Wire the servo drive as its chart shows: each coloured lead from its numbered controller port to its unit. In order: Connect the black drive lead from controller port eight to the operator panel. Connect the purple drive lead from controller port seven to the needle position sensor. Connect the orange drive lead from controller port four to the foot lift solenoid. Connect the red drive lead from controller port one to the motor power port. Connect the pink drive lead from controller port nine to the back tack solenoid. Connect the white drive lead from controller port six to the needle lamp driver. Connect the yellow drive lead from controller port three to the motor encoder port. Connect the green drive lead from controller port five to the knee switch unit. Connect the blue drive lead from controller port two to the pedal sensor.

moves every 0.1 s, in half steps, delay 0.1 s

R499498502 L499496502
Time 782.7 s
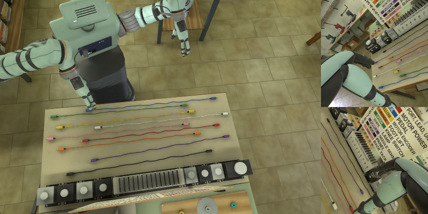C569 R442688333500600500549500413081t513490603i518589604m503590605e362674353 L531680393500600500451500587081t513510603i518411604m503410605e541687463

R497488505e501492504 L495488504e495488505
R495472505e496472514 L493472506e489466520
R493462506498500499500e494458516 L494462508498500499500e488452522
R495468505e497462511 L495468505e490458517
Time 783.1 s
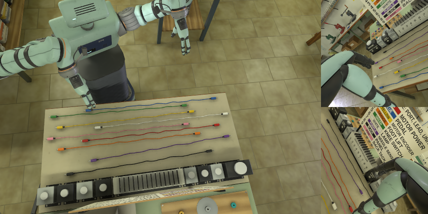C569 R442684333500600500549500413081t513490603i518589604m503590605e361671355 L531676393500600500451500587081t513510603i518411604m503410605e539683465

R499488498500500500500e504478505 L499486498500500500500e495476504
R502502493502500501500 L504500493502500501500
R502504493
hold
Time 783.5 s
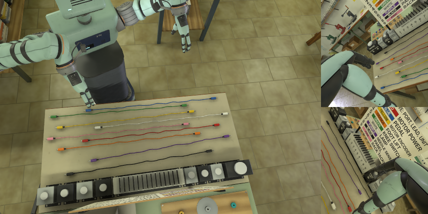C569 R442682333499600500549501413081t513490603i518589604m503590605e361666357 L532674392500600501451499587081t513510603i518411604m503410605e538677467

R497494503
hold
L502500506
L525524501502502506500
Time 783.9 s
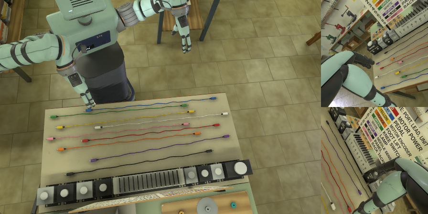C569 R442682333500600500549500413081t513490603i518589604m503590605e361665357 L532674393500600500451500587081t513510603i518411604m503410605e538677468

L561558502504504513500e518532526
L600592509503506518500e523548545
L630618526500506516500e522558562
L649634550496502509500e511556578
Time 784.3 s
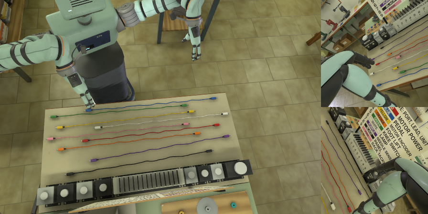C569 R442682333500600500549500413081t513490603i518589604m503590605e361665357 L552694395488599503455492589081t513510603i518411604m503410605e542687478

L656634575494498500500e501548585
L647622596495494489500
L624598602497494480500
L589568589500494479500
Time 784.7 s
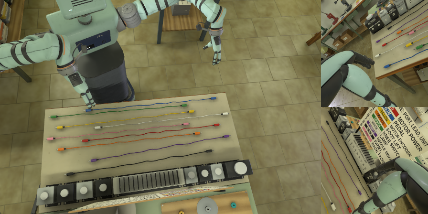C569 R442682333500600500549500413081t513490603i518589604m503590605e361665357 L582720411491600500453496588081t513510603i518411604m503410605e542694492

L549534557502496485500
L517510522
hold
L496496501
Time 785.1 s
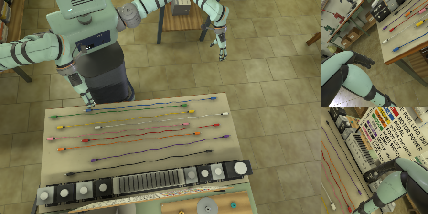C569 R442682333500600500549500413081t513490603i518589604m503590605e361665357 L592727421500600500451500587081t513510603i518411604m503410605e539695500

hold
hold
hold
L496494501
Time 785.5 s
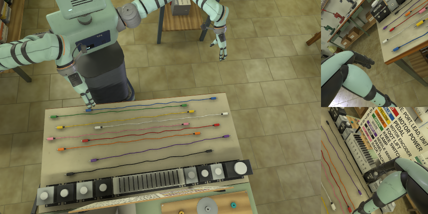C569 R442682333500600500549500413081t513490603i518589604m503590605e361665357 L592727422500600500451500587081t513510603i518411604m503410605e538695501

L494490502
hold
hold
hold
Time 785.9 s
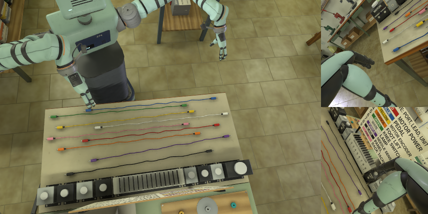C569 R442682333500600500549500413081t513490603i518589604m503590605e361665357 L592727422500600500451500587081t513510603i518411604m503410605e538695501

hold
R501498504501500496500
R507500510506500492500
R513504515511498487500e499504498
R520504521515498479500e496502499
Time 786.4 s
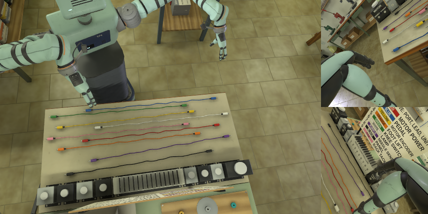C569 R444682335504600503549501413081t513490603i518589604m503590605e361666356 L592727422500600500451500587081t513510603i518411604m503410605e538695501

R529504529522498475500e495504497
R535502538531498469500e495506497
R540498547539502462500e493508496
R542490555548504457500e490510494
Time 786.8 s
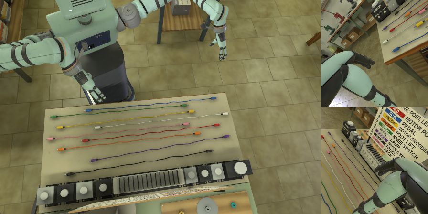C569 R452683343524594523551507414081t513490603i518589604m503590605e359666356 L592727422500600500451500587081t513510603i518411604m503410605e538695501

R544480560557506453500e488510493
R543468565571512449500e486512494
R541452563585516447500e486512494
R535436550598520448500e486514494
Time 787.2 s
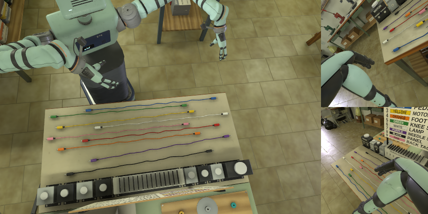C569 R464677357556560558551530419081t513490603i518589604m503590605e356668356 L592727422500600500451500587081t513510603i518411604m503410605e538695501

R528420532608524449500e484514494
R517412510621528450500e484516494
R505412482635532454500e483518492
R499426459649530462500e489520489
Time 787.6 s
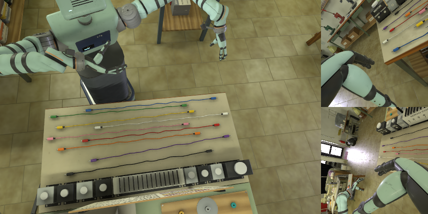C569 R471657362577478560556568453081t513490603i518589604m503590605e353670355 L592727422500600500451500587081t513510603i518411604m503410605e538695501

R496450447658524470500
R495482439662516478500
R493506431664512479500
R490530428662512480500e505528480
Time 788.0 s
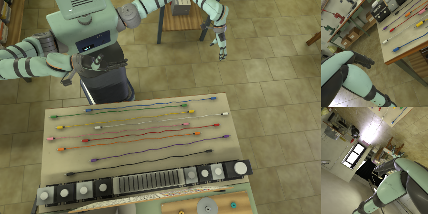C569 R471648347572433481569564533081t513490603i518589604m503590605e351674353 L592727422500600500451500587081t513510603i518411604m503410605e538695501

R487554433659514481500
R482572443654518480500
R476592444650526481500
R467612447643536485500
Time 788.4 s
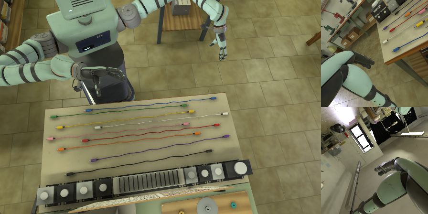C569 R467667329555502417581477553081t513490603i518589604m503590605e351681348 L592727422500600500451500587081t513510603i518411604m503410605e538695501

R457624458634546488500
R451624474620552491500
R447618490607554495500
R443606504593556499500e500512494
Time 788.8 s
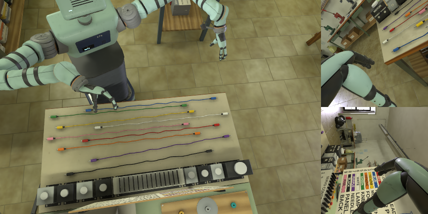C569 R458694322532567433586450491081t513490603i518589604m503590605e350684347 L592727422500600500451500587081t513510603i518411604m503410605e538695501

R442596516582554502500e500516492
R446582521568550504500e500512494
R448568523556546507500e503510495
R453554524544542510500e505508495
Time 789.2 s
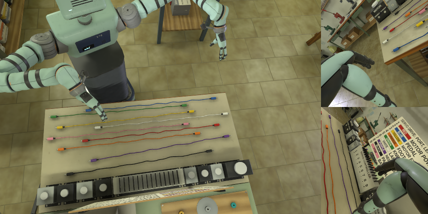C569 R443718328510597477568477431081t513490603i518589604m503590605e348688346 L591727422500600500451500587081t513510603i518411604m503410605e538695501

R460542521534534509500e507506496
R468530519527528507500e503504497
R473522516519520507500e503504497
R480512510512512505500e501504498
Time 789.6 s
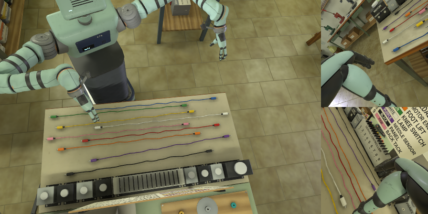C569 R436726333501600497552497414081t513490603i518589604m503590605e348689346 L592727422500600500451500587081t513510603i518411604m503410605e538695501

R489504505507508502500e503504497
hold
hold
hold
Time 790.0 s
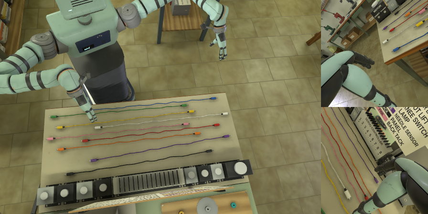C569 R435727333500600500549500413081t513490603i518589604m503590605e348689345 L592727422500600500451500587081t513510603i518411604m503410605e538695501

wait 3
R496494501
R494494502
hold
hold
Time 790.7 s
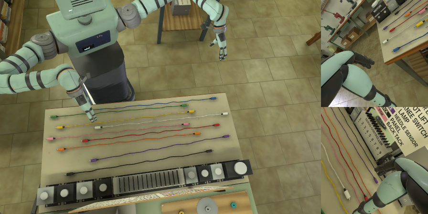C569 R435727333500600500549500413081t513490603i518589604m503590605e348689346 L592727422500600500451500587081t513510603i518411604m503410605e538695501

hold
B505500495
B515501482
B528502467
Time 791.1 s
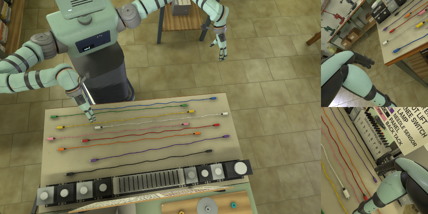C569 R432726332500600500547499411081t513490603i518589604m503590605e347689345 L592726416500600499453501588081t513510603i518411604m503410605e541695495

B540502454
B548502444
B553502438
B555502436
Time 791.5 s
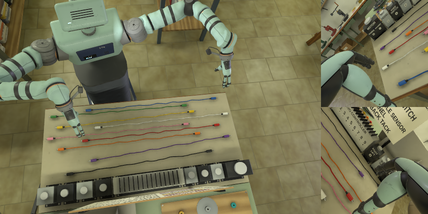C569 R423727313500600500534500406081t513490603i518589604m503590605e341689340 L593727374500600500466500594081t513510603i518411604m503410605e551695467

B552502439
B546502446
B537502457
B525501471
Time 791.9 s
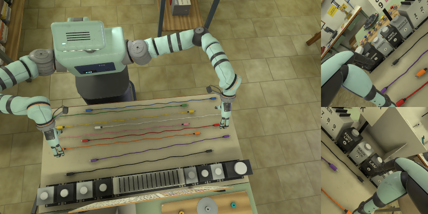C569 R406727292500600500515500401081t513490603i518589604m503590605e329689335 L584727320500600501485499599081t513510603i518411604m503410605e561695414

B512501486
hold
hold
hold
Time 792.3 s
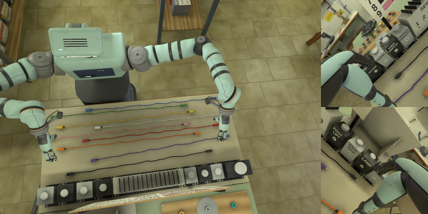C569 R403726291500600500513500401081t513490603i518589604m503590605e327689335 L582726314500600500487500599081t513510603i518411604m503410605e562695408

hold
hold
hold
hold
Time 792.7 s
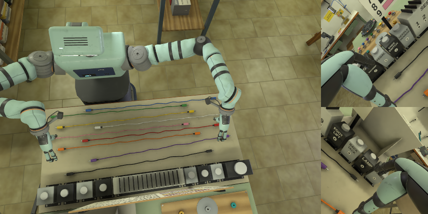C569 R403727290500600500513500401081t513490603i518589604m503590605e328689334 L582727314500600500487500599081t513510603i518411604m503410605e562695407

hold
hold
R499504496t500501500i500499500m500498500 L499504496t500499500i500501500m500502500
R499512488t500507501i500493501m500493500 L499512490t500493501i500507501m500507500
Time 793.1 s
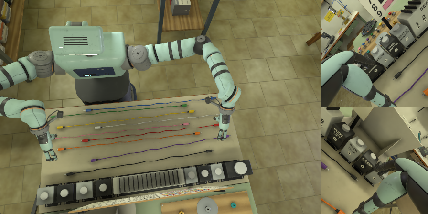C569 R403727291500600500513500401081t513490603i518589604m503589605e328689334 L582727314500600500487500599081t513510603i518411604m503411605e562695407

R501518483t500511501i500488501m500488500 L500516484t500489501i500512501m500512500
R501524481t500515501i500486501m500488500 L501520481t500485501i500514501m500512500
R501524481t500513500i500488500m500488500 L501524481t500487500i500512500m500512500
R501524481t500512500i500489500m500488500 L501524481t500488500i500511500m500512500
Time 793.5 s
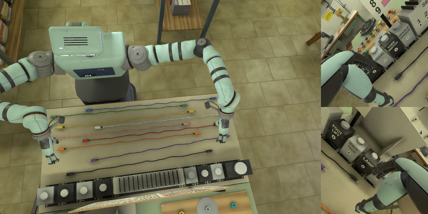C569 R404733286500600500513500401057t513505605i518573606m503576605e329692332 L583733310500600500487500599057t513495605i518427606m504425605e562696403

R502524479t500512500i500489500m500488500 L501522481t500488500i500511500m500512500
R502526479t500513500i500488500m500488500 L501522481t500487500i500512500m500512500
R500524479t500501500i500498500m500497500 L500524479t500499500i500502500m500503500
R500524479t500509498i500494498m500497499 L500524479t500491498i500506498m500503499
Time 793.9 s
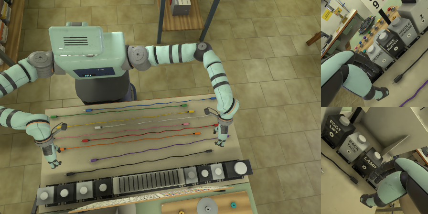C569 R405739281500600500513500401032t513517605i518561606m504562605e330696329 L583739305500600500487500599032t513483605i518439606m504438605e563697399

R501524481t500501500i500497500m500498500 L499524482t500499500i500503500m500502500
R501526481t500503500i500496500m500495500 L501524483t500497500i500504500m500505500
R501526481t500502501i500498501 L501524483t500498501
R501528483t501508499i500495499 L500526484t501492499i500505499
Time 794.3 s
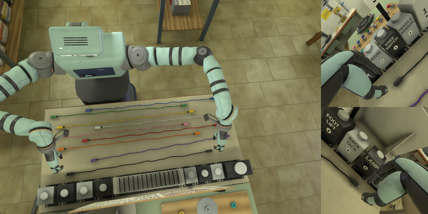C569 R406745276500600500513500401026t513520604i518558605m504559605e332700326 L584745300500600500487500599026t513480604i518442605m504441605e563699394

R501528483t502521494i500486496m500494498 L500526484t502479494i499514496m500506498
R500526484t499500500i500501500m500499500 L500524485t500496499i500502500m500501500
R499524488498498501500t499494501i500505501 L499522488t499506501i500496501
R500520492 L500518492
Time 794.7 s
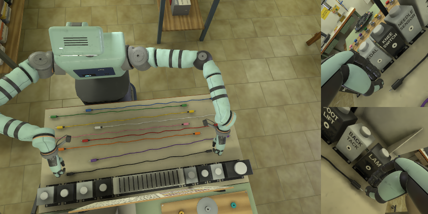C569 R406752272500600500513500401016t513527603i518554605m504556605e333704324 L584752296500600500487500599013t513472603i517447604m504444605e563701390

R500512494 L498512494
R499508496 L499508496
hold
hold
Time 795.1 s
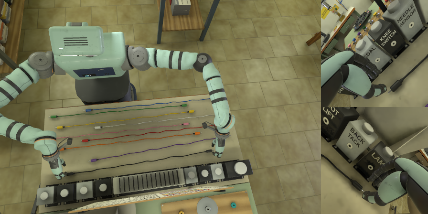C569 R406754271500600500513500401023t513522604i518557605m504557605e334705324 L585754295500600500487500599022t513478604i517444605m504443605e563702389

hold
R486484502
R475470499
R466462499
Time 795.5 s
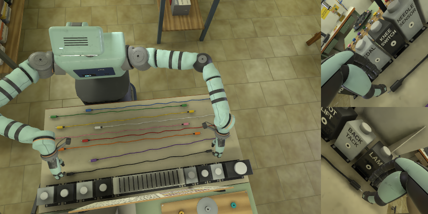C569 R405752270500600500514500401023t513522604i518557605m504557605e333705324 L585754295500600500487500599022t513478604i517444605m504443605e563702389

R465460500
R473466499501500498500
R481476499
R489488499
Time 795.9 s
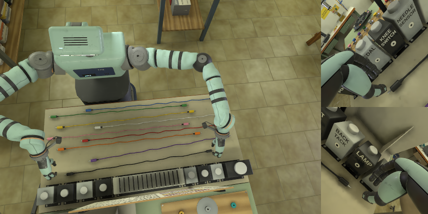C569 R399745270501600500514500401023t513522604i518557605m504557605e329702328 L585754295500600500487500599022t513478604i517444605m504443605e563702389

hold
hold
hold
R522528496498498501500 L490516503500496500500
R545560490499496502500 L484536502
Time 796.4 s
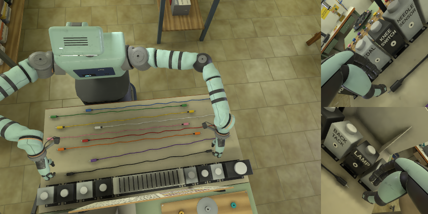C569 R399745269501600500514500401023t513522604i518557605m504557605e330703328 L584755295500600500487500599022t513478604i517444605m504443605e563703389

R551574488501494502500 L488546501499496498500
R546572487 L492546500499496498500
R528560494498496501500 L494534502
R509544502 L497520505498498501500
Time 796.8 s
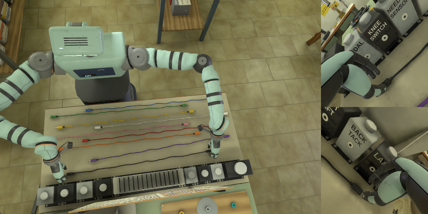C569 R408760266499600501517501401023t513522604i518557605m504557605e336709322 L582764295501600500484500599022t513478604i517444605m504443605e563704388

R499532504 L497512505
R499526502 L499510502500500500500
R500518500 L498508501
R498510501 L498504501
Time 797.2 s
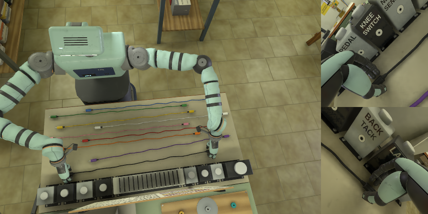C569 R410768266499600500518500402023t513522604i518557605m504557605e337714320 L582769295500600500483500599022t513478604i517444605m504443605e564706388

R497504503
hold
R498502501i500499500
Rt500499501 Li500499500
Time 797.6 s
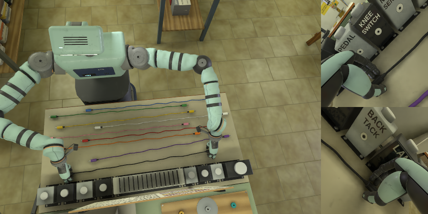C569 R410769266499600499518500402023t513522604i518558605m504557605e338715320 L582769295500600500483500599022t512478604i517443605m504443605e564706387

Rt500501500i500498500m500498500 Lt500498500i500502500m500502500
R498500501500498500500t500504500i500496500m500495500 L498500501500502500500t500496500i500504500m500505500
R498500501500496500500t500504500i500496500 L498498501500504500500
R498500501500496500500t500504500i500495500m500495500 Lt500496500i500504500m500505500
Rt500505500i500495500m500495500 L498498501t500496500i500504500m500505500
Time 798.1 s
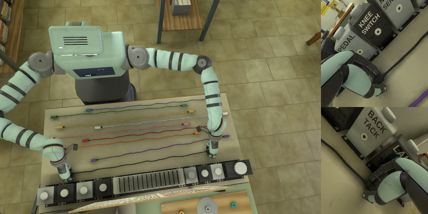C569 R410769266499600500520500402018t513523605i518554605m504553605e337715320 L582769295500600500485500599016t513476604i517447605m504447605e564706387

R498498501t500505500i500495500m500495500 Lt500496500i500504500m500505500
Rt500506500i500495500m500495500 L498496501t500495500i500504500m500505500
R498490501t500501500i500495500m500499500 L498490501t500500499i500505500m500501500
R498482501500498500500t500506498i500498499m500499499 L496478501500502500500t500496499i500501499m500501499
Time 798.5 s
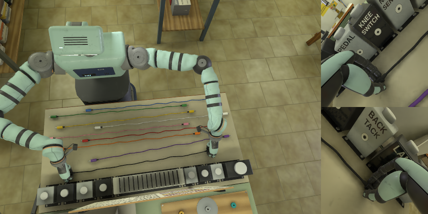C569 R410769266499600500521500402011t513525605i518549606m503548606e337715321 L582769295500600500485500599011t513475605i517450606m504452606e564706387

R502466508499488498500t501511496i500496497m500498498 L482448501500512500500t501491497i500504498m500503498
R506456515499478498500t502516495i499493497m500496498e493480506 L463424502500524500500t501485496i500506497m500504498
R504458515500472500500i499492497m500495498e493482506 L443430504500532500500t501485496i500508497m500505498
R501464512500468500500t501513496e491490507 L423448501500536500500t501487496
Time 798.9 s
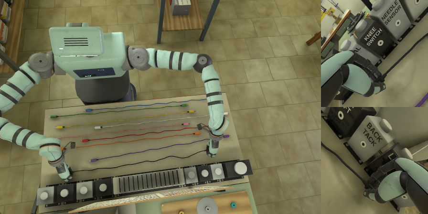C569 R411762268500600500532500405009t513528604i518550605m503549605e335711322 L577758295500600500497500600009t513473604i518451605m503452605e563703390

R499468513500466500500i500491497e486492510 L416464498500536500500
R496470514500466500500 L412476498501536502500
R490470517500466500500 L409484494501536502500
R486472518501466498500 L409488492500536500500e494498471
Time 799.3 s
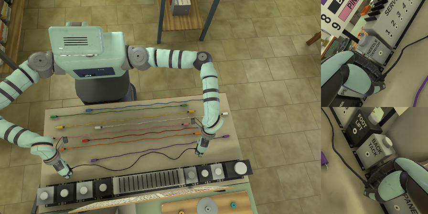C569 R411756270499600499553500415009t513528604i518549605m503549605e332709324 L561752294500600500522500598009t513473604i518451605m503452605e563701390

R481476516501466498500 L408488490500536500500
R475480513500466500500 L408490490501536502500
R471484506500468500500 L410494490501536502500
R468488503502468499500 L410496490501536502500
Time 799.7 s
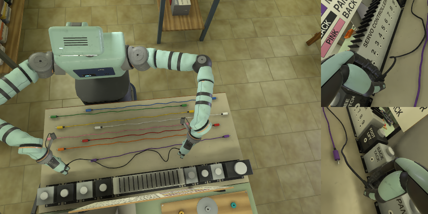C569 R407751273500600499573500432009t513528604i518549605m503549605e327709328 L541750292500600500548500588009t513473604i518451605m503452605e562701384

R467492501502466501500 L411496487501536502500
R468494497500466500500 L411496487500536500500
R467498495500466500500 L411496487500536500500e480506443
R467500495500466500500 L411498487501536502500
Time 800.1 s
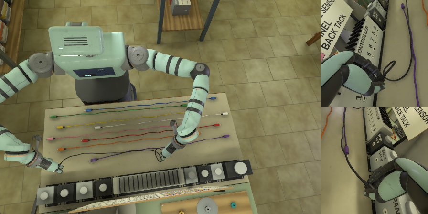C569 R399750273500600500590500456009t513528604i518549605m503549605e324711331 L519750288500600500573500568009t513473604i518451605m503452605e558703371

R469500492500466500500 L411498487501536502500
R469502492500466500500 L411500487498534501500
R471508492500466500500 L411502487498534501500
R477514492500466500500 L411502487501536502500
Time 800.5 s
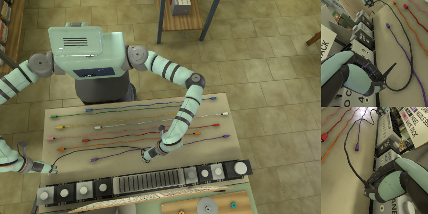C569 R392751271501600500598499481009t513528604i518549605m503549605e324715330 L499750285500600500589500546009t513473604i518451605m503451605e551706358

R485522492501466502500 L413506487501536502500e449514435
R492524492500466500500 L419514485500534500500
R496522495498470501500 L437528484500530500500
R499520496499478502500 L458536485498526501500
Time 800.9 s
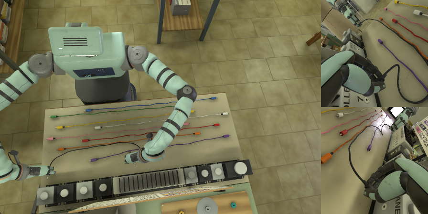C569 R389756268501600501600499507009t513528604i518549605m503549605e329720326 L480753281500600501598500520009t513473604i518451605m503451605e540710345

R501520498501486502500 L479534491498516501500
R502518499 L493528496
R501510502
R501500502498500501500 L501502502498500501500
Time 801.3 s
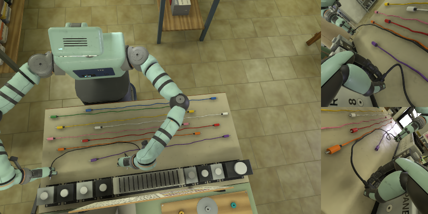C569 R389761267500600501599500516009t513528604i518549605m503549605e331722324 L476761279500600501599500511009t513473604i518451605m503451605e536715341

Rt501512496m501494497
hold
hold
hold
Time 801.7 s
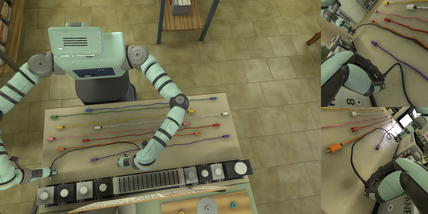C569 R389761267500600500599500516009t513527604i518549605m504549605e331722324 L476761279500600500599500510009t513473604i518451605m503451605e536715341

L503498503
R503496503 L505498503
hold
hold
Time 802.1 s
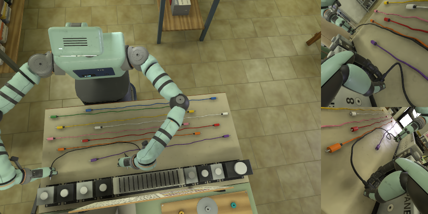C569 R390761267500600500599500516009t513527604i518549605m504549605e331722324 L476761279500600500599500510009t513473604i518451605m503451605e536715341

hold
R502498491502498499500 L500496492502504499500
R505498480 L501496481502508499500
R506498478 L502498477500508500500
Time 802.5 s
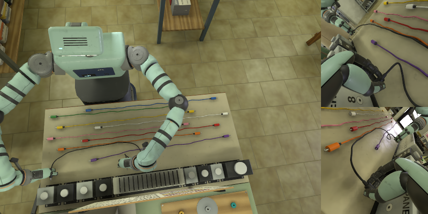C569 R390761265500600501599499517009t513527604i518549605m504549605e334722322 L476761276500600501600500507009t513473604i518451605m503451605e534716339

R505496480 L501498481
R503494487498498501500 L501496487500502500500i499508497m501506497
R502496491 L502496491e480514489
R502496493 L502496493e483516490
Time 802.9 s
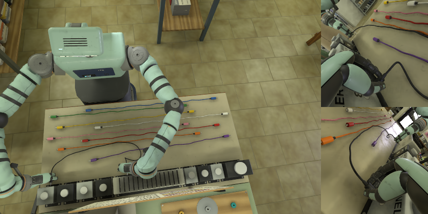C569 R391761261500600501598499518009t513527604i518549605m504549605e338722320 L477761272500600502600500505009t513473604i518451605m504452605e530716337

R503496495 L502498493
R501498496 L501498496
R501498496 L501496498
R501496498 L501496498e488514493
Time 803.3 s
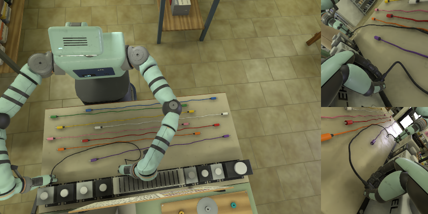C569 R391761259500600501598500518009t513527604i518549605m504549605e341722319 L477761270500600502600500505009t513473604i518451605m504452605e528718336

R502496499 Le490516494
L500498500
L500498500
hold
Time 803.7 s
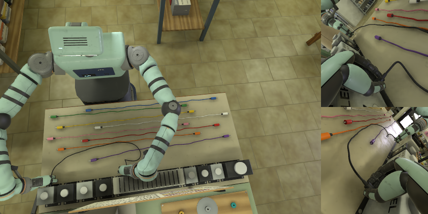C569 R391761259500600501598500518009t514527604i518549605m504549605e341722318 L477761270500600501600500505009t514473604i518451605m504452605e527720335

hold
R501496496500496500500t502521492i498486494m500492496 L501498498498504499500t501479492i499514494m500508496
R500496494500494500500t503531485i498479489m500488494 L501498496498508499500t503469485i499520490m500512494
R500498494498494501500t503531484i499478489 L502498493498508501500t503469484i499521490
R500500494498492501500t503531484m500488494 L502500493498506501500t502469484i499521489
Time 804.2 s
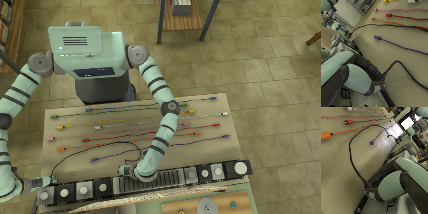C569 R391761258500600501598500521007t514528604i517549605m504548605e344722317 L477761269500600500600500501007t515472604i517451605m504452605e525720334

R500498494496494501500i499478489 L503498495498506499500i500522489m500512494
R500498494496494499500t502530485 L503498495498506499500
R500498494496494499500e521510492 L502500493496506501500e485514492
R500500492496494501500 L504500491496506499500e486518494
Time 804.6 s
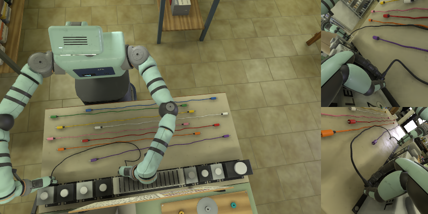C569 R391761257501600498596500526007t516529604i518549605m503548605e346723316 L477761268500600499600499496007t515471604i517451605m503453605e524721334

R499500490496496499500 L504500491496504499500t500470485e488510493
R501500489496496499500t499530485i499477488 L504500491496504499500
R501500487496496501500e519506495 L505500488496504499500
R501502489496496501500 L504502486496504499500t497471485
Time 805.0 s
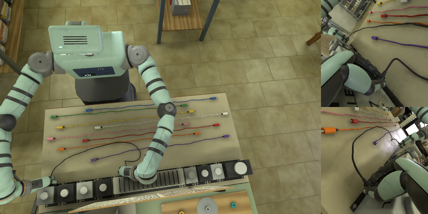C569 R391761256501600496596500530007t517529604i517549605m503548605e347724316 L477761268501600496600499493007t517471604i517450605m503453605e523723333

R501502489 L504500486
R501500487t497529485 L505500488
Rt500531483i499478489m501489495
hold
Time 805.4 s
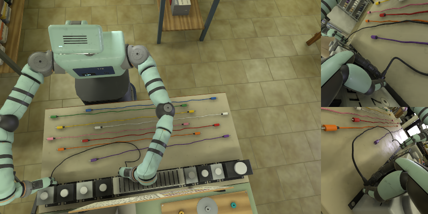C569 R391761255501600494595501532006t517530604i517550605m503548605e350725315 L478761267501600494600499491006t517471604i517450605m503453605e521723332

R501500498 L501500498t495471485
R500498508 L498498507t500470484m501511495
R501498510 L498496507
hold
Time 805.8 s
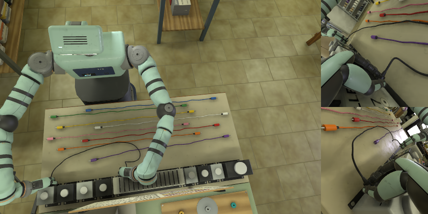C569 R391761255500600494595501531006t518530604i519550605m503547605e347725316 L478761267501600494600498491006t517471604i517451605m503453605e523722333

hold
R501496502499502498500t499524489i498483492m501492496 L501498502500498500500t500476490i500517493m500508496
R501496498499506498500t500509497i499494498m500497499 L502498499500494500500t500491497i500506498m500503498
R501496498500510500500t500499500i500501500m500501500 L502496499499486502500t500501500i499500500m500499500
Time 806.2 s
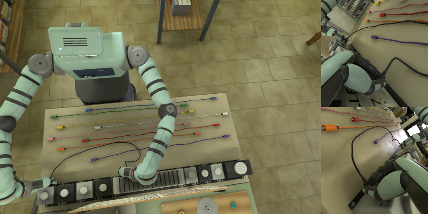C569 R391761255501600494595501530007t518529604i519550605m503548605e346725316 L478761267501600494600498492007t517471604i518450605m503453605e524722333

R500496500500516500500t500499500i500501500 L502496501499480502500t500501500i499499500
R499496502499520498500t499498500i500501500m500501500 L503496503499478502500t500501500i499498500m500499500
R498492507499518498500t499498500i500502500m500502500 L502492508498480501500t500502500i500498500m500498500
R498476521499510498500t498495500i500505500m500506499 L502476522500488500500t499505499i500494499m500494499
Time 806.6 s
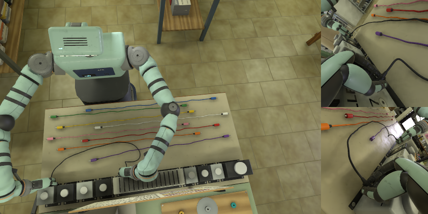C569 R391761255501600494598500520011t519527604i519552606m503550606e343725318 L478761267501600494600500505011t517473604i517448606m503450606e528723336

R495464535499506498500t497494500i499505500m500508499 L506462538501492502500t497505500i501495500m500492499
R496470530500518500500t496496500m500506499 L524456547501482502500m500494499
R498480521502530499500m500502500 L542458553501470502500t497502500m500497500
R500486516501536498500t497500500 L554468551502466501500e564470559
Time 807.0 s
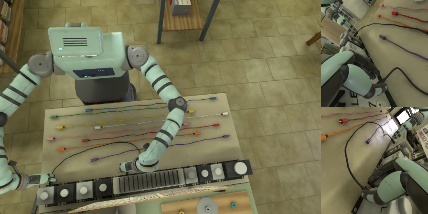C569 R390756260500600493600500509023t516522604i518557606m503557605e335724322 L480754273501600493599500517022t515478604i517443605m503443605e537719342

R499488513501536498500 L562476545502464501500t498500500
R499488513501536498500 L568482537502462501500
R498488515501536498500 L574488533503464503500
R498486515502536499500 L575490531503464503500
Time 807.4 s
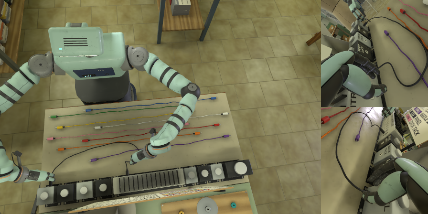C569 R390753263500600494597499478023t513522604i518557606m503557605e326721328 L496749284502600495588501547023t513479604i517443605m503442605e554712361

R497486513502538499500 L575494529502464501500
R497488513501538498500 L576496527502464501500
R500488515501536498500e484478517 L575496525502464501500
R500488515502536499500 L575498525500464500500
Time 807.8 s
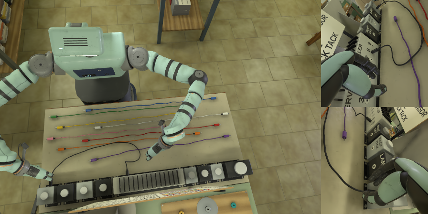C569 R390751266499600496587498450023t513522604i518557606m503557605e321716333 L513748290501600497571502570023t513478604i517443605m503442605e560708375

R498488515502536499500 L575498525500462500500
R498488515501536498500 L575500523502462501500
R500488515501536498500 L575500523502464501500
R500492515502536499500 L575500525502464499500
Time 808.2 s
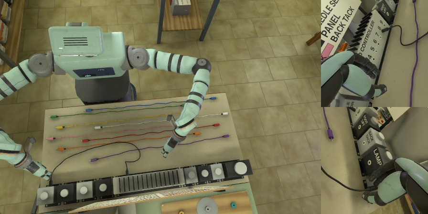C569 R390749268499600497572498430023t513522604i518557606m503557605e319713335 L528748294501600498551502586023t513478604i517443605m503442605e563705384

R500496515502536499500 L575500525500464500500
R502500516501536498500 L574500527500464500500
R502504516501536498500 L573500530502464501500
R500506515502536499500 L573502530502462501500
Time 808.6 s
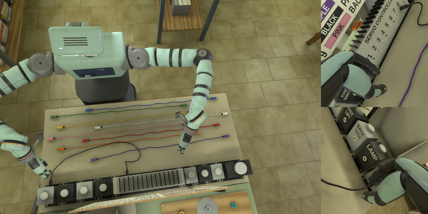C569 R390749271500600498549499413023t513522604i518557606m503557605e318710336 L545749300501600498525501597023t513478604i517443605m503442605e563701395

R497506513502536499500 L571504530502464499500
R497504513500532500500 L562504528500468500500
R499504511500528500500 L551504525500472500500
R498502509502520499500 L536500519500480500500
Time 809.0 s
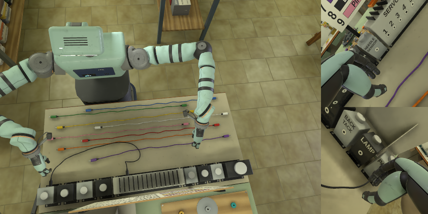C569 R390750274500600499525499403023t513522604i518557606m503557605e319709335 L560751306500600500498500600023t513478604i517443605m503442605e563697403

R498500507502512499500 L524500512502488499500
R499498504500506500500 L510498507
L501498504500498500500
hold
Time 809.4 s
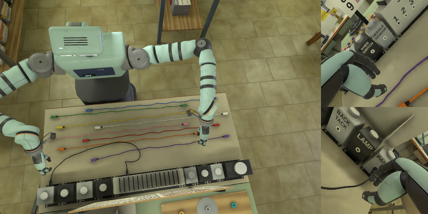C569 R390751275500600500514500401023t513522604i518557606m503557605e320708334 L567751309499600500487500599023t513478604i517443605m503442605e562696405

hold
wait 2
R496498501 L496496501
hold
hold
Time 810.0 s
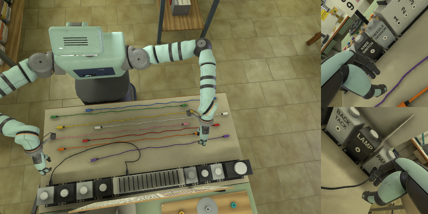C569 R390751275500600500514500401023t513522604i518557606m503557605e320708334 L566751309499600500487500599023t513478604i517443605m503442605e562696405

R499498502
L498496501
hold
L499496502 B500504500
B500514500
B499528500
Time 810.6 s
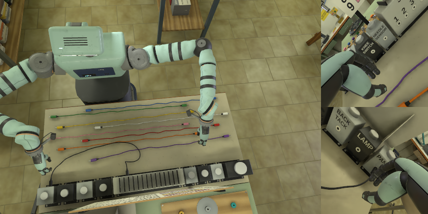C569 R391752275501600500514500401023t513522604i518557606m503557605e323708335 L567751309500600500487500599023t513478604i517443605m503442605e565696405

B499541500
B499550500
B498555500
B498556500
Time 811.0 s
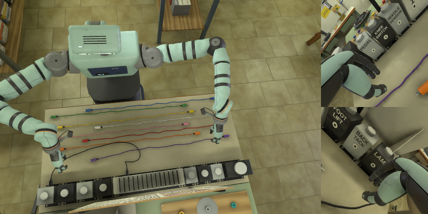C569 R414751279500600500514500401023t513522604i518557606m503557605e344708338 L590752312499600500487500599023t513478604i517443605m503442605e586696409

B499553500
B499545500
B499534500
L492492500499500498500 B499520500
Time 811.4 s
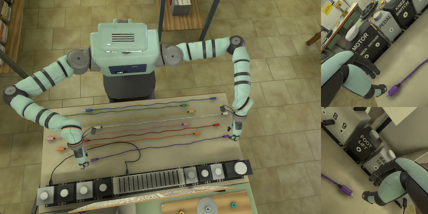C569 R434751282499600500514500401023t513522604i518557606m503557605e363708342 L611752315499600500487500599023t513478604i517443605m503442605e606696412

hold
hold
hold
hold
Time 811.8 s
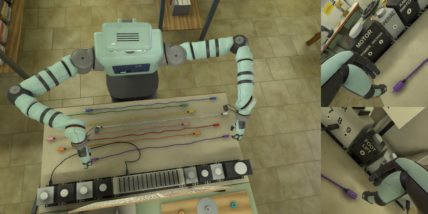C569 R434752282500600500514500401023t513522604i518557606m503557605e365708342 L610751316500600500487500599023t513478604i517443605m503442605e608696412

hold
hold
hold
hold
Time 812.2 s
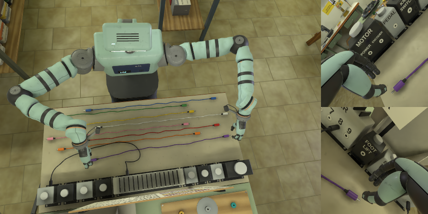C569 R435751282500600500514500401023t513522604i518557606m503557605e365708342 L612751316499600500487500599023t513478604i517443605m503442605e607696412

hold
hold
R505534505500492500500 L488534501500496500500
R510570507500484500500 L479568500500490500500
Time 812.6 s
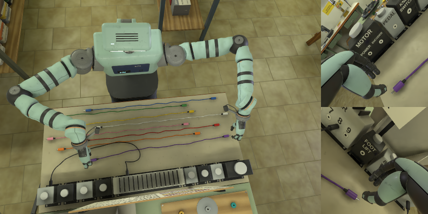C569 R435752282500600500515500401023t513522604i518557606m503557605e365708342 L611752316500600500486500599023t513478604i517443605m503442605e607696412

R505566505500484500500 L484564500500492500500
R501546502500490500500 L490544501499496498500
R499532504 L495532504
R499524504 L499526504
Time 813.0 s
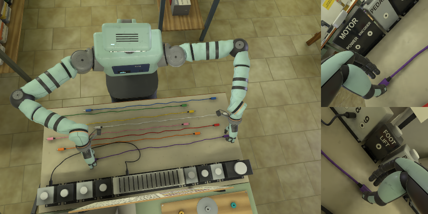C569 R436767283500600500524500403023t513522604i518557606m503557605e365716341 L608767315500600500481500598023t513478604i517443605m503442605e608700409

R499516502 L501516502
R498508501 L500508500
R498504501 L499502502
R499502502 L499500502
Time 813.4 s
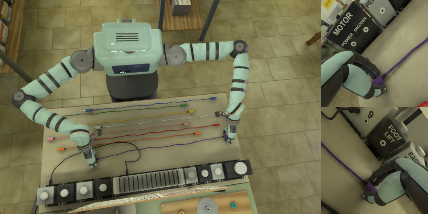C569 R436769283500600500524500403023t513522604i518557606m503557605e365717341 L608769315500600500481500598023t513478604i517443605m503442605e609701408

hold
hold
R498500501500496500500t500502500i500496499m500498500 L499500502500502500500t500498500i500503500m500502500
Rt500504500i500494500m500496500 L499498502500504500500t500496500i500505500m500505500
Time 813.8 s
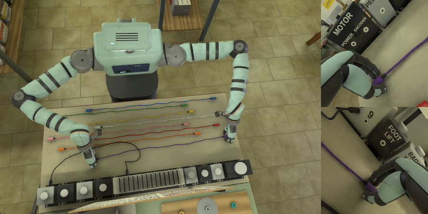C569 R436769283500600499524499403023t513522604i518557606m503557605e365718341 L608769315500600500481500598023t513478604i517443605m503442605e609701408

R499500502502498499500t500504500m500495500
Rt500504500i500495500m500495500 Lt500497500i500506499m500505500
Rt500504500i500494500m500495500 Lt500497500i500506499m500505500
R499498502t500504500i500494499m500495500 L499496502t500497500i500506500m500505500
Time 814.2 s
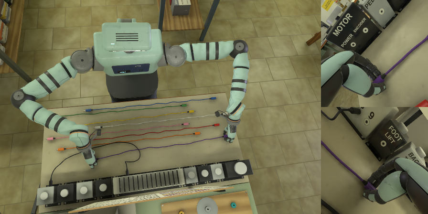C569 R436769283501600500526500403013t513526604i518551606m503551605e364717342 L608769315500600500483500599013t513474604i517449605m503449605e609701408

R499492504t500502500i500493499m500495500 L499490502t500497500m500505500
R501482502500498500500t500503499i499497499m501500500 L498478501500502500500t500499500i500501500m500501500
R507462502500488500500t501509497i499495498m501499499 L489456499500512500500t501493498i500503498m500501499
R511448503500478500500t501515495i499493497m501498498 L481442497500524500500t501487496i500506497m500502498
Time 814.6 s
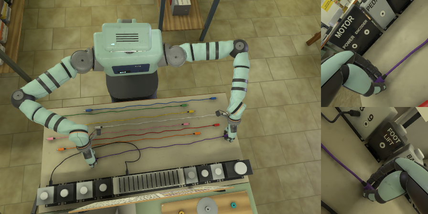C569 R437767283500600500528500404011t513525605i518548606m503549606e364717342 L608766315500600500485500599011t513475605i517450606m503451606e609700409

R517448501500472500500i499492497m500496498 L476444488500532500500t501487496i500507497m500503498
R521454500500470500500t501514496i499491497m500495498 L471452477500536500500t501487496i500508497m500505498
R526462495500468500500 L468462467501536502500
R531466491500468500500t502513496 L465470464501536502500
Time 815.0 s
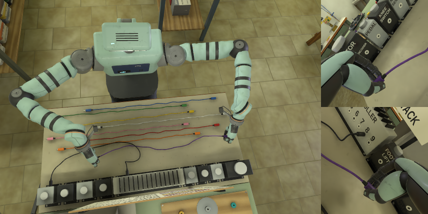C569 R442755283500600500551500414009t513527604i517549606m504549605e366713340 L601754310500600500513500599009t513473604i518451605m503451605e609700406

R538472494500468500500 L459476466500536500500m501505498
R540478495499468498500 L455482471500536500500
R541484499499468498500 L449486475498536501500
R542488501499468498500 L448488477498534501500
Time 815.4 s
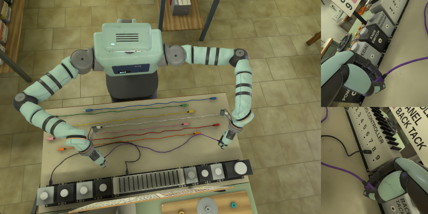C569 R451751281500600500571500430009t513527604i517549606m504549605e371714335 L591751303500600500541500591009t513473604i518451605m504451605e609705396

R544490502500468500500 L447492482500536500500
R546494502500466500500 L446494484500536500500e493516452
R545496504499466498500 L444494485500536500500e489512453
R543496507499468498500 L442496487500536500500
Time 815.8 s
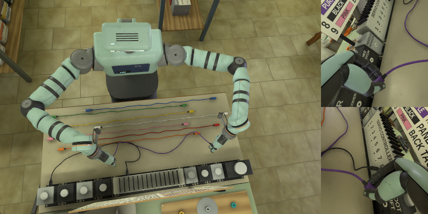C569 R460750281500600501585500448009t513527604i517549606m504549605e377716331 L581750299500600500562500579009t513473604i518451605m504451605e608708389

R545498504500468500500 L442496487500536500500
R545498504500468500500 L442496487501536502500
R545498504499468498500 L443500489501536502500
R545500504499468498500 L443500489500536500500
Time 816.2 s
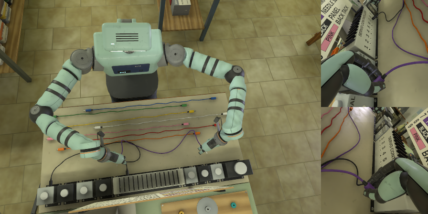C569 R471750282500600501596500471009t513527604i517549606m504549605e386719326 L568750295499600501582500558009t513473604i518451605m504451605e605711379

R545504504500468500500 L443500489500534500500
R542506503498468501500 L444504486500534500500
R537516500498468499500 L446512486498536501500
R531524498499470498500 L453520486498536501500
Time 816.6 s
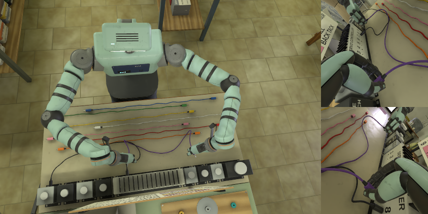C569 R482753281500600500600500499009t513527604i517549606m504549605e400723321 L555752292500600501595500530009t513473604i518451605m504451605e597716366

R520528497500474500500 L465526487500532500500
R509528495500478500500 L480530489500524500500
R503524497500486500500 L492528494500514500500
R501520498498494501500 L497522497499506498500
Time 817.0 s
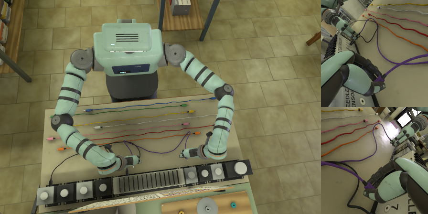C569 R485760280500600501599500516009t513527604i517549606m504549605e407727319 L550759289499600501599501511009t513473604i518451605m504451605e592721358

L498512501
R499500502
hold
Lt502487496
R498498501 L498496501
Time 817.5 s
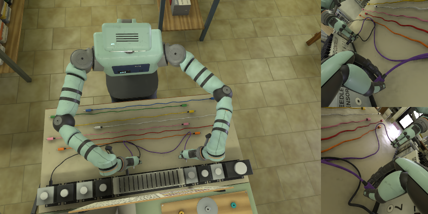C569 R485761280500600500599500517009t513527604i517549606m504549605e407728319 L550761288500600501599500510009t513473604i518451605m504451605e592722358

R500496492 L500496492
R501496483 L500496484500498500500
R502496479 L500496479
R502496479 L500496479500498500500
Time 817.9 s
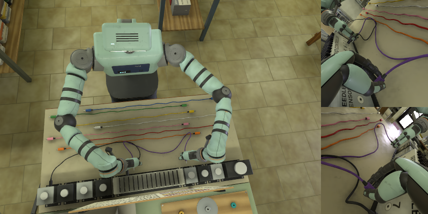C569 R486761277500600501599500517009t513527604i517549606m504549605e411727319 L550761285500600501599500511009t513473604i518451605m504451605e589722355

R500496485 L500496485
R500496492 L499496490
R500496494 L500496494
R498496494 L500496494
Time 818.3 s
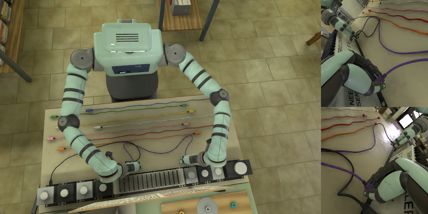C569 R486761273500600501599500517009t513527604i517549606m504549605e414727318 L550761282500600501599500512009t513473604i518451605m504451605e586722353

R498496494 L498496494
R499496496 L499496496
R499496498 L499496498
L498496499
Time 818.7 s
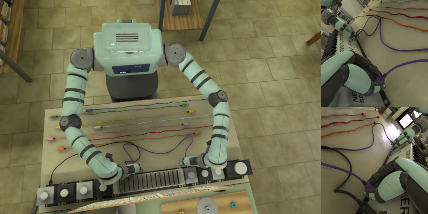C569 R486761271500600501599500517009t513527604i517549606m504549605e416726318 L551761280500600501599500512009t514473604i518451605m504451605e585722351

R498498501
hold
hold
R499498496500496500500t501517494i500489496m500495498 L499498498500504500500t501483494i499510497m500506498
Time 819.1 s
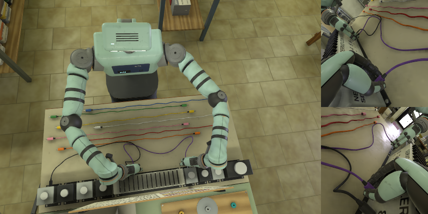C569 R486761271500600500599500517009t513527604i517549606m504549605e416726318 L551761280500600501599500512009t514473604i518451605m504451605e584722351

R500498494498492501500t502527488i500482492m500491496 L500498494500508500500t503474488i498516493m500509496
R500498494498492499500t503532483i499478489m500489494 L498500492498508501500t503469484i498521490m500512494
R498500492498494499500t502532483i500477488 L500500494498506499500t503469484i499522489
R496500493496494501500i502475488 L501498496498506499500m501512494
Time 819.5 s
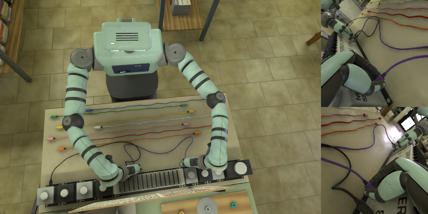C569 R487761270500600500598500521007t514529604i514549605m503548605e418726318 L551761279499600501600501507007t515471604i516450605m503451605e582722349

R498498494496494501500t501531484i499476488m502490495 L500498494496506499500t501470484i499523489
R498498494496494499500i498477489 L502500493496504499500
R498500492496494499500 L502500493496504499500
R500500492496494499500 L502500491496506499500
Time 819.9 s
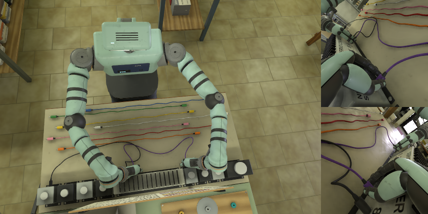C569 R486761269500600497597500526007t516529604i519549606m504548605e420726318 L551761278500600498600500503007t516470604i518450605m504452605e581723348

R499500490 L501500489496504499500
R499502488496496501500 L501500487496504499500
R499502488496496501500 L503500487496504499500
R500502485t497530484m499489494 L502500485t497471485i498524488e484508488
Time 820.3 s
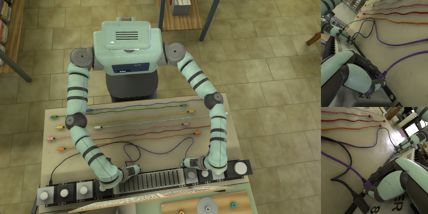C569 R486761269501600494596501529007t517529604i519549606m505548605e422726318 L551761277500600495600500499007t518470603i518450606m505452605e579723347

R500502484 L501502483e482510488
L501502489
R498500492t496530484m501491496 Lt499471484i498523488
R498500499 L498500499
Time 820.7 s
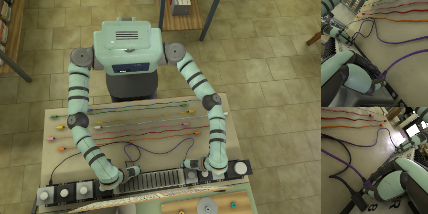C569 R487761267501600494595501530006t518530604i519550606m502547604e424725318 L552761276500600494600499498006t518470603i518450606m505452605e577724346

R498498509 L496498507
Rt495530485i497476488 L496498507
R500498506
Li499521490
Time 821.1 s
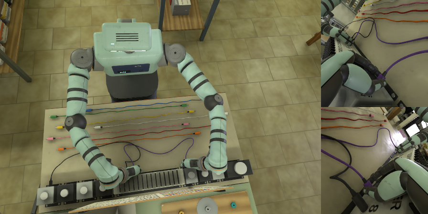C569 R487761268500600494595501530007t516529604i519550606m502548604e421726318 L551761277501600494600499498006t518471604i518451605m504452605e580724348

hold
Rt499524490i498482492m502493497 Lt500476490i499517493m500508496
R499498502t498509497i499494498m501498499 L498498501500498500500t500492497i500506498m500503499
R499498498499502498500t500499500i500501500m500501500 L499498498500496500500t500501500i501500500m500499500
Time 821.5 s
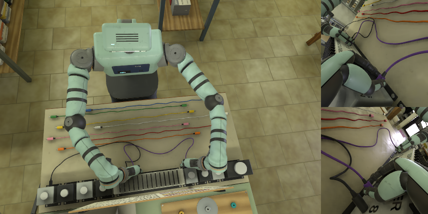C569 R487761268500600494596501529007t515528604i518549606m502547604e420726318 L551761277501600494600499498007t517471604i515451605m504452605e581724348

R498498501499510498500i500502500m499501500 L499496498498492501500t500501500i502499500m500499500
R496498501499516498500t499499500i500502500m499502500 L500496500498486501500t500501500i501498500m500498500
R497496503499518498500t499498500i500502500m499502500 L499496502498484501500t500502500i501498500m500498500
R496492507500516500500t499495500i500506500m500506500e479494500 L498490509499486502500t499505500i501494500m500493500
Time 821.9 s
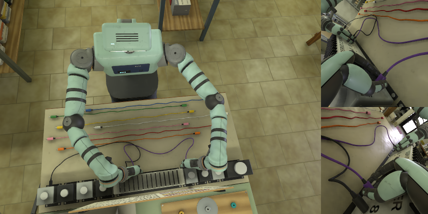C569 R487761268501600493597500523012t516526605i518552606m502550605e418727318 L551761276501600494600499504011t518473604i517449605m504450606e582724349

R489476520500510500500t498493500m500508500 L498476523499490502500t497506500m500493499
R482462534499508498500t498496500i500504499m501508500 L498464536500494500500t496504500
R466456541501516498500t498499500m502503500 L498462538500484500500m499498500
R447458542502530499500 L501470533501470502500
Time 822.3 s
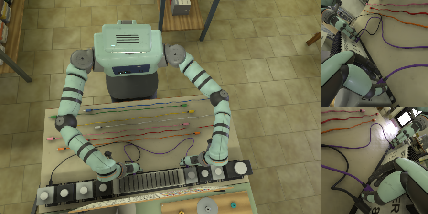C569 R484756273501600493599500512024t514520605i518557606m502558605e405723319 L551756281501600493599500514023t515479604i518443605m504443605e591722357

R435466537502536499500 L503474532503464503500
R429474530503536497500 L505474532502464501500t499500500
R426482525503536497500i499500500 L507480531501464502500
R423488522504536499500 L509482533501464504500
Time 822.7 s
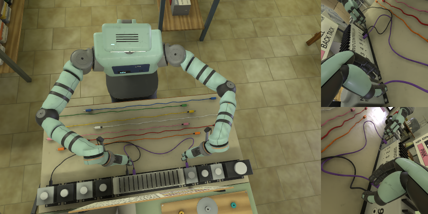C569 R472750279500600493599499488024t513521605i518557605m504558605e389720324 L552751287502600494593500537024t514479604i518443605m503443605e597720364

R420492520504536499500 L514484534503464503500
R420494518504536499500 L515490533502464501500
R421496516504536499500 L515492533501464502500
R421496514502536499500 L517494533501464502500
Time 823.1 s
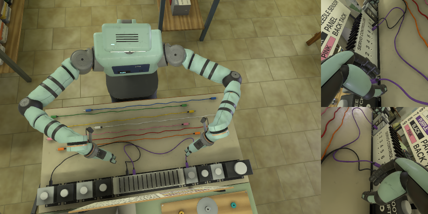C569 R454748283500600495592498460024t513521605i517557605m504558605e372716334 L555748294502600495578501562024t513479604i518443605m503443605e603715375

R421498514502536499500 L520498534502464501500
R423500513502538499500 L520498534502464501500
R423500513502538499500 L519498532501464502500
R421500516502536499500 L519500532501464502500
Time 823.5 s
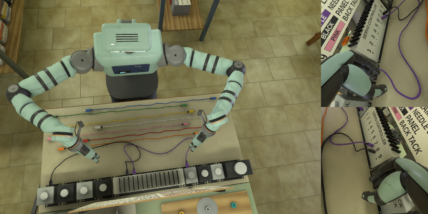C569 R435748286500600496574498433024t513521605i517557605m504558605e358710350 L560748302502600497554502584024t513479604i518443605m503443605e608708389

R421500516502536501500 L519502532502464501500
R423502515504536499500 L519502532502464501500
R423504515502536499500 L519504532502464501500
R424506517502536499500 L517508533502464501500
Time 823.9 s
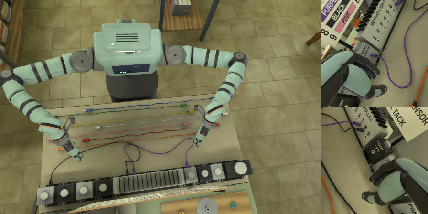C569 R417749290500600498552498415024t513521605i517557605m504558605e351704364 L564749309501600498528501596024t513479604i518443605m503443605e609704397

R424510519502536499500 L515510533500464500500
R426512519502536499500 L513512532500464500500
R435512518502532499500 L511512526502468501500
R447512517502526501500 L510510522502472501500
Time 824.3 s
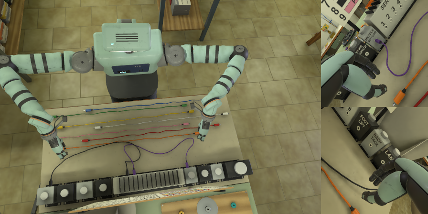C569 R402752293501600499530499405024t513521605i517557605m504558605e349699374 L567752315501600499504501600024t513479604i518443605m503443605e609701402

R462508513501520502500 L507508517500480500500
R475504509500514500500 L503504512500488500500
R487500506 L502500508
hold
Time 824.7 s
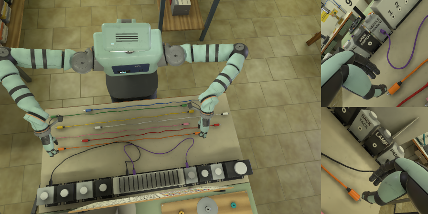C569 R393754296501600500513500401024t513521605i517557605m504558605e349695380 L569754319500600499488501599024t513479604i518443605m503443605e608701404

L501498502
hold
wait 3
R502496501 L501498504
hold
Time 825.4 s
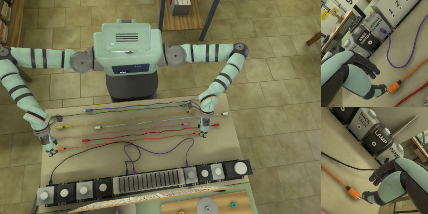C569 R393754296500600500513500401024t513521605i517557605m504558605e349695380 L569754319500600500488500599024t513479604i518443605m503443605e608701404

hold
hold
R505520505 L498518501500498500500
R510540506 L496540501
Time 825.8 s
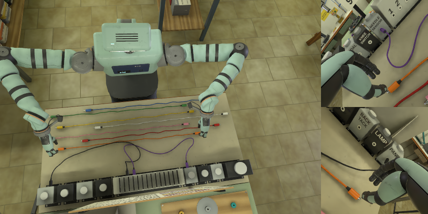C569 R393755296500600500513500401024t513521605i517557605m504558605e349695380 L569755319500600500487500599024t513479604i518443605m503443605e608700404

R509546504 L496546501
R505542503501500502500 L496542501501500502500
R501536504 L499536502
R499528504 L499528502
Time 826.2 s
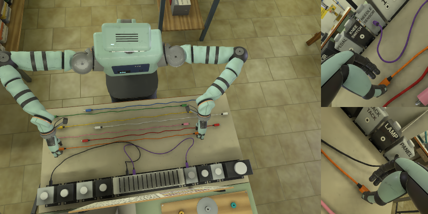C569 R395765296500600500514500401024t513521605i517557605m504558605e349698376 L568765319500600500487500599023t513479604i518443605m503443605e609704401

R499520504 L501518502
R501512502 L501510502
L501504502
L499500502
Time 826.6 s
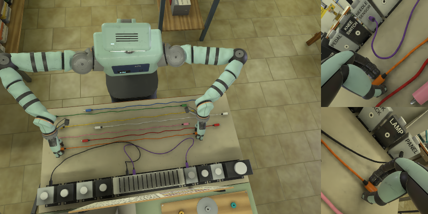C569 R395769296500600500514500401024t513521605i517557605m504558605e349700375 L568769319500600500487500599024t513479604i518443605m503443605e609706400

Rt500501500
Ri501500500
Rt500503500i501498500m500498500 Lt500499501i500503500m500503500
R500500500500498500500t500505500i500495500m500496500 Lt500496500i500505500m500505500
R500500500500496500500 L501500502500504500500m500505500
R498500501t500506500i500495500m500496501 Lt500495500i500506500m500505500
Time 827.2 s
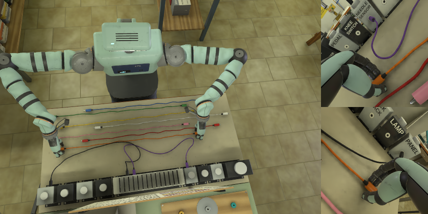C569 R395769296500600500515500401021t513521605i518554605m504555605e349700375 L568769319500600500487500599020t513478604i517445606m503446605e609706400

R498500501t500507499i500495500m500496500 L500498500t500496500i500506500m500505500
Rt500507499i500495500m500495500 Lt500496500i500507499m500505500
R500498500t500507499i500495500m500495500 L499498502t500496500i500507499m500505500
R498492501t500501500i500499500m500495500 L499490502t499501500m500500499
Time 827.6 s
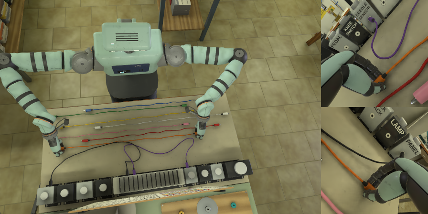C569 R395769296500600501515501401012t513526605i518549606m504550605e349700375 L568769319499600500488500599011t513474605i518450606m503451606e609706400

R501482502t500504499i500498499m500499499 L499482502t500495499m500502499
R505470503500494500500t501509497i499494497m500499498 L494470502500504500500t501488496i500505498m500503498
R509460504500488500500t501515495i499491497m500498498 L490458501500512500500t502483495i499507497m500504498
R516452498498478499500t501515495i499491497m500496498 L483450492500522500500t502485495
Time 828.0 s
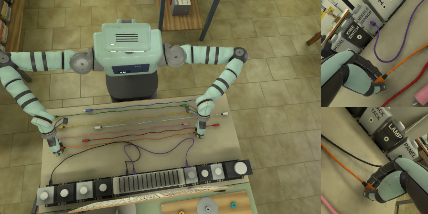C569 R395765296500600501518501402010t513526605i517549605m504550605e349699376 L567765319500600500491500600010t513474605i518452606m503451605e609705401

R522450490499468498500 L478448479500532500500i499509496m501506498
R528458480500464500500 L474456466500536500500
R533468468500464500500 L471466456500536500500t501486496
R535474463500464500500i500490496 L466474451500536500500
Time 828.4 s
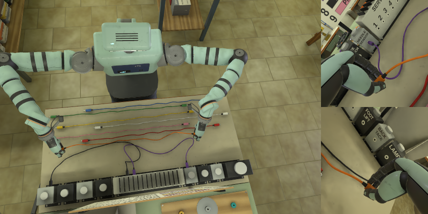C569 R402755291500600500545500411009t512528604i517549605m503550605e349700372 L561754311500600500519500598009t513473604i517452605m504452605e609706395

R538476465500464500500e514524444 L462480453500536500500
R541482470500464500500 L457482458498536501500
R547484474499464498500 L451486466498536501500
R550488480499464498500 L446490469500536500500
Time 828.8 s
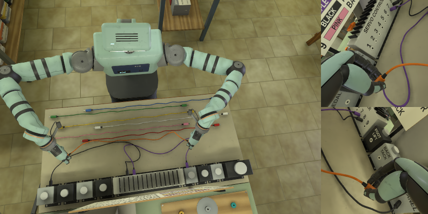C569 R410752285500600501565501424009t512527604i518548605m503550605e352704363 L553751302500600501543499590009t513473605i517452605m504452605e607710385

R553490483498464501500 L444492472500536500500
R554492487498464501500 L443494474499536502500
R556494491500464500500 L442494477499536502500
R556494493499464498500 L441496481498536501500
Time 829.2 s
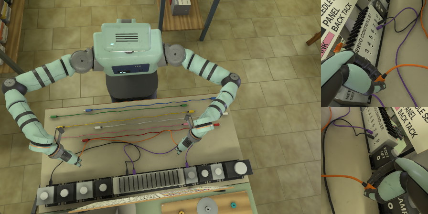C569 R423750280500600501586501449009t512527604i518548605m503550605e359711349 L539750295500600501569499572009t513473605i517452605m504452605e599717368

R557496495499464498500 L439496484500536500500
R555498497500464500500 L437498482500536500500
R557498496500464500500 L439500482498536501500
R557502496500466500500 L439502482498536501500
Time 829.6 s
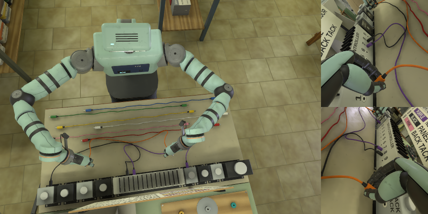C569 R434750279500600501596500472009t512527604i518548605m503550605e365715341 L526750291500600501585499553009t513473605i517452605m504452605e592720359

R557506496498464501500 L439504482500536500500
R553512496498464501500 L443510483500536500500
R546520493500466500500 L447518482499534502500
R533528493500468500500 L463526485499530502500
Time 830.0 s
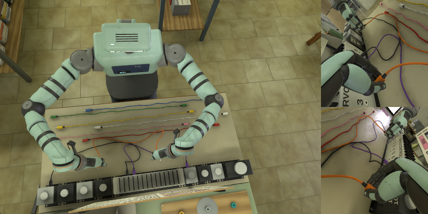C569 R448754277500600501600500503009t512527604i518548605m503550605e379720329 L512753285500600501597500523009t513473605i517452605m504452605e577724346

R519530495499474498500 L480532489498526501500
R510528497498486501500 L492532492498516499500t501485495i500508498
R504524499498494501500 L497524497500506500500
R501512502 L500512500
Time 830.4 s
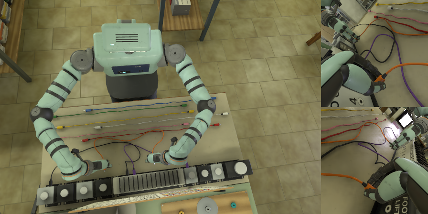C569 R450760275500600501599500516009t512527604i518548605m503550605e384724327 L509760283500600501599500510009t513473605i517451605m504452605e572728343

hold
R501496502
hold
R500496500501502502500 L502496501
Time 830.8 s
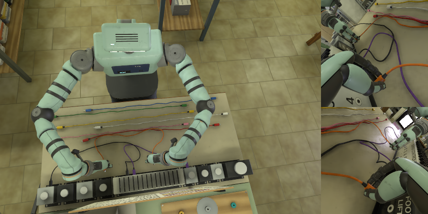C569 R451761275500600500599500517009t512527604i518548605m503550605e385725327 L509761283500600501599500510009t513473605i518451606m504452606e571729343

R502496491504508501500 L502496491500502500500
R505494482509516502500 L503494482502504499500
R504494478509516502500 L504496478502504499500
R505494480506510500500 L502496479
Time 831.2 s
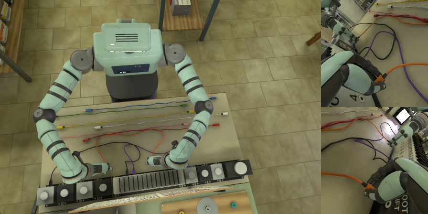C569 R451761272499600505600500509009t512527604i518548605m503550605e387724325 L509761280500600503600500508009t513473605i518451606m504452606e569728341

R504494484 L502494485
R502496491 L502496491
R502496491 L502496491
R502496491 L502496491
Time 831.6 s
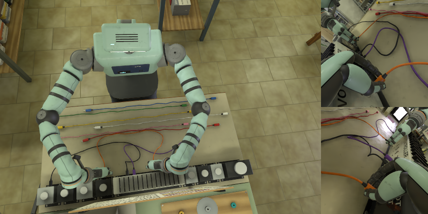C569 R452760268499600507600500506009t512527604i518548605m503550605e392724323 L510761275500600503600500508009t513473605i518451606m504452606e564727339

R502498491 L502498493
R502496493 L502498493
R501496498 L501496496
R499496498 L502496499
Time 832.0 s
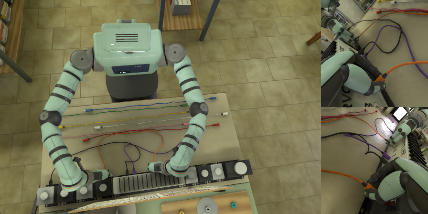C569 R452760266499600507600500506009t512527604i518548605m503550605e394724322 L510761274500600503600500508009t514473605i518451606m504452606e562727338

hold
R502498499
hold
hold
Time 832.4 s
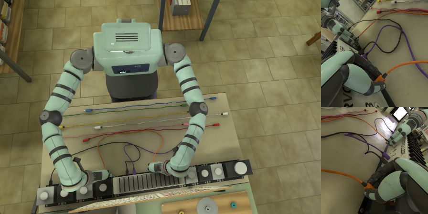C569 R452760266499600507600500506009t513527604i518548605m503550605e395724322 L510761273500600502600500508009t514473605i518451606m504452606e561727338

R500498500498498501500t502517494i499489495m500494497 L500498500500504500500t501482494i500511496m500507497
R502498499498494501500t503526488i499483492m501490495 L499498498500508500500t502472487i499518492m500510495
R501498498498492499500t504532484i499479489m501488494 L501498498498508501500t503467482i498521489m500512493
R498498494498494499500i500478489 L503498495498506499500t503466482i498523489m500513494
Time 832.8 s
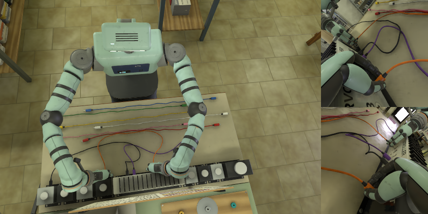C569 R452761266499600506600500509008t513528604i515548605m504549604e395724322 L510761273500600502600500504008t514472604i517451606m504452605e560727337

R498500494498494501500 L503498495498506499500i499523488
R500500494496494499500 L503500495496506499500
R500500492496494499500 L502500493496506499500
R498500492496494499500 L504498493496506499500
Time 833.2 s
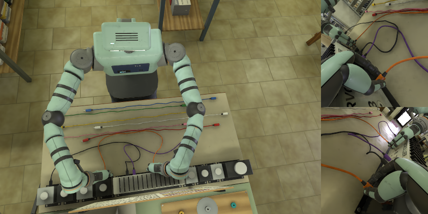C569 R452761265500600504599500514007t515529604i517548605m505548604e397724321 L510761272501600500600499499007t516471604i518451606m503453606e558726337

R499500490496496499500 L506500490496506499500
R499500490496496501500 L506502490496504499500t499468483i498525488m501513493
R499500488496496501500 L505502488496502499500
R500500485496498499500t499530484i499477488 L505500488496502499500
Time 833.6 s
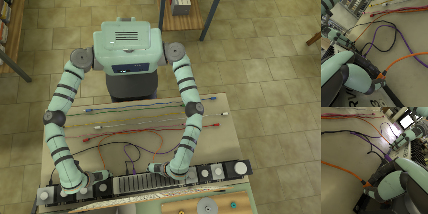C569 R452761264500600501598500519007t516529604i517549605m505548604e399724321 L510761272501600497600499495006t518470604i519449606m501453606e556726336

R500502485 L504500486t497470484i497526487
R499500488 L505500488
Rt501531484i499478489m499490496 L505500488500500500500
L504500491
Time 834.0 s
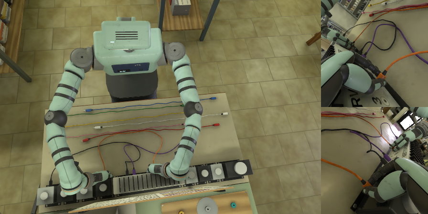C569 R452760263500600500598500519006t517530604i518549605m504548605e400724320 L511761271501600496600499493006t518470604i519449606m501453606e554726336

R501502498 L502498499t500469483m503512493
R502500508 L500498506
R500498508500500500500e488496501 L498498507
Re498494501 L500496506
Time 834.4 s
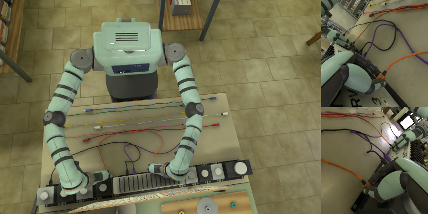C569 R452761264500600500598500519006t517529604i517549605m503548605e398724321 L510761271501600496600499494006t518470604i518450606m503453606e557726336

hold
hold
hold
hold
R500498500t500517494i500488496m501495498 L501496502500498500500t500483493i499513495m501506497
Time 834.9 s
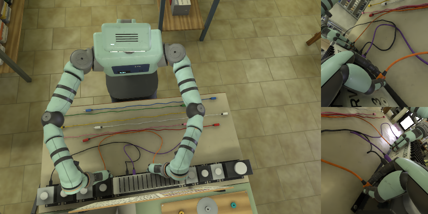C569 R452761264500600500598500519006t516530604i517549605m502548605e397723321 L510761271501600496600499494006t518470604i518450606m503453606e558726337

R499498498498502501500t501500500i500499500m500499500 L500496500498494501500t501500500i500501500m500501500
R498498501496504499500t500499500i500501500m500501500 L500496500498488501500t500501500i500499500m500499500
R498498501494506500500t500499500i500501500m500502500 L502496501498482501500t500501500i500498500m500498500e520498505
R497496503494506500500t499499499i500502499m500502499 L503494503496480501500t499501499i500498499m500498499
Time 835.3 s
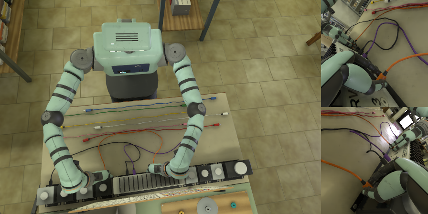C569 R452761264500600497599500517011t517527605i517551606m503550605e395724322 L511761271501600495600499502011t518473604i519448607m502450606e561726338

R496490507494506500500t499498499i500502499m500502499 L503490510496482501500t499502499i500498499m500498499
R494476522496504499500t498494500i500507500m500507500 L503476524498488501500t497508500i499493499m500492499
R489464536498506499500t498495500i500506500 L504464538498492501500t497506501i499495500m501492499
R484462540499516498500t497496500 L515458548501482502500t496504501i499497500m501495500
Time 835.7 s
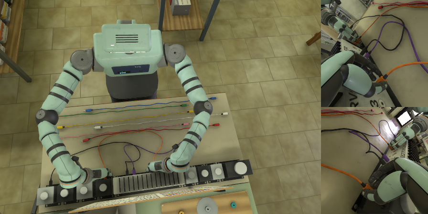C569 R451758266500600494599500513018t516524604i517555605m503555605e390723324 L511758274502600493599499512020t516477604i518444606m502445605e567726340

R479464537502530499500t498499500i501501500m501501500 L529460550502470501500
R474470534504536499500 L539468549502466501500m500501500
R469474531503536497500 L546474545501464504500t499499500i500501500
R462480529501536498500 L552482544501462504500
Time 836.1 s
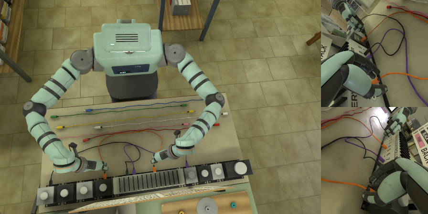C569 R445750275500600495599499487023t513522604i518557605m503557605e375718332 L519750285502600493593501538024t513479605i518442606m503442605e585721351

R460486528502536499500 L556486543502462501500
R458490526502536499500 L557490540502464501500
R455492525502536499500 L558494538502464501500
R455494525502536499500t499500500e464474543 L558496538502464501500
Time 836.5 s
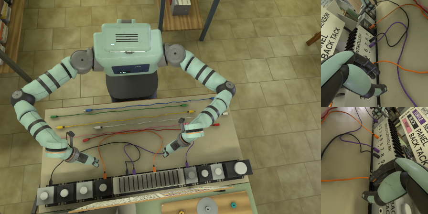C569 R435748280499600496591499459023t513522604i518557605m503557605e364713343 L532748294503600495578501563023t513478605i518443606m503443605e597716364

R457496524502536499500 L558496536502464501500
R455496525501534498500 L558498536502464501500
R455498523501534498500 L558500536502464501500
R454500521502536499500 L560500535502464501500
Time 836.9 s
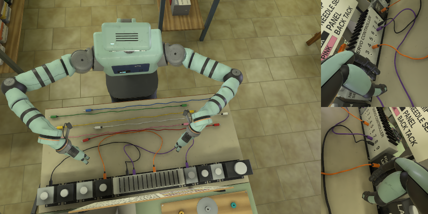C569 R425748285500600497577498436023t513522604i518557605m503557605e356707354 L545748302502600497557501582023t513478605i518443606m503443605e604711379

R454500521502536499500 L560498535502464501500
R456498523502536499500 L558498536502464501500
R455500525502536499500 L558500538502464501500
R455502525502536499500 L558502538502464501500
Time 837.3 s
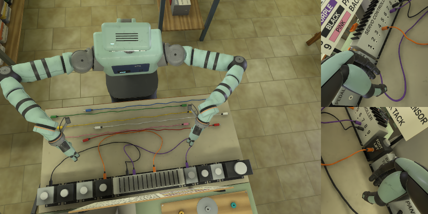C569 R415749290500600498555498417023t513522604i518557605m504557605e352702364 L558749310501600499531501595023t513478605i518443606m503443605e608705393

R455502525502536499500 L556502538500464500500
R457502524502536499500 L556502538500462500500
R459504524502536499500 L554504539502464501500
R463504523502532499500 L548504537502468501500
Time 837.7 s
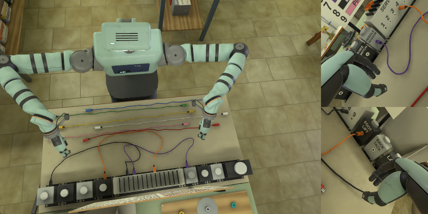C569 R405750295500600499530499404023t513522604i518557605m504557605e350698374 L571750318501600499503501600023t513478605i518443606m503443605e608698406

R470504521502526499500 L540504532502474499500
R480502516502518499500 L527502524502480499500
R485500513501512502500 L517502516502486499500
R491500507501506502500 L508500508
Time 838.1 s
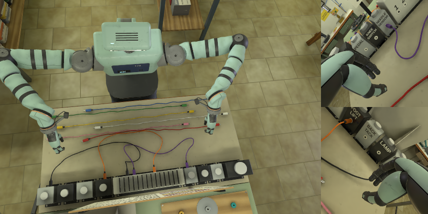C569 R400751298501600500515500401023t513522604i518557605m504557605e349696378 L577751323500600500488500599023t513478605i518443606m503443605e607695412

L503498503
hold
hold
B500501500
B498510500
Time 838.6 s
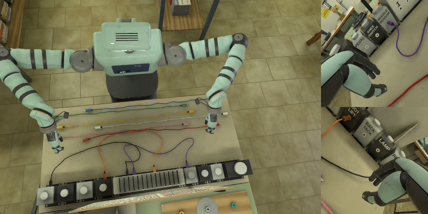C569 R400751299500600500514500401023t513522604i518557605m504557605e349695379 L578751324501600501486499599023t513478605i518443606m503443605e607695413

B495524500
B492537500
B491543500
B491541501
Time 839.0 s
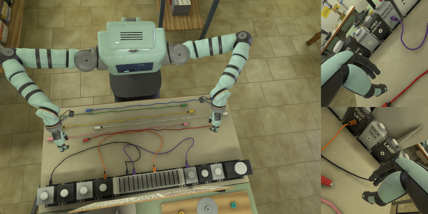C569 R411751303500600500514500401023t513522604i518557605m504557605e363695383 L589751328501600501486499599023t513478605i518443606m503443605e621694418

B493531501
B497515500
L482492497499500498500
hold
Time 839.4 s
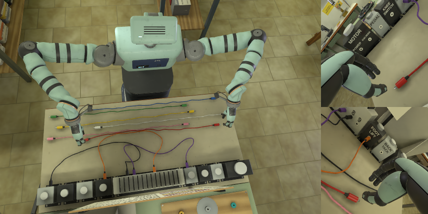C569 R423750307499600500514500401023t513522604i518557605m504557605e371695386 L601752332500600500486500599023t513478605i518443606m503443605e629695420

hold
hold
hold
hold
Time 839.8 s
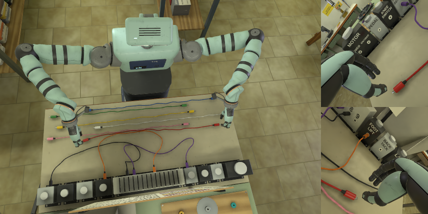C569 R422751306500600500514500401023t513522604i518557605m504557605e371695386 L600751332501600500486500599023t513478605i518443606m503443605e629694421

hold
hold
L498496501
L501498502
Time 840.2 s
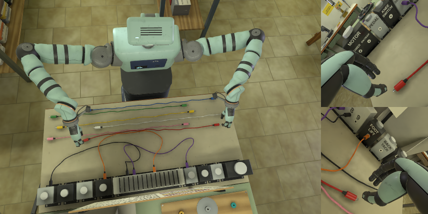C569 R422751306500600500514500401023t513522604i518557605m504557605e371695386 L600751332500600500486500599023t513478605i518443606m503443605e629694421

R504508505500494500500 L497510503
R504522507500488500500 L490524503
R503540510500480500500 L484542502
R505552509498472501500 L482556501
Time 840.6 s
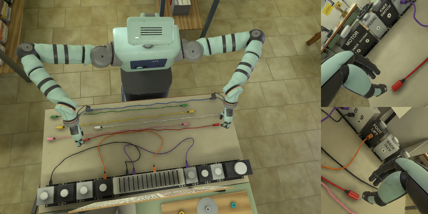C569 R423755307500600500521500402023t513522604i518557605m504557605e371696386 L598755331501600500486500599023t513478605i518443606m503443605e630696419

R502548508498476501500 L486550502
R502536506500484500500 L495538504
R501528504500492500500 L499528504
R501524504 L501520502
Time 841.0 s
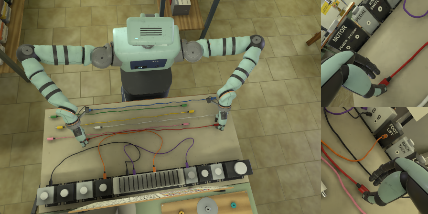C569 R423765308500600500536500407023t513522604i518557605m504557605e371698385 L596766332501600500486500599023t513478605i518443606m503443605e631700415

R499518502 L501514502
R498510501 L501508502
R501504502
L501500502
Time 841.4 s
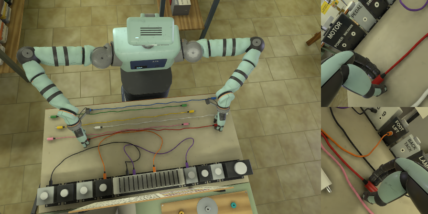C569 R423769308500600500536500407023t513522604i518557605m504557605e371699384 L596769332501600500486500599023t513478605i518443606m503443605e631701415

hold
hold
R501500502500496500500i500499500m500499500 L501500502500502500500t500499500i500502500
Rt500504500i500495500m500495500 L501500502500504500500t500495500i500506500m500505500
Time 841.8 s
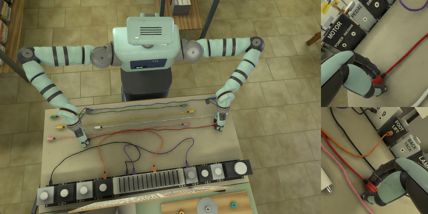C569 R423769308500600500536500407023t513522604i518557605m504557605e371699384 L596769332501600500486500599023t513478605i518443606m503443605e631701414

R501498502502498499500
Ri500494500m500495500 Lt500495499i500507499m500505500
Rt500503500i500494499m500495500 Lt500495500i500508499m500505500
R499496502t500503500i500494499m500495500 L501498504t500496500m500505500
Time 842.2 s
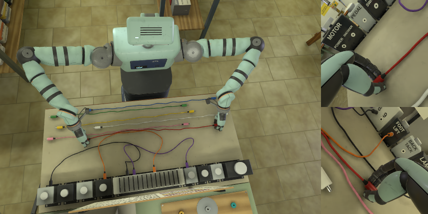C569 R423769308500600500538500407015t513525604i518554606m504552605e371699384 L596769331500600500488500599013t513473604i518448606m503448605e631701415

R499490502i500494500m500495500 L501490504t500501500i500501500m500505500
R501478502498498501500t500499500i499500500m500499500 L499480502500502500500t500496498i500503498m500501499
R509458502498490501500t500505499i500498499m500499499 L494464500500512500500t501489496i499506497m500501498
R517440501500480500500t501511496i500495497m500498498 L487450499500524500500t501484495i499509497m500502498
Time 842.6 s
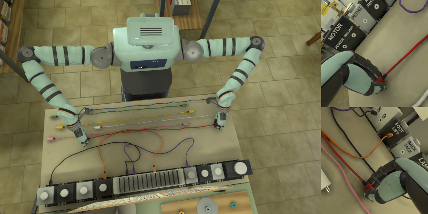C569 R423766308500600500539500408012t513525605i517550606m503549606e371697385 L596767331500600500490500600011t513474605i518451605m503451605e630699416

R525440491502474499500t501514495i500493497m500497498 L488450495500532500500t501486496
R527450478502470499500t501513496m500496498 L490456488501536502500
R532460466500468500500i499492498m500495498 L492464479501536502500t501488496
R537468463500470500500 L494470472500536500500
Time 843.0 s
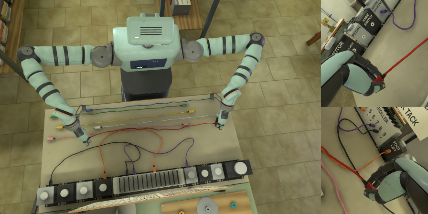C569 R429754305500600500558500418009t513528604i518550605m503549605e372699379 L593757329500600500515500599009t513472604i517450605m503450605e630698416

R545476467500470500500 L497472468500536500500
R553482473499470498500i500492497 L497476466498536501500
R557488480499470498500 L495480466498536501500
R558492486498468501500e528522442 L490484465500536500500
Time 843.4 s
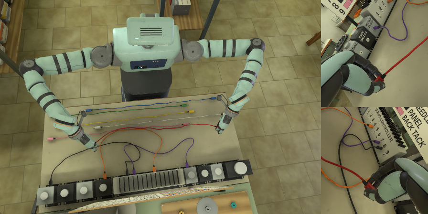C569 R440750297500600501576500434009t513527604i518549605m503549605e376706366 L592751321500600500542500591009t513472604i517450605m503450605e631703409

R561496487498470501500e531518441 L486490464500536500500
R559498490499470498500 L484494465500536500500
R550498492500474500500 L484496471498530501500
R538496494498482501500 L486494479498522501500
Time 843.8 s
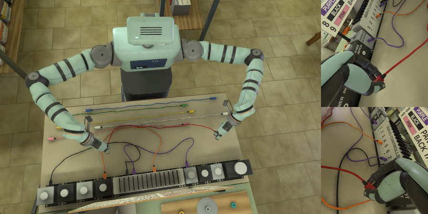C569 R453750294500600501589500454009t513527604i518549605m503549605e382710355 L589750313499600501565500576009t513472604i517450606m503450605e630709397

R521496500498490499500 L492496492500512500500
hold
hold
hold
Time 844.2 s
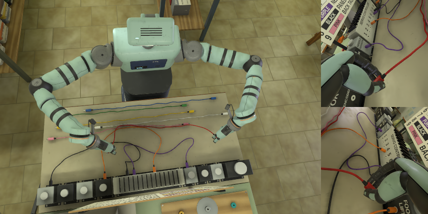C569 R457750294500600500592500460009t513527604i518549605m503549605e384710353 L588750311499600501571500570009t513472604i517450606m503450605e629710395

L500498500
hold
R498498501
hold
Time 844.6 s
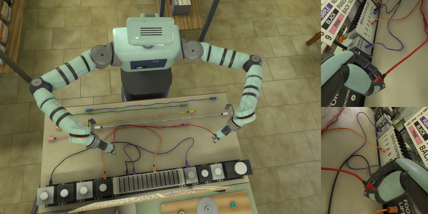C569 R457750293500600500592500460009t513527604i518549605m503549605e384711353 L588750311499600501571500571009t513472604i517450606m503450605e629710395

R499498502
hold
hold
B500501500
B501509500
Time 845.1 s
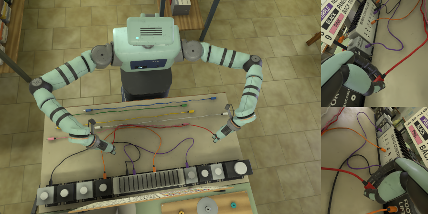C569 R457750293500600500592500460009t513527604i518549605m503549605e384711353 L588750311499600501571500571009t513472604i517450606m503450605e630710395

B503522500
R509494502501500502500 B506536500
R515494502 B507547500
B508552500
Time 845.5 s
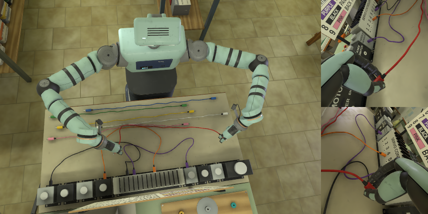C569 R468750293500600500592500460009t513527604i518549605m503549605e393711352 L599749311500600500571500571009t513472604i517450606m503450605e639711395

B508552500
B507547500
B505536500
B503523500
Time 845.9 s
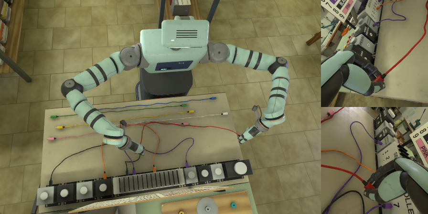C569 R494750293499600500592501460009t513527604i518549605m503549605e419711353 L625750310499600501571501571009t513472604i517450606m503450605e665710394

hold
hold
B500500500
R506498500500498500500 L498496499500502500500
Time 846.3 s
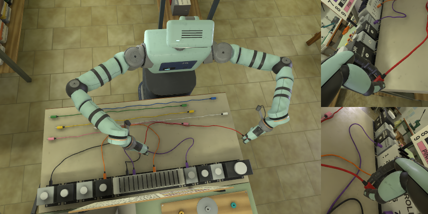C569 R494750293500600500592500460009t513527604i518549605m503549605e422711353 L625749310500600500571500570009t513472604i517450606m503450605e667710394

R541496491500486500500 L496500487500516500500
R569496479500474500500 L484498473500530500500
R579498478500470500500 L472498466500536500500
R580498488500470500500 L464496468500536500500
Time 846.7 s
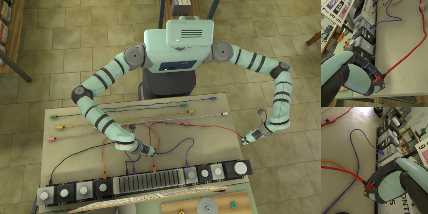C569 R507750289500600501597500476009t513527604i518549605m503549605e432714342 L622750305499600501583500555009t513472604i517450606m503450605e664715384

R579496499499470498500 L461498478498536499500
R580496505498468499500 L460502484498536499500
R580504505498468501500 L471514485500536500500
R575516500500470500500 L482530486500536500500
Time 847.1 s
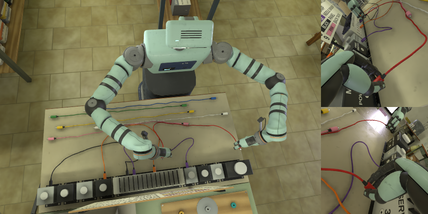C569 R523750288500600501600500497009t512527604i518549605m503549605e443717334 L615751300500600500594500533009t513472604i517450606m503450605e660718375

R553534496499474498500 L490532488500532500500
R527542492498480499500 L496528493499524498500
R509536493499488498500 L497524497498516499500
R499524498 L498518499
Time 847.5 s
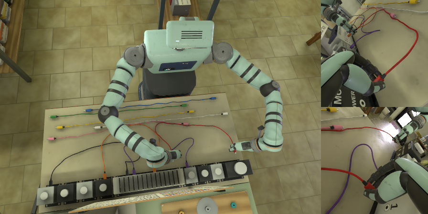C569 R533759286500600502599499516009t512527604i518549605m503549605e457723329 L613759297500600500599500510009t513472604i517450606m503450605e653723367

R498510501 L498510501
R499502502498500501500
hold
hold
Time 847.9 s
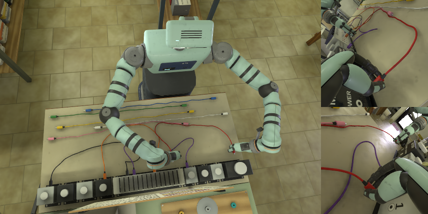C569 R533761286500600501599500517009t512527604i518549605m503549605e457725329 L613761297500600500599500510009t513472604i517450606m503450605e653724367

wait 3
R499494502 L496496501
hold
L499496502
L499496502500502500500t500488496m501503499
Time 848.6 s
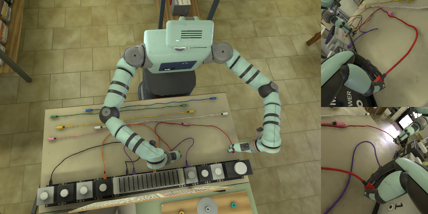C569 R533761286500600501599500517009t512527604i518549605m503549605e457724329 L613761297500600500599500510009t513472604i517450606m503450605e653724367

hold
R501496496502500499500 L501496498502500499500
R504496486504498501500 L507498488504500501500
R507498479 L507498481
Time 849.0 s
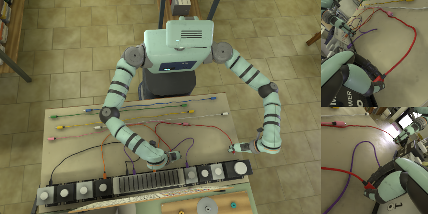C569 R533761285500600502599499517009t512527604i518549605m503549605e460724328 L614761296500600501600500509009t512472604i517450605m504449605e651724365

R506498478502498501500 L507498479502500499500
R503496482 L503498482
R501496487 L501496489
R500494492 L500494492
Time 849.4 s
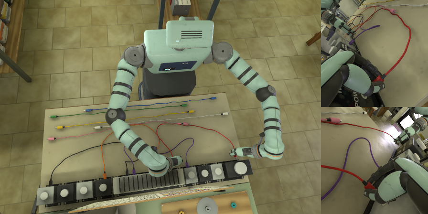C569 R535761280499600504598500518009t512527604i518549605m503549605e465724326 L615761291500600503600500509009t512472604i517450605m504449605e647724361

R500494492 L500496492
R502496491 L500498492
R500498492 L500496492
R498498494 L500496494
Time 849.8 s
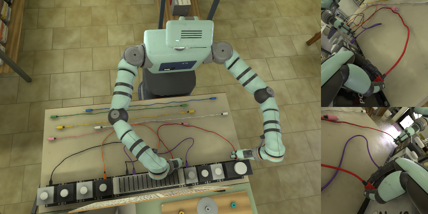C569 R535761278499600504598500518009t512527604i518549605m503549605e468724326 L615761289500600503600500509009t512472604i517450605m504449605e645724359

R499496498 L499496498
L498496501
hold
hold
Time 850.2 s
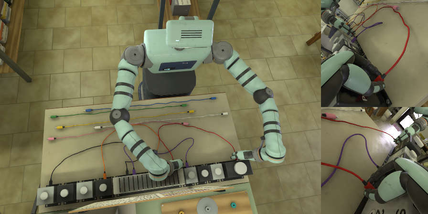C569 R535761277499600504598500518009t513527604i518549605m503549605e469723326 L616761288500600503600500509009t513472604i517450606m504450605e644724358

R499498498500496500500 L498498501498504501500
R499498498498494501500t503520492i499487494m501492496 L498498499498508501500t502480492i500515494m500506497
R499500498498494499500t504530485i498480490m501488494 L499498496498508501500t504470484i499522489m500510495
R497500497498492499500t503531485i498480490 L499498496498506499500t503469484
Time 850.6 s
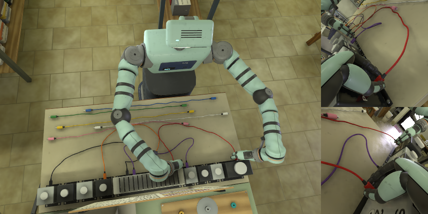C569 R536761277499600503598500521009t514527604i518549605m503548605e470723326 L616761288500600502600500506009t514472604i518450606m504450605e643724357

R496498495498492501500i498479490 L499498496498506499500t502469484i497522489m500510496
R498498494496494501500 L500498494498508499500i498523488
R500500492496494499500t502530484 L500500494496506499500
R497500490496494499500 L500500492496506499500
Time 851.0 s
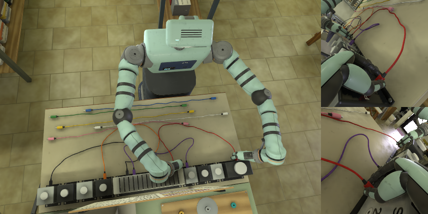C569 R536761276499600501596500527007t515529604i517549605m504548605e473724325 L616761287500600500600500500007t515471604i518451606m503451605e641724356

R497498490496496499500 L502500491496506499500
R497500490496496499500t500528485i499477488 L499500490496504499500
R497500488496496499500 L501500489498504499500
R496500487 L503500487498504499500
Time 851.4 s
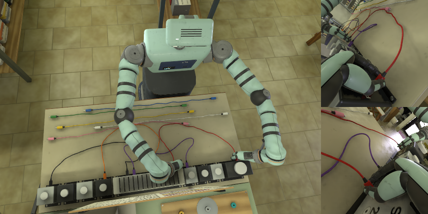C569 R536761275500600499595500530007t517530603i517550606m504548605e474724325 L616761286500600497600499497007t516470604i518450606m503451605e640724355

R498500486498498501500t498528486 L501500487t499471484i498525487
R499500488 L501500489
Lt497471485m501510495
Rt497527486i497476487 L502500493
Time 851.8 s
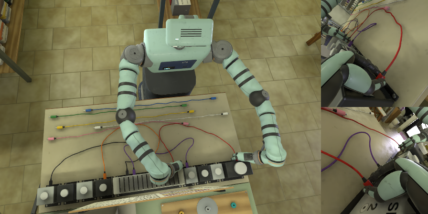C569 R536761274500600497595501532007t517530603i519550606m504548605e476723325 L616761285501600496600499495007t518469603i519449606m503451605e638724353

R498500501 L498498501
R498498509 L496496509
R498496507 Lt496471485i497525488
Rt497528486i498477488e498494501 L498496507
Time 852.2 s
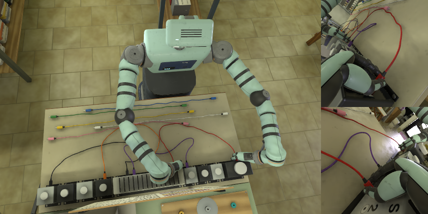C569 R536761274500600497595501532007t516529603i518550605m503548605e474724325 L616761285501600496600499495007t516470604i519450606m503452605e640724355

R497496505 L498496507498500501500
hold
hold
hold
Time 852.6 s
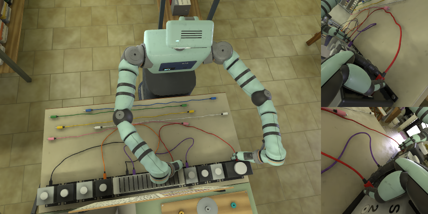C569 R535761275500600497595501531007t515529604i518550605m503548605e472723325 L616761286501600496600499495007t515470604i518450606m503452605e641724356

hold
R500498506
hold
hold
R499496504500502500500t498522490i498483492m501492496 L497496503500498500500t498477490i499519492m501507497
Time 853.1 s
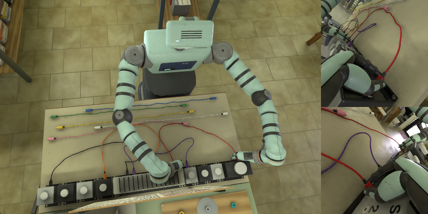C569 R535761275500600497595501531007t514529604i518549605m503548605e472723325 L616761286501600496600499495007t515471604i518450606m503452605e642724356

R499496502498504499500t499508498i499494498m500497499 L498496501500496500500t498492497i500507498m500502499
R499496502498510499500t500499500i501501500m500501500 L498496501498490501500t500501500i501500500m500499500
R498496501498516499500 L498496501498484501500t500501500i503499500m500499500
R497496503495520497500t500499500i501502500m500502500 L499496502498482501500t500501500i501498500m500498500
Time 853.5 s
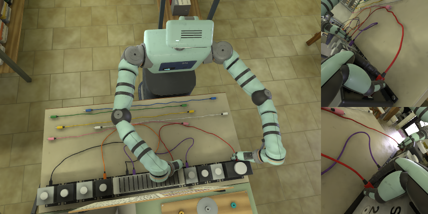C569 R536761275500600496597501525011t514527604i517551605m503549605e469723326 L616761286501600495600499501010t515473604i517449606m503450605e643724358

R496492507495518497500t500498500i501502500m500502500 L500490508496484501500t500502500i501498500m500498500
R489476522498512499500t500495500i501506500m500507500 L498476523498490501500t499505500i501494500m500494500
R483462536500508500500t499495500m500507499 L496464537500494500500t498505500i500495499m500494500
R468458540502516499500t499497500i500503500m500505499 L496464537501482502500
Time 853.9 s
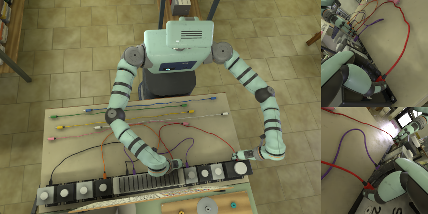C569 R534758277501600493599500514018t514524604i518555605m503554605e460721328 L616758288501600494599499511018t515476604i518445606m503446605e650723363

R453460540501528498500i499501500m500502500 L500472529501470502500
R441466535501536498500 L501476525501466502500
R435474528504536499500 L499476525501464502500
R432484523504536499500e434474539 L502480529502462501500t499500500
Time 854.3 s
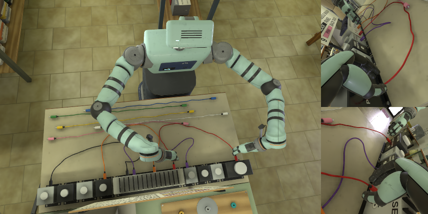C569 R523750285500600493600499491023t513522604i518557605m503558605e442716335 L616752294502600494594500534023t513478604i518443605m503443605e658720373

R429488522504536499500 L506482528503464503500e522492535
R427490520504536499500 L506484529501464504500
R426494517502536499500 L507486531501464502500
R427496514502536499500 L509490531501464502500
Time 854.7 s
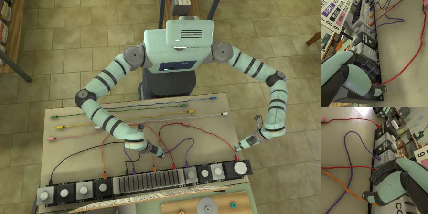C569 R508748290499600495593499464023t513522604i518557605m503558605e428710346 L617749301502600496580501559023t513478604i518443605m503443605e663716383

R427496514502536499500 L511494530501464502500
R427498514502536499500 L511496530502464501500
R427500514502538499500 L511496532502464501500
R427500514502538499500 L513498532501464502500
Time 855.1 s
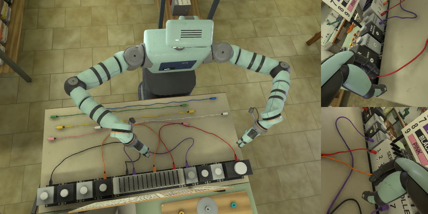C569 R493748292499600496581498442023t513522604i518557605m503558605e420707356 L619748306502600497563501578023t513478604i518443605m503443605e666713390

R427498514502536499500 L512500530501464502500
R427500514502536499500 L512500530502464501500
R427500514502536499500 L513500532502464501500
R427500514502536499500 L513502532501464502500
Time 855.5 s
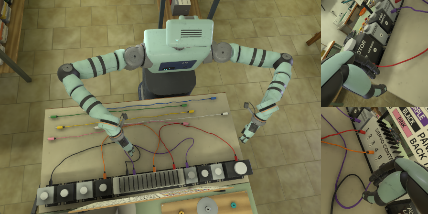C569 R475749295499600498558499419023t513522604i518557605m503558605e412701372 L622749314501600498535501594023t513478604i518443605m503443605e669706400

R428502516502536499500 L511502530501462502500
R428504518502536499500 L509502531502462501500
R431504519502536499500 L509504531502464501500
R439504519502532499500 L508506527502468499500
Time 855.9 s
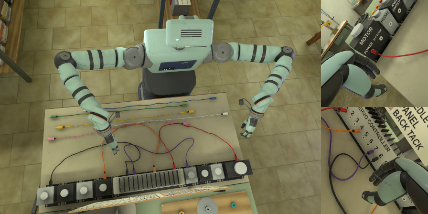C569 R458750299500600499533499406023t513522604i518557605m503558605e409696383 L624750320500600499507501600023t513478604i518443605m503443605e669703406

R450504516500526500500 L506504523500474500500
R464502512501520502500 L504502515501482502500
R475500509501514502500 L503500512502488501500
R489498505 L502498506500494500500
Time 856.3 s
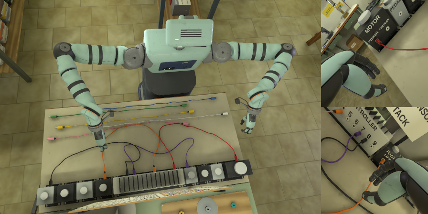C569 R449751301500600500516500401023t513522604i518557605m503558605e409694388 L625751324499600500490500600023t513478604i518443605m503443605e669702408

hold
hold
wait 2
L501498504
R500498500
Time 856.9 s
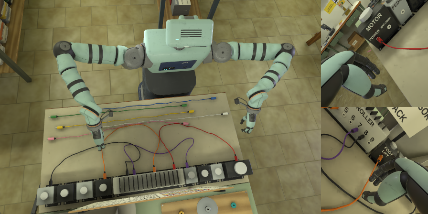C569 R448751302500600500513500401023t513522604i518557605m503558605e409694389 L626751325499600500488500599023t513478604i518443605m503443605e669702408

L501498502
hold
L501498502
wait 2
B499494500
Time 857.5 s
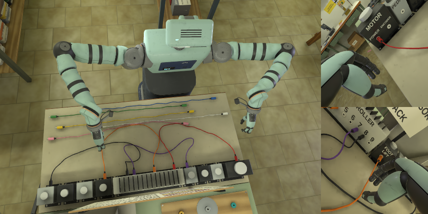C569 R448751302500600500514500401023t513522604i518557605m503558605e409694389 L626751325499600500488500599023t513478604i518443605m503443605e669702408

B496483500
B493472500
B491461501
R490500503 B489452501
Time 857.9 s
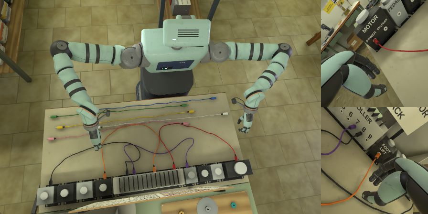C569 R442751302499600500514500401023t513522604i518557605m503558605e402694390 L620752326499600500487500599023t513478604i518443605m503443605e662702409

B487446500
B486442500
B486439501
B486440501
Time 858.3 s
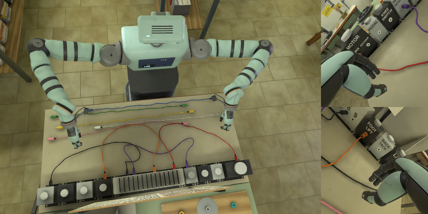C569 R413751305500600500514500401023t513522604i518557605m503558605e371694392 L591751329499600500487500599023t513478604i518443605m503443605e631702412

B486443501
B487447500
B489455500
R505496503500500500500 B492464501
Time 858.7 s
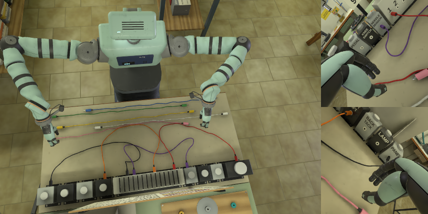C569 R390752307500600500514500401023t513522604i518557605m503558605e352694394 L568751331500600500487500599023t513478604i518443605m503443605e611702414

B494475500
B497487500
hold
hold
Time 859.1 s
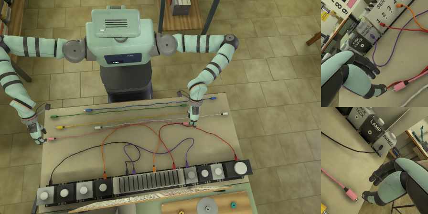C569 R378752308500600500514500401023t513522604i518557605m503558605e340694395 L556751332500600500487500599023t513478604i518443605m503443605e599702416

hold
hold
hold
R499516504 L490516507491510498500
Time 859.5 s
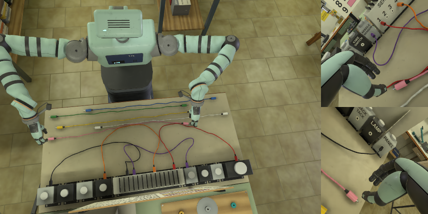C569 R379751308500600500514500401023t513522604i518557605m503558605e340694395 L557751332499600500487500599023t513478604i518443605m503443605e600702416

R504536507500502500500 L482538509481522499500
R504542507 L482544511479528500500
R504538505 L484542511481526499500
R501528504 L490538509485518500500
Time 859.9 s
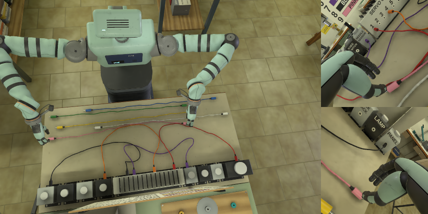C569 R380759309500600500513500401023t513522604i518557605m503558605e340695393 L554759333499599487503513599023t513478604i518442605m503443605e600702420

R499520504 L495534505492510500500
R501514502 L499528502
R501510502 L501522502
R501508502 L500512508
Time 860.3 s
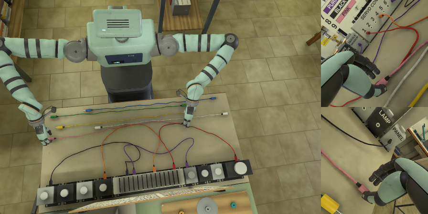C569 R380764309500600500513500401023t513522604i518557605m503558605e340696392 L553767334498598482510518598023t513478604i518442605m503443605e601705419

R501508502 L501504512
R499508502 L502498514
R499508502 L501498512502500499500
R501508502 L502498506510500499500
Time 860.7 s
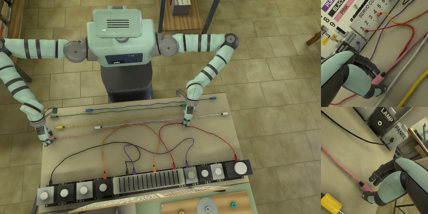C569 R380767309500600500513500401023t513522604i518557605m503558605e340697391 L553768336498598482510518598023t513478604i518442605m503443605e600703421

R501508502 L502500499518500499500
R501508502 L499502498522500498500
R501508502 L499502498522500496500
L498500501512500499500
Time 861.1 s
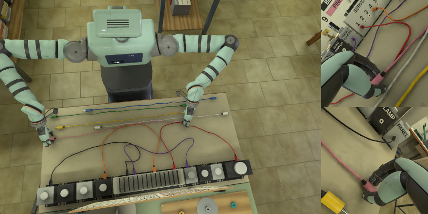C569 R380769309500600500513500401023t513522604i518557605m503558605e340698391 L553769336499600494510506599023t513478604i518442605m503442605e601705418

L499500502504500501500
Rm500499500
Lm501501500
Rt499502500i500498500m500497500 Lt500498500i500502500m501502500
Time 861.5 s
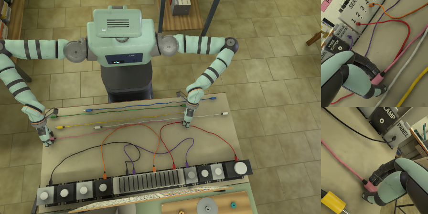C569 R380769309500600500513500401023t513522604i517557605m503557605e340698391 L553769336500600500510500600023t513478604i518442605m503442605e601706416

R501500502500498500500t500504500i500496500m500495500 L499500504500502500500t500496500i500504500m501504500
R501500502500496500500 L499500504500504500500i500504500
Rt500504500i500496500m500495500 Lt500496500i500504500m500504500
Rt500504500i500496500m500495500 L501500502t500497500i500505500m500504500
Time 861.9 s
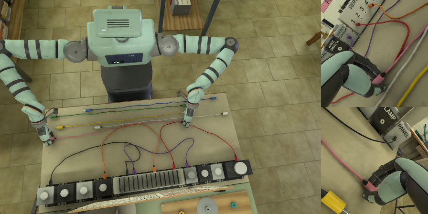C569 R380769309500600500515500401017t513523604i517554605m503553605e340698391 L553769336500600499512501599017t513475604i518446605m504444605e601706416

R498500501t500504500i500496500m500495500 Lt500497500i500505500m500504500
Rt500505500i500495500m500495500 Lt500497500i500505500m500504500
Rt500506500i500495500m500495500 Lt500501500i500500499m500504500
R500500500t500501500i500495500m500500499 Li500499499m500505500
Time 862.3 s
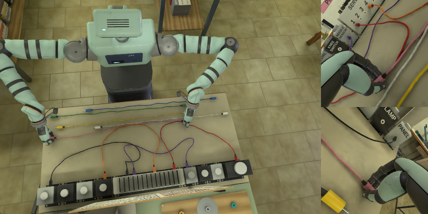C569 R380769309500600500515500401011t513524605i517549605m503548606e340698391 L553769336500600499512501599012t513473605i518449606m504448605e601706416

Rt500507498i500498499m500498499 Lm500505500
Rt501512496i500495497m500497498 Lm500503500
R499500502t501517494i500493496m500495498 Lt500494499i500502500m500501499
Rt501516495 L499490502t501489497i500506499m500503498
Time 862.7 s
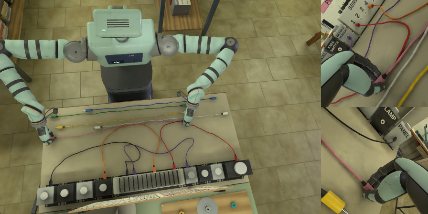C569 R380769309500600500515500401010t513525605i518548605m503547605e340698391 L553769336500600499512501599013t513474605i518448605m504450606e601706416

Ri499492497 L498466501t501486496i499508498m500504498
Rm501495498 L486454481t501487496i499508497
L465466448m500505498
L459492437
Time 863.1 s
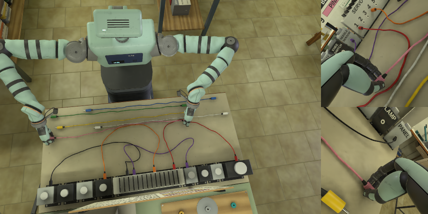C569 R380769309500600500515500401009t513526604i517548605m503547605e340698391 L551762333500600500512500599008t513471604i517450605m503450605e600708410

L471520454
L483530478
L495526495
L499516502
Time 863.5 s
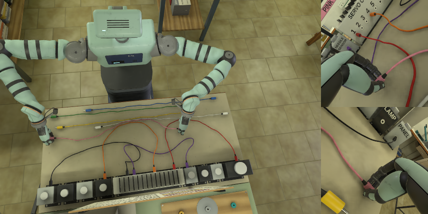C569 R380769309500600500515500401009t513526604i517548605m504547605e340698391 L545767324500600500512500599008t513471604i517450605m503450605e599715401

L501506502
hold
hold
hold
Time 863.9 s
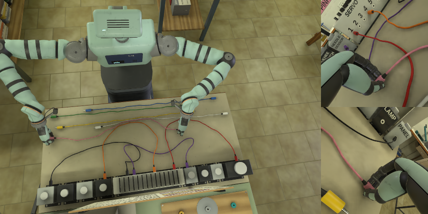C569 R380769309500600500515500401009t513526604i517548605m504547605e340698391 L545769324500600500512500599008t513471604i517450605m503450605e599716401

Lt501493498i500504499m500502499
Lt500499500i500501500m500501500
Lt500501500i500499500m500499500
Lt500502500i500499500m500498500
Lt500502500i500498500m500497500
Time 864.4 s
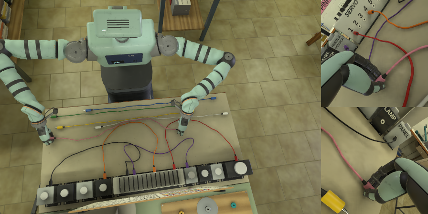C569 R380769309500600500515500401009t513526604i517548605m504547605e340698391 L545769324500600500512500599011t512473605i517449605m503449605e599716401

Lt500502500i500497500m500497500
Lt500505500i500495500m500495500
Li500497500
Li500498500
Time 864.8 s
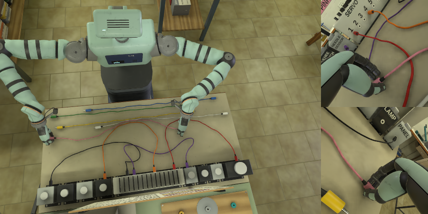C569 R380769309500600500515500401009t513526604i517548605m504547605e340698391 L545768324500600500512500599020t512477604i517444605m503444605e599716401

Li500499500
hold
L501496502
L501494502
hold
L501486504
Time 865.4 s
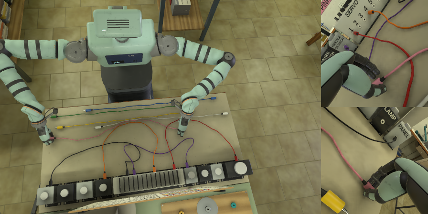C569 R380769309500600500515500401009t513526604i517548605m504547605e340698391 L545768324500600500512500599022t512478604i517443605m503443605e599716401

L502466506
L512458522
L530466550
L535468557
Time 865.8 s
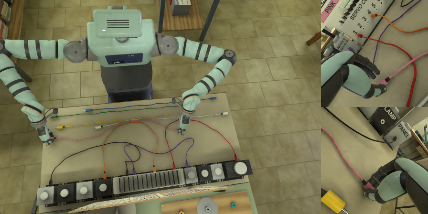C569 R380769309500600500515500401009t513526604i517548605m504547605e340698391 L547762327500600499512501599022t512478604i517443605m503443605e600709409

L521458531
L503460495
L488476464
L483492453
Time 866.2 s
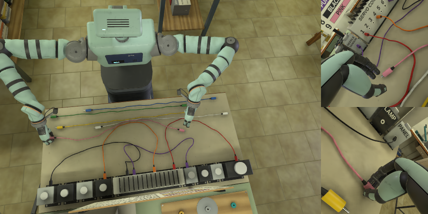C569 R380769309500600500515500401009t513526604i517548605m504547605e340698391 L551755332500600499512501599022t512478604i517443605m503443605e600704413

L483496461
L490496478
L496496493
L498498501
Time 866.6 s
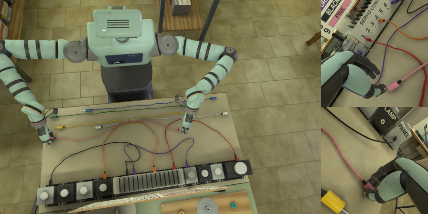C569 R380769309500600500515500401009t513526604i517548605m504547605e340698391 L547754323500600500512500599022t512478604i517443605m503443605e599710403

Rm500494497
hold
L499508502500504500500
L497528503500510500500e499504496
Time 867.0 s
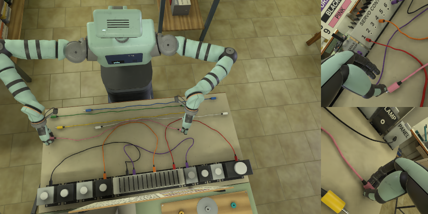C569 R380769309500600500515500401009t513526604i517548605m504547605e340698391 L547754323500600500512500599022t512478604i517443605m503443605e599710403

L497542503500514500500e502512499
L499544502500516500500
L501540502500512500500
L501534502
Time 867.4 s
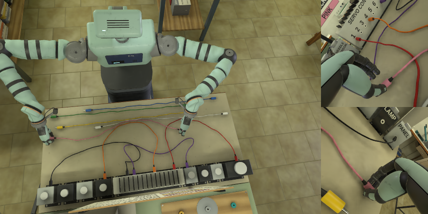C569 R380769309500600500515500401009t513526604i517548605m504547605e340698391 L547765323500600500523500597022t512478604i517443605m503443605e599713403

L499526502
L499516502
L501508502
hold
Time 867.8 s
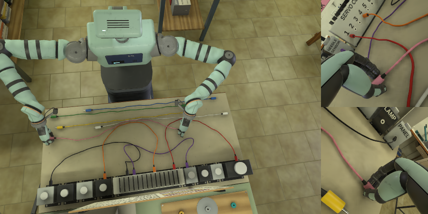C569 R380769309500600500515500401009t513526604i517548605m504547605e340698391 L547769323500600500523500597022t512478604i517443605m503443605e599715403

hold
R501500502500498500500 L500500500500504500500t500495500i500504500m500505500
R501500502500496500500 L500500500500506500500
Li500504500m500505500
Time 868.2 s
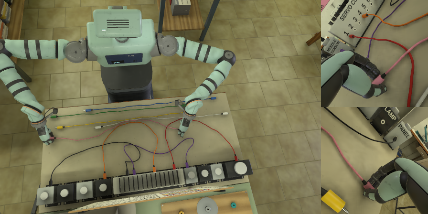C569 R380769309500600500516500401008t513527604i517548605m504547605e340698391 L547769323500600500525500597020t513478605i517445605m503445605e599715403

L501500502t500494500i500504500m500505500
Lt500494500i500504500m500505500
R500498500 L500498500t500493500i500504500m500505500
R500490500 L500492500t500492499i500505500
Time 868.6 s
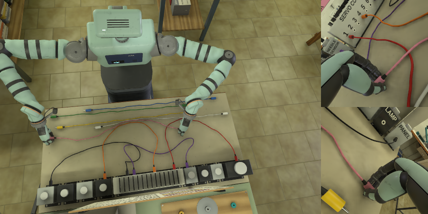C569 R380769309500600500517500401009t513527604i517548605m504547605e340698391 L547769324500600500526499597012t513475606i517450605m503451606e599715403

R501480502500498500500 L498482501t500497499i500503500m500500499
R507462502500488500500 L494466502498508501500t500492497i500503498m500503498
R513448503500478500500 L490454503498516501500t501486495i500506497m501505497
R513446501500472500500 L488454501500522500500t501482494i500508496m501507497
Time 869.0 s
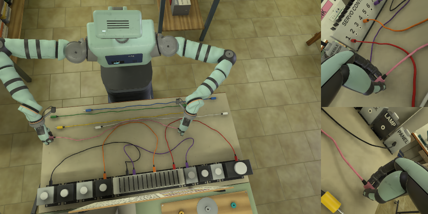C569 R381762309500600500525500403009t513527604i517548605m504547605e340696393 L546763323500600500532500595009t513473605i518450605m503451605e599713404

R513452494500468500500 L489458499500524500500t501484495
R512458482499466498500 L492460494500526500500i499509497
R511462474499468498500 L492462492500526500500
R514468469500468500500 L491464490501526502500
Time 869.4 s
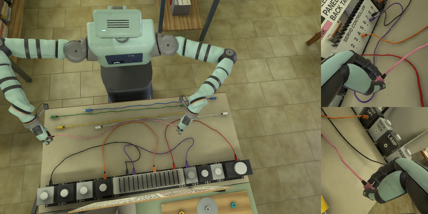C569 R384753305501600500548500412009t513527604i517548605m504547605e340697390 L543754322500600500550500587009t513472605i517451605m504451605e598711402

R516474469500468500500 L492466488501526502500
R515484471500472500500t500513496 L490478486500522500500
R514494477498478501500 L488490487500516500500
R507498490 L492494494
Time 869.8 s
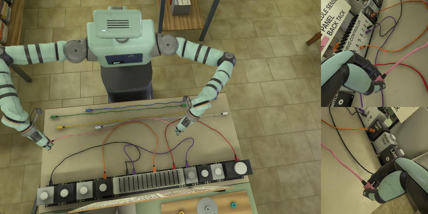C569 R387750298500600500566500425009t513526604i517548605m504547605e341701382 L541750318500600500564500577009t513472605i517451605m504451605e597712397

R502496499
R501496504500500500500
hold
hold
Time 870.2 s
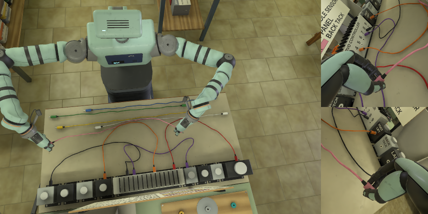C569 R388750298500600500567500426009t513526604i517548605m504547605e342701381 L541750319500600500564500577009t513472605i517451605m504451605e597712396

L500498500 B503497500
B511490500
B522480500
B531472500
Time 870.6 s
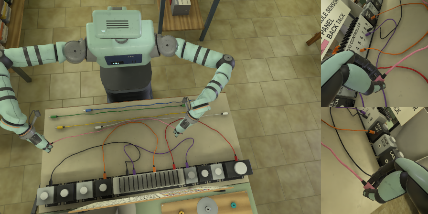C569 R385749294500600500567500426009t513526604i517548605m504547605e338702375 L538749314499600500564501577009t513472605i517451605m504451605e593713390

B535469500
B532472500
B524478500
B513489500
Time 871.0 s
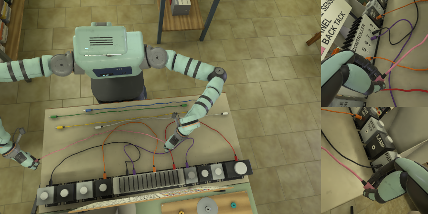C569 R373752276501600501567500426009t513526604i517548605m504547605e327701361 L525750296500600501564499577009t513472605i517451605m504451605e583712376

hold
hold
hold
hold
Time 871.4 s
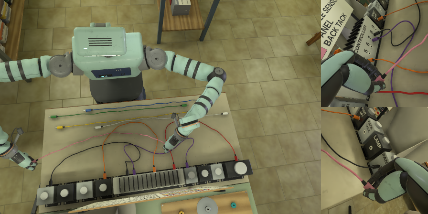C569 R374749277500600500567500426009t513526604i517548605m504547605e327701360 L527749298499600500564501577009t513472605i517451605m504451605e582712375

R494504493
hold
hold
hold
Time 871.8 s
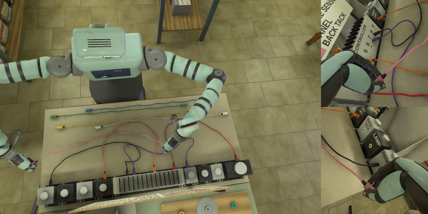C569 R373750276500600501567500426009t513526604i517548605m504547605e327701359 L526750296500600500564500577009t513472605i517451605m504451605e582713374

hold
hold
R515498496500492500500 L483498492500506500500
R535496492500484500500 L466496482500512500500
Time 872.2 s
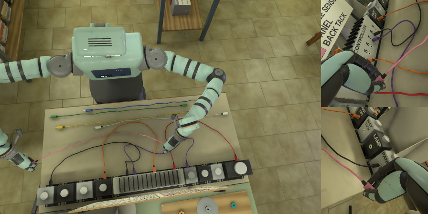C569 R373750276500600500568500426009t513526604i517548605m504547605e327701359 L526750296500600500565500576009t513472605i517451605m504451605e582713375

R553496489500474500500 L449498475500520500500
R567496487500468500500 L436498470500526500500
R575498492500466500500t499514496 L426498473500526500500
R576498497499464498500 L423498478498526501500
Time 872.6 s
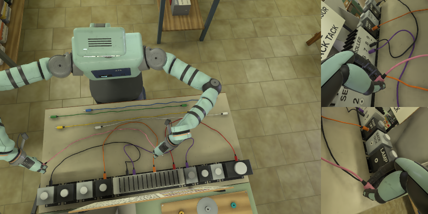C569 R388750273500600501583501445009t513526604i517548605m504547605e332707347 L511750289500600501578499563009t513472605i517451605m504451605e574718359

R577494501499464498500 L422496482498528501500
R576494504500466500500 L423496484498528501500
R576496506498466501500 L422496487498526501500
R577498508499464498500 L422498487500526500500
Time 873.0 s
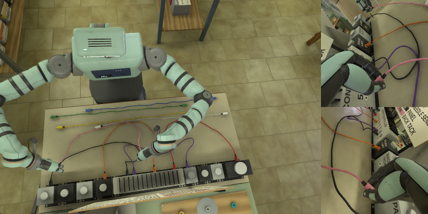C569 R406750273500600500595500470009t512526605i517548605m504547605e339712336 L493750285500600501590500544009t513472605i517451605m504451605e563720346

R577498508499464498500e548512449 L422498487500528500500
R574502506500466500500 L422502489499528502500
R574508506500466500500 L425510486499526502500
R569516503500466500500 L431518484498526501500
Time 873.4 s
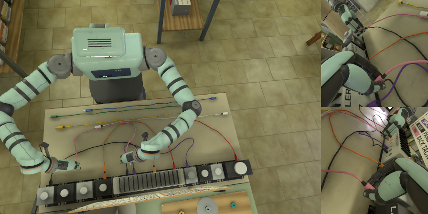C569 R422751274500600501600500497009t512526605i517548605m504547605e350715325 L475751281500600501597500524009t513472605i517451605m504451605e548723335

R551528498499470498500 L450530485498524501500
R531538493499476498500 L473538487498518501500
R515534494498486501500 L490534493498510501500t502485495
R506524498498494501500 L499524498
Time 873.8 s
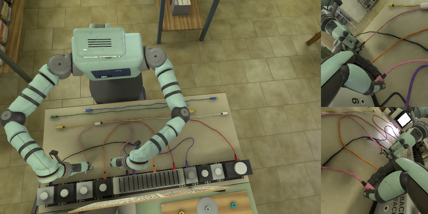C569 R430758273500600501599499515009t512526605i517548605m504547605e358719320 L468759278500600501599500510009t513472605i517451605m504451605e539726331

R502512501 L502510501
hold
hold
R502496491502502501500 L502496491502504499500
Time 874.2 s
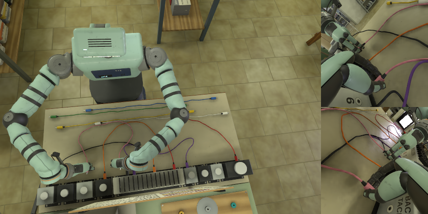C569 R431761272500600501599500517009t512526605i517548605m504547605e359722320 L468761277500600501600500510009t513472605i517451605m504451605e539729331

R503494481505502503500 L503496481506508500500
R506494478504502501500t501514495 L504496478504508501500
R505496480 L505496480502504499500
R504496486 L503494487
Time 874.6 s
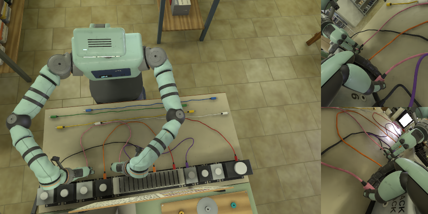C569 R431761268500600504599500515009t512526605i517548605m504547605e363722317 L469761273500600504600500505009t514472605i517451605m504451605e534728330

R503494489 L502494491
R502496491 L502496491
R502496491 L504498491
R502496491501500502500 L504498493
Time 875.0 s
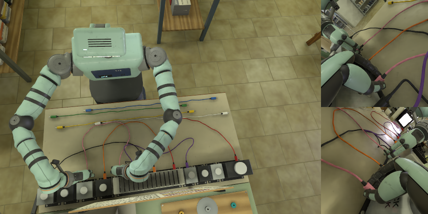C569 R432761264500600504599500515009t513526604i517548605m504547605e367722316 L469761270500600504600500505009t514472605i517451605m504451605e529727328

R502498493 L503496495
R503496497 L501496498
R502496499 L501496498
hold
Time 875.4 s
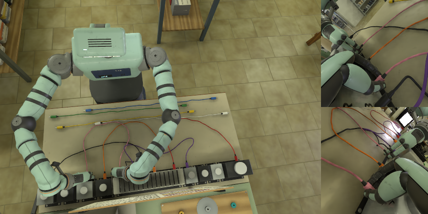C569 R432761263499600504599500515009t513526604i517548605m504548605e369722315 L469761268500600504600500505009t514472605i517451605m504451605e528726328

hold
Lt500485495i500510496
hold
Rt502517495i500491497m500492496 L502498501500502500500t500482494i500512495m500507497
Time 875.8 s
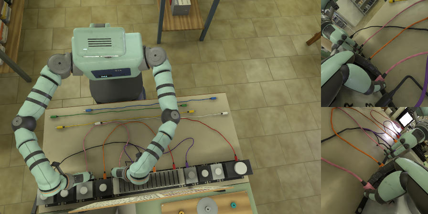C569 R432761263499600504599501515009t513526604i517548605m504548605e369722315 L469761268500600504600500505008t514472605i518451605m504452605e528726328

R500496500498496501500t504527489i499484493m500488494 L502498499500504500500t501472487i499518491m500510495
R502498499498494499500t505533484i499480490m501486492 L500498500498508501500t502466483i498521489m500512494
R501498498498494499500i500479490 L501498498498508501500i499522489
R498498494498494501500t504532484i501478489m503487493 L503498495498506501500i501523488
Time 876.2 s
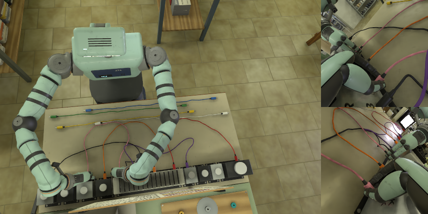C569 R432761263499600503598500519007t514528604i516548605m500547605e370722315 L469761268500600504600500500007t515472605i517451605m503453605e526726327

R498498492498494501500t503532484 L503498495496506499500i499522489
R498498492496494499500t501531484 L503500495496506499500
R498498494496494499500 L504500493498506499500
R498498492496494499500 L504500493496506499500
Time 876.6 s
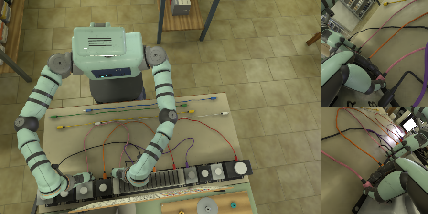C569 R432761262499600501597500524007t516528604i519548605m501547605e372722314 L469761267500600502600500496007t516472605i519451605m503453605e524726327

R500498492496496499500 L504500493496504499500
R501500489496496501500 L504500491496504499500t498467483
R501500487496496501500 L503500489496504499500
R499500488496496499500 L505500488496504499500
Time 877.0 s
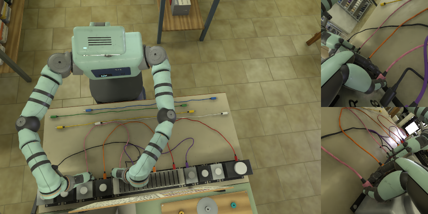C569 R432761261500600499596501528007t517528604i519549605m501546605e373723314 L469761267501600499600499492007t518471605i519451605m503453605e523726327

R500500485t497531484m503487493 L504500486
R500500485 L503500489t496468483
Rt500532483i497478489m503489494 L504500491t500466481i497522489
R500500492
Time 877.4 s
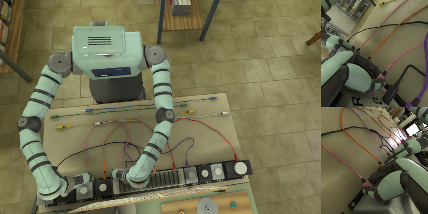C569 R432761260500600497596501529007t517528604i519549605m501547605e374723313 L470761265501600497600499490006t518471605i519450605m503453605e521725327

R500498500 L502500499
R500496508 L498498509t498468482
R501496510 L498496509
L500496508
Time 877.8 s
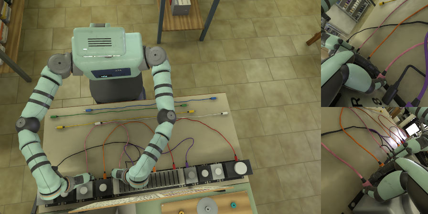C569 R432761260500600497596501529007t517529604i518549605m505547605e372723314 L469761266501600497600499490006t519470604i518450605m503453605e523726327

hold
hold
R501496502500502500500t500525489i499483492m499490495 L501496502500498500500t499474488i499517492m501508496
R500496500498504501500t500509497i500494498m500497498 L501496498498494501500t499491497i500506498m501503499
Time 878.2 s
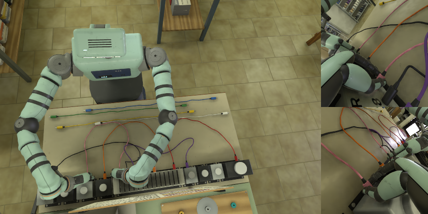C569 R432761260500600497596501528007t517528604i519549605m504547605e372722314 L469761266501600497600499491006t518470604i517450605m502453605e524726327

R500496500498510499500t500499500i499500500m501500500 L502496499496486501500t500501500i500499500m500499500
R498496501498514499500t500499500i499501500m501501500 L502496501496480501500t500501500m500499500
R499494502496516499500t500499500i499502500m501501500 L502496501496478501500t500501500i500498500m500499500
R496490509496518499500t500499499i499502499m500502499e475492509 L505490509496476501500t499502500i500498500m500498500e536496509
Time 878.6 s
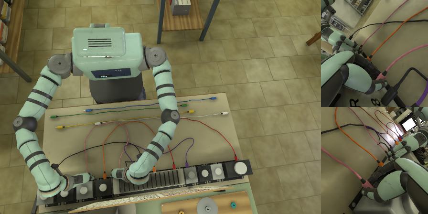C569 R432761260500600495598501519012t517526605i518551606m505550606e368723315 L470761265501600495600499504011t519473605i517448606m503450606e529727328

R495474526498516499500t499495499i499506499m500506499e464482514 L518466534496478501500t498505500i500494500m500494499
R493460541499518498500t497495500i500506500m499508499 L538446560499480502500t496507500i500494500m500492499
R496464537500524500500m499506500 L560450566501476502500t496505500i500497500m501494499
R499476525502530499500t497499500 L579460559502470501500t496502500m501497500
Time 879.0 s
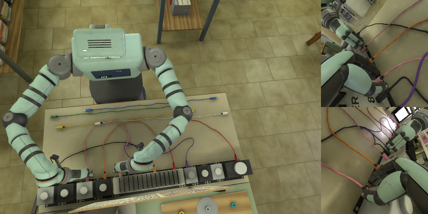C569 R430755266500600493600501503023t515521604i518557605m504557605e359717320 L477752275502600493597500523023t516478605i518442606m503443605e548723335

R497484519503534497500t498500500m499500500 L590474548505466503500
R497484518501536498500 L598484537505464503500
R495484518502536499500 L601488534502464501500
R495484520501534498500 L602490532502464501500t499500500
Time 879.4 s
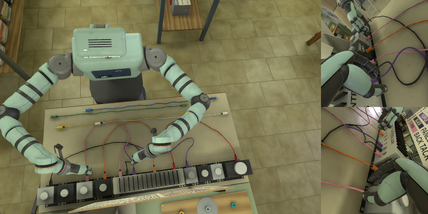C569 R430752270499600494598500479023t513521604i518557605m503557605e353715323 L495749283501600494589501545024t513479605i518443606m503442605e563720345

R495484520501534498500 L602492530502464501500
R493486519502534499500 L601494528502466501500
R491486519502534499500 L603496525502466501500
R489488520502536499500 L603498525502464499500
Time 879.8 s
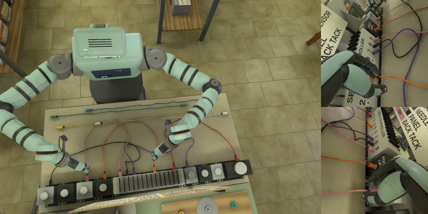C569 R428749274499600496587499451023t513521604i518557605m503557605e348709328 L521748290501600496571502570024t513479605i518443606m503442605e579715367

R486492518502536499500 L603500525502464499500
R485494519501534498500 L600498524502466501500
R484496517501534498500 L600498524502464501500
R483498515502536499500 L600500524502464499500
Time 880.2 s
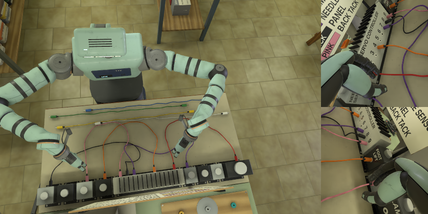C569 R425748277499600497573498431023t513521604i518557605m503557605e345706331 L541748295501600497552502585024t513479605i518443606m503442605e584711380

R483500515502536499500 L600500524502466499500
R484502517502536499500 L601500526502464499500
R484502517502534499500 L599500526502464499500
R485502519502534499500e501484502 L599502528500464500500
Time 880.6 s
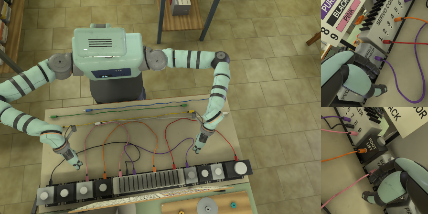C569 R422749281499600499551499414023t513521604i518557605m503557605e343703334 L564749300501600499526501596024t513479605i518443606m503442605e585704393

R486504518502536499500 L598504531500464500500
R488504518500536500500 L596504531502466499500
R490504517500530500500 L585504528502470499500
R492504515502524499500 L569502524500474500500
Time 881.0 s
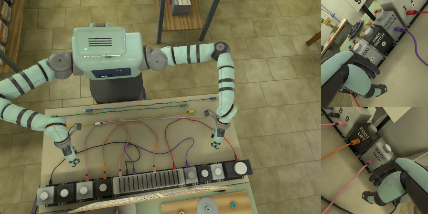C569 R419750284500600499526499403023t513521604i518557605m503557605e343700335 L586750306500600500500500600024t513479605i518443606m503442605e585698402

R493502510502518499500 L549500520500480500500
R494500508500512500500 L533500514502488499500
R497500505500506500500 L515500508502494499500
R499498502
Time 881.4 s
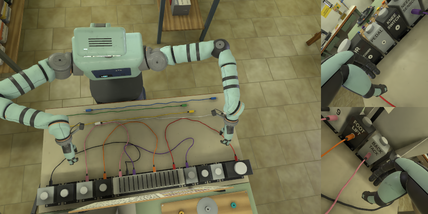C569 R418751286500600500514500401023t513521604i518557605m503557605e344700334 L596751310499600501487499599024t513479605i518443606m503442605e584696405

hold
hold
L499494502
hold
hold
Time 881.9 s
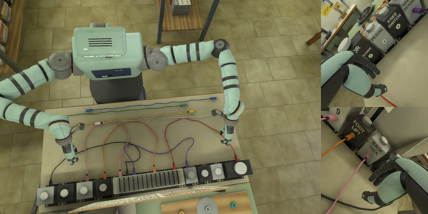C569 R418751286500600500514500401023t513521604i518557605m503557605e344700334 L596751310500600501487499599024t513479605i518443606m503442605e584696405

R496498501
hold
hold
hold
B497502500
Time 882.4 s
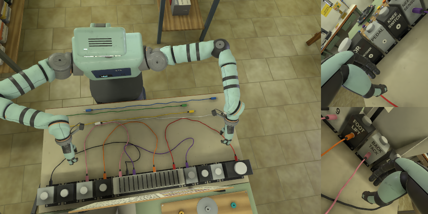C569 R418751286500600500514500401023t513521604i518557605m503557605e344700334 L596751310500600501487499599024t513479605i518443606m503442605e584696405

B488508500
B476516500
B465523500
L506496515 B458528500
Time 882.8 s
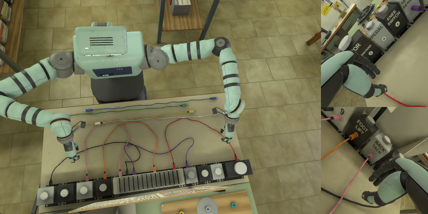C569 R421752293500600501514501401023t513521604i518557605m503557605e348699345 L599751317500600501487499599024t513479605i518443606m503442605e589695416

L505498509498500501500 B454531500
B455530501
R499502496 B459527501
B467522500
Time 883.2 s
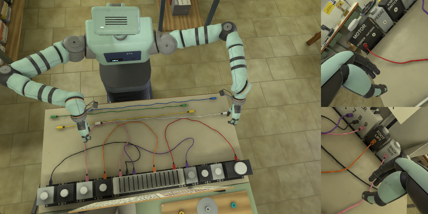C569 R431751314500600500514500401023t513521604i518557605m503557605e357700361 L610751338500600500486500599024t513479605i518443606m503442605e597696432

B478515500
B490506500
hold
hold
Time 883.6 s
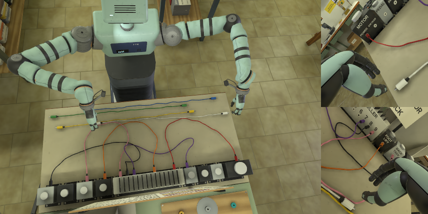C569 R437751325500600500514500401023t513521604i518557605m503557605e362700372 L616751349499600500486500599024t513479605i518443606m503442605e602696443

hold
hold
hold
L499496504
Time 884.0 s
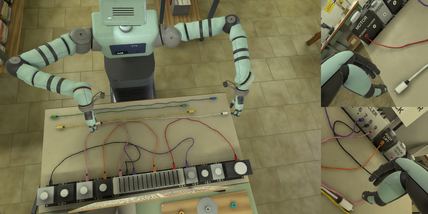C569 R436751324500600500514500401023t513521604i518557605m503557605e362700372 L615751348500600500487500599024t513479605i518443606m503442605e602696443

hold
hold
hold
R497530528500494500500 L485524506
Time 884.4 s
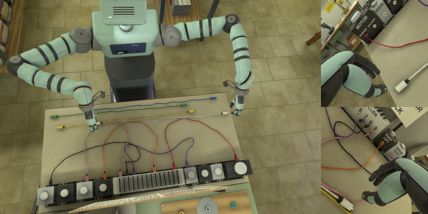C569 R436751324500600500514500401023t513521604i518557605m503557605e362700372 L615751348500600500487500599024t513479605i518443606m503442605e602696443

R497562549500490500500 L473552508
R498562538500492500500 L474548505
R499546517 L485534504
R497534505500498500500 L494526502
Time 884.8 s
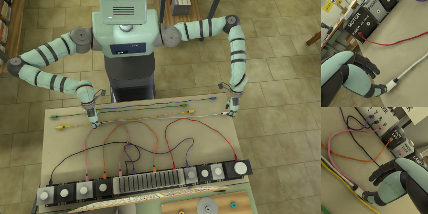C569 R436762331500600500519500402023t513521604i518557605m503557605e360704373 L611760349500600500486500599024t513479605i518443606m503442605e602697443

R499524502 L498518501
R498510509 L499512502
R497500513 L499508504
R496498514 L499506502
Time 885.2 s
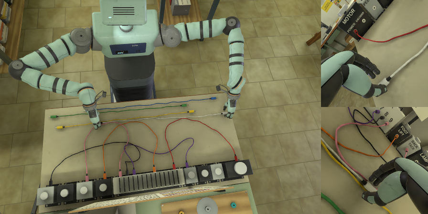C569 R436768332500600500520500402023t513521604i518557605m503557605e360707373 L610766349500600500487500599024t513479605i518443606m503442605e603699442

R496498514 L499508502
R496502509 L499508502
R499506504 L498508501
R499508502 L498508501
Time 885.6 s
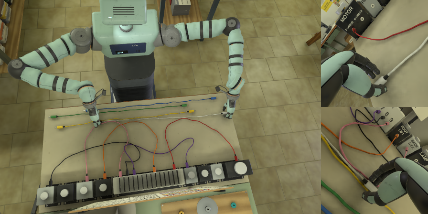C569 R436768334500600500520500402023t513521604i518557606m503557605e359707373 L610768349500600500486500599024t513479605i518443606m503442605e603700441

R498508501 L499506502
R499508502 L499502502
hold
R499508502502500499500
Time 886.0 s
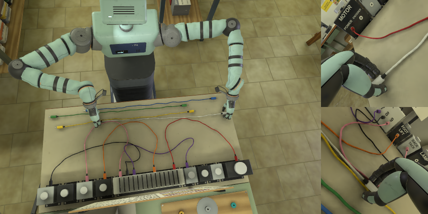C569 R436769334500600499520499402023t513521604i518557605m503557605e359708373 L610769349500600500486500599023t513478605i518443606m503442605e603700441

hold
Rt499502500i500498500m500498500 Lt500497500i500504500m500502501
R499506502502498501500t499504500i500496500m500496500 L498498501499502498500t500494500i500506500m500504501
R499508502502496501500m500496500 L498498501499504498500m500505500
R499508502502496499500t500504500i500501500m500495500 Lt500494500i500507500m500506500
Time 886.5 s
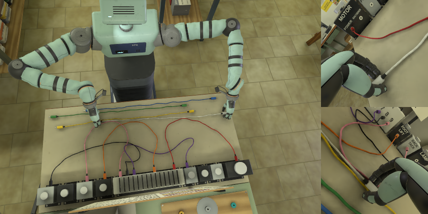C569 R436769334500600499520499402020t513523604i518556605m503556605e359708373 L610769349500600500487500599020t513477605i517445606m504444606e603700441

Rt500503500m500495500 Lt500493500i500506500m500506500
Rt500503500m500495500 Lt500493500i500506500m500506500
Rt500503500i500502500m500495500 Lt500497499i500501499m500506499
Rt500499500i500502501m500499500 Lt500493498i500505499m500502499
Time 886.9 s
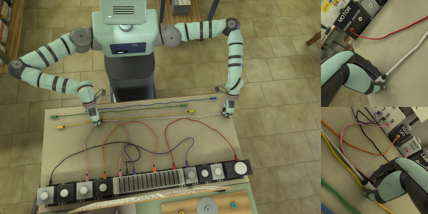C569 R436769334501600499522499402014t513527604i517557604m503550605e359708373 L610769349500600500488500599011t513474606i518451606m503451606e603700441

R499506502t501505499i500498500m500498499 Lt501487496i500508497m500502498
R499504502t501510497i500495500m500496498 Lt501481494i499511496m500503498
R499502502t501514496i500493499m500495498 Lt502481494m500504498
Rt501512496
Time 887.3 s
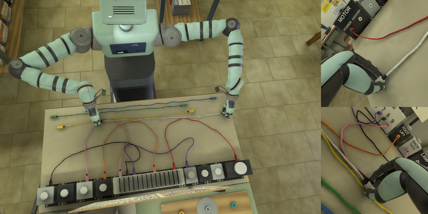C569 R436769334501600499522499402011t513530604i517556605m503550606e359708373 L610769349500600500488500599009t512473605i518452606m503451605e603700441

R497502505i500493498
Rm501493497
R499502502
hold
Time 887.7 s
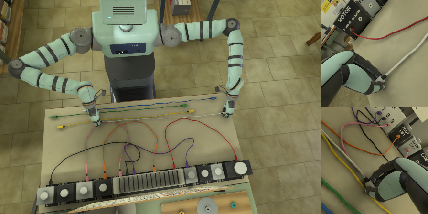C569 R436769334500600499522499402009t514531603i517556605m503550606e359708374 L610769349500600500488500599009t512473605i517452606m503451605e603700441

R499490502t500513495i500490498m501492497
R500468500t500514494m501492496
R509456481t501515494
R524468445i499491497 L501498502
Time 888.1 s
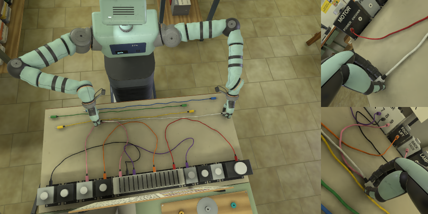C569 R436766334500600500522500402008t514531603i518554605m504550606e359706374 L610769349500600500488500599009t512473605i517452606m503451605e603700441

R529492434
R520518453
R508530477
R502526493
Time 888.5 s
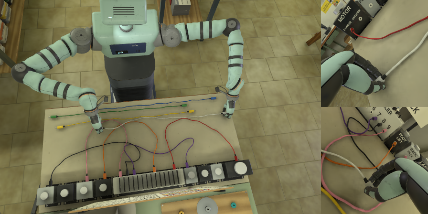C569 R441764322500600501522501402008t514531603i517554605m504550606e365708368 L610769349500600500488500599009t512473605i517452606m503451605e603700441

R501516502e507506494
R499506502
hold
hold
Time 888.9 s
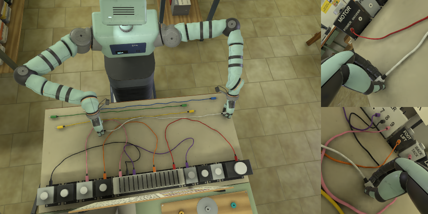C569 R441769321500600500522500402008t514531603i517554605m504550606e366709367 L610769349500600500488500599009t512473605i517452606m503451605e603700441

Rt500512496i500493498m500494498
Rt500505498i500497499m500498499
Rt500499500i500501500m500501500
Rt500499500i500501500
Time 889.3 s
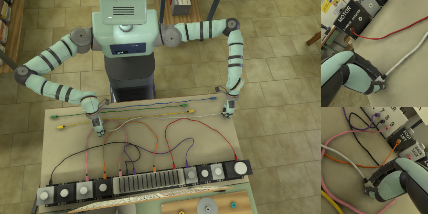C569 R441769321500600500522500402009t514530604i517554605m504551606e366709367 L610769349500600500488500599009t512472605i517451606m503451605e603700441

Rt500498500i500502500m500502500
Rt500498500i500502500m500502500
Rt500497500i500504500m500504500
Rt500496500i500502500m500505499
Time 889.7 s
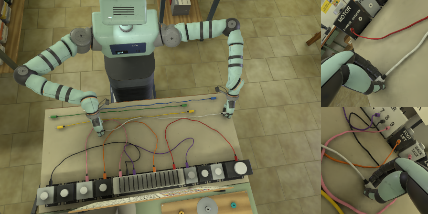C569 R441769321500600500522500402015t514527604i517557605m504554606e366709367 L610769349500600500488500599009t512472605i517451606m503451605e603700441

Rt499496500
Rt499496501i500499501
hold
R499496502i501499500
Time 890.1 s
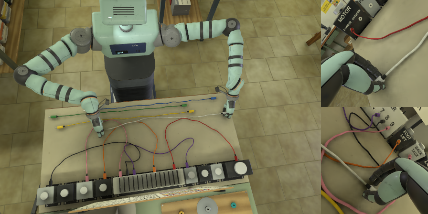C569 R441769321500600500522500402022t513523604i517558605m504557605e366709367 L610769349500600500488500599009t512472605i517451606m503451605e603700441

hold
R501494502
R499492502t500499500
R497476505
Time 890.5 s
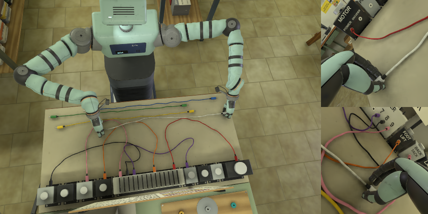C569 R441768322500600500522500402023t513522605i518557605m504558605e365709367 L610769349500600500488500599009t512473605i517452606m503451605e603700441

R494460510
R483462536 L499498502
R472470562
R476464548
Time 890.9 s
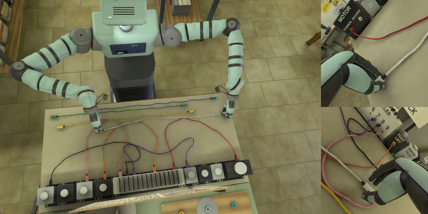C569 R438761329500600499522499402023t513521605i518557605m504558605e361704372 L610769349500600500488500599009t512472605i517451606m503451605e603700441

R489454513
R502466477 Lt501483494i500512496
R509486452
R510496454
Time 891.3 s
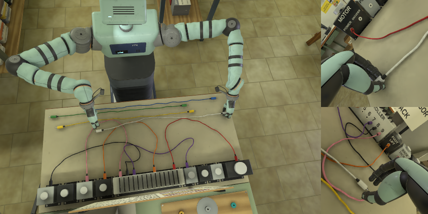C569 R438754325500600500522500403024t513521605i518557605m504558605e361702372 L610769349500600500488500599009t512473605i518452606m503451605e603700441

R508498469
R503498487
R499496498
hold
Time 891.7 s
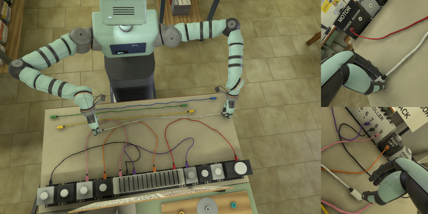C569 R439754321500600500522500402024t513521605i518557605m504558605e363703370 L610769349500600500488500599009t512473605i518452606m503450606e603700441

hold
R500520500
R500542500
R498546501
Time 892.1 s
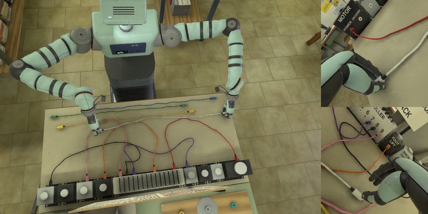C569 R439759321500600500522500403024t513521605i518557605m504558605e364705369 L610769349500600500488500599009t512473605i518452606m503450606e603700441

R499542502
R501536502
R501528502
R499520502
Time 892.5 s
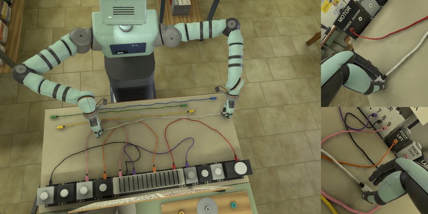C569 R439767321500600500522500403024t513521605i518557605m504558605e364709368 L610769349500600500488500599009t512473605i518452606m503450606e603700441

R499512502
R499504502 Lt503483494
hold
R498502501
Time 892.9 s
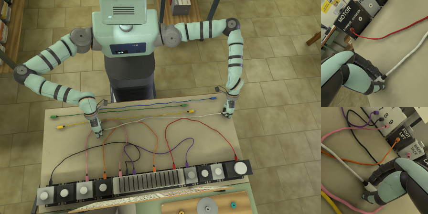C569 R439769321500600500522500402023t513521605i518557605m504558605e364710368 L610769349500600500488500599009t512473605i518452606m503450606e603700441

hold
R498502501500498500500t500503500i500498500m500498500
Rt500505500i500496500m500495500 L498498501500502500500
R498500501500496500500 L498498501500504500500
Rt500506499i500496500m500495500
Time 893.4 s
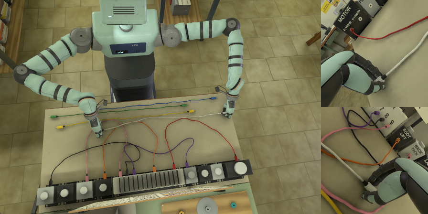C569 R439769321500600500524500403020t513522605i518555605m504555605e364710368 L610769349500600500489500599009t512473605i518452606m503450606e603700441

Rt500507499i500496500m500495500 L499498502500502500500
R498500501i500496500m500495500
R498498501i500496500m500495500 L498496501
R498492501t499500500i500495500m499500500e504490499 L498490501
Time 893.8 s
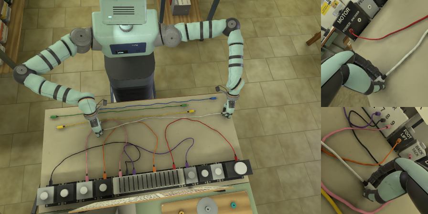C569 R439769321500600500525500403012t513526605i518550605m504550605e364710368 L610769349500600500490500600009t512472605i518452606m503450606e603700441

R498482501498498501500t500504499i500498499m500499499 L498480501500502500500
R503464503498490501500t501510497i499496498m500497498 L492460502500510500500
R510452506500480500500t502515495i499494497m500495498 L486448502500520500500
R511452503500474500500 L485446498500528500500
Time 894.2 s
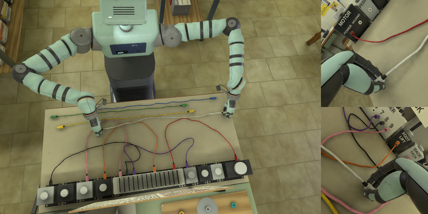C569 R440764321500600500530500405010t513527604i518549605m503549605e363706369 L609764349500600500496500600009t512473605i518452606m503450606e603698442

R508458500500470500500i500492497 L488452493500532500500
R506462498500468500500t501513496 L489456484500534500500
R501462498499468498500m501495498 L488460480500534500500
R496462493502468499500 L483468476500534500500
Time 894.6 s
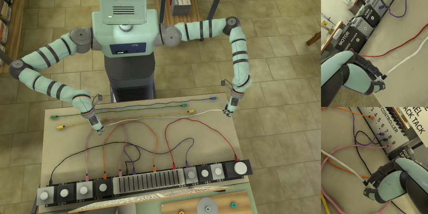C569 R442756321499600500549500413009t513528604i518549605m503549605e362704371 L607755347500600500518500598009t512473605i518452606m503450606e603699441

R489466491502470499500 L478474473500532500500
R483478490499474498500 L477484477500526500500
R479492491499480498500 L479494483500520500500
R486496496500490500500 L485496492
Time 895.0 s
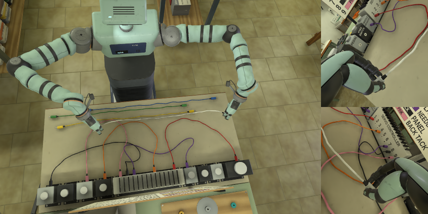C569 R440750318500600500567500426009t513528604i518549605m504549605e360703373 L603750341500600500541500591009t512472605i518452606m503450606e604704433

L494496500500502500500t504483495i499512495m501505498
hold
hold
hold
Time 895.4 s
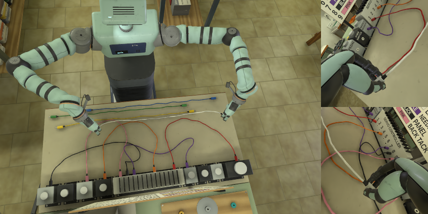C569 R439750318500600500571500429009t513528604i518549605m504549605e360703374 L601750339500600500545500589009t513473605i518452606m504451605e604706432

B502499500
B509492500
B520483500
B530475500
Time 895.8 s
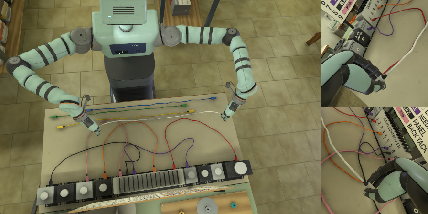C569 R438749316500600500571500429009t513528604i518549605m504549605e357703369 L600750338500600500545500589009t513473605i518452606m504451605e601706426

L491498490 B538468500
B542465500
B542465500
B539468500
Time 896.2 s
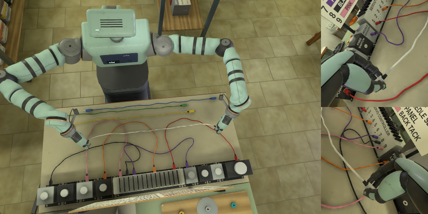C569 R424751295500600501570500429009t513528604i518549605m504549605e344703349 L587750316500600501545499589009t513473605i518452606m504451605e589706407

B532474500
B521482500
B510491500
hold
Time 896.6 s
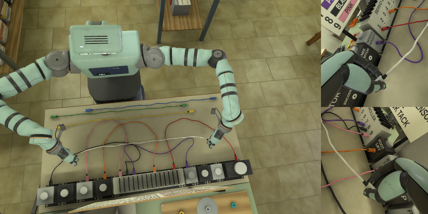C569 R416751281500600501571500429009t513528604i518549605m504549605e337703338 L579750303500600501545499589009t513473605i518452606m504451605e582705397

hold
hold
hold
hold
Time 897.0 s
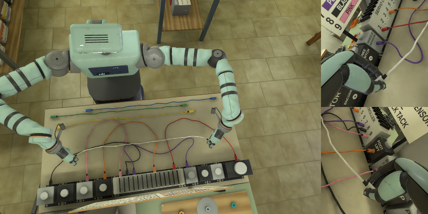C569 R417749283500600500571500429009t513528604i518549605m504549605e337703338 L580749305500600500545500589009t513473605i518452606m504451605e582706396

hold
hold
hold
hold
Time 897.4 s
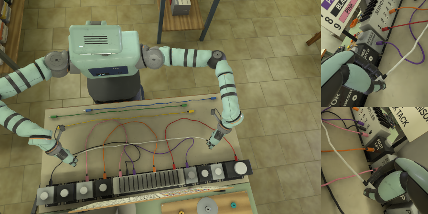C569 R416750282500600500571500429009t513528604i518549605m504549605e337703338 L579750304500600500545500589009t513473605i518452606m504451605e582706396

hold
R501498496500494500500 L477496492500506500500
R502498491500486500500 L454496484500514500500
R503498487500478500500 L432498473500522500500
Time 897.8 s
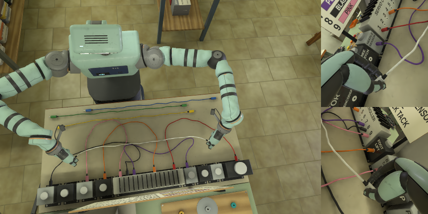C569 R417750282500600500572500430009t513528604i518549605m504549605e338704338 L577750303500600500547500588009t513473605i518452606m504451605e582706395

R503496482499472498500 L414498468500530500500
R498496480499472498500 L404496469500532500500
R493498481500472500500 L401496474500530500500
R487496485500470500500 L401496480498530501500
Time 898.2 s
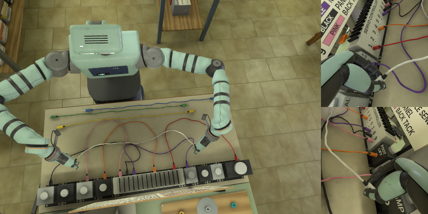C569 R417750277500600501584500446009t513528604i518549605m504549605e340706335 L560750296500600501564499577009t513473605i518452606m504451605e581712385

R480496489500470500500 L400496482499532502500
R479498491499470498500 L400496482501532502500
R477502492500472500500 L400496484500530500500e470514436
R479506493498472501500 L401498486498530501500e465510435
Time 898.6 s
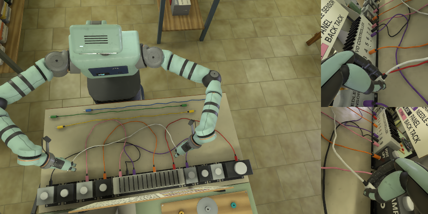C569 R413750274501600501595500469009t513528604i518549605m504549605e341710333 L535750291500600501582499557009t513473605i518452606m504451605e575717369

R484510494500470500500 L401498486499532502500
R490514494500470500500 L401500486501532502500
R494518493500472500500 L402502484500530500500
R496520495501472502500 L401506482500530500500
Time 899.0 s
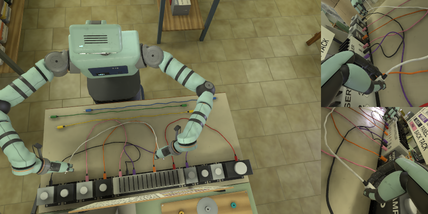C569 R410753272501600501600499492009t513528604i518549605m504549605e344714330 L512750287500600501594500535009t513473605i518452606m504451605e565720355

R499518496500470500500 L406512483499530502500
R501516498500474500500 L429526483499526502500
R502514499499480502500 L454540484500522500500
R502514499499488502500 L476536490498514501500
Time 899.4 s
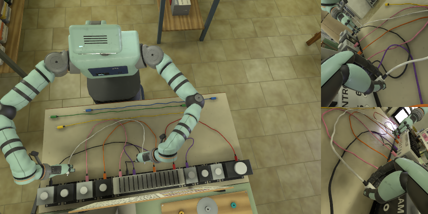C569 R410758270501600501599499511009t513528604i518549605m504549605e348717327 L496754283500600501599500516009t513473605i518452606m504451605e555723346

R501516498 L493526496
R500508500 L500514500t502483494i498512495
hold
Rt501512496i499492497m500494497
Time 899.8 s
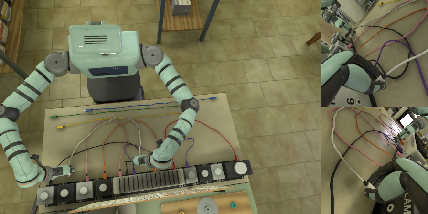C569 R410761270500600501599500516009t513528604i518549605m504549605e350719325 L492761281500600501600500510009t513473605i518452606m504451605e551727343

hold
hold
hold
R503496503
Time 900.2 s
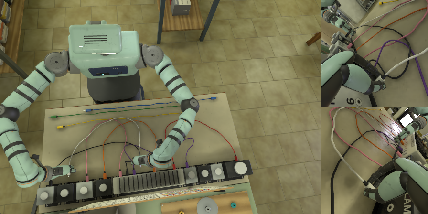C569 R410761270499600501599500516009t513527604i518549605m504549605e350719325 L492761281500600501599500510009t513473605i517452606m504451605e551727343

hold
hold
hold
R502496493502496499500 L502496493502500499500
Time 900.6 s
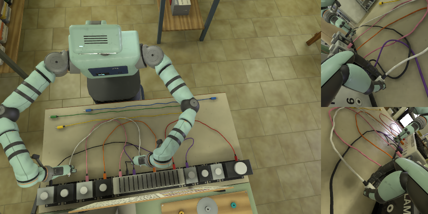C569 R410761270499600501599500516009t513527604i518549605m504549605e350719325 L492761281500600500599500510009t513473605i517452606m504451605e551727343

R503496482504494499500 L503496482504500499500
R504498478502496499500 L504496478
R505496480500498500500 L505496480502500499500
R503494487500498500500 L501496487t501483494m500503499
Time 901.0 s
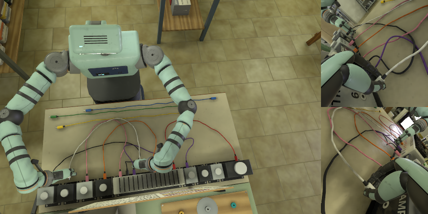C569 R411761265500600503598499520009t513527604i518549605m504549605e356720322 L493761276500600503600500510009t513473605i517452606m504451605e547726340

R502496491 L502496491
R502496491 L502496491
R502496491 L502496491
R502498493e522514490 L502498491
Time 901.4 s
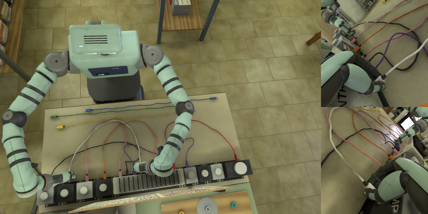C569 R411761262500600503598499520009t513527604i518549605m504549605e359720320 L493761273500600503600500510009t512473605i517452606m504451606e545726339

R502498493e520516490 L500498494
R501496496e518512491 L501496496
Re515510494
R500496500t499512496
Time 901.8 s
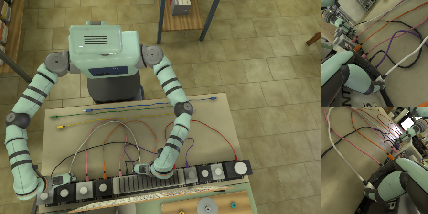C569 R411761261500600503598499520008t514528604i518549605m504548605e361722319 L494761272500600503600500510009t513473605i517452606m504451606e543726338

R500498500
hold
L500498500
hold
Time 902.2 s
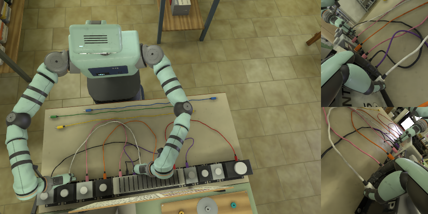C569 R411761261500600503598499520009t514527604i518549605m504548605e362723319 L494761272500600503599500510009t513473605i517452606m504451606e542726337

Rt499516494i499490496 Lt501480493i500514494m500505498
R500498500498496501500t501526489i499483493m500491496 L500498500498504501500t503470486i500521490m500508496
R502498499498492501500t502531485i499480490m501489494 L499500498498508501500t504464481i499524487m500510495
R503498497498492501500t502531484i497480490m501488494 L501500498498508501500i499525487
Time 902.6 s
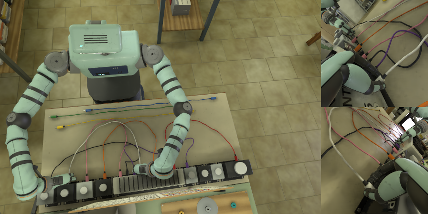C569 R411761260500600502597500523008t514527604i521548605m504548604e363723319 L494761271500600502600500507007t514472605i517452606m504452605e542726337

R503498495498494499500t502533484 L503498495498508501500
R501498496498494499500t502532484i498480490m499490495e520510490 L503498495498506499500
R500498494498492499500e523512492 L502500493498506499500
R502500493496494499500 L502500493496506499500
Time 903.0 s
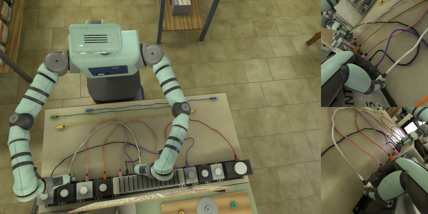C569 R411761260501600501596499528007t515528604i519548605m503547604e365724318 L494761271500600501600500502007t515472605i518452606m504452605e540726336

R502500493496494501500 L502498493496506499500
R502498491496494501500 L504500491496504499500t500465482i498526486
R501498489496496499500t499531484i497479489m501489495 L503500489496504499500
R503500489496496499500 L503500489496504499500
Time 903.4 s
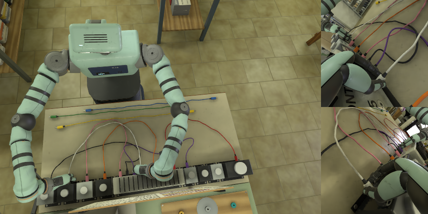C569 R411761259501600498595500532007t517529604i519549605m503547605e367725317 L494761270501600498600499498007t516471605i518451606m504452605e539726336

R503502487496496499500 L503500487496504499500
R501500487 L503500487
R501500489t501531484m502490495 L503500489
Lt498466482
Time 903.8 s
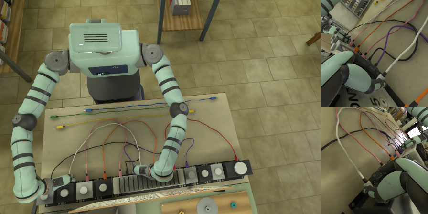C569 R411761258501600496594500533006t517530604i518550605m503547605e369725317 L494761269501600496600499496007t517471605i518451606m504452605e537726335

hold
R502498499 L501500498t501466481i498525487m500511494
R500496508 L498498507
R500496508 L498498507
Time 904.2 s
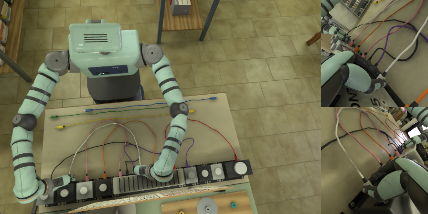C569 R412761258501600496594500533006t518530604i518550605m505547605e367725317 L494761269501600496600499496007t517471605i518451606m503452605e539726336

R500496508
hold
hold
R501496502500502500500t499524489i499484493m499492496 L501496502500498500500t500473487i499519491m501508496
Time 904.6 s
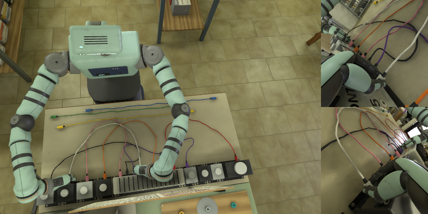C569 R412761258501600496594500533006t518529604i517550605m505547605e365725317 L494761269501600496600499496007t516471605i518451606m503453605e540726336

R502496499500506500500t499509497i500494498m500497499 L500496500500496500500t500490497i500507498m500503499
R502496499498512499500t500499500i501500500m501500500 L500496500498490501500t500501500i500499500m500499500
R500496500498518499500t500499500i501501500m501501500 L502496499496484501500t500501500m500499500
R499496502498520499500t500499500i500502500m500502500 L502496501496482501500t500501500i500498500m500498500e519498509
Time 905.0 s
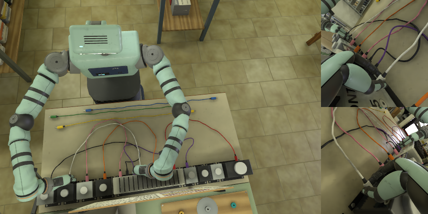C569 R412761258501600495597500525011t518527604i518551605m505549606e363725319 L494761269501600495600499503011t517473605i518449606m503451605e542726337

R498490507498520499500t500498500i500502500m500502500 L502492508498484501500t500502500i500498500m500498500
R495476520498512499500t499495500i500506500m500506500 L503478524498490501500t499505499i500494499m500495499
R493466533499506498500t497494500m499507499 L504464538498494501500t498506499i500493499m500491499
R489464536499514498500t496496500i500503500 L510460543501484502500t497504499i500495499m500494500
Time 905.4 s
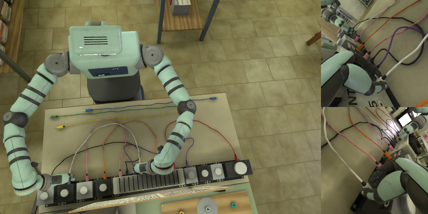C569 R411757261501600493599500515020t517523604i517556605m505555605e355724322 L495757273502600493599499512020t516477605i517444606m503446605e549724341

R486470533502526499500m499502500 L518464543501470502500i500498500
R485474529504532499500t497500500 L526470541501464502500t498500500
R485476527501534498500 L531474537503464503500i500501500
R482480526501534498500 L535480536503464503500m501501500
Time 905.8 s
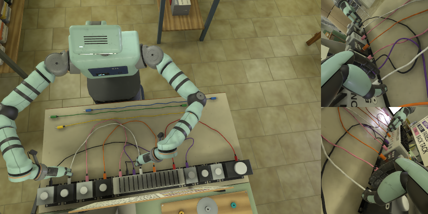C569 R407751268500600494600499491023t513521604i517557605m504557605e344721330 L500750282502600494593500537024t513479604i518442606m503442605e561720351

R478482525501534498500 L539484535502464501500
R473484524502532499500 L543488534502464501500
R471488523502532499500 L543492534501464502500
R469492523501534498500 L544496531501464502500
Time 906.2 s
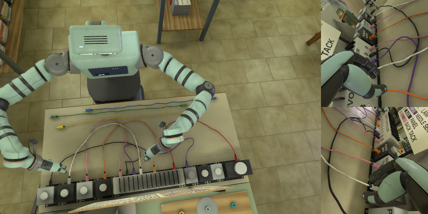C569 R402749272500600494595499469023t513522604i517557605m504557605e337718336 L508748288502600495580501559023t513479604i518443605m504443605e569716359

R467494522501534498500 L544496531502464501500
R468494519502532499500 L544496531502464501500
R468496519502532499500 L545498529502464501500
R468498519502534499500 L545500529502464501500
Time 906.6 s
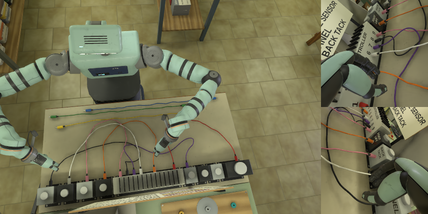C569 R394748277499600495582498442023t513522604i517557605m504557605e329712347 L519748296502600497557501582023t513479604i518443605m504443605e577711374

R466500518502534499500 L545500529501464502500
R466500518502534499500 L545498529501464502500
R468500519502534499500 L546498531502464499500
R468500519501534498500 L544500531502464499500
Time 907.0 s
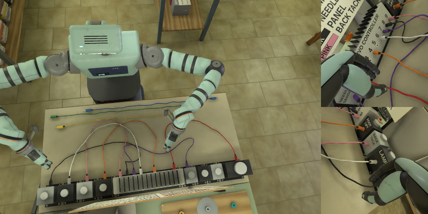C569 R388748280499600497566498425023t513522604i517557605m504557605e325708354 L528748301501600498536501593023t513479604i518443605m504443605e579707382

R466500518501532498500 L544500531501464502500
R466500520502532499500 L544500531501464502500
R469502521502534499500 L544502531502464501500
R470502521502534499500 L542504532502464499500
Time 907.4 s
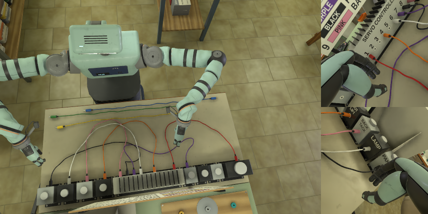C569 R379749285500600498541498409023t513522604i517557605m504557605e323701364 L539749309500600499504501600023t513479604i518443605m504443605e581701395

R471504523502532499500 L540504532502464499500
R475504522500530500500 L535504530502468501500
R480502518500524500500 L530504527501474502500
R485502513502518501500 L520502521500482500500
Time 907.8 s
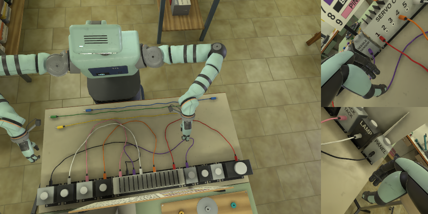C569 R374751288500600498521498402023t513522604i517557605m504557605e322698369 L547751314500600500482500598023t513479604i518443605m504443605e581699401

R490502509502512501500 L514500513502488499500
R495500505500506500500 L506500507502494499500
hold
R499496502
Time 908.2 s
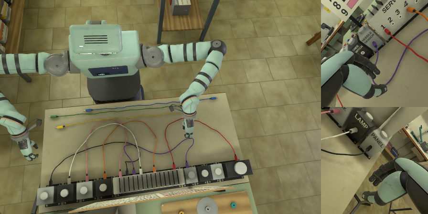C569 R372751290500600499514499401023t513522604i517557605m504557605e322697370 L549751317500600501474499597023t513479604i518443605m504443605e580697404

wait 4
R498498501
hold
hold
hold
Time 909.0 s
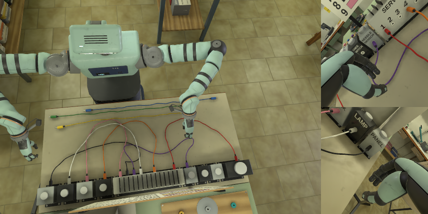C569 R372751290500600499514499401023t513522604i517557605m504557605e322697370 L549751317500600501474499597023t513479604i518443605m504443605e580697404

B497502500
B487508500
B474515500
B463521501
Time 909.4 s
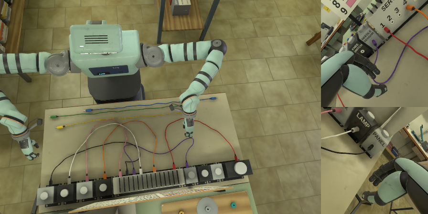C569 R373753292500600500514500401023t513522604i517557605m504557605e323696373 L550752319500600501474499597023t513479604i518443605m504443605e582697407

B457525501
B455527501
B458525501
B465520501
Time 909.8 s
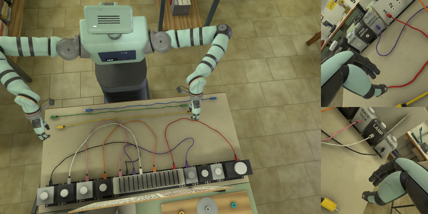C569 R384751317500600499514499401023t513522604i517557605m504557605e333697397 L561751345500600500474500596023t513479604i518443605m504443605e592697431

L496500493500500500500 B476514500
B489507500
hold
hold
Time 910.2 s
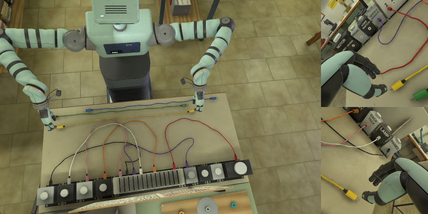C569 R387751324500600499514499401023t513522604i517557605m504557605e336697403 L564751351500600500474500596023t513479604i518443605m504443605e595698438

hold
hold
hold
L502496506
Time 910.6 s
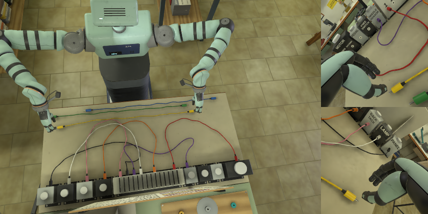C569 R387751323500600499514499401023t513522604i517557605m504557605e336697404 L563751351500600500474500596023t513479604i518443605m504443605e595697438

hold
hold
hold
R507534509500492500500 L492534502500510500500
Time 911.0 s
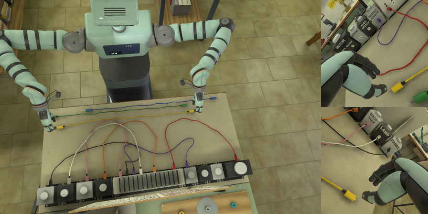C569 R387751323500600500514500401023t513522604i517557605m504557605e336697403 L564751351500600500474500596023t513479604i518443605m504443605e595697438

R513568515500482500500 L486568502500518500500
R509564510500484500500 L490564501498514501500
R503546503500490500500 L498546501498510499500
R501530504 L499532502
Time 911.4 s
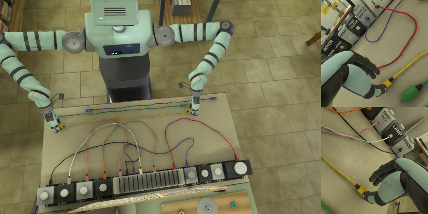C569 R389764324500600500524500403023t513522604i517557605m504557605e336699402 L562764350500600500483500599023t513479604i518443605m504443605e595700436

R501522504 L499524502
R499516502 L501516504
R499510502 L501508502
R501504502
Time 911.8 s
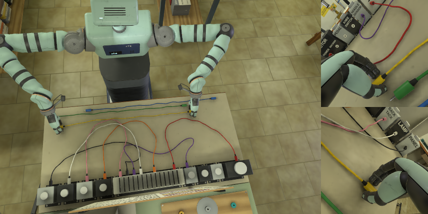C569 R389769325500600500525500403023t513522604i517557605m504557605e336701400 L562769351500600500485500599023t513479604i518443605m504443605e596702435

L501500502
hold
hold
R501500502500498500500t500505500i500495500m500495500 L500500500500502500500t500496500i500505500m500505500
R501500502500496500500 L500500500500504500500
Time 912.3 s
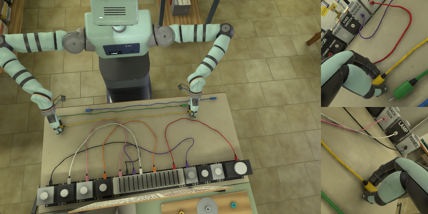C569 R389769325500600500525500403022t513522604i517557605m504557605e336702400 L562769351500600500485500599023t513479604i518443605m504443605e596703434

Ri500494500m500495500 L501498502i500505500m500505500
R498500501500498500500t500505500i500494500m500494500 Lt500495500i500506500m500505500
Rt500505500i500494500 Lt499496500i500505500m500505500
R500498500t500505500i500494500m500494500 L498496501t499496500i500506500m500505500
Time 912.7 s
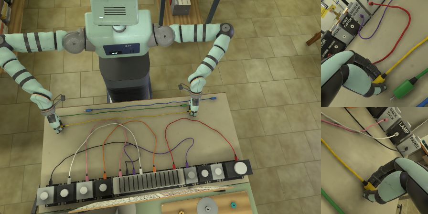C569 R389769325500600500527500404013t513525605i517551606m504551606e336702400 L562769351500600500486500599014t513475604i518448606m504449605e596703435

R501490502t500502499m500499499 L499490502t499500500i500507500m499500500
R501480502500498500500t501508498i500496498m500498499 L499480502500502500500t500495499i500503499m500501499
R505460503500490500500t501513496i500493497m500497498 L492458500500512500500t501489497i500505497m500503498
R513446503500482500500t502517495i500491496m500495498 L487442497500522500500t502484495i499507496m500505498
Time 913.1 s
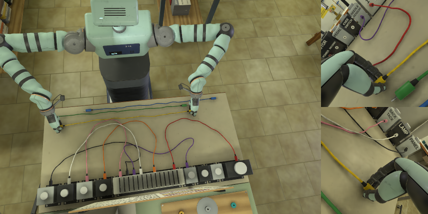C569 R389767324500600500528500404011t512525605i518548606m504549606e336701401 L562768350500600500487500599011t512475605i518452607m503451606e596702435

R515444496500474500500 L489442489500530500500
R513450486500470500500i499490496m500494497 L494448477500534500500t502485495i499509497m500506498
R513458473500470500500 L498458463501534502500
R513464465502468499500 L500466456501534502500
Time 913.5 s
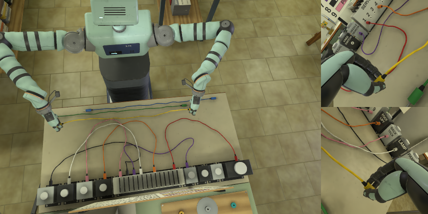C569 R392755322500600500548500412009t513527605i518548606m504548606e336700399 L559755346500600500512500599009t513473604i517451606m503452605e595700434

R513470459500468500500 L505472451500534500500
R515478458499470498500 L507480452499532498500
R518488466499476498500 L508488460498528501500
R516494475498482501500 L508494469498522501500
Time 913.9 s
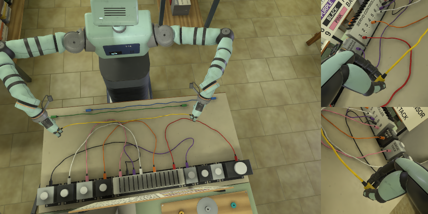C569 R396750313500600501567500426009t513526605i518548606m504548605e339707389 L560750335500600501536499593009t513473604i517451606m503452605e595705425

R507496488498490501500 L506498484
hold
hold
hold
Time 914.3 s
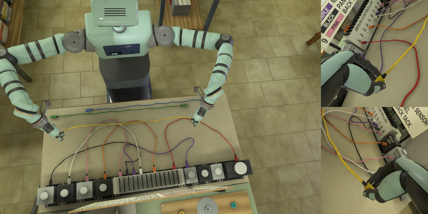C569 R397750310500600500572500430009t513526605i518548606m504548605e340709387 L561750332500600500543500590009t514473604i517451606m503452605e595707422

R501498502 Lt500486496i500510496
B501503500
B505510500
B512521500
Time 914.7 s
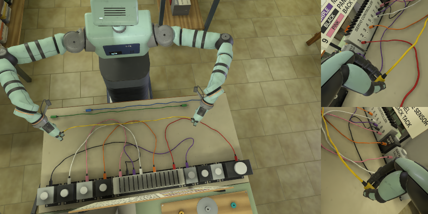C569 R398750310501600500571500430009t513526605i518548606m504548605e342709386 L562749332500600500543500590009t513473605i518452605m503452605e597707422

B517532500
R512496497501498502500 B522540500
B526547500
B528552500
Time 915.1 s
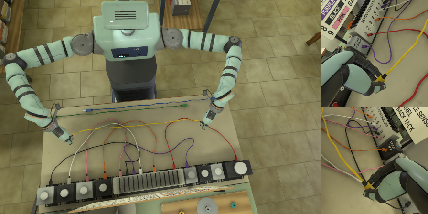C569 R415750304500600500572500431009t513526605i518548606m504548605e360709379 L579750325500600500543500590009t513473605i518452605m503452605e615707414

B529554500
B529554500
B527551500
B525546500
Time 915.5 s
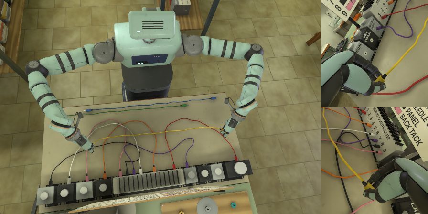C569 R440750294500600500572500431009t513526605i518548606m504548605e385709370 L604750316500600500543500590009t513473605i518452605m503452605e641707405

B522539500
B517530500
B511520500
B505510501
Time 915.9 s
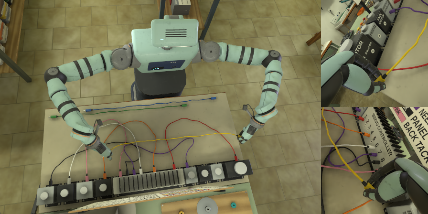C569 R458750288500600500572500431009t513526605i518548606m504548605e400709365 L622750309499600500543500590009t513473605i518452605m503452605e656707400

hold
hold
hold
L502500499
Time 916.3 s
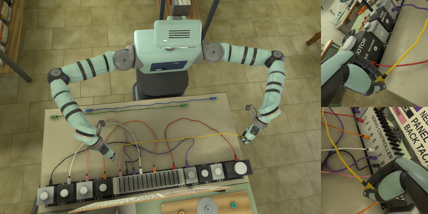C569 R458750288500600500572500431009t513526605i518548606m504548605e401709364 L622749310500600500543500590009t513473605i518452605m503452605e656707400

hold
hold
hold
hold
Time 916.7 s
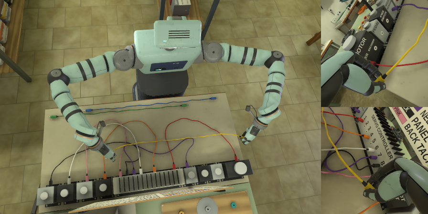C569 R459750287500600500572500431009t513526605i518548606m504548605e401709364 L623750309500600500543500590009t513473605i518452605m503452605e656707400

hold
R516498498500492500500 L495498495500508500500
R536498494500484500500 L487498489500518500500
R557498488500478500500 L478498481500526500500
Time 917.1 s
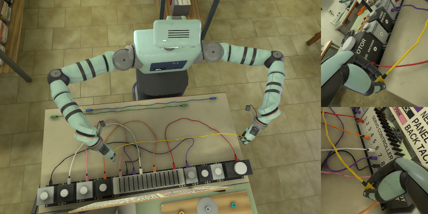C569 R461750287500600500575500434009t513526605i518548606m504548605e403711361 L622750309500600500547500588009t513473605i518452605m503452605e656708397

R571496488500470500500 L473498476500532500500
R577496493500468500500 L468496476500536500500
R576496497498468501500 L466496481498536501500
R578496503499466498500 L463496485498536501500
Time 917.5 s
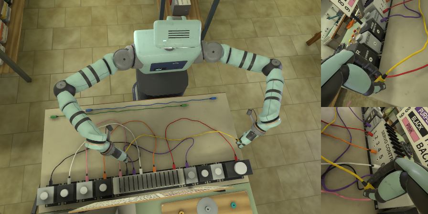C569 R477750284500600501588501452009t513526605i518548606m504548605e411716348 L615750303500600501567500574009t513473605i518452605m503452605e653713387

R579496507499466498500 L463496487500536500500
R576498506500468500500 L461498488500536500500
R576498506500468500500m500495498 L460500490500536500500
R577498508499468498500 L462502490500536500500
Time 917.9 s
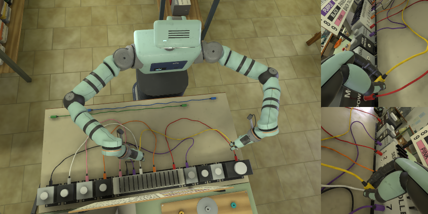C569 R494750285500600501597501477009t513526605i518548606m504548605e423720338 L607750300500600501586500552009t513473605i518452605m503452605e649717377

R577502508499468498500 L466508489500534500500
R576508506498468501500 L475518491500534500500
R571516503498468501500 L481526491498536501500
R551530498499472498500 L490528493498532501500
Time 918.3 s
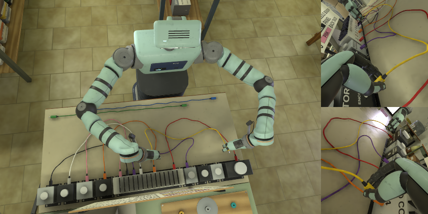C569 R510751286500600501600500499009t513526605i518548606m503548605e434723331 L601753297500600501595500530009t513473605i518452605m503452605e644720371

R530538496499478498500 L494526493500524500500
R511534495498486501500 L495522495499516498500
R501526498 L498518499
R500512500 L498510501
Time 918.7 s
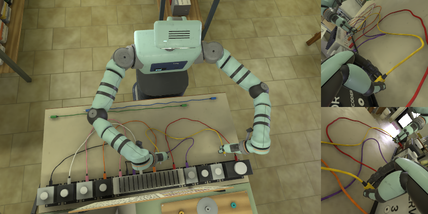C569 R518759284500600501599500516009t513526605i518548606m503548605e443728328 L599760295499600501599500510009t513473605i518452605m503452605e639724365

L499500502500500500500
hold
hold
R500496492502502499500 L499496490
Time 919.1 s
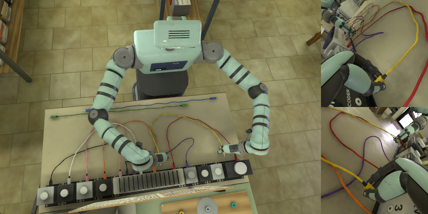C569 R518761284500600500599500516009t513526605i518548606m503548605e444729328 L599761295500600501600500510009t513473605i518452605m503452605e639725365

R501494481504502499500 L500494479
R502494479504502499500 L502496477
R502496479502502499500 L500496479
R502496485500502500500 L500496485
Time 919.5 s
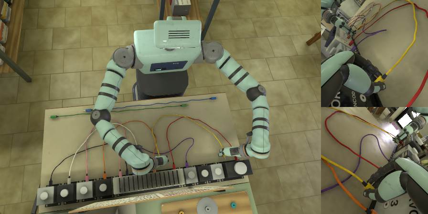C569 R518761280500600503599499515009t513526605i518548606m503548605e449728326 L600761290499600501600500510009t513473605i518452605m503452605e635725360

R502496491 L500496492
R500496494 L500496494
R498496494 L500496494
R498496494 L501496496
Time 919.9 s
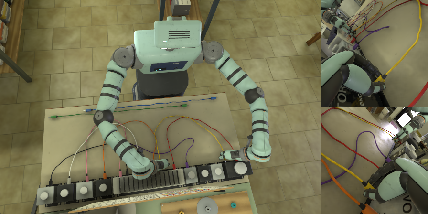C569 R519761277500600503599499514009t513526605i518548606m503548605e451728326 L600761288500600501600500510009t513473605i518452605m503452605e633725359

R501496496 L499496496
R501496498
L499498498
R498498499
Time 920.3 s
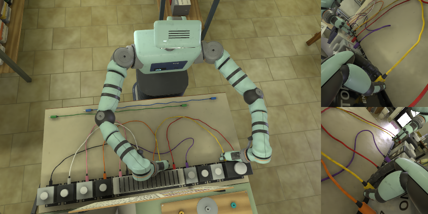C569 R519761276500600503599499514009t513526605i518548606m503548605e452727325 L600761286500600501600500510009t513474605i518452605m503452605e631724358

Lt500485494i499508497
hold
hold
R499498498500496500500t503525490i499485494m500492497 L499498498500504500500t501477491i499514495m501509496
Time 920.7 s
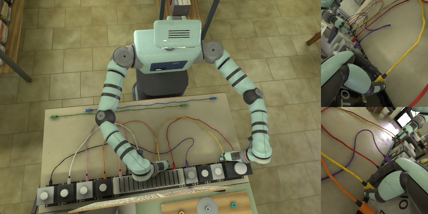C569 R519761275500600503599499514009t513527605i518548606m503548606e453727325 L600761286500600501600500510009t513473604i517452605m503452605e631724357

R500498494498492501500t505534482i498478489m501488494 L498498494500508500500t503467484i499521490m501512494
R500498494498492501500t504535481i498478488 L500498494499508498500t502467483i499522489m501513493
R500498494498494499500i497476488m500487494 L500498494498506499500i499524488
R498500494498494499500i498476487m499488494 L500498494496506499500
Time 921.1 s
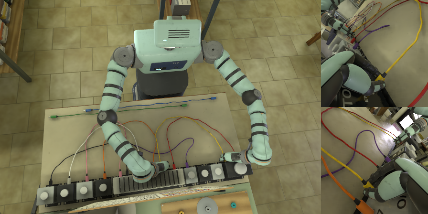C569 R519761274500600502598500519007t515528604i518548606m505548606e455727325 L600761285500600500600500505007t514471604i518451606m503452605e628724355

R498500494496494501500t502533482i498475487 L501498496496506499500
R498498492496494499500m502487493 L500498494496506499500
R498500492496494499500 L500500492498506499500
R497500490496496499500 L502500491498506499500
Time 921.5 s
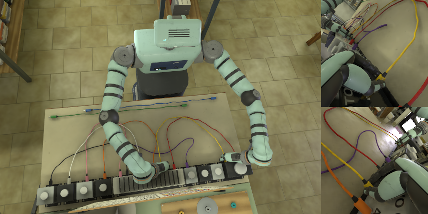C569 R519761274501600500597499524007t515529604i518549606m505548606e457727325 L601761284501600497600499500007t515471604i518451606m504452605e626724354

R499500490496496499500m498488494 L501500489496504499500
R499500490496496501500 L501500489496504499500
R499500488496496501500 L501500487496504499500
R498500484t499532483i498474486m501487493 L501500487t501468484m500512494
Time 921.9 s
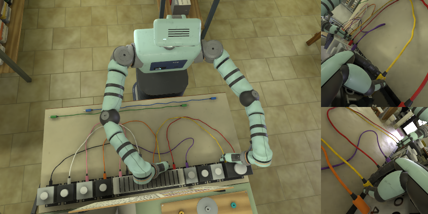C569 R519761273500600497596500527007t516529604i518549606m502548606e458727324 L601761283501600495600499497007t516471604i518451606m504452605e625724353

R500500485 L501500489
L501502489
R499500490t501532483i498475487
R499498498 L498500499
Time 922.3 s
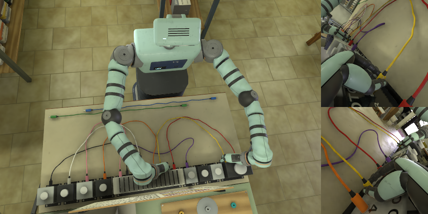C569 R519761272501600496596500528006t517529604i518549606m500547605e460727324 L601761283501600494600498496006t518470604i519450606m502453605e624724352

R500496506 L496498507
R498496507 L496498507
hold
hold
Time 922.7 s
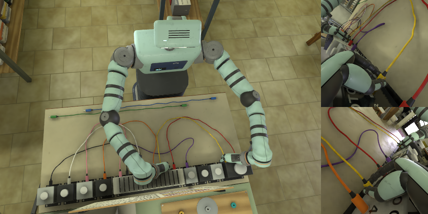C569 R519761272500600496596501528006t516529604i518549606m500547605e457727324 L601761283502600494600498496006t518471604i518451606m502453605e627724354

R498496501499502498500t501525488i498481491m503490495 L498496501501498502500t500475489i498519492m502508496
R499496498499504498500t500509497i499493498m501497499 L499496498501496502500t500491497i499507498m501503499
R498496499498508499500t500499500i499501500m500501500 L499496498498490501500t500501500i499500500m500499500
R496496501498514499500i497502500e486496502 L500496500498484501500t499501500i498499500m499499500
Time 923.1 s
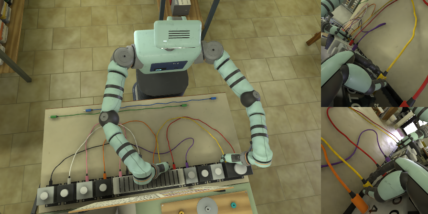C569 R519761272501600496596500527008t517528604i521549606m501547605e457727324 L601761283501600494600499497007t518472604i521450606m502453605e627724354

R497494503498516499500t500499500i499502500m499502500 L501496502498482501500t499501500i499498500m499498500
R495490505498514499500t500499499i500502499m499502499 L500492506499484502500t499501499i499498499m499498499
R490478517498510499500t500495500i500506500m499506499 L498478521501490502500t499505499i499494499m500494499
R480464533500508500500t498494500i500506499m501509498 L497464534500492500500t497507499i500493499m501491499
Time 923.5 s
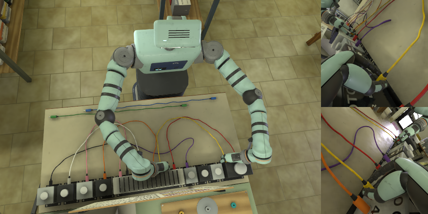C569 R519760273501600494599500516013t516526604i518552606m499551606e449726326 L601760284501600493599500510013t517474604i518448606m501450605e633724359

R458456543502518499500t497496501m503507500 L493466533500482500500t496504500i500495499m502493500
R437456542501530498500m502503500 L493474527501470502500i500498500m502497501
R423466536501534498500t498500500m503499501 L494478522501464502500
R416476526504536499500i500499500 L494480522501462502500i500501500
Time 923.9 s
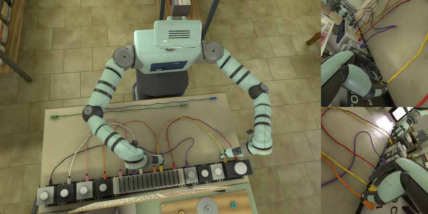C569 R508751281501600493600499499024t513521605i518558605m502558605e431722333 L600754290502600494596500527024t514479604i518442605m503442605e641722367

R414484518504538499500 L494482522501464504500
R413488516504538499500 L493482521501464504500
R411492515502536499500 L494484522502464501500
R410494511502536499500 L492486525502464501500
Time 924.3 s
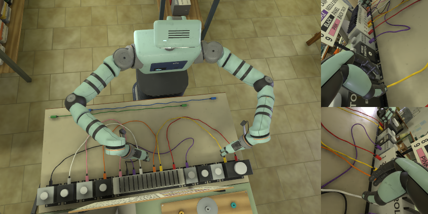C569 R489748285500600495595498470023t513522604i518557605m504557606e414718345 L598750294502600495584501554023t513479604i518443605m503443606e647718374

R411496508504536499500 L490486524501464502500
R411498508502536499500 L490488524501464502500
R411498508502536499500 L490492524501464502500
R413498508502536499500 L488494524501464502500
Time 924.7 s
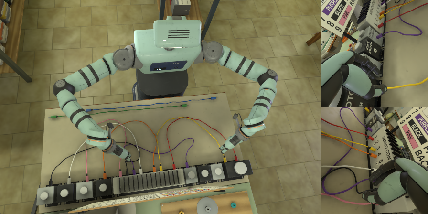C569 R469748287500600496583498444023t513522604i518557605m504557606e403712359 L596748299502600496566501575023t513479604i518443605m503443606e650714380

R412500506502536499500 L486496523501464504500
R410500506502536499500 L486500523502462501500
R411500508502536499500 L486500523502462501500
R411500510502536499500 L488500524501464502500
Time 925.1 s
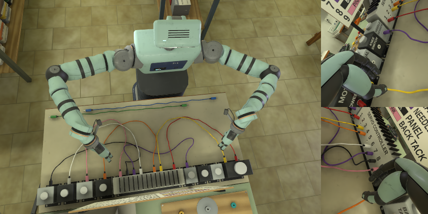C569 R449749288500600498564498423023t513522604i518557605m504557606e398704372 L593748304502600498541501591023t513479604i518443605m503443606e651710382

R413500510500536500500 L488502524501464502500
R413500510501536502500 L488504524502464501500
R412502512502538501500 L490504524502464501500
R415504515502536499500 L489504522501464502500
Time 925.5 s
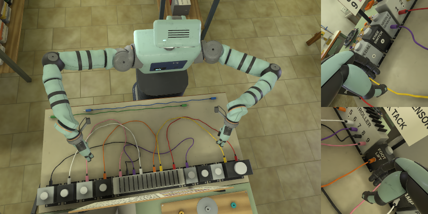C569 R429749289500600498540499408023t513522604i518557605m504557606e397696382 L590749309501600499514501599023t513479604i518443605m503443606e650708381

R425504515500532500500 L491504521501468502500
R437504513500526500500 L495504518501472502500
R455502510502520499500 L497502513501480502500
R471498508501514502500 L496500509502488499500
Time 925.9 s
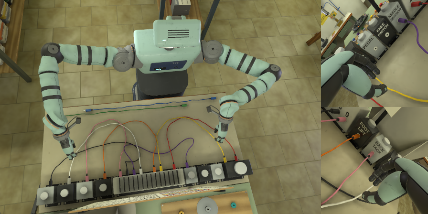C569 R414751292501600499520499402023t513522604i518557605m504557606e398692386 L589751313500600499493501600023t513479604i518443605m503443606e649707380

R485498506501506502500 L500500506502494499500
hold
hold
L501496502
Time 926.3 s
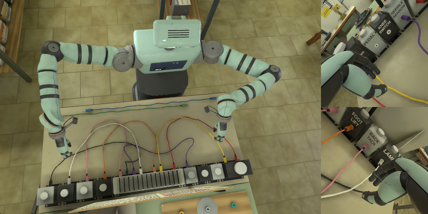C569 R410751293500600500514500401023t513522604i518557605m504557606e398691387 L588751314500600500487500599023t513479604i518443605m503443606e648707379

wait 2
R502496501
hold
R503496503
hold
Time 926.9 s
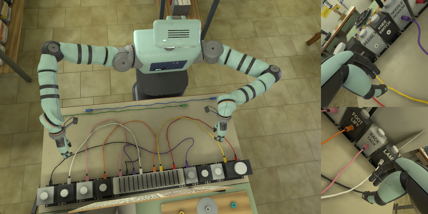C569 R410751292500600500514500401023t513522604i518557605m504557606e398691387 L588751314500600500487500599023t513479604i518443605m503443606e648707379

hold
hold
B497499500
B489494500
B478488500
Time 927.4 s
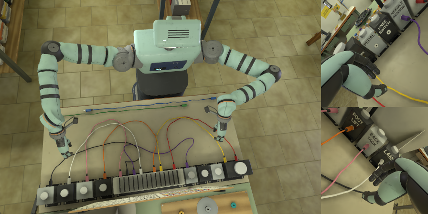C569 R410751293500600500514500401023t513522604i518557605m504557606e397691389 L588752314500600501487499599023t513479604i518443605m503443606e647707381

B467483500
B458478500
B451474500
B448472500
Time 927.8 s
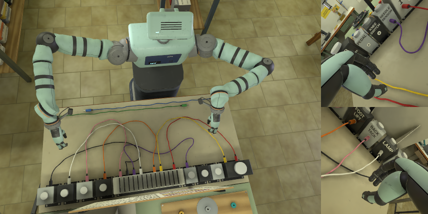C569 R402751306500600500514500401023t513522604i518557605m504557606e389690401 L579751327500600500487500599023t513479604i518443605m503443606e639706392

B448472500
B449473500
B454476500
B461480500
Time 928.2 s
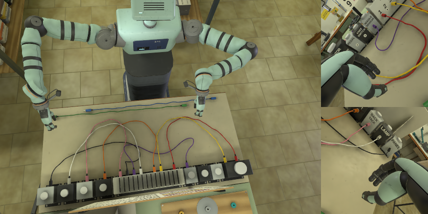C569 R385751327500600500514500401023t513522604i518557605m504557606e373691421 L563751348500600500487500599023t513479604i518443605m503443606e623707413

B470485499
B482490499
hold
hold
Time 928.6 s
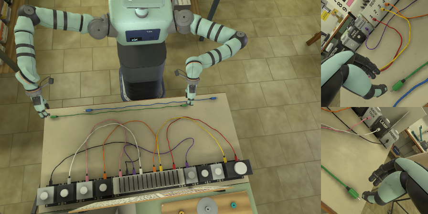C569 R376751340500600499514499401023t513522604i518557605m504557606e364692434 L553751361500600500487500599023t513479604i518443605m503443606e614707425

hold
hold
hold
hold
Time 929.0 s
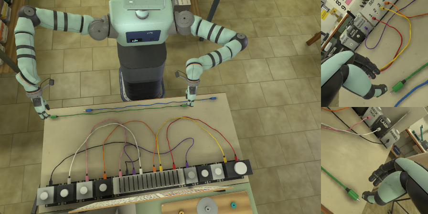C569 R377751339500600500514500401023t513522604i518557605m504557606e364691434 L554752359500600501487499599023t513479604i518443605m503443606e614707425

hold
hold
hold
hold
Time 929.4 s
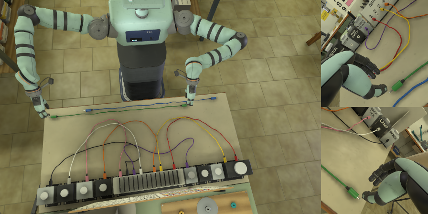C569 R376751339500600500514500401023t513522604i518557605m504557606e364691434 L554751360500600500487500599023t513479604i518443605m503443606e614707425

R507534502 L492534502
R510568499500502500500 L485568500500502500500
R508564498 L489564497
R504544499 L496546499498502501500
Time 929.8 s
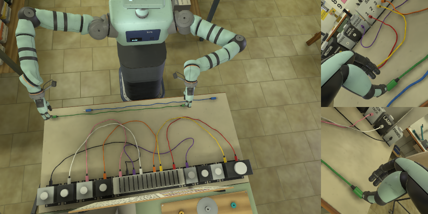C569 R378761339500600500513500401023t513522604i518557605m504557606e363695431 L552761360500600501488499599023t513479604i518443605m503443606e613713422

R503530503 L501532504
R502522506 L502524506
R501514504 L501516504
R501508502 L502510501
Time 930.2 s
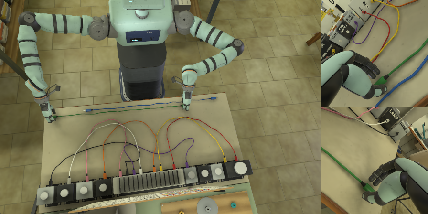C569 R378768339500600500513500401023t513522604i518557605m504557606e363697429 L552768360500600500489500599023t513479604i518443605m503443606e613717422

L501504502
R501498502 L501500502
hold
Lt500497500i500502500m500501500
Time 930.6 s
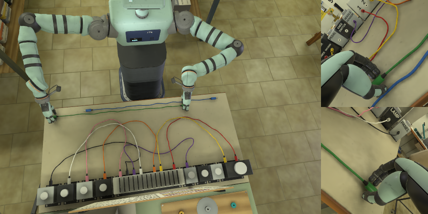C569 R378769339500600500513500401023t513522604i518557605m504557605e363698429 L552769360500600499489500599023t513479604i518443605m503443605e613717422

Rm500501500 Lt500492499i500505499m500503499
Rt500504500i500496500m500495500 Lt500488497i499508498m500505498
R501498502500498500500t500505500i500495500 L501498502500502500500t500488497i499508498m500505499
R501498502500496500500i500495500m500495500 L500498500500504500500m500504499
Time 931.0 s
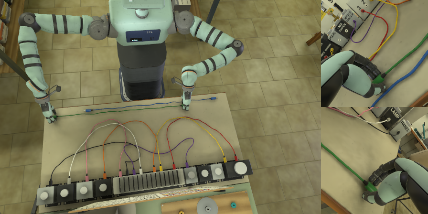C569 R378769339500600500513500401020t513523605i518555605m504555605e363698429 L552770360500600500489500599012t513472603i517448604m503446604e613717422

Rt500505500i500495500m500494500 Li500506499m500503500
Rt500505500i500495500m500495500 L501496502t501493498m500503499
R501496502t500505500i500495500m500494500 Lt501492498
R501494502t500503499i499498499m500499499 L501494502t501491498i500506498m500504499
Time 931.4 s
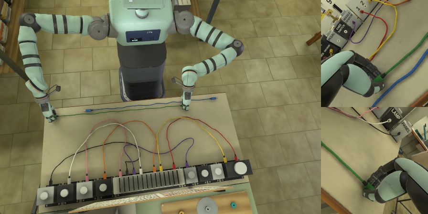C569 R378769339500600500515500401011t513526605i518550606m504549606e363698429 L552769360500600500491500600010t513471603i517449605m503448604e614717422

R501488502t500508497i499496498m500498498 L501486502i500507498
R502474501498496501500t501514495i499493497m500497497 L499474502500504500500t501491497
R509456504500486500500t501515495i500492497m500495498 L494460502500514500500t501490497
R516446504500476500500i500491497 L490454501500524500500
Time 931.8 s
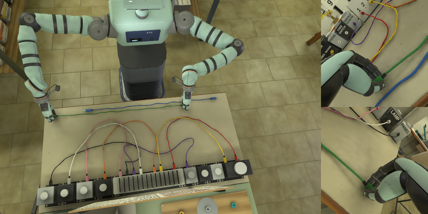C569 R378767339500600500516500401009t513527604i517549605m503549605e363697430 L552767359500600500492500600010t513471604i518449605m503448604e614716423

R515450502500470500500 L492456500500530500500
R513454496500468500500 L493460498500532500500
R514456492500466500500 L495462497500532500500
R520460490500466500500 L498462494500534500500
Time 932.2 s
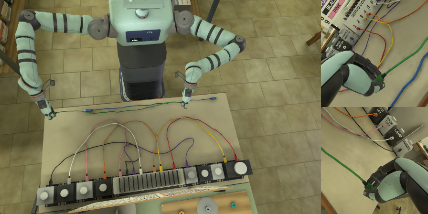C569 R381756338500600500537500407009t513527604i518549605m503549605e363695430 L549758359500600500513500599009t513471604i518449605m503448605e615712425

R526468489500466500500 L504464493501534502500
R530478489500468500500 L510468493501530502500
R531486491500474500500 L517480493498526501500
R524494495500482500500 L517492495498518501500
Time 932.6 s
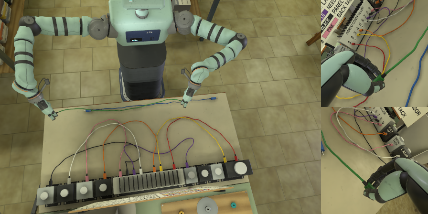C569 R386750335500600500560500420009t513527604i518549605m503549605e363700425 L550750357500600500538500593009t513471604i518449605m503448605e616710427

L510496499500508500500
hold
hold
R501498504
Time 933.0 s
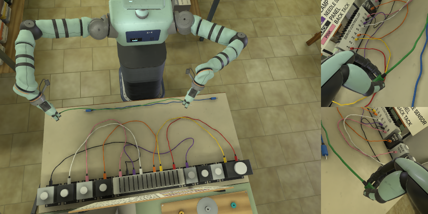C569 R389750335500600500566500425009t513527604i518549605m503549605e363702423 L552749356500600500545500589009t513471604i518449605m503448605e616710428

hold
L502498501 B502500500
R501496502 B509501500
B521502500
B533504500
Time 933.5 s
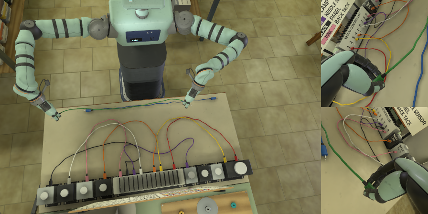C569 R390749333500600500566500425009t513527604i518549605m503549605e364702418 L553749354500600499545500589009t513471604i518449605m503448605e617710423

B543505500
Li499508497m501505499 B550505500
B555506500
B557506500
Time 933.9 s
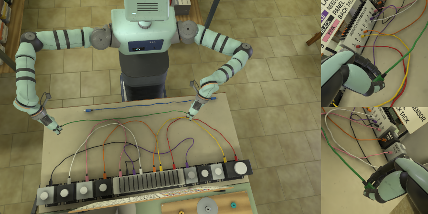C569 R395750312500600500566500425009t513527604i518549605m503549605e370702397 L558750333500600500545500589009t513471604i518449605m504449605e623710402

B555506500
B552506500
B545505500
B535503500
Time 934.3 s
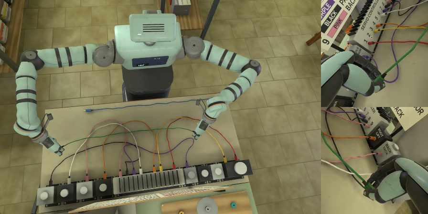C569 R400750291500600500566500425009t513527604i518549605m503549605e374702380 L563750312500600500545500589009t513471604i517450605m504449605e627710385

B524502500
B512501500
hold
hold
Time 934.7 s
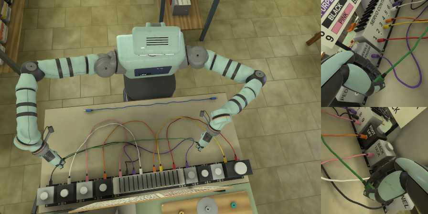C569 R403750280500600500566500425009t513527604i518549605m503549605e377701369 L566750301500600500545500589009t513471604i517450605m504449605e630710374

hold
hold
hold
hold
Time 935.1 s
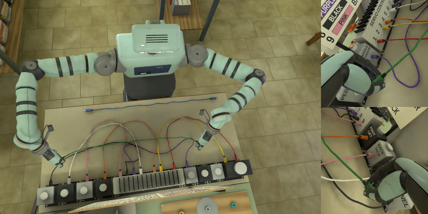C569 R403750280500600500566500425009t513527604i518549605m503549605e377702369 L566750302500600500545500589009t513471604i517450605m504449605e630710374

hold
R546494500500488500500 L498496499500512500500
R590496494500474500500 L495496489500526500500
R606498491500470500500 L495500483500530500500
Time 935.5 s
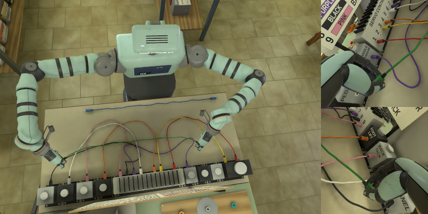C569 R407749280500600500569500427009t513527604i518549605m503549605e377703367 L565749301500600500549500587009t513471604i517450605m504449605e630711373

R607496495500470500500 L495498483500530500500
R605496504499470498500 L496496485498530501500
R604494508499470498500 L499496488498528501500
R604494508500470500500 L501496489501528502500
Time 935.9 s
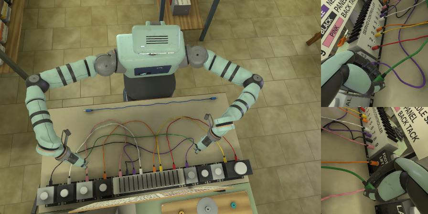C569 R430750279500600500584501445009t513527604i518549605m503549605e380711356 L564750297500600500568500574009t513471604i517450605m504449605e628714369

R604496508500470500500 L507498488501530502500
R603498511499470498500e543520440 L507506490500530500500
R603498511499470498500e546516443 L506510492500528500500
R601496513499472498500 L505510495498528501500
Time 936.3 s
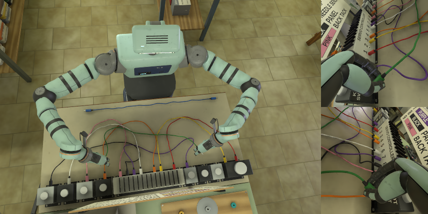C569 R456750281499600501595501469009t513527604i518549605m503549605e391717341 L565751294499600501584500554009t513471604i517450605m504449605e625718365

R601496513499472498500 L503514497498528499500
R603498511499470498500 L501514498499528498500
R603502511500470500500 L499514498500530500500
R601506511500470500500 L501514498500530500500
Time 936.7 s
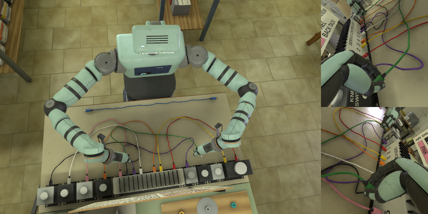C569 R477750282500600501599500489009t513527604i518549605m503549605e401720331 L566754293500600500593500536009t514471604i517450605m504449605e623721362

R598512508499472498500 L501512498500528500500
R578526503499476498500 L499510498500524500500
R553538498498480499500 L498510501499520498500
R528538494498486499500 L498514501499512498500t501489497i500507498m500504498
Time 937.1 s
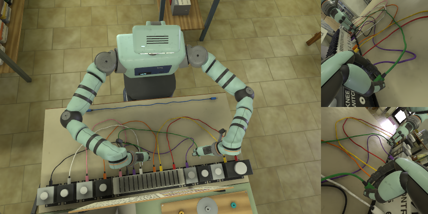C569 R499755283500600501599500512009t513527604i518549605m503549605e421725321 L566758291499600500599501513009t514471604i517450605m504449605e619725357

R509528495 L498516499
R500514500
L501500502500500500500
hold
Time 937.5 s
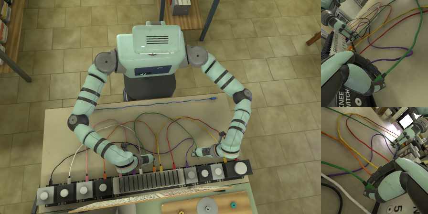C569 R502761282500600501599500517009t513527604i518549605m503549605e423728320 L566761291500600500600500510009t514471604i518450605m504449605e618726357

hold
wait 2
L498496501
R496496501
hold
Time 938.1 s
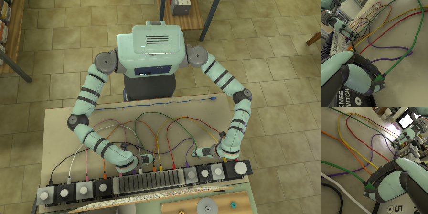C569 R502761282500600500599500516009t513527604i518549605m503549605e423728321 L566761291500600500600500510009t514471604i518450605m504449605e618726357

L497496503
hold
hold
L500496500
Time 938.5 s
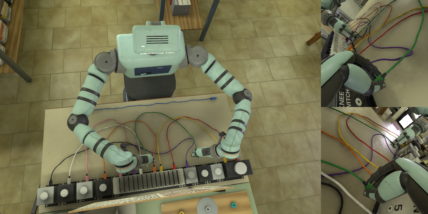C569 R501761282500600500599500516009t513527604i518549605m503549605e422728321 L566761291500600500600500510009t514471604i518450605m504449605e618726357

R502498491502500501500 L502496491502500499500
R503498481504500501500 L503498481
R504498478 L504498476502500501500
R502498479502500499500 L504496478
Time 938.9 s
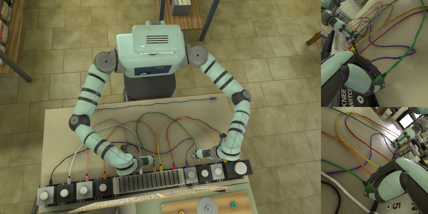C569 R502761279500600503599500516009t513527604i518549605m503549605e426728319 L567761287500600502600500510009t514471604i518450605m504449605e615726353

R502496485 L501496483
R501496489 L501496489499500498500
R500496492 L500496494
R498496494 L500496494
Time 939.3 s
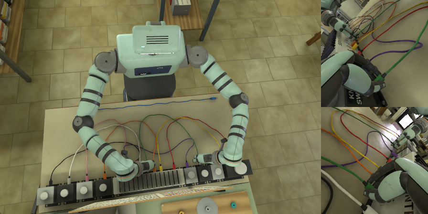C569 R502761276500600504599500517009t513527604i518549605m503549605e429728319 L567761284499600503600500510009t514471604i518450605m504449605e612726351

R501498496 L500498494
R501498496 L499498496
R499496496 L499496498
L499496498
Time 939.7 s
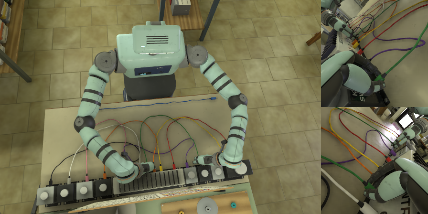C569 R502761274500600503599500517009t513527604i518549605m503549605e431727318 L567761282500600503600500510009t514471604i518449605m504449605e611726350

hold
R500498500
hold
hold
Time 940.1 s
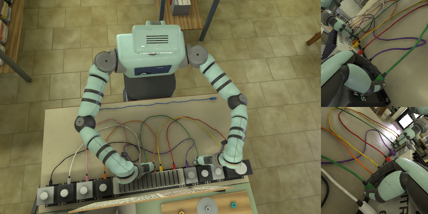C569 R503761273500600503599500517009t513527604i518549605m503549605e431727318 L567761282500600503600500509009t515471604i518449605m504449605e610726349

R499498498498496501500t502517494i499489495m501493496 L499498498500504500500t499486495i500509497m500505498
R500498494498492501500t503527489i498482492m501490495 L500498494498506501500t501476489i499516494m500509496
R500498494498492501500t504532484i498479489m501488494 L500498494498506501500t502471484i499519491m500511494
R500498494498494499500t503533483i497479489 L500498494498508499500t502470484i498521490m500512494
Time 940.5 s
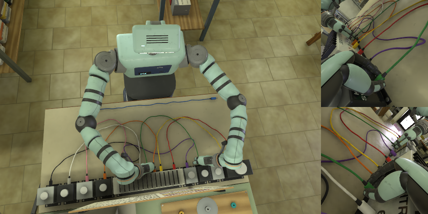C569 R503761273499600502598500520008t515527605i521548605m504548605e433727318 L567761281500600502600500506008t515470604i518449605m504450605e609726348

R500500494498494499500i496479489 L502498493498508499500i500522490
R500500494498494499500 L504498493496506499500t501472485i501523489
R498498492496494499500 L502498493496504499500t500472485
R498498492496494501500 L502500493496504499500
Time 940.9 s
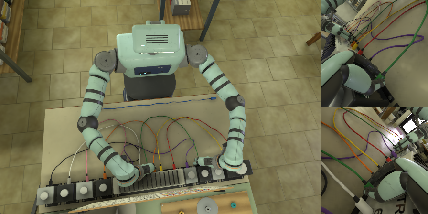C569 R503761272500600501597499524007t515528604i517548605m506548605e434727317 L568761280500600500600500501007t517469603i518449605m503450604e607726347

R497500490496496501500 L502500491496506499500t498472485i497522490
R499500490496496499500 L502500491
R499500488496496499500t500531484 L501500489496504499500
R498500486496496499500 L503502487496504499500
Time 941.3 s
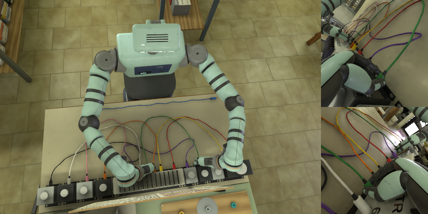C569 R503761271500600498596500528007t517529604i517549605m506548605e435727317 L568761279501600498600499498007t517469603i520449606m503450604e606726347

R498502486 L503502487
R500502484t498531484 L502502485
hold
R498500492 L502500493t495473486i496523489m501511495
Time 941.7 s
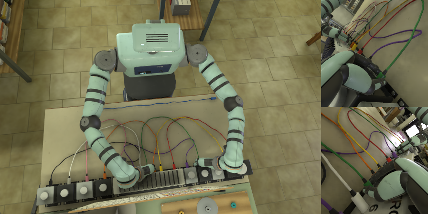C569 R503761270501600496595500531007t518529604i517549605m506548605e437727317 L568761278501600496600499496006t519469603i520448606m503451604e605726345

R498498499t497530484i499477488 L500498500
R498496507 L498498509
R498496509 L496498507
L497496505t495473486
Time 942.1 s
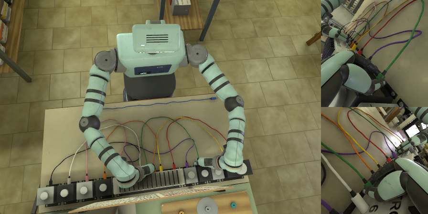C569 R503761270501600496595500530007t516529604i518549605m506548605e435728317 L568761279501600496600499496007t517469603i518449606m504451604e607726347

hold
Rt497531484i498478489
R499496504t499524490i499483493m499491496 Lt498479490i499518492m500508496
R501496502500502500500t499509497i500494498m499497499 L498498501500498500500t498492497i500506498m500503499
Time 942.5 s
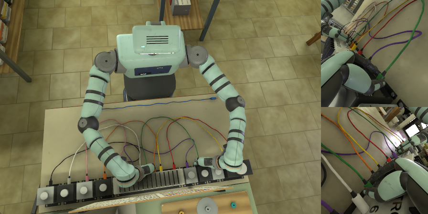C569 R503761270501600496595500530007t515528604i518548605m506547605e434728317 L568761279501600496600499496007t516469603i518449605m504451604e607726347

R500496500500504500500t501500500i498501500m500501500 L498498499498496501500t500501500i500499500m500499500
R498496501498508499500t500500499i495502500 L500496500498490501500t500501500i499498500
R498496501498514499500t500499500i498502500m501502500 L500496500499486502500t499501500i500498500m500498500
R497496503498518499500t500499500i499502500m501502500 L499496502498484501500t499502500i500498500m500498500
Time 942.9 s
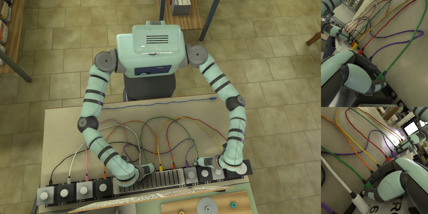C569 R503761270501600496597500526011t516526605i519550606m505549605e433728318 L568761278501600495600499500011t517471604i518447606m503449605e608726348

R496492507498516499500t499495500i500505500m500506500 L498492509498484501500t499505500i500496500m500494500
R491476521498510499500t498495500i500506500m499508500 L496476524498490501500t497506500m500494500
R487462535500506500500t497497500m498507500e467480507 L500462537498492501500m500496501e529480523
R476460540500518500500m498503500 L505462540501482502500
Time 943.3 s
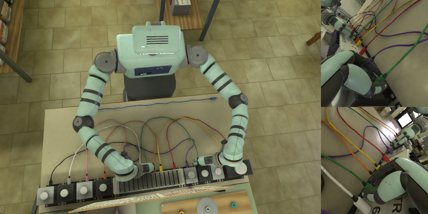C569 R502758273501600493599500515022t515521604i518556606m506556605e425726319 L568758281501600493599500512021t515477604i518443606m503443605e615724353

R463462539502530499500 L509466539501470502500t498501501
R453468534503534497500 L513470538501466502500
R448474529503536497500 L518474536502464501500
R443482526502536499500 L524480535503464503500
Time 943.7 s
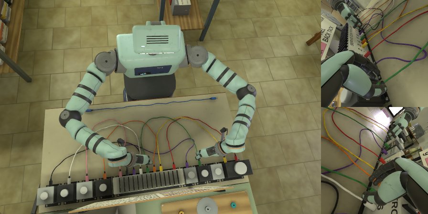C569 R495751280501600494600499495024t513521605i518557606m504558605e414722324 L570752289502600493595500531023t513479605i518443606m503443606e622720361

R440488523502536499500 L527484536503464503500
R439490519502536499500 L531488535502464501500
R438492517504536499500 L534490532501464502500
R438496517504536499500 L536494532501464502500
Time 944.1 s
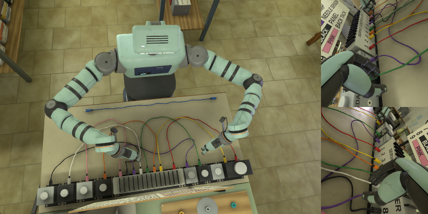C569 R480748285500600495593498464024t513521605i518557606m504558605e396716335 L577748297502600496580501559023t513478605i518443606m503443606e631714376

R436498516502536499500 L536496532502464501500
R436498516502536499500 L535496530502464501500
R438498515502536499500 L535498530502464501500
R438498515502536499500 L535500530501464502500
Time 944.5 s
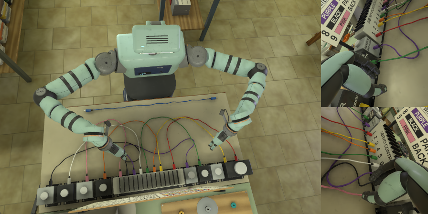C569 R468748288500600496581498442024t513521605i518557606m504558605e388712344 L584748303501600497563502578023t513478605i518443606m503443606e635710385

R438500515502538499500 L537500529500464500500
R438500515502538499500 L538500531502462499500
R438500515502536499500 L536500532502462501500
R438500517502536499500 L536500532502464501500
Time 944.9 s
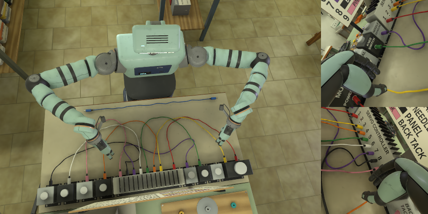C569 R452749292500600498558498419024t513521605i518557606m504558605e380704360 L593749310501600498535501594023t513478605i518443606m503443606e636703399

R438502517502536499500 L536502532501464502500
R439504519502536499500 L534504532501464502500
R441504521502536501500 L530504533502464501500
R447504519502532499500 L527504530502468499500
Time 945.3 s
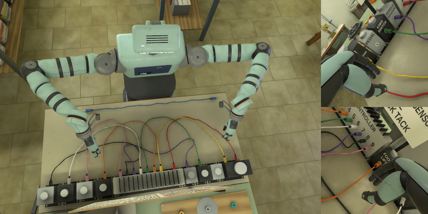C569 R440750295500600499536499407024t513521605i518557606m504558605e378699369 L600750316500600499510501599023t513478605i518443606m503443606e636699406

R457504518502526499500 L522504525502474499500
R468502513502520501500 L516502520500482500500
R479500508500512500500 L510500514500488500500
R489500505500506500500 L506500507
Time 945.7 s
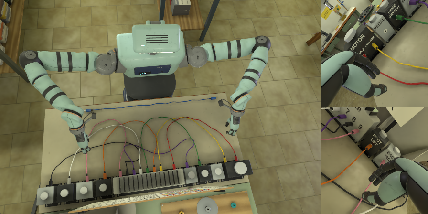C569 R430751298500600500515500401024t513521605i518557606m504558605e377694377 L605751322500600499489501599023t513478605i518443606m503443606e634695412

L501498504500498500500
hold
R501496502
hold
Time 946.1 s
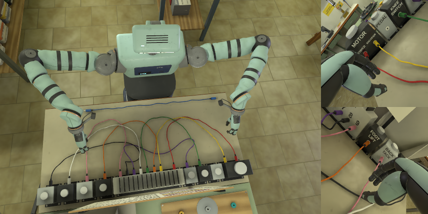C569 R429751299500600500513500401024t513521605i518557606m504558605e377694377 L606751322500600500487500599023t513478605i518443606m503443606e634694412

hold
L501498502 B497500500
B487500500
L499496504500500500500 B473500500
B460499500
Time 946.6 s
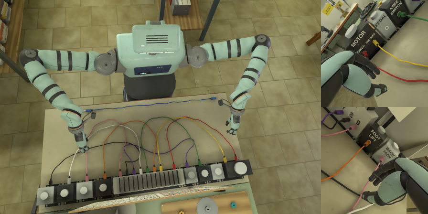C569 R429752300500600501514501401024t513521605i518557606m504558605e377694380 L606752323500600500487500599023t513478605i518443606m503443606e634694415

B450499500
B444499500
B442499500
B444499501
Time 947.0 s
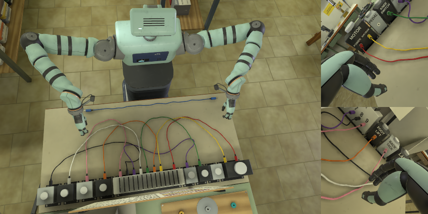C569 R424751326500600500513500401024t513521605i518557606m504558605e372693407 L601751350500600499487500599023t513478605i518443606m503443606e630694442

B449499501
B459499500
B471500500
L501500496 B485500500
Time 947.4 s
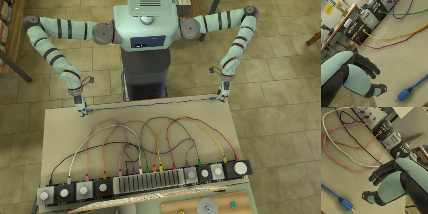C569 R422751345500600500514500401024t513521605i518557606m504558605e370694422 L599751369500600499487500599023t513478605i518443606m503443606e627695457

hold
hold
hold
hold
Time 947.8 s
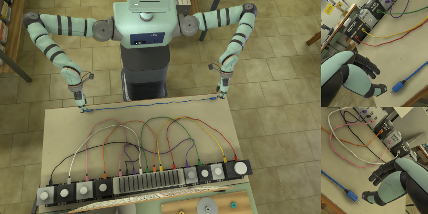C569 R421752347500600501514501401024t513521605i518557606m504558605e369694426 L598752371500600500487500599023t513478605i518443606m503443606e627695461

hold
hold
hold
hold
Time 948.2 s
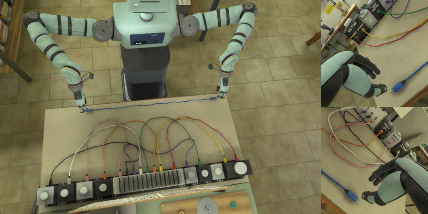C569 R421751348500600500514500401024t513521605i518557606m504558605e369694426 L598751372500600500487500599023t513478605i518443606m503443606e627695462

hold
R501502504 L499502502
R502534508 L491534505
R505566509 L485564504
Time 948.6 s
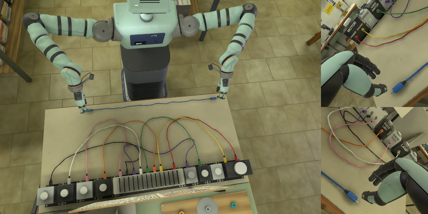C569 R421752348500600500514500401024t513521605i518557606m504558605e369694426 L598752371500600500487500599023t513478605i518443606m503443606e627695461

R504562507 L486562502
R501544504 L494544502
R501532504 L499530502
R501524504 L499524504
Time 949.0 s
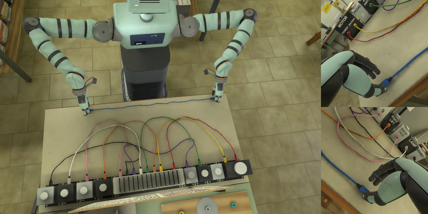C569 R422766349500600500514500401024t513521605i518557606m504558605e369698422 L596766371500600500487500599023t513478605i518443606m503443606e628700457

R499516502 L499516504
R499510502 L501510502
hold
R501500502
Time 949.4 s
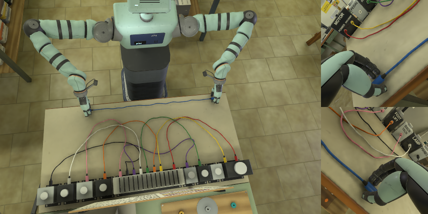C569 R422769349500600500514500401023t513521604i518557605m504558605e369699421 L596769372500600500487500599023t513478605i518443606m503443606e629701456

hold
hold
R501500502500498500500t500506500i500494500m500495500 L500500500500504500500t500494500i500506500m500506500
R501498502500496500500
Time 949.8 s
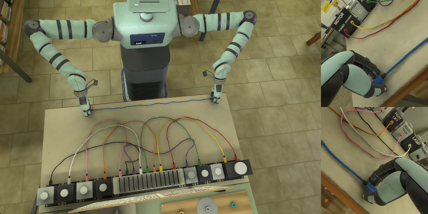C569 R422769349501600500514500401022t513522605i518557606m504557605e369699421 L596769372500600500488500599022t513478605i518444606m503444606e629701456

Ri500494500m500495500 L501500502500502500500t500493500i500507500m500506500
Rt500505500i500494500m500495500 Lt500492499i500507499m500506499
R500498500t500505500i500494500m500495500 L502498499t500492499i500507499m500506499
R500496500t499500500m500494500 Lt500495499i500505500m500506500
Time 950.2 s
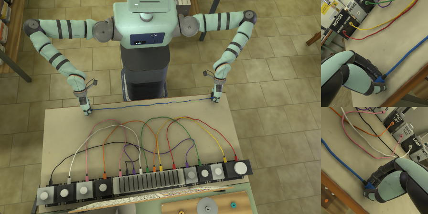C569 R422769349500600500515500401012t513527605i518551606m504551606e369699421 L595769372500600500489500599011t513475605i518451606m503451605e629701456

R501490502t500504498i499496498m500499499 L500490500t500493498i500502499m500501499
R501480502500498500500t501510496i499494497m500498498 L499480502499502498500t501488496i499505497m500501498
R507460502500488500500t502517495i499492497m500498498 L494460502499512498500t501483494i499508496m501503497
R513444503500478500500m500497498 L487446499500522500500i499510497m501505498
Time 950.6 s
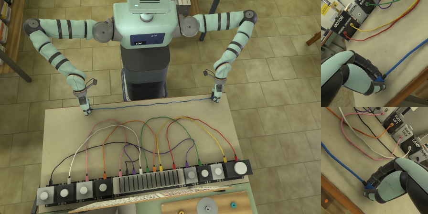C569 R423765349500600500519500402010t513527604i518549606m504550605e369697423 L595765371500600500493500600009t513473605i518451605m503451605e628699457

R515442496500472500500i500491497m500496498 L488444493500528500500i500510496
R515450486500468500500t501513496i499490496 L491450484500532500500m500506498
R513458473500466500500 L496458472501534502500
R515464463500466500500i499490496 L500464463501532502500
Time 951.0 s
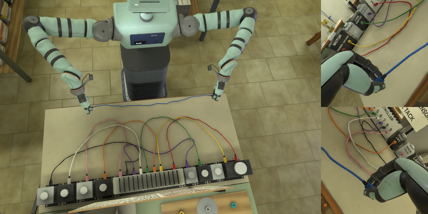C569 R426755346500600500539500408009t513528604i518550606m504550605e369696423 L593755369501600500514500599009t512472605i519451605m504451606e628698458

R518472460500466500500 L501472458500532500500
R520480459500468500500 L502478456498532501500
R519488466498474499500 L502486462498528501500
R516494477498480499500 L503494472498522501500
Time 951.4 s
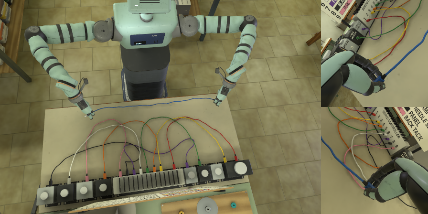C569 R430750337500600501561501421009t513528604i518550606m504550605e370702414 L593750359500600500537500593009t512473605i519452605m504451605e629703450

R509496489500488500500 L501496487498512501500
hold
hold
hold
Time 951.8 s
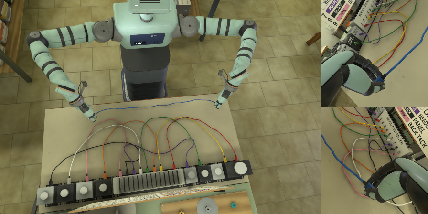C569 R432750334500600501567500425009t513528604i518550606m504550605e372705410 L594750356499600500545500589009t512473605i519452605m504451605e629706446

Lt502485496m500506497
hold
L502498501
L502498501
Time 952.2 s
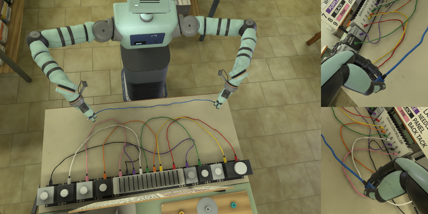C569 R432750334500600501566500425009t513528604i518550606m504550605e372705410 L594750356499600500545500590009t513473605i519452605m503451605e629706446

hold
hold
B503501500
B512504500
B525509500
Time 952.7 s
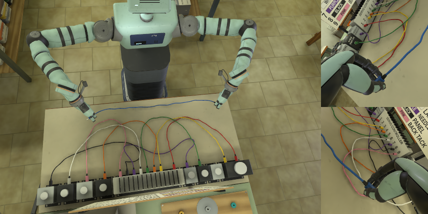C569 R432750334500600500566500425009t513528604i518550606m504550605e372705409 L594750356500600500544501590009t513473605i519452605m503451605e629706445

L504504493502500499500 B537513500
L506506492 B547516501
B553519501
B555520500
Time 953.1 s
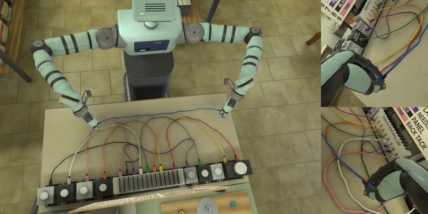C569 R441750316500600501567500425009t513528604i518550606m504550605e383705388 L603750338500600500544500590009t513473605i519452605m503451605e640706424

B554519500
B550517501
B543515501
B532511500
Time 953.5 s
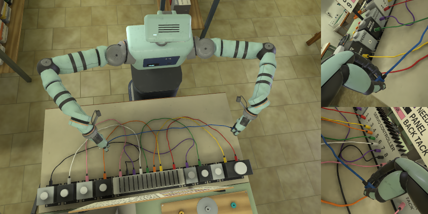C569 R453750294500600501567500425009t513528604i518550606m504550605e393705368 L615750316500600500544500590009t513473605i519452605m503451605e651705405

B519506500
hold
hold
hold
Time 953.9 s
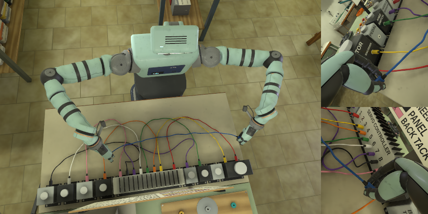C569 R457750287500600501567501426009t513528604i518550606m504550605e395704364 L619750309500600500544500590009t513473605i519452605m503451605e653705401

Lt503484495i498509497
hold
hold
hold
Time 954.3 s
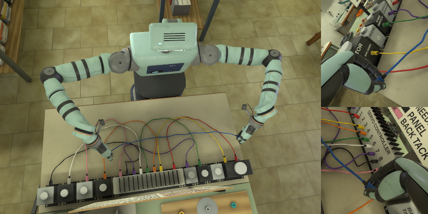C569 R456750288500600501567500426009t513528604i518550606m504550605e396705363 L618750310500600500544500590009t514473605i517451605m503451605e653706400

hold
R518496499500492500500 L489496497500508500500t501485494m500504498
R542498493500484500500 L479498485500516500500
R565498486500474500500 L470498473500526500500
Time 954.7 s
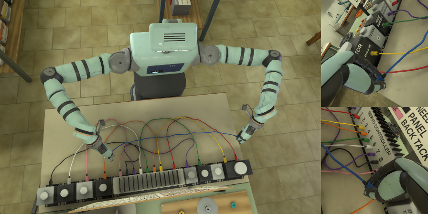C569 R459750288500600501570500428009t513528605i518550606m504550605e397707359 L616750309500600500548500588008t514472605i517451605m503452605e652708397

R582496488500468500500 L460496470500534500500t500486495
R587496492499466498500 L453496474500534500500
R589496500498464499500 L450494479498534501500
R589496506498464501500 L448494483498536501500
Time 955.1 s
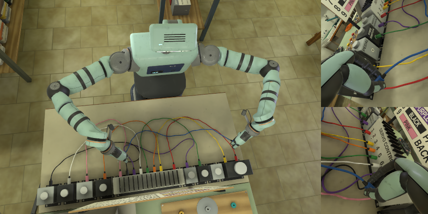C569 R477750285500600501585500448009t513528605i518550606m504550605e406714345 L607750302500600501568500573009t514472605i517451605m503452605e650714385

R589496506500466500500 L446496486500536500500
R589496506499466498500 L447498488500536500500
R590498508499464498500 L445498490498534501500
R590498510499464498500 L445500490498534501500
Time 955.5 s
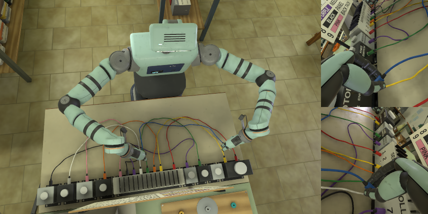C569 R497750286500600501596500473009t513528605i518549606m504550605e420719332 L595750299500600500586500551009t513472605i517451605m503451605e645718374

R590500510498466499500 L447504490500536500500t499486496i500511496
R588506509498466499500 L453512486501536502500
R582514504500466500500 L459524487501534502500
R564528499500470500500 L474530489500530500500
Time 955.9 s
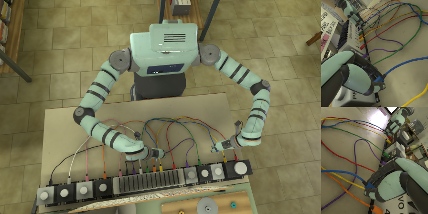C569 R518751287500600501600500500009t513528605i518549606m504550605e437723323 L584752296499600501597501526009t512473605i517452605m503451605e637722363

R540540495498476499500 L487530491499524498500
R517536495498486499500 L494528493498516501500
R506526498499494498500 L497522497
R500512500 L498510501
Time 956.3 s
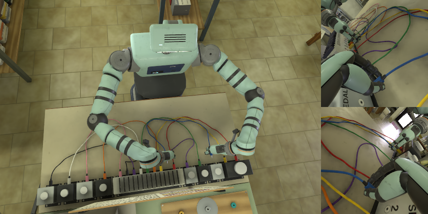C569 R526759286500600501599500516009t513528605i518549606m504550605e444727321 L582759293499600501599501510009t511473605i517452605m503451605e634726359

L499500502499500498500
hold
R499498502 Lt502485495i500509497m501505498
hold
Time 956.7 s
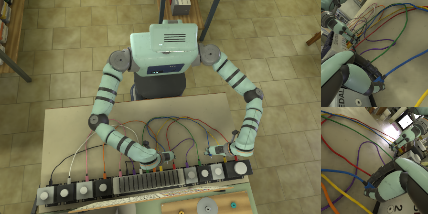C569 R526761286501600501599499516009t513528605i518549606m504550605e445728321 L582761293500600500600500510009t511473605i517452605m503451605e633727359

hold
hold
L499496502
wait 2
R499496490502502501500 L500496492504494501500
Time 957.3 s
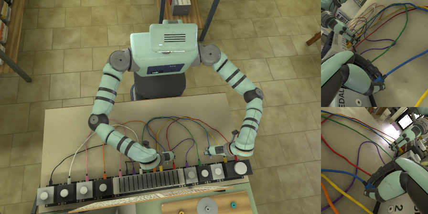C569 R526761286501600501599499516009t513528605i518549606m504550605e445729321 L582761293500600500600500510009t512473605i518452605m504451605e633727359

R500496479505504503500 L500496479506490500500
R504496476502504501500 L502498477504492499500
R502498477501504502500 L502498479502494499500
R501496483500502500500 L501496483
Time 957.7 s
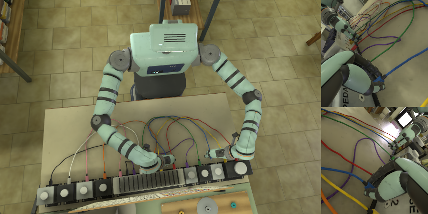C569 R526761281499600503599500514009t513528605i518549606m504550605e450727320 L582761288500600504599500515009t512473605i518452606m504451605e630726355

R502496491 L499496490t503485495i499509496
R500496494 L500496494
R498496494 L500496494
R498498494 L498496494
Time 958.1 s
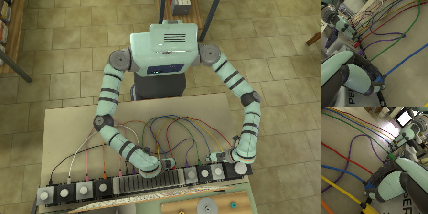C569 R527761278499600504599500513009t513528605i518549605m504550605e452727320 L583761286499600504599500516009t513473605i517452605m504451605e628726354

R501498496 L499498496
R501496498 L499498498
L499496498
hold
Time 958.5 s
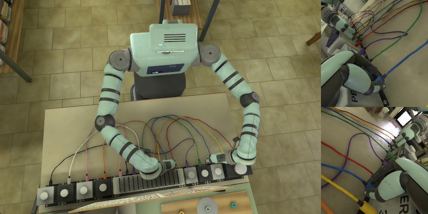C569 R527761277499600504599500513009t513528605i518549606m504550605e453727320 L583761284499600504599500516009t513473605i517451605m504451605e627726353

hold
hold
R499498496500496500500t502522490i499486494m500493497 L499498498500504500500t502477491i499515494m500508497
R500498494500494500500t504532483i499479490m500490495 L500498494498508501500t504467483i499522489m500512494
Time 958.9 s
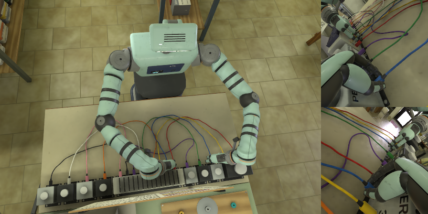C569 R527761277499600503599500514009t513528605i518549605m504550605e453727320 L583761284499600504599500516009t513473605i517451605m504451605e626726353

R500498492498492501500t503532482i499478489m500489495 L500498492498508501500i499523488
R500500492496492499500t503532483i499477489 L502498493498506501500t503467483
R500500494496494499500 L502500493498506499500
R498498494496494501500 L500498494496506499500
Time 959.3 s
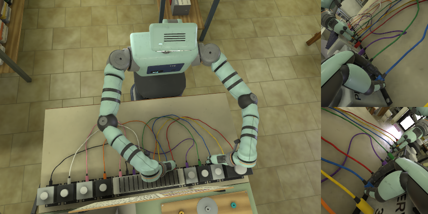C569 R527761275500600502598500520007t514530604i518550606m503549605e456727319 L583761283499600503600500509007t514471605i518451605m502452605e624726351

R498498492496494501500 L502498493496506499500
R499500490496496499500 L504500491496506499500
R499500490496496499500 L502500491496504499500
R499500490496496499500t500531483 L501500489496504499500
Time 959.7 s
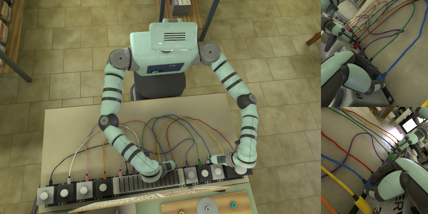C569 R527761274500600499597501524007t516530604i518550606m503549605e457727319 L583761282500600499600500505007t516471605i518451605m502452605e623727350

R499502488496496499500 L503500489496504499500t500468483
R498502486498496501500 L503500487
R500502484498498501500 L502500485498502499500
R501500487t498530483i497475488 L503500487t498468484
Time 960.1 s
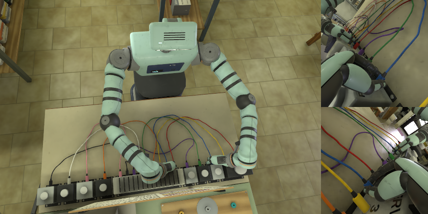C569 R527761273500600497596501527007t517530604i519551606m503549605e459727319 L583761281500600497600500502007t517471604i518451605m502452605e621727349

R499500488 L503500489500500500500t501467482i498523489
R499502490 L502500491
R499500498 L499498498
R498498509t496530484 L496496507
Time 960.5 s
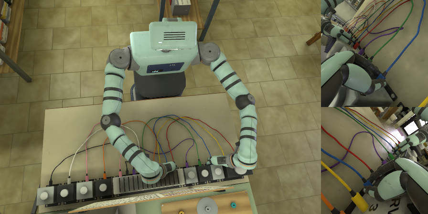C569 R527761273500600497596501527007t517530604i520551606m503549605e459727319 L583761281500600497600500502007t518471604i519451606m502452605e621726349

L496496507
hold
L497496505
R499498504 L497496505
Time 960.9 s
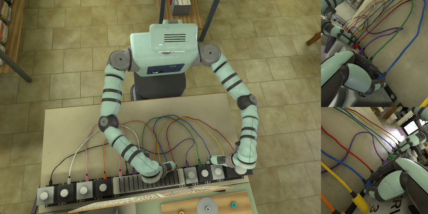C569 R527761274500600497597501526007t515530604i519550606m503549605e456727319 L583761281500600497600500502007t517471604i519451606m502452605e623727350

hold
Rt499524489i497482492m501492497 Lt500474488i498518492m501508496
R498498501t499509497i499494498m500497499 L498496501500498500500t500491497i499506498m501503499
R499498498500502500500t500499500i501501500m500501500 L498496499498496501500t500501500i500499500m500499500
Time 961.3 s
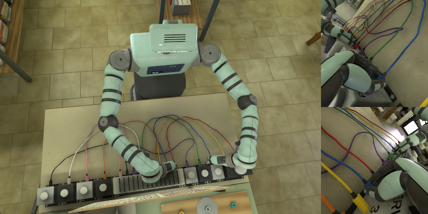C569 R527761274500600497597501526007t515530604i515550606m503549605e456727319 L583761281500600497600500502007t517472605i519451606m502452605e623726350

R499496498498508499500e498496499 L500496500496494501500t500501500m500499500
R498496501495512497500t500499500i501502500m500502500 L501496502496492499500t500501500i500498500m500498500e507496504
R497496503496514499500t499499500i501502500m500503500 L499494502496490499500t500501500i500498500m500498500
R498492509498514499500t499495500i501506500m500506500 L500490506496490501500t499504500i500494500m500494500
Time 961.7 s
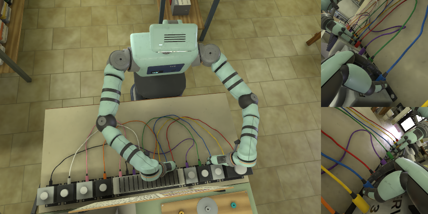C569 R527761273501600495598500520012t516527604i518552606m503551605e454727319 L583761281501600495600500508012t517475605i519449606m502450605e625726351

R495476520498508499500t498494500m500508500 L499480519498494501500t497506499i500494500m500493500
R490456532t498495500i499504499m501505500 L496464530500496500500t497504499m501495500
R484430540502504499500i499501499m501502500 L495444535502496499500i499498499m501497500
R476412542504508501500m501499500 L496428537502494501500t498500500
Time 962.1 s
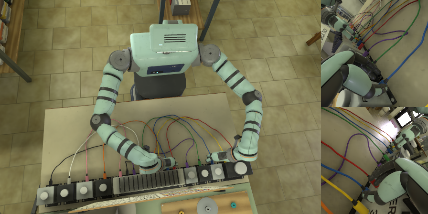C569 R525751279501600493599500513024t514522604i518558605m503558605e446722321 L583753286501600494599500513023t514479604i518443606m503443605e631723356

R466410543504508501500t499500500 L496422537502492501500
R459414545504508499500 L496424538504492501500
R441432550504508499500 L496428545504492501500
R426454554504508501500 L497436555502492501500
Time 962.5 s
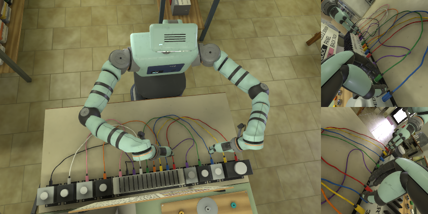C569 R518735287500600495600500507023t513521604i518558605m504557605e438714323 L582739293501600496598500519024t513479604i518443605m503443605e634716359

R417474559504508501500 L497456569502492501500
R413490560506508500500 L495478580504490501500
R413500560506508500500 L496494584504490501500
R415504559504508501500 L498502582505492503500
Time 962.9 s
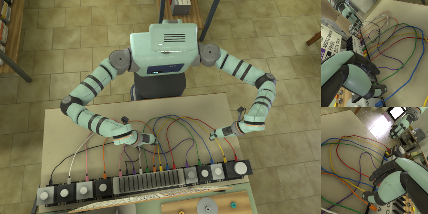C569 R497732302500600497600500499023t513521604i518558605m504557605e415710337 L581731311501600497596500527024t513479604i518443605m503443605e644709373

R426506554504508501500 L498508573505494503500
R440508546504506501500 L496510561504494501500
R458508535504504501500 L498508544
R472506525 L500506529502498501500e505490519
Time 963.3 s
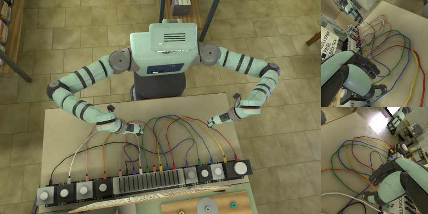C569 R484734312500600499600500494023t513521604i518558605m504557605e402707351 L581733325500600499595500532024t513479604i518443605m503443605e649708384

R485502513e492492517 L500504515
Re501496502
hold
hold
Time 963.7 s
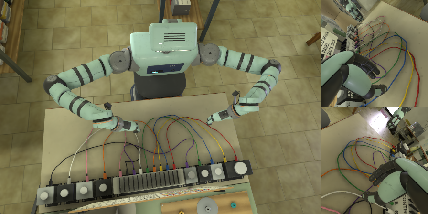C569 R482734313500600500600500494023t513521604i518558605m504557605e401706353 L581734326500600500595500532024t513479604i518443605m503443605e649707386

hold
hold
hold
hold
hold
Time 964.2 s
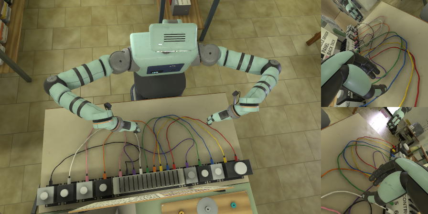C569 R482734313500600500600500494023t513521604i518558605m504557605e401706353 L581734326500600500595500532024t513479604i518443605m503443605e649707386

hold
hold
hold
hold
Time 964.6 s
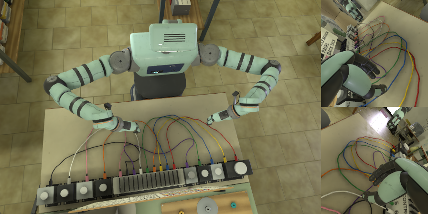C569 R482734313500600500600500494023t513521604i518558605m504557605e401706353 L581734326500600500595500532024t513479604i518443605m503443605e649707386

hold
hold
hold
hold
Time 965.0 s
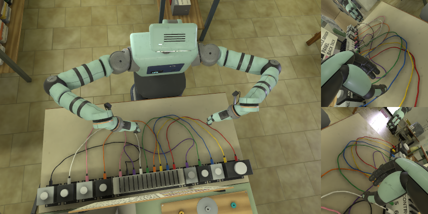C569 R482734313500600500600500494023t513521604i518558605m504557605e401706353 L581734326500600500595500532024t513479604i518443605m503443605e649707386

done
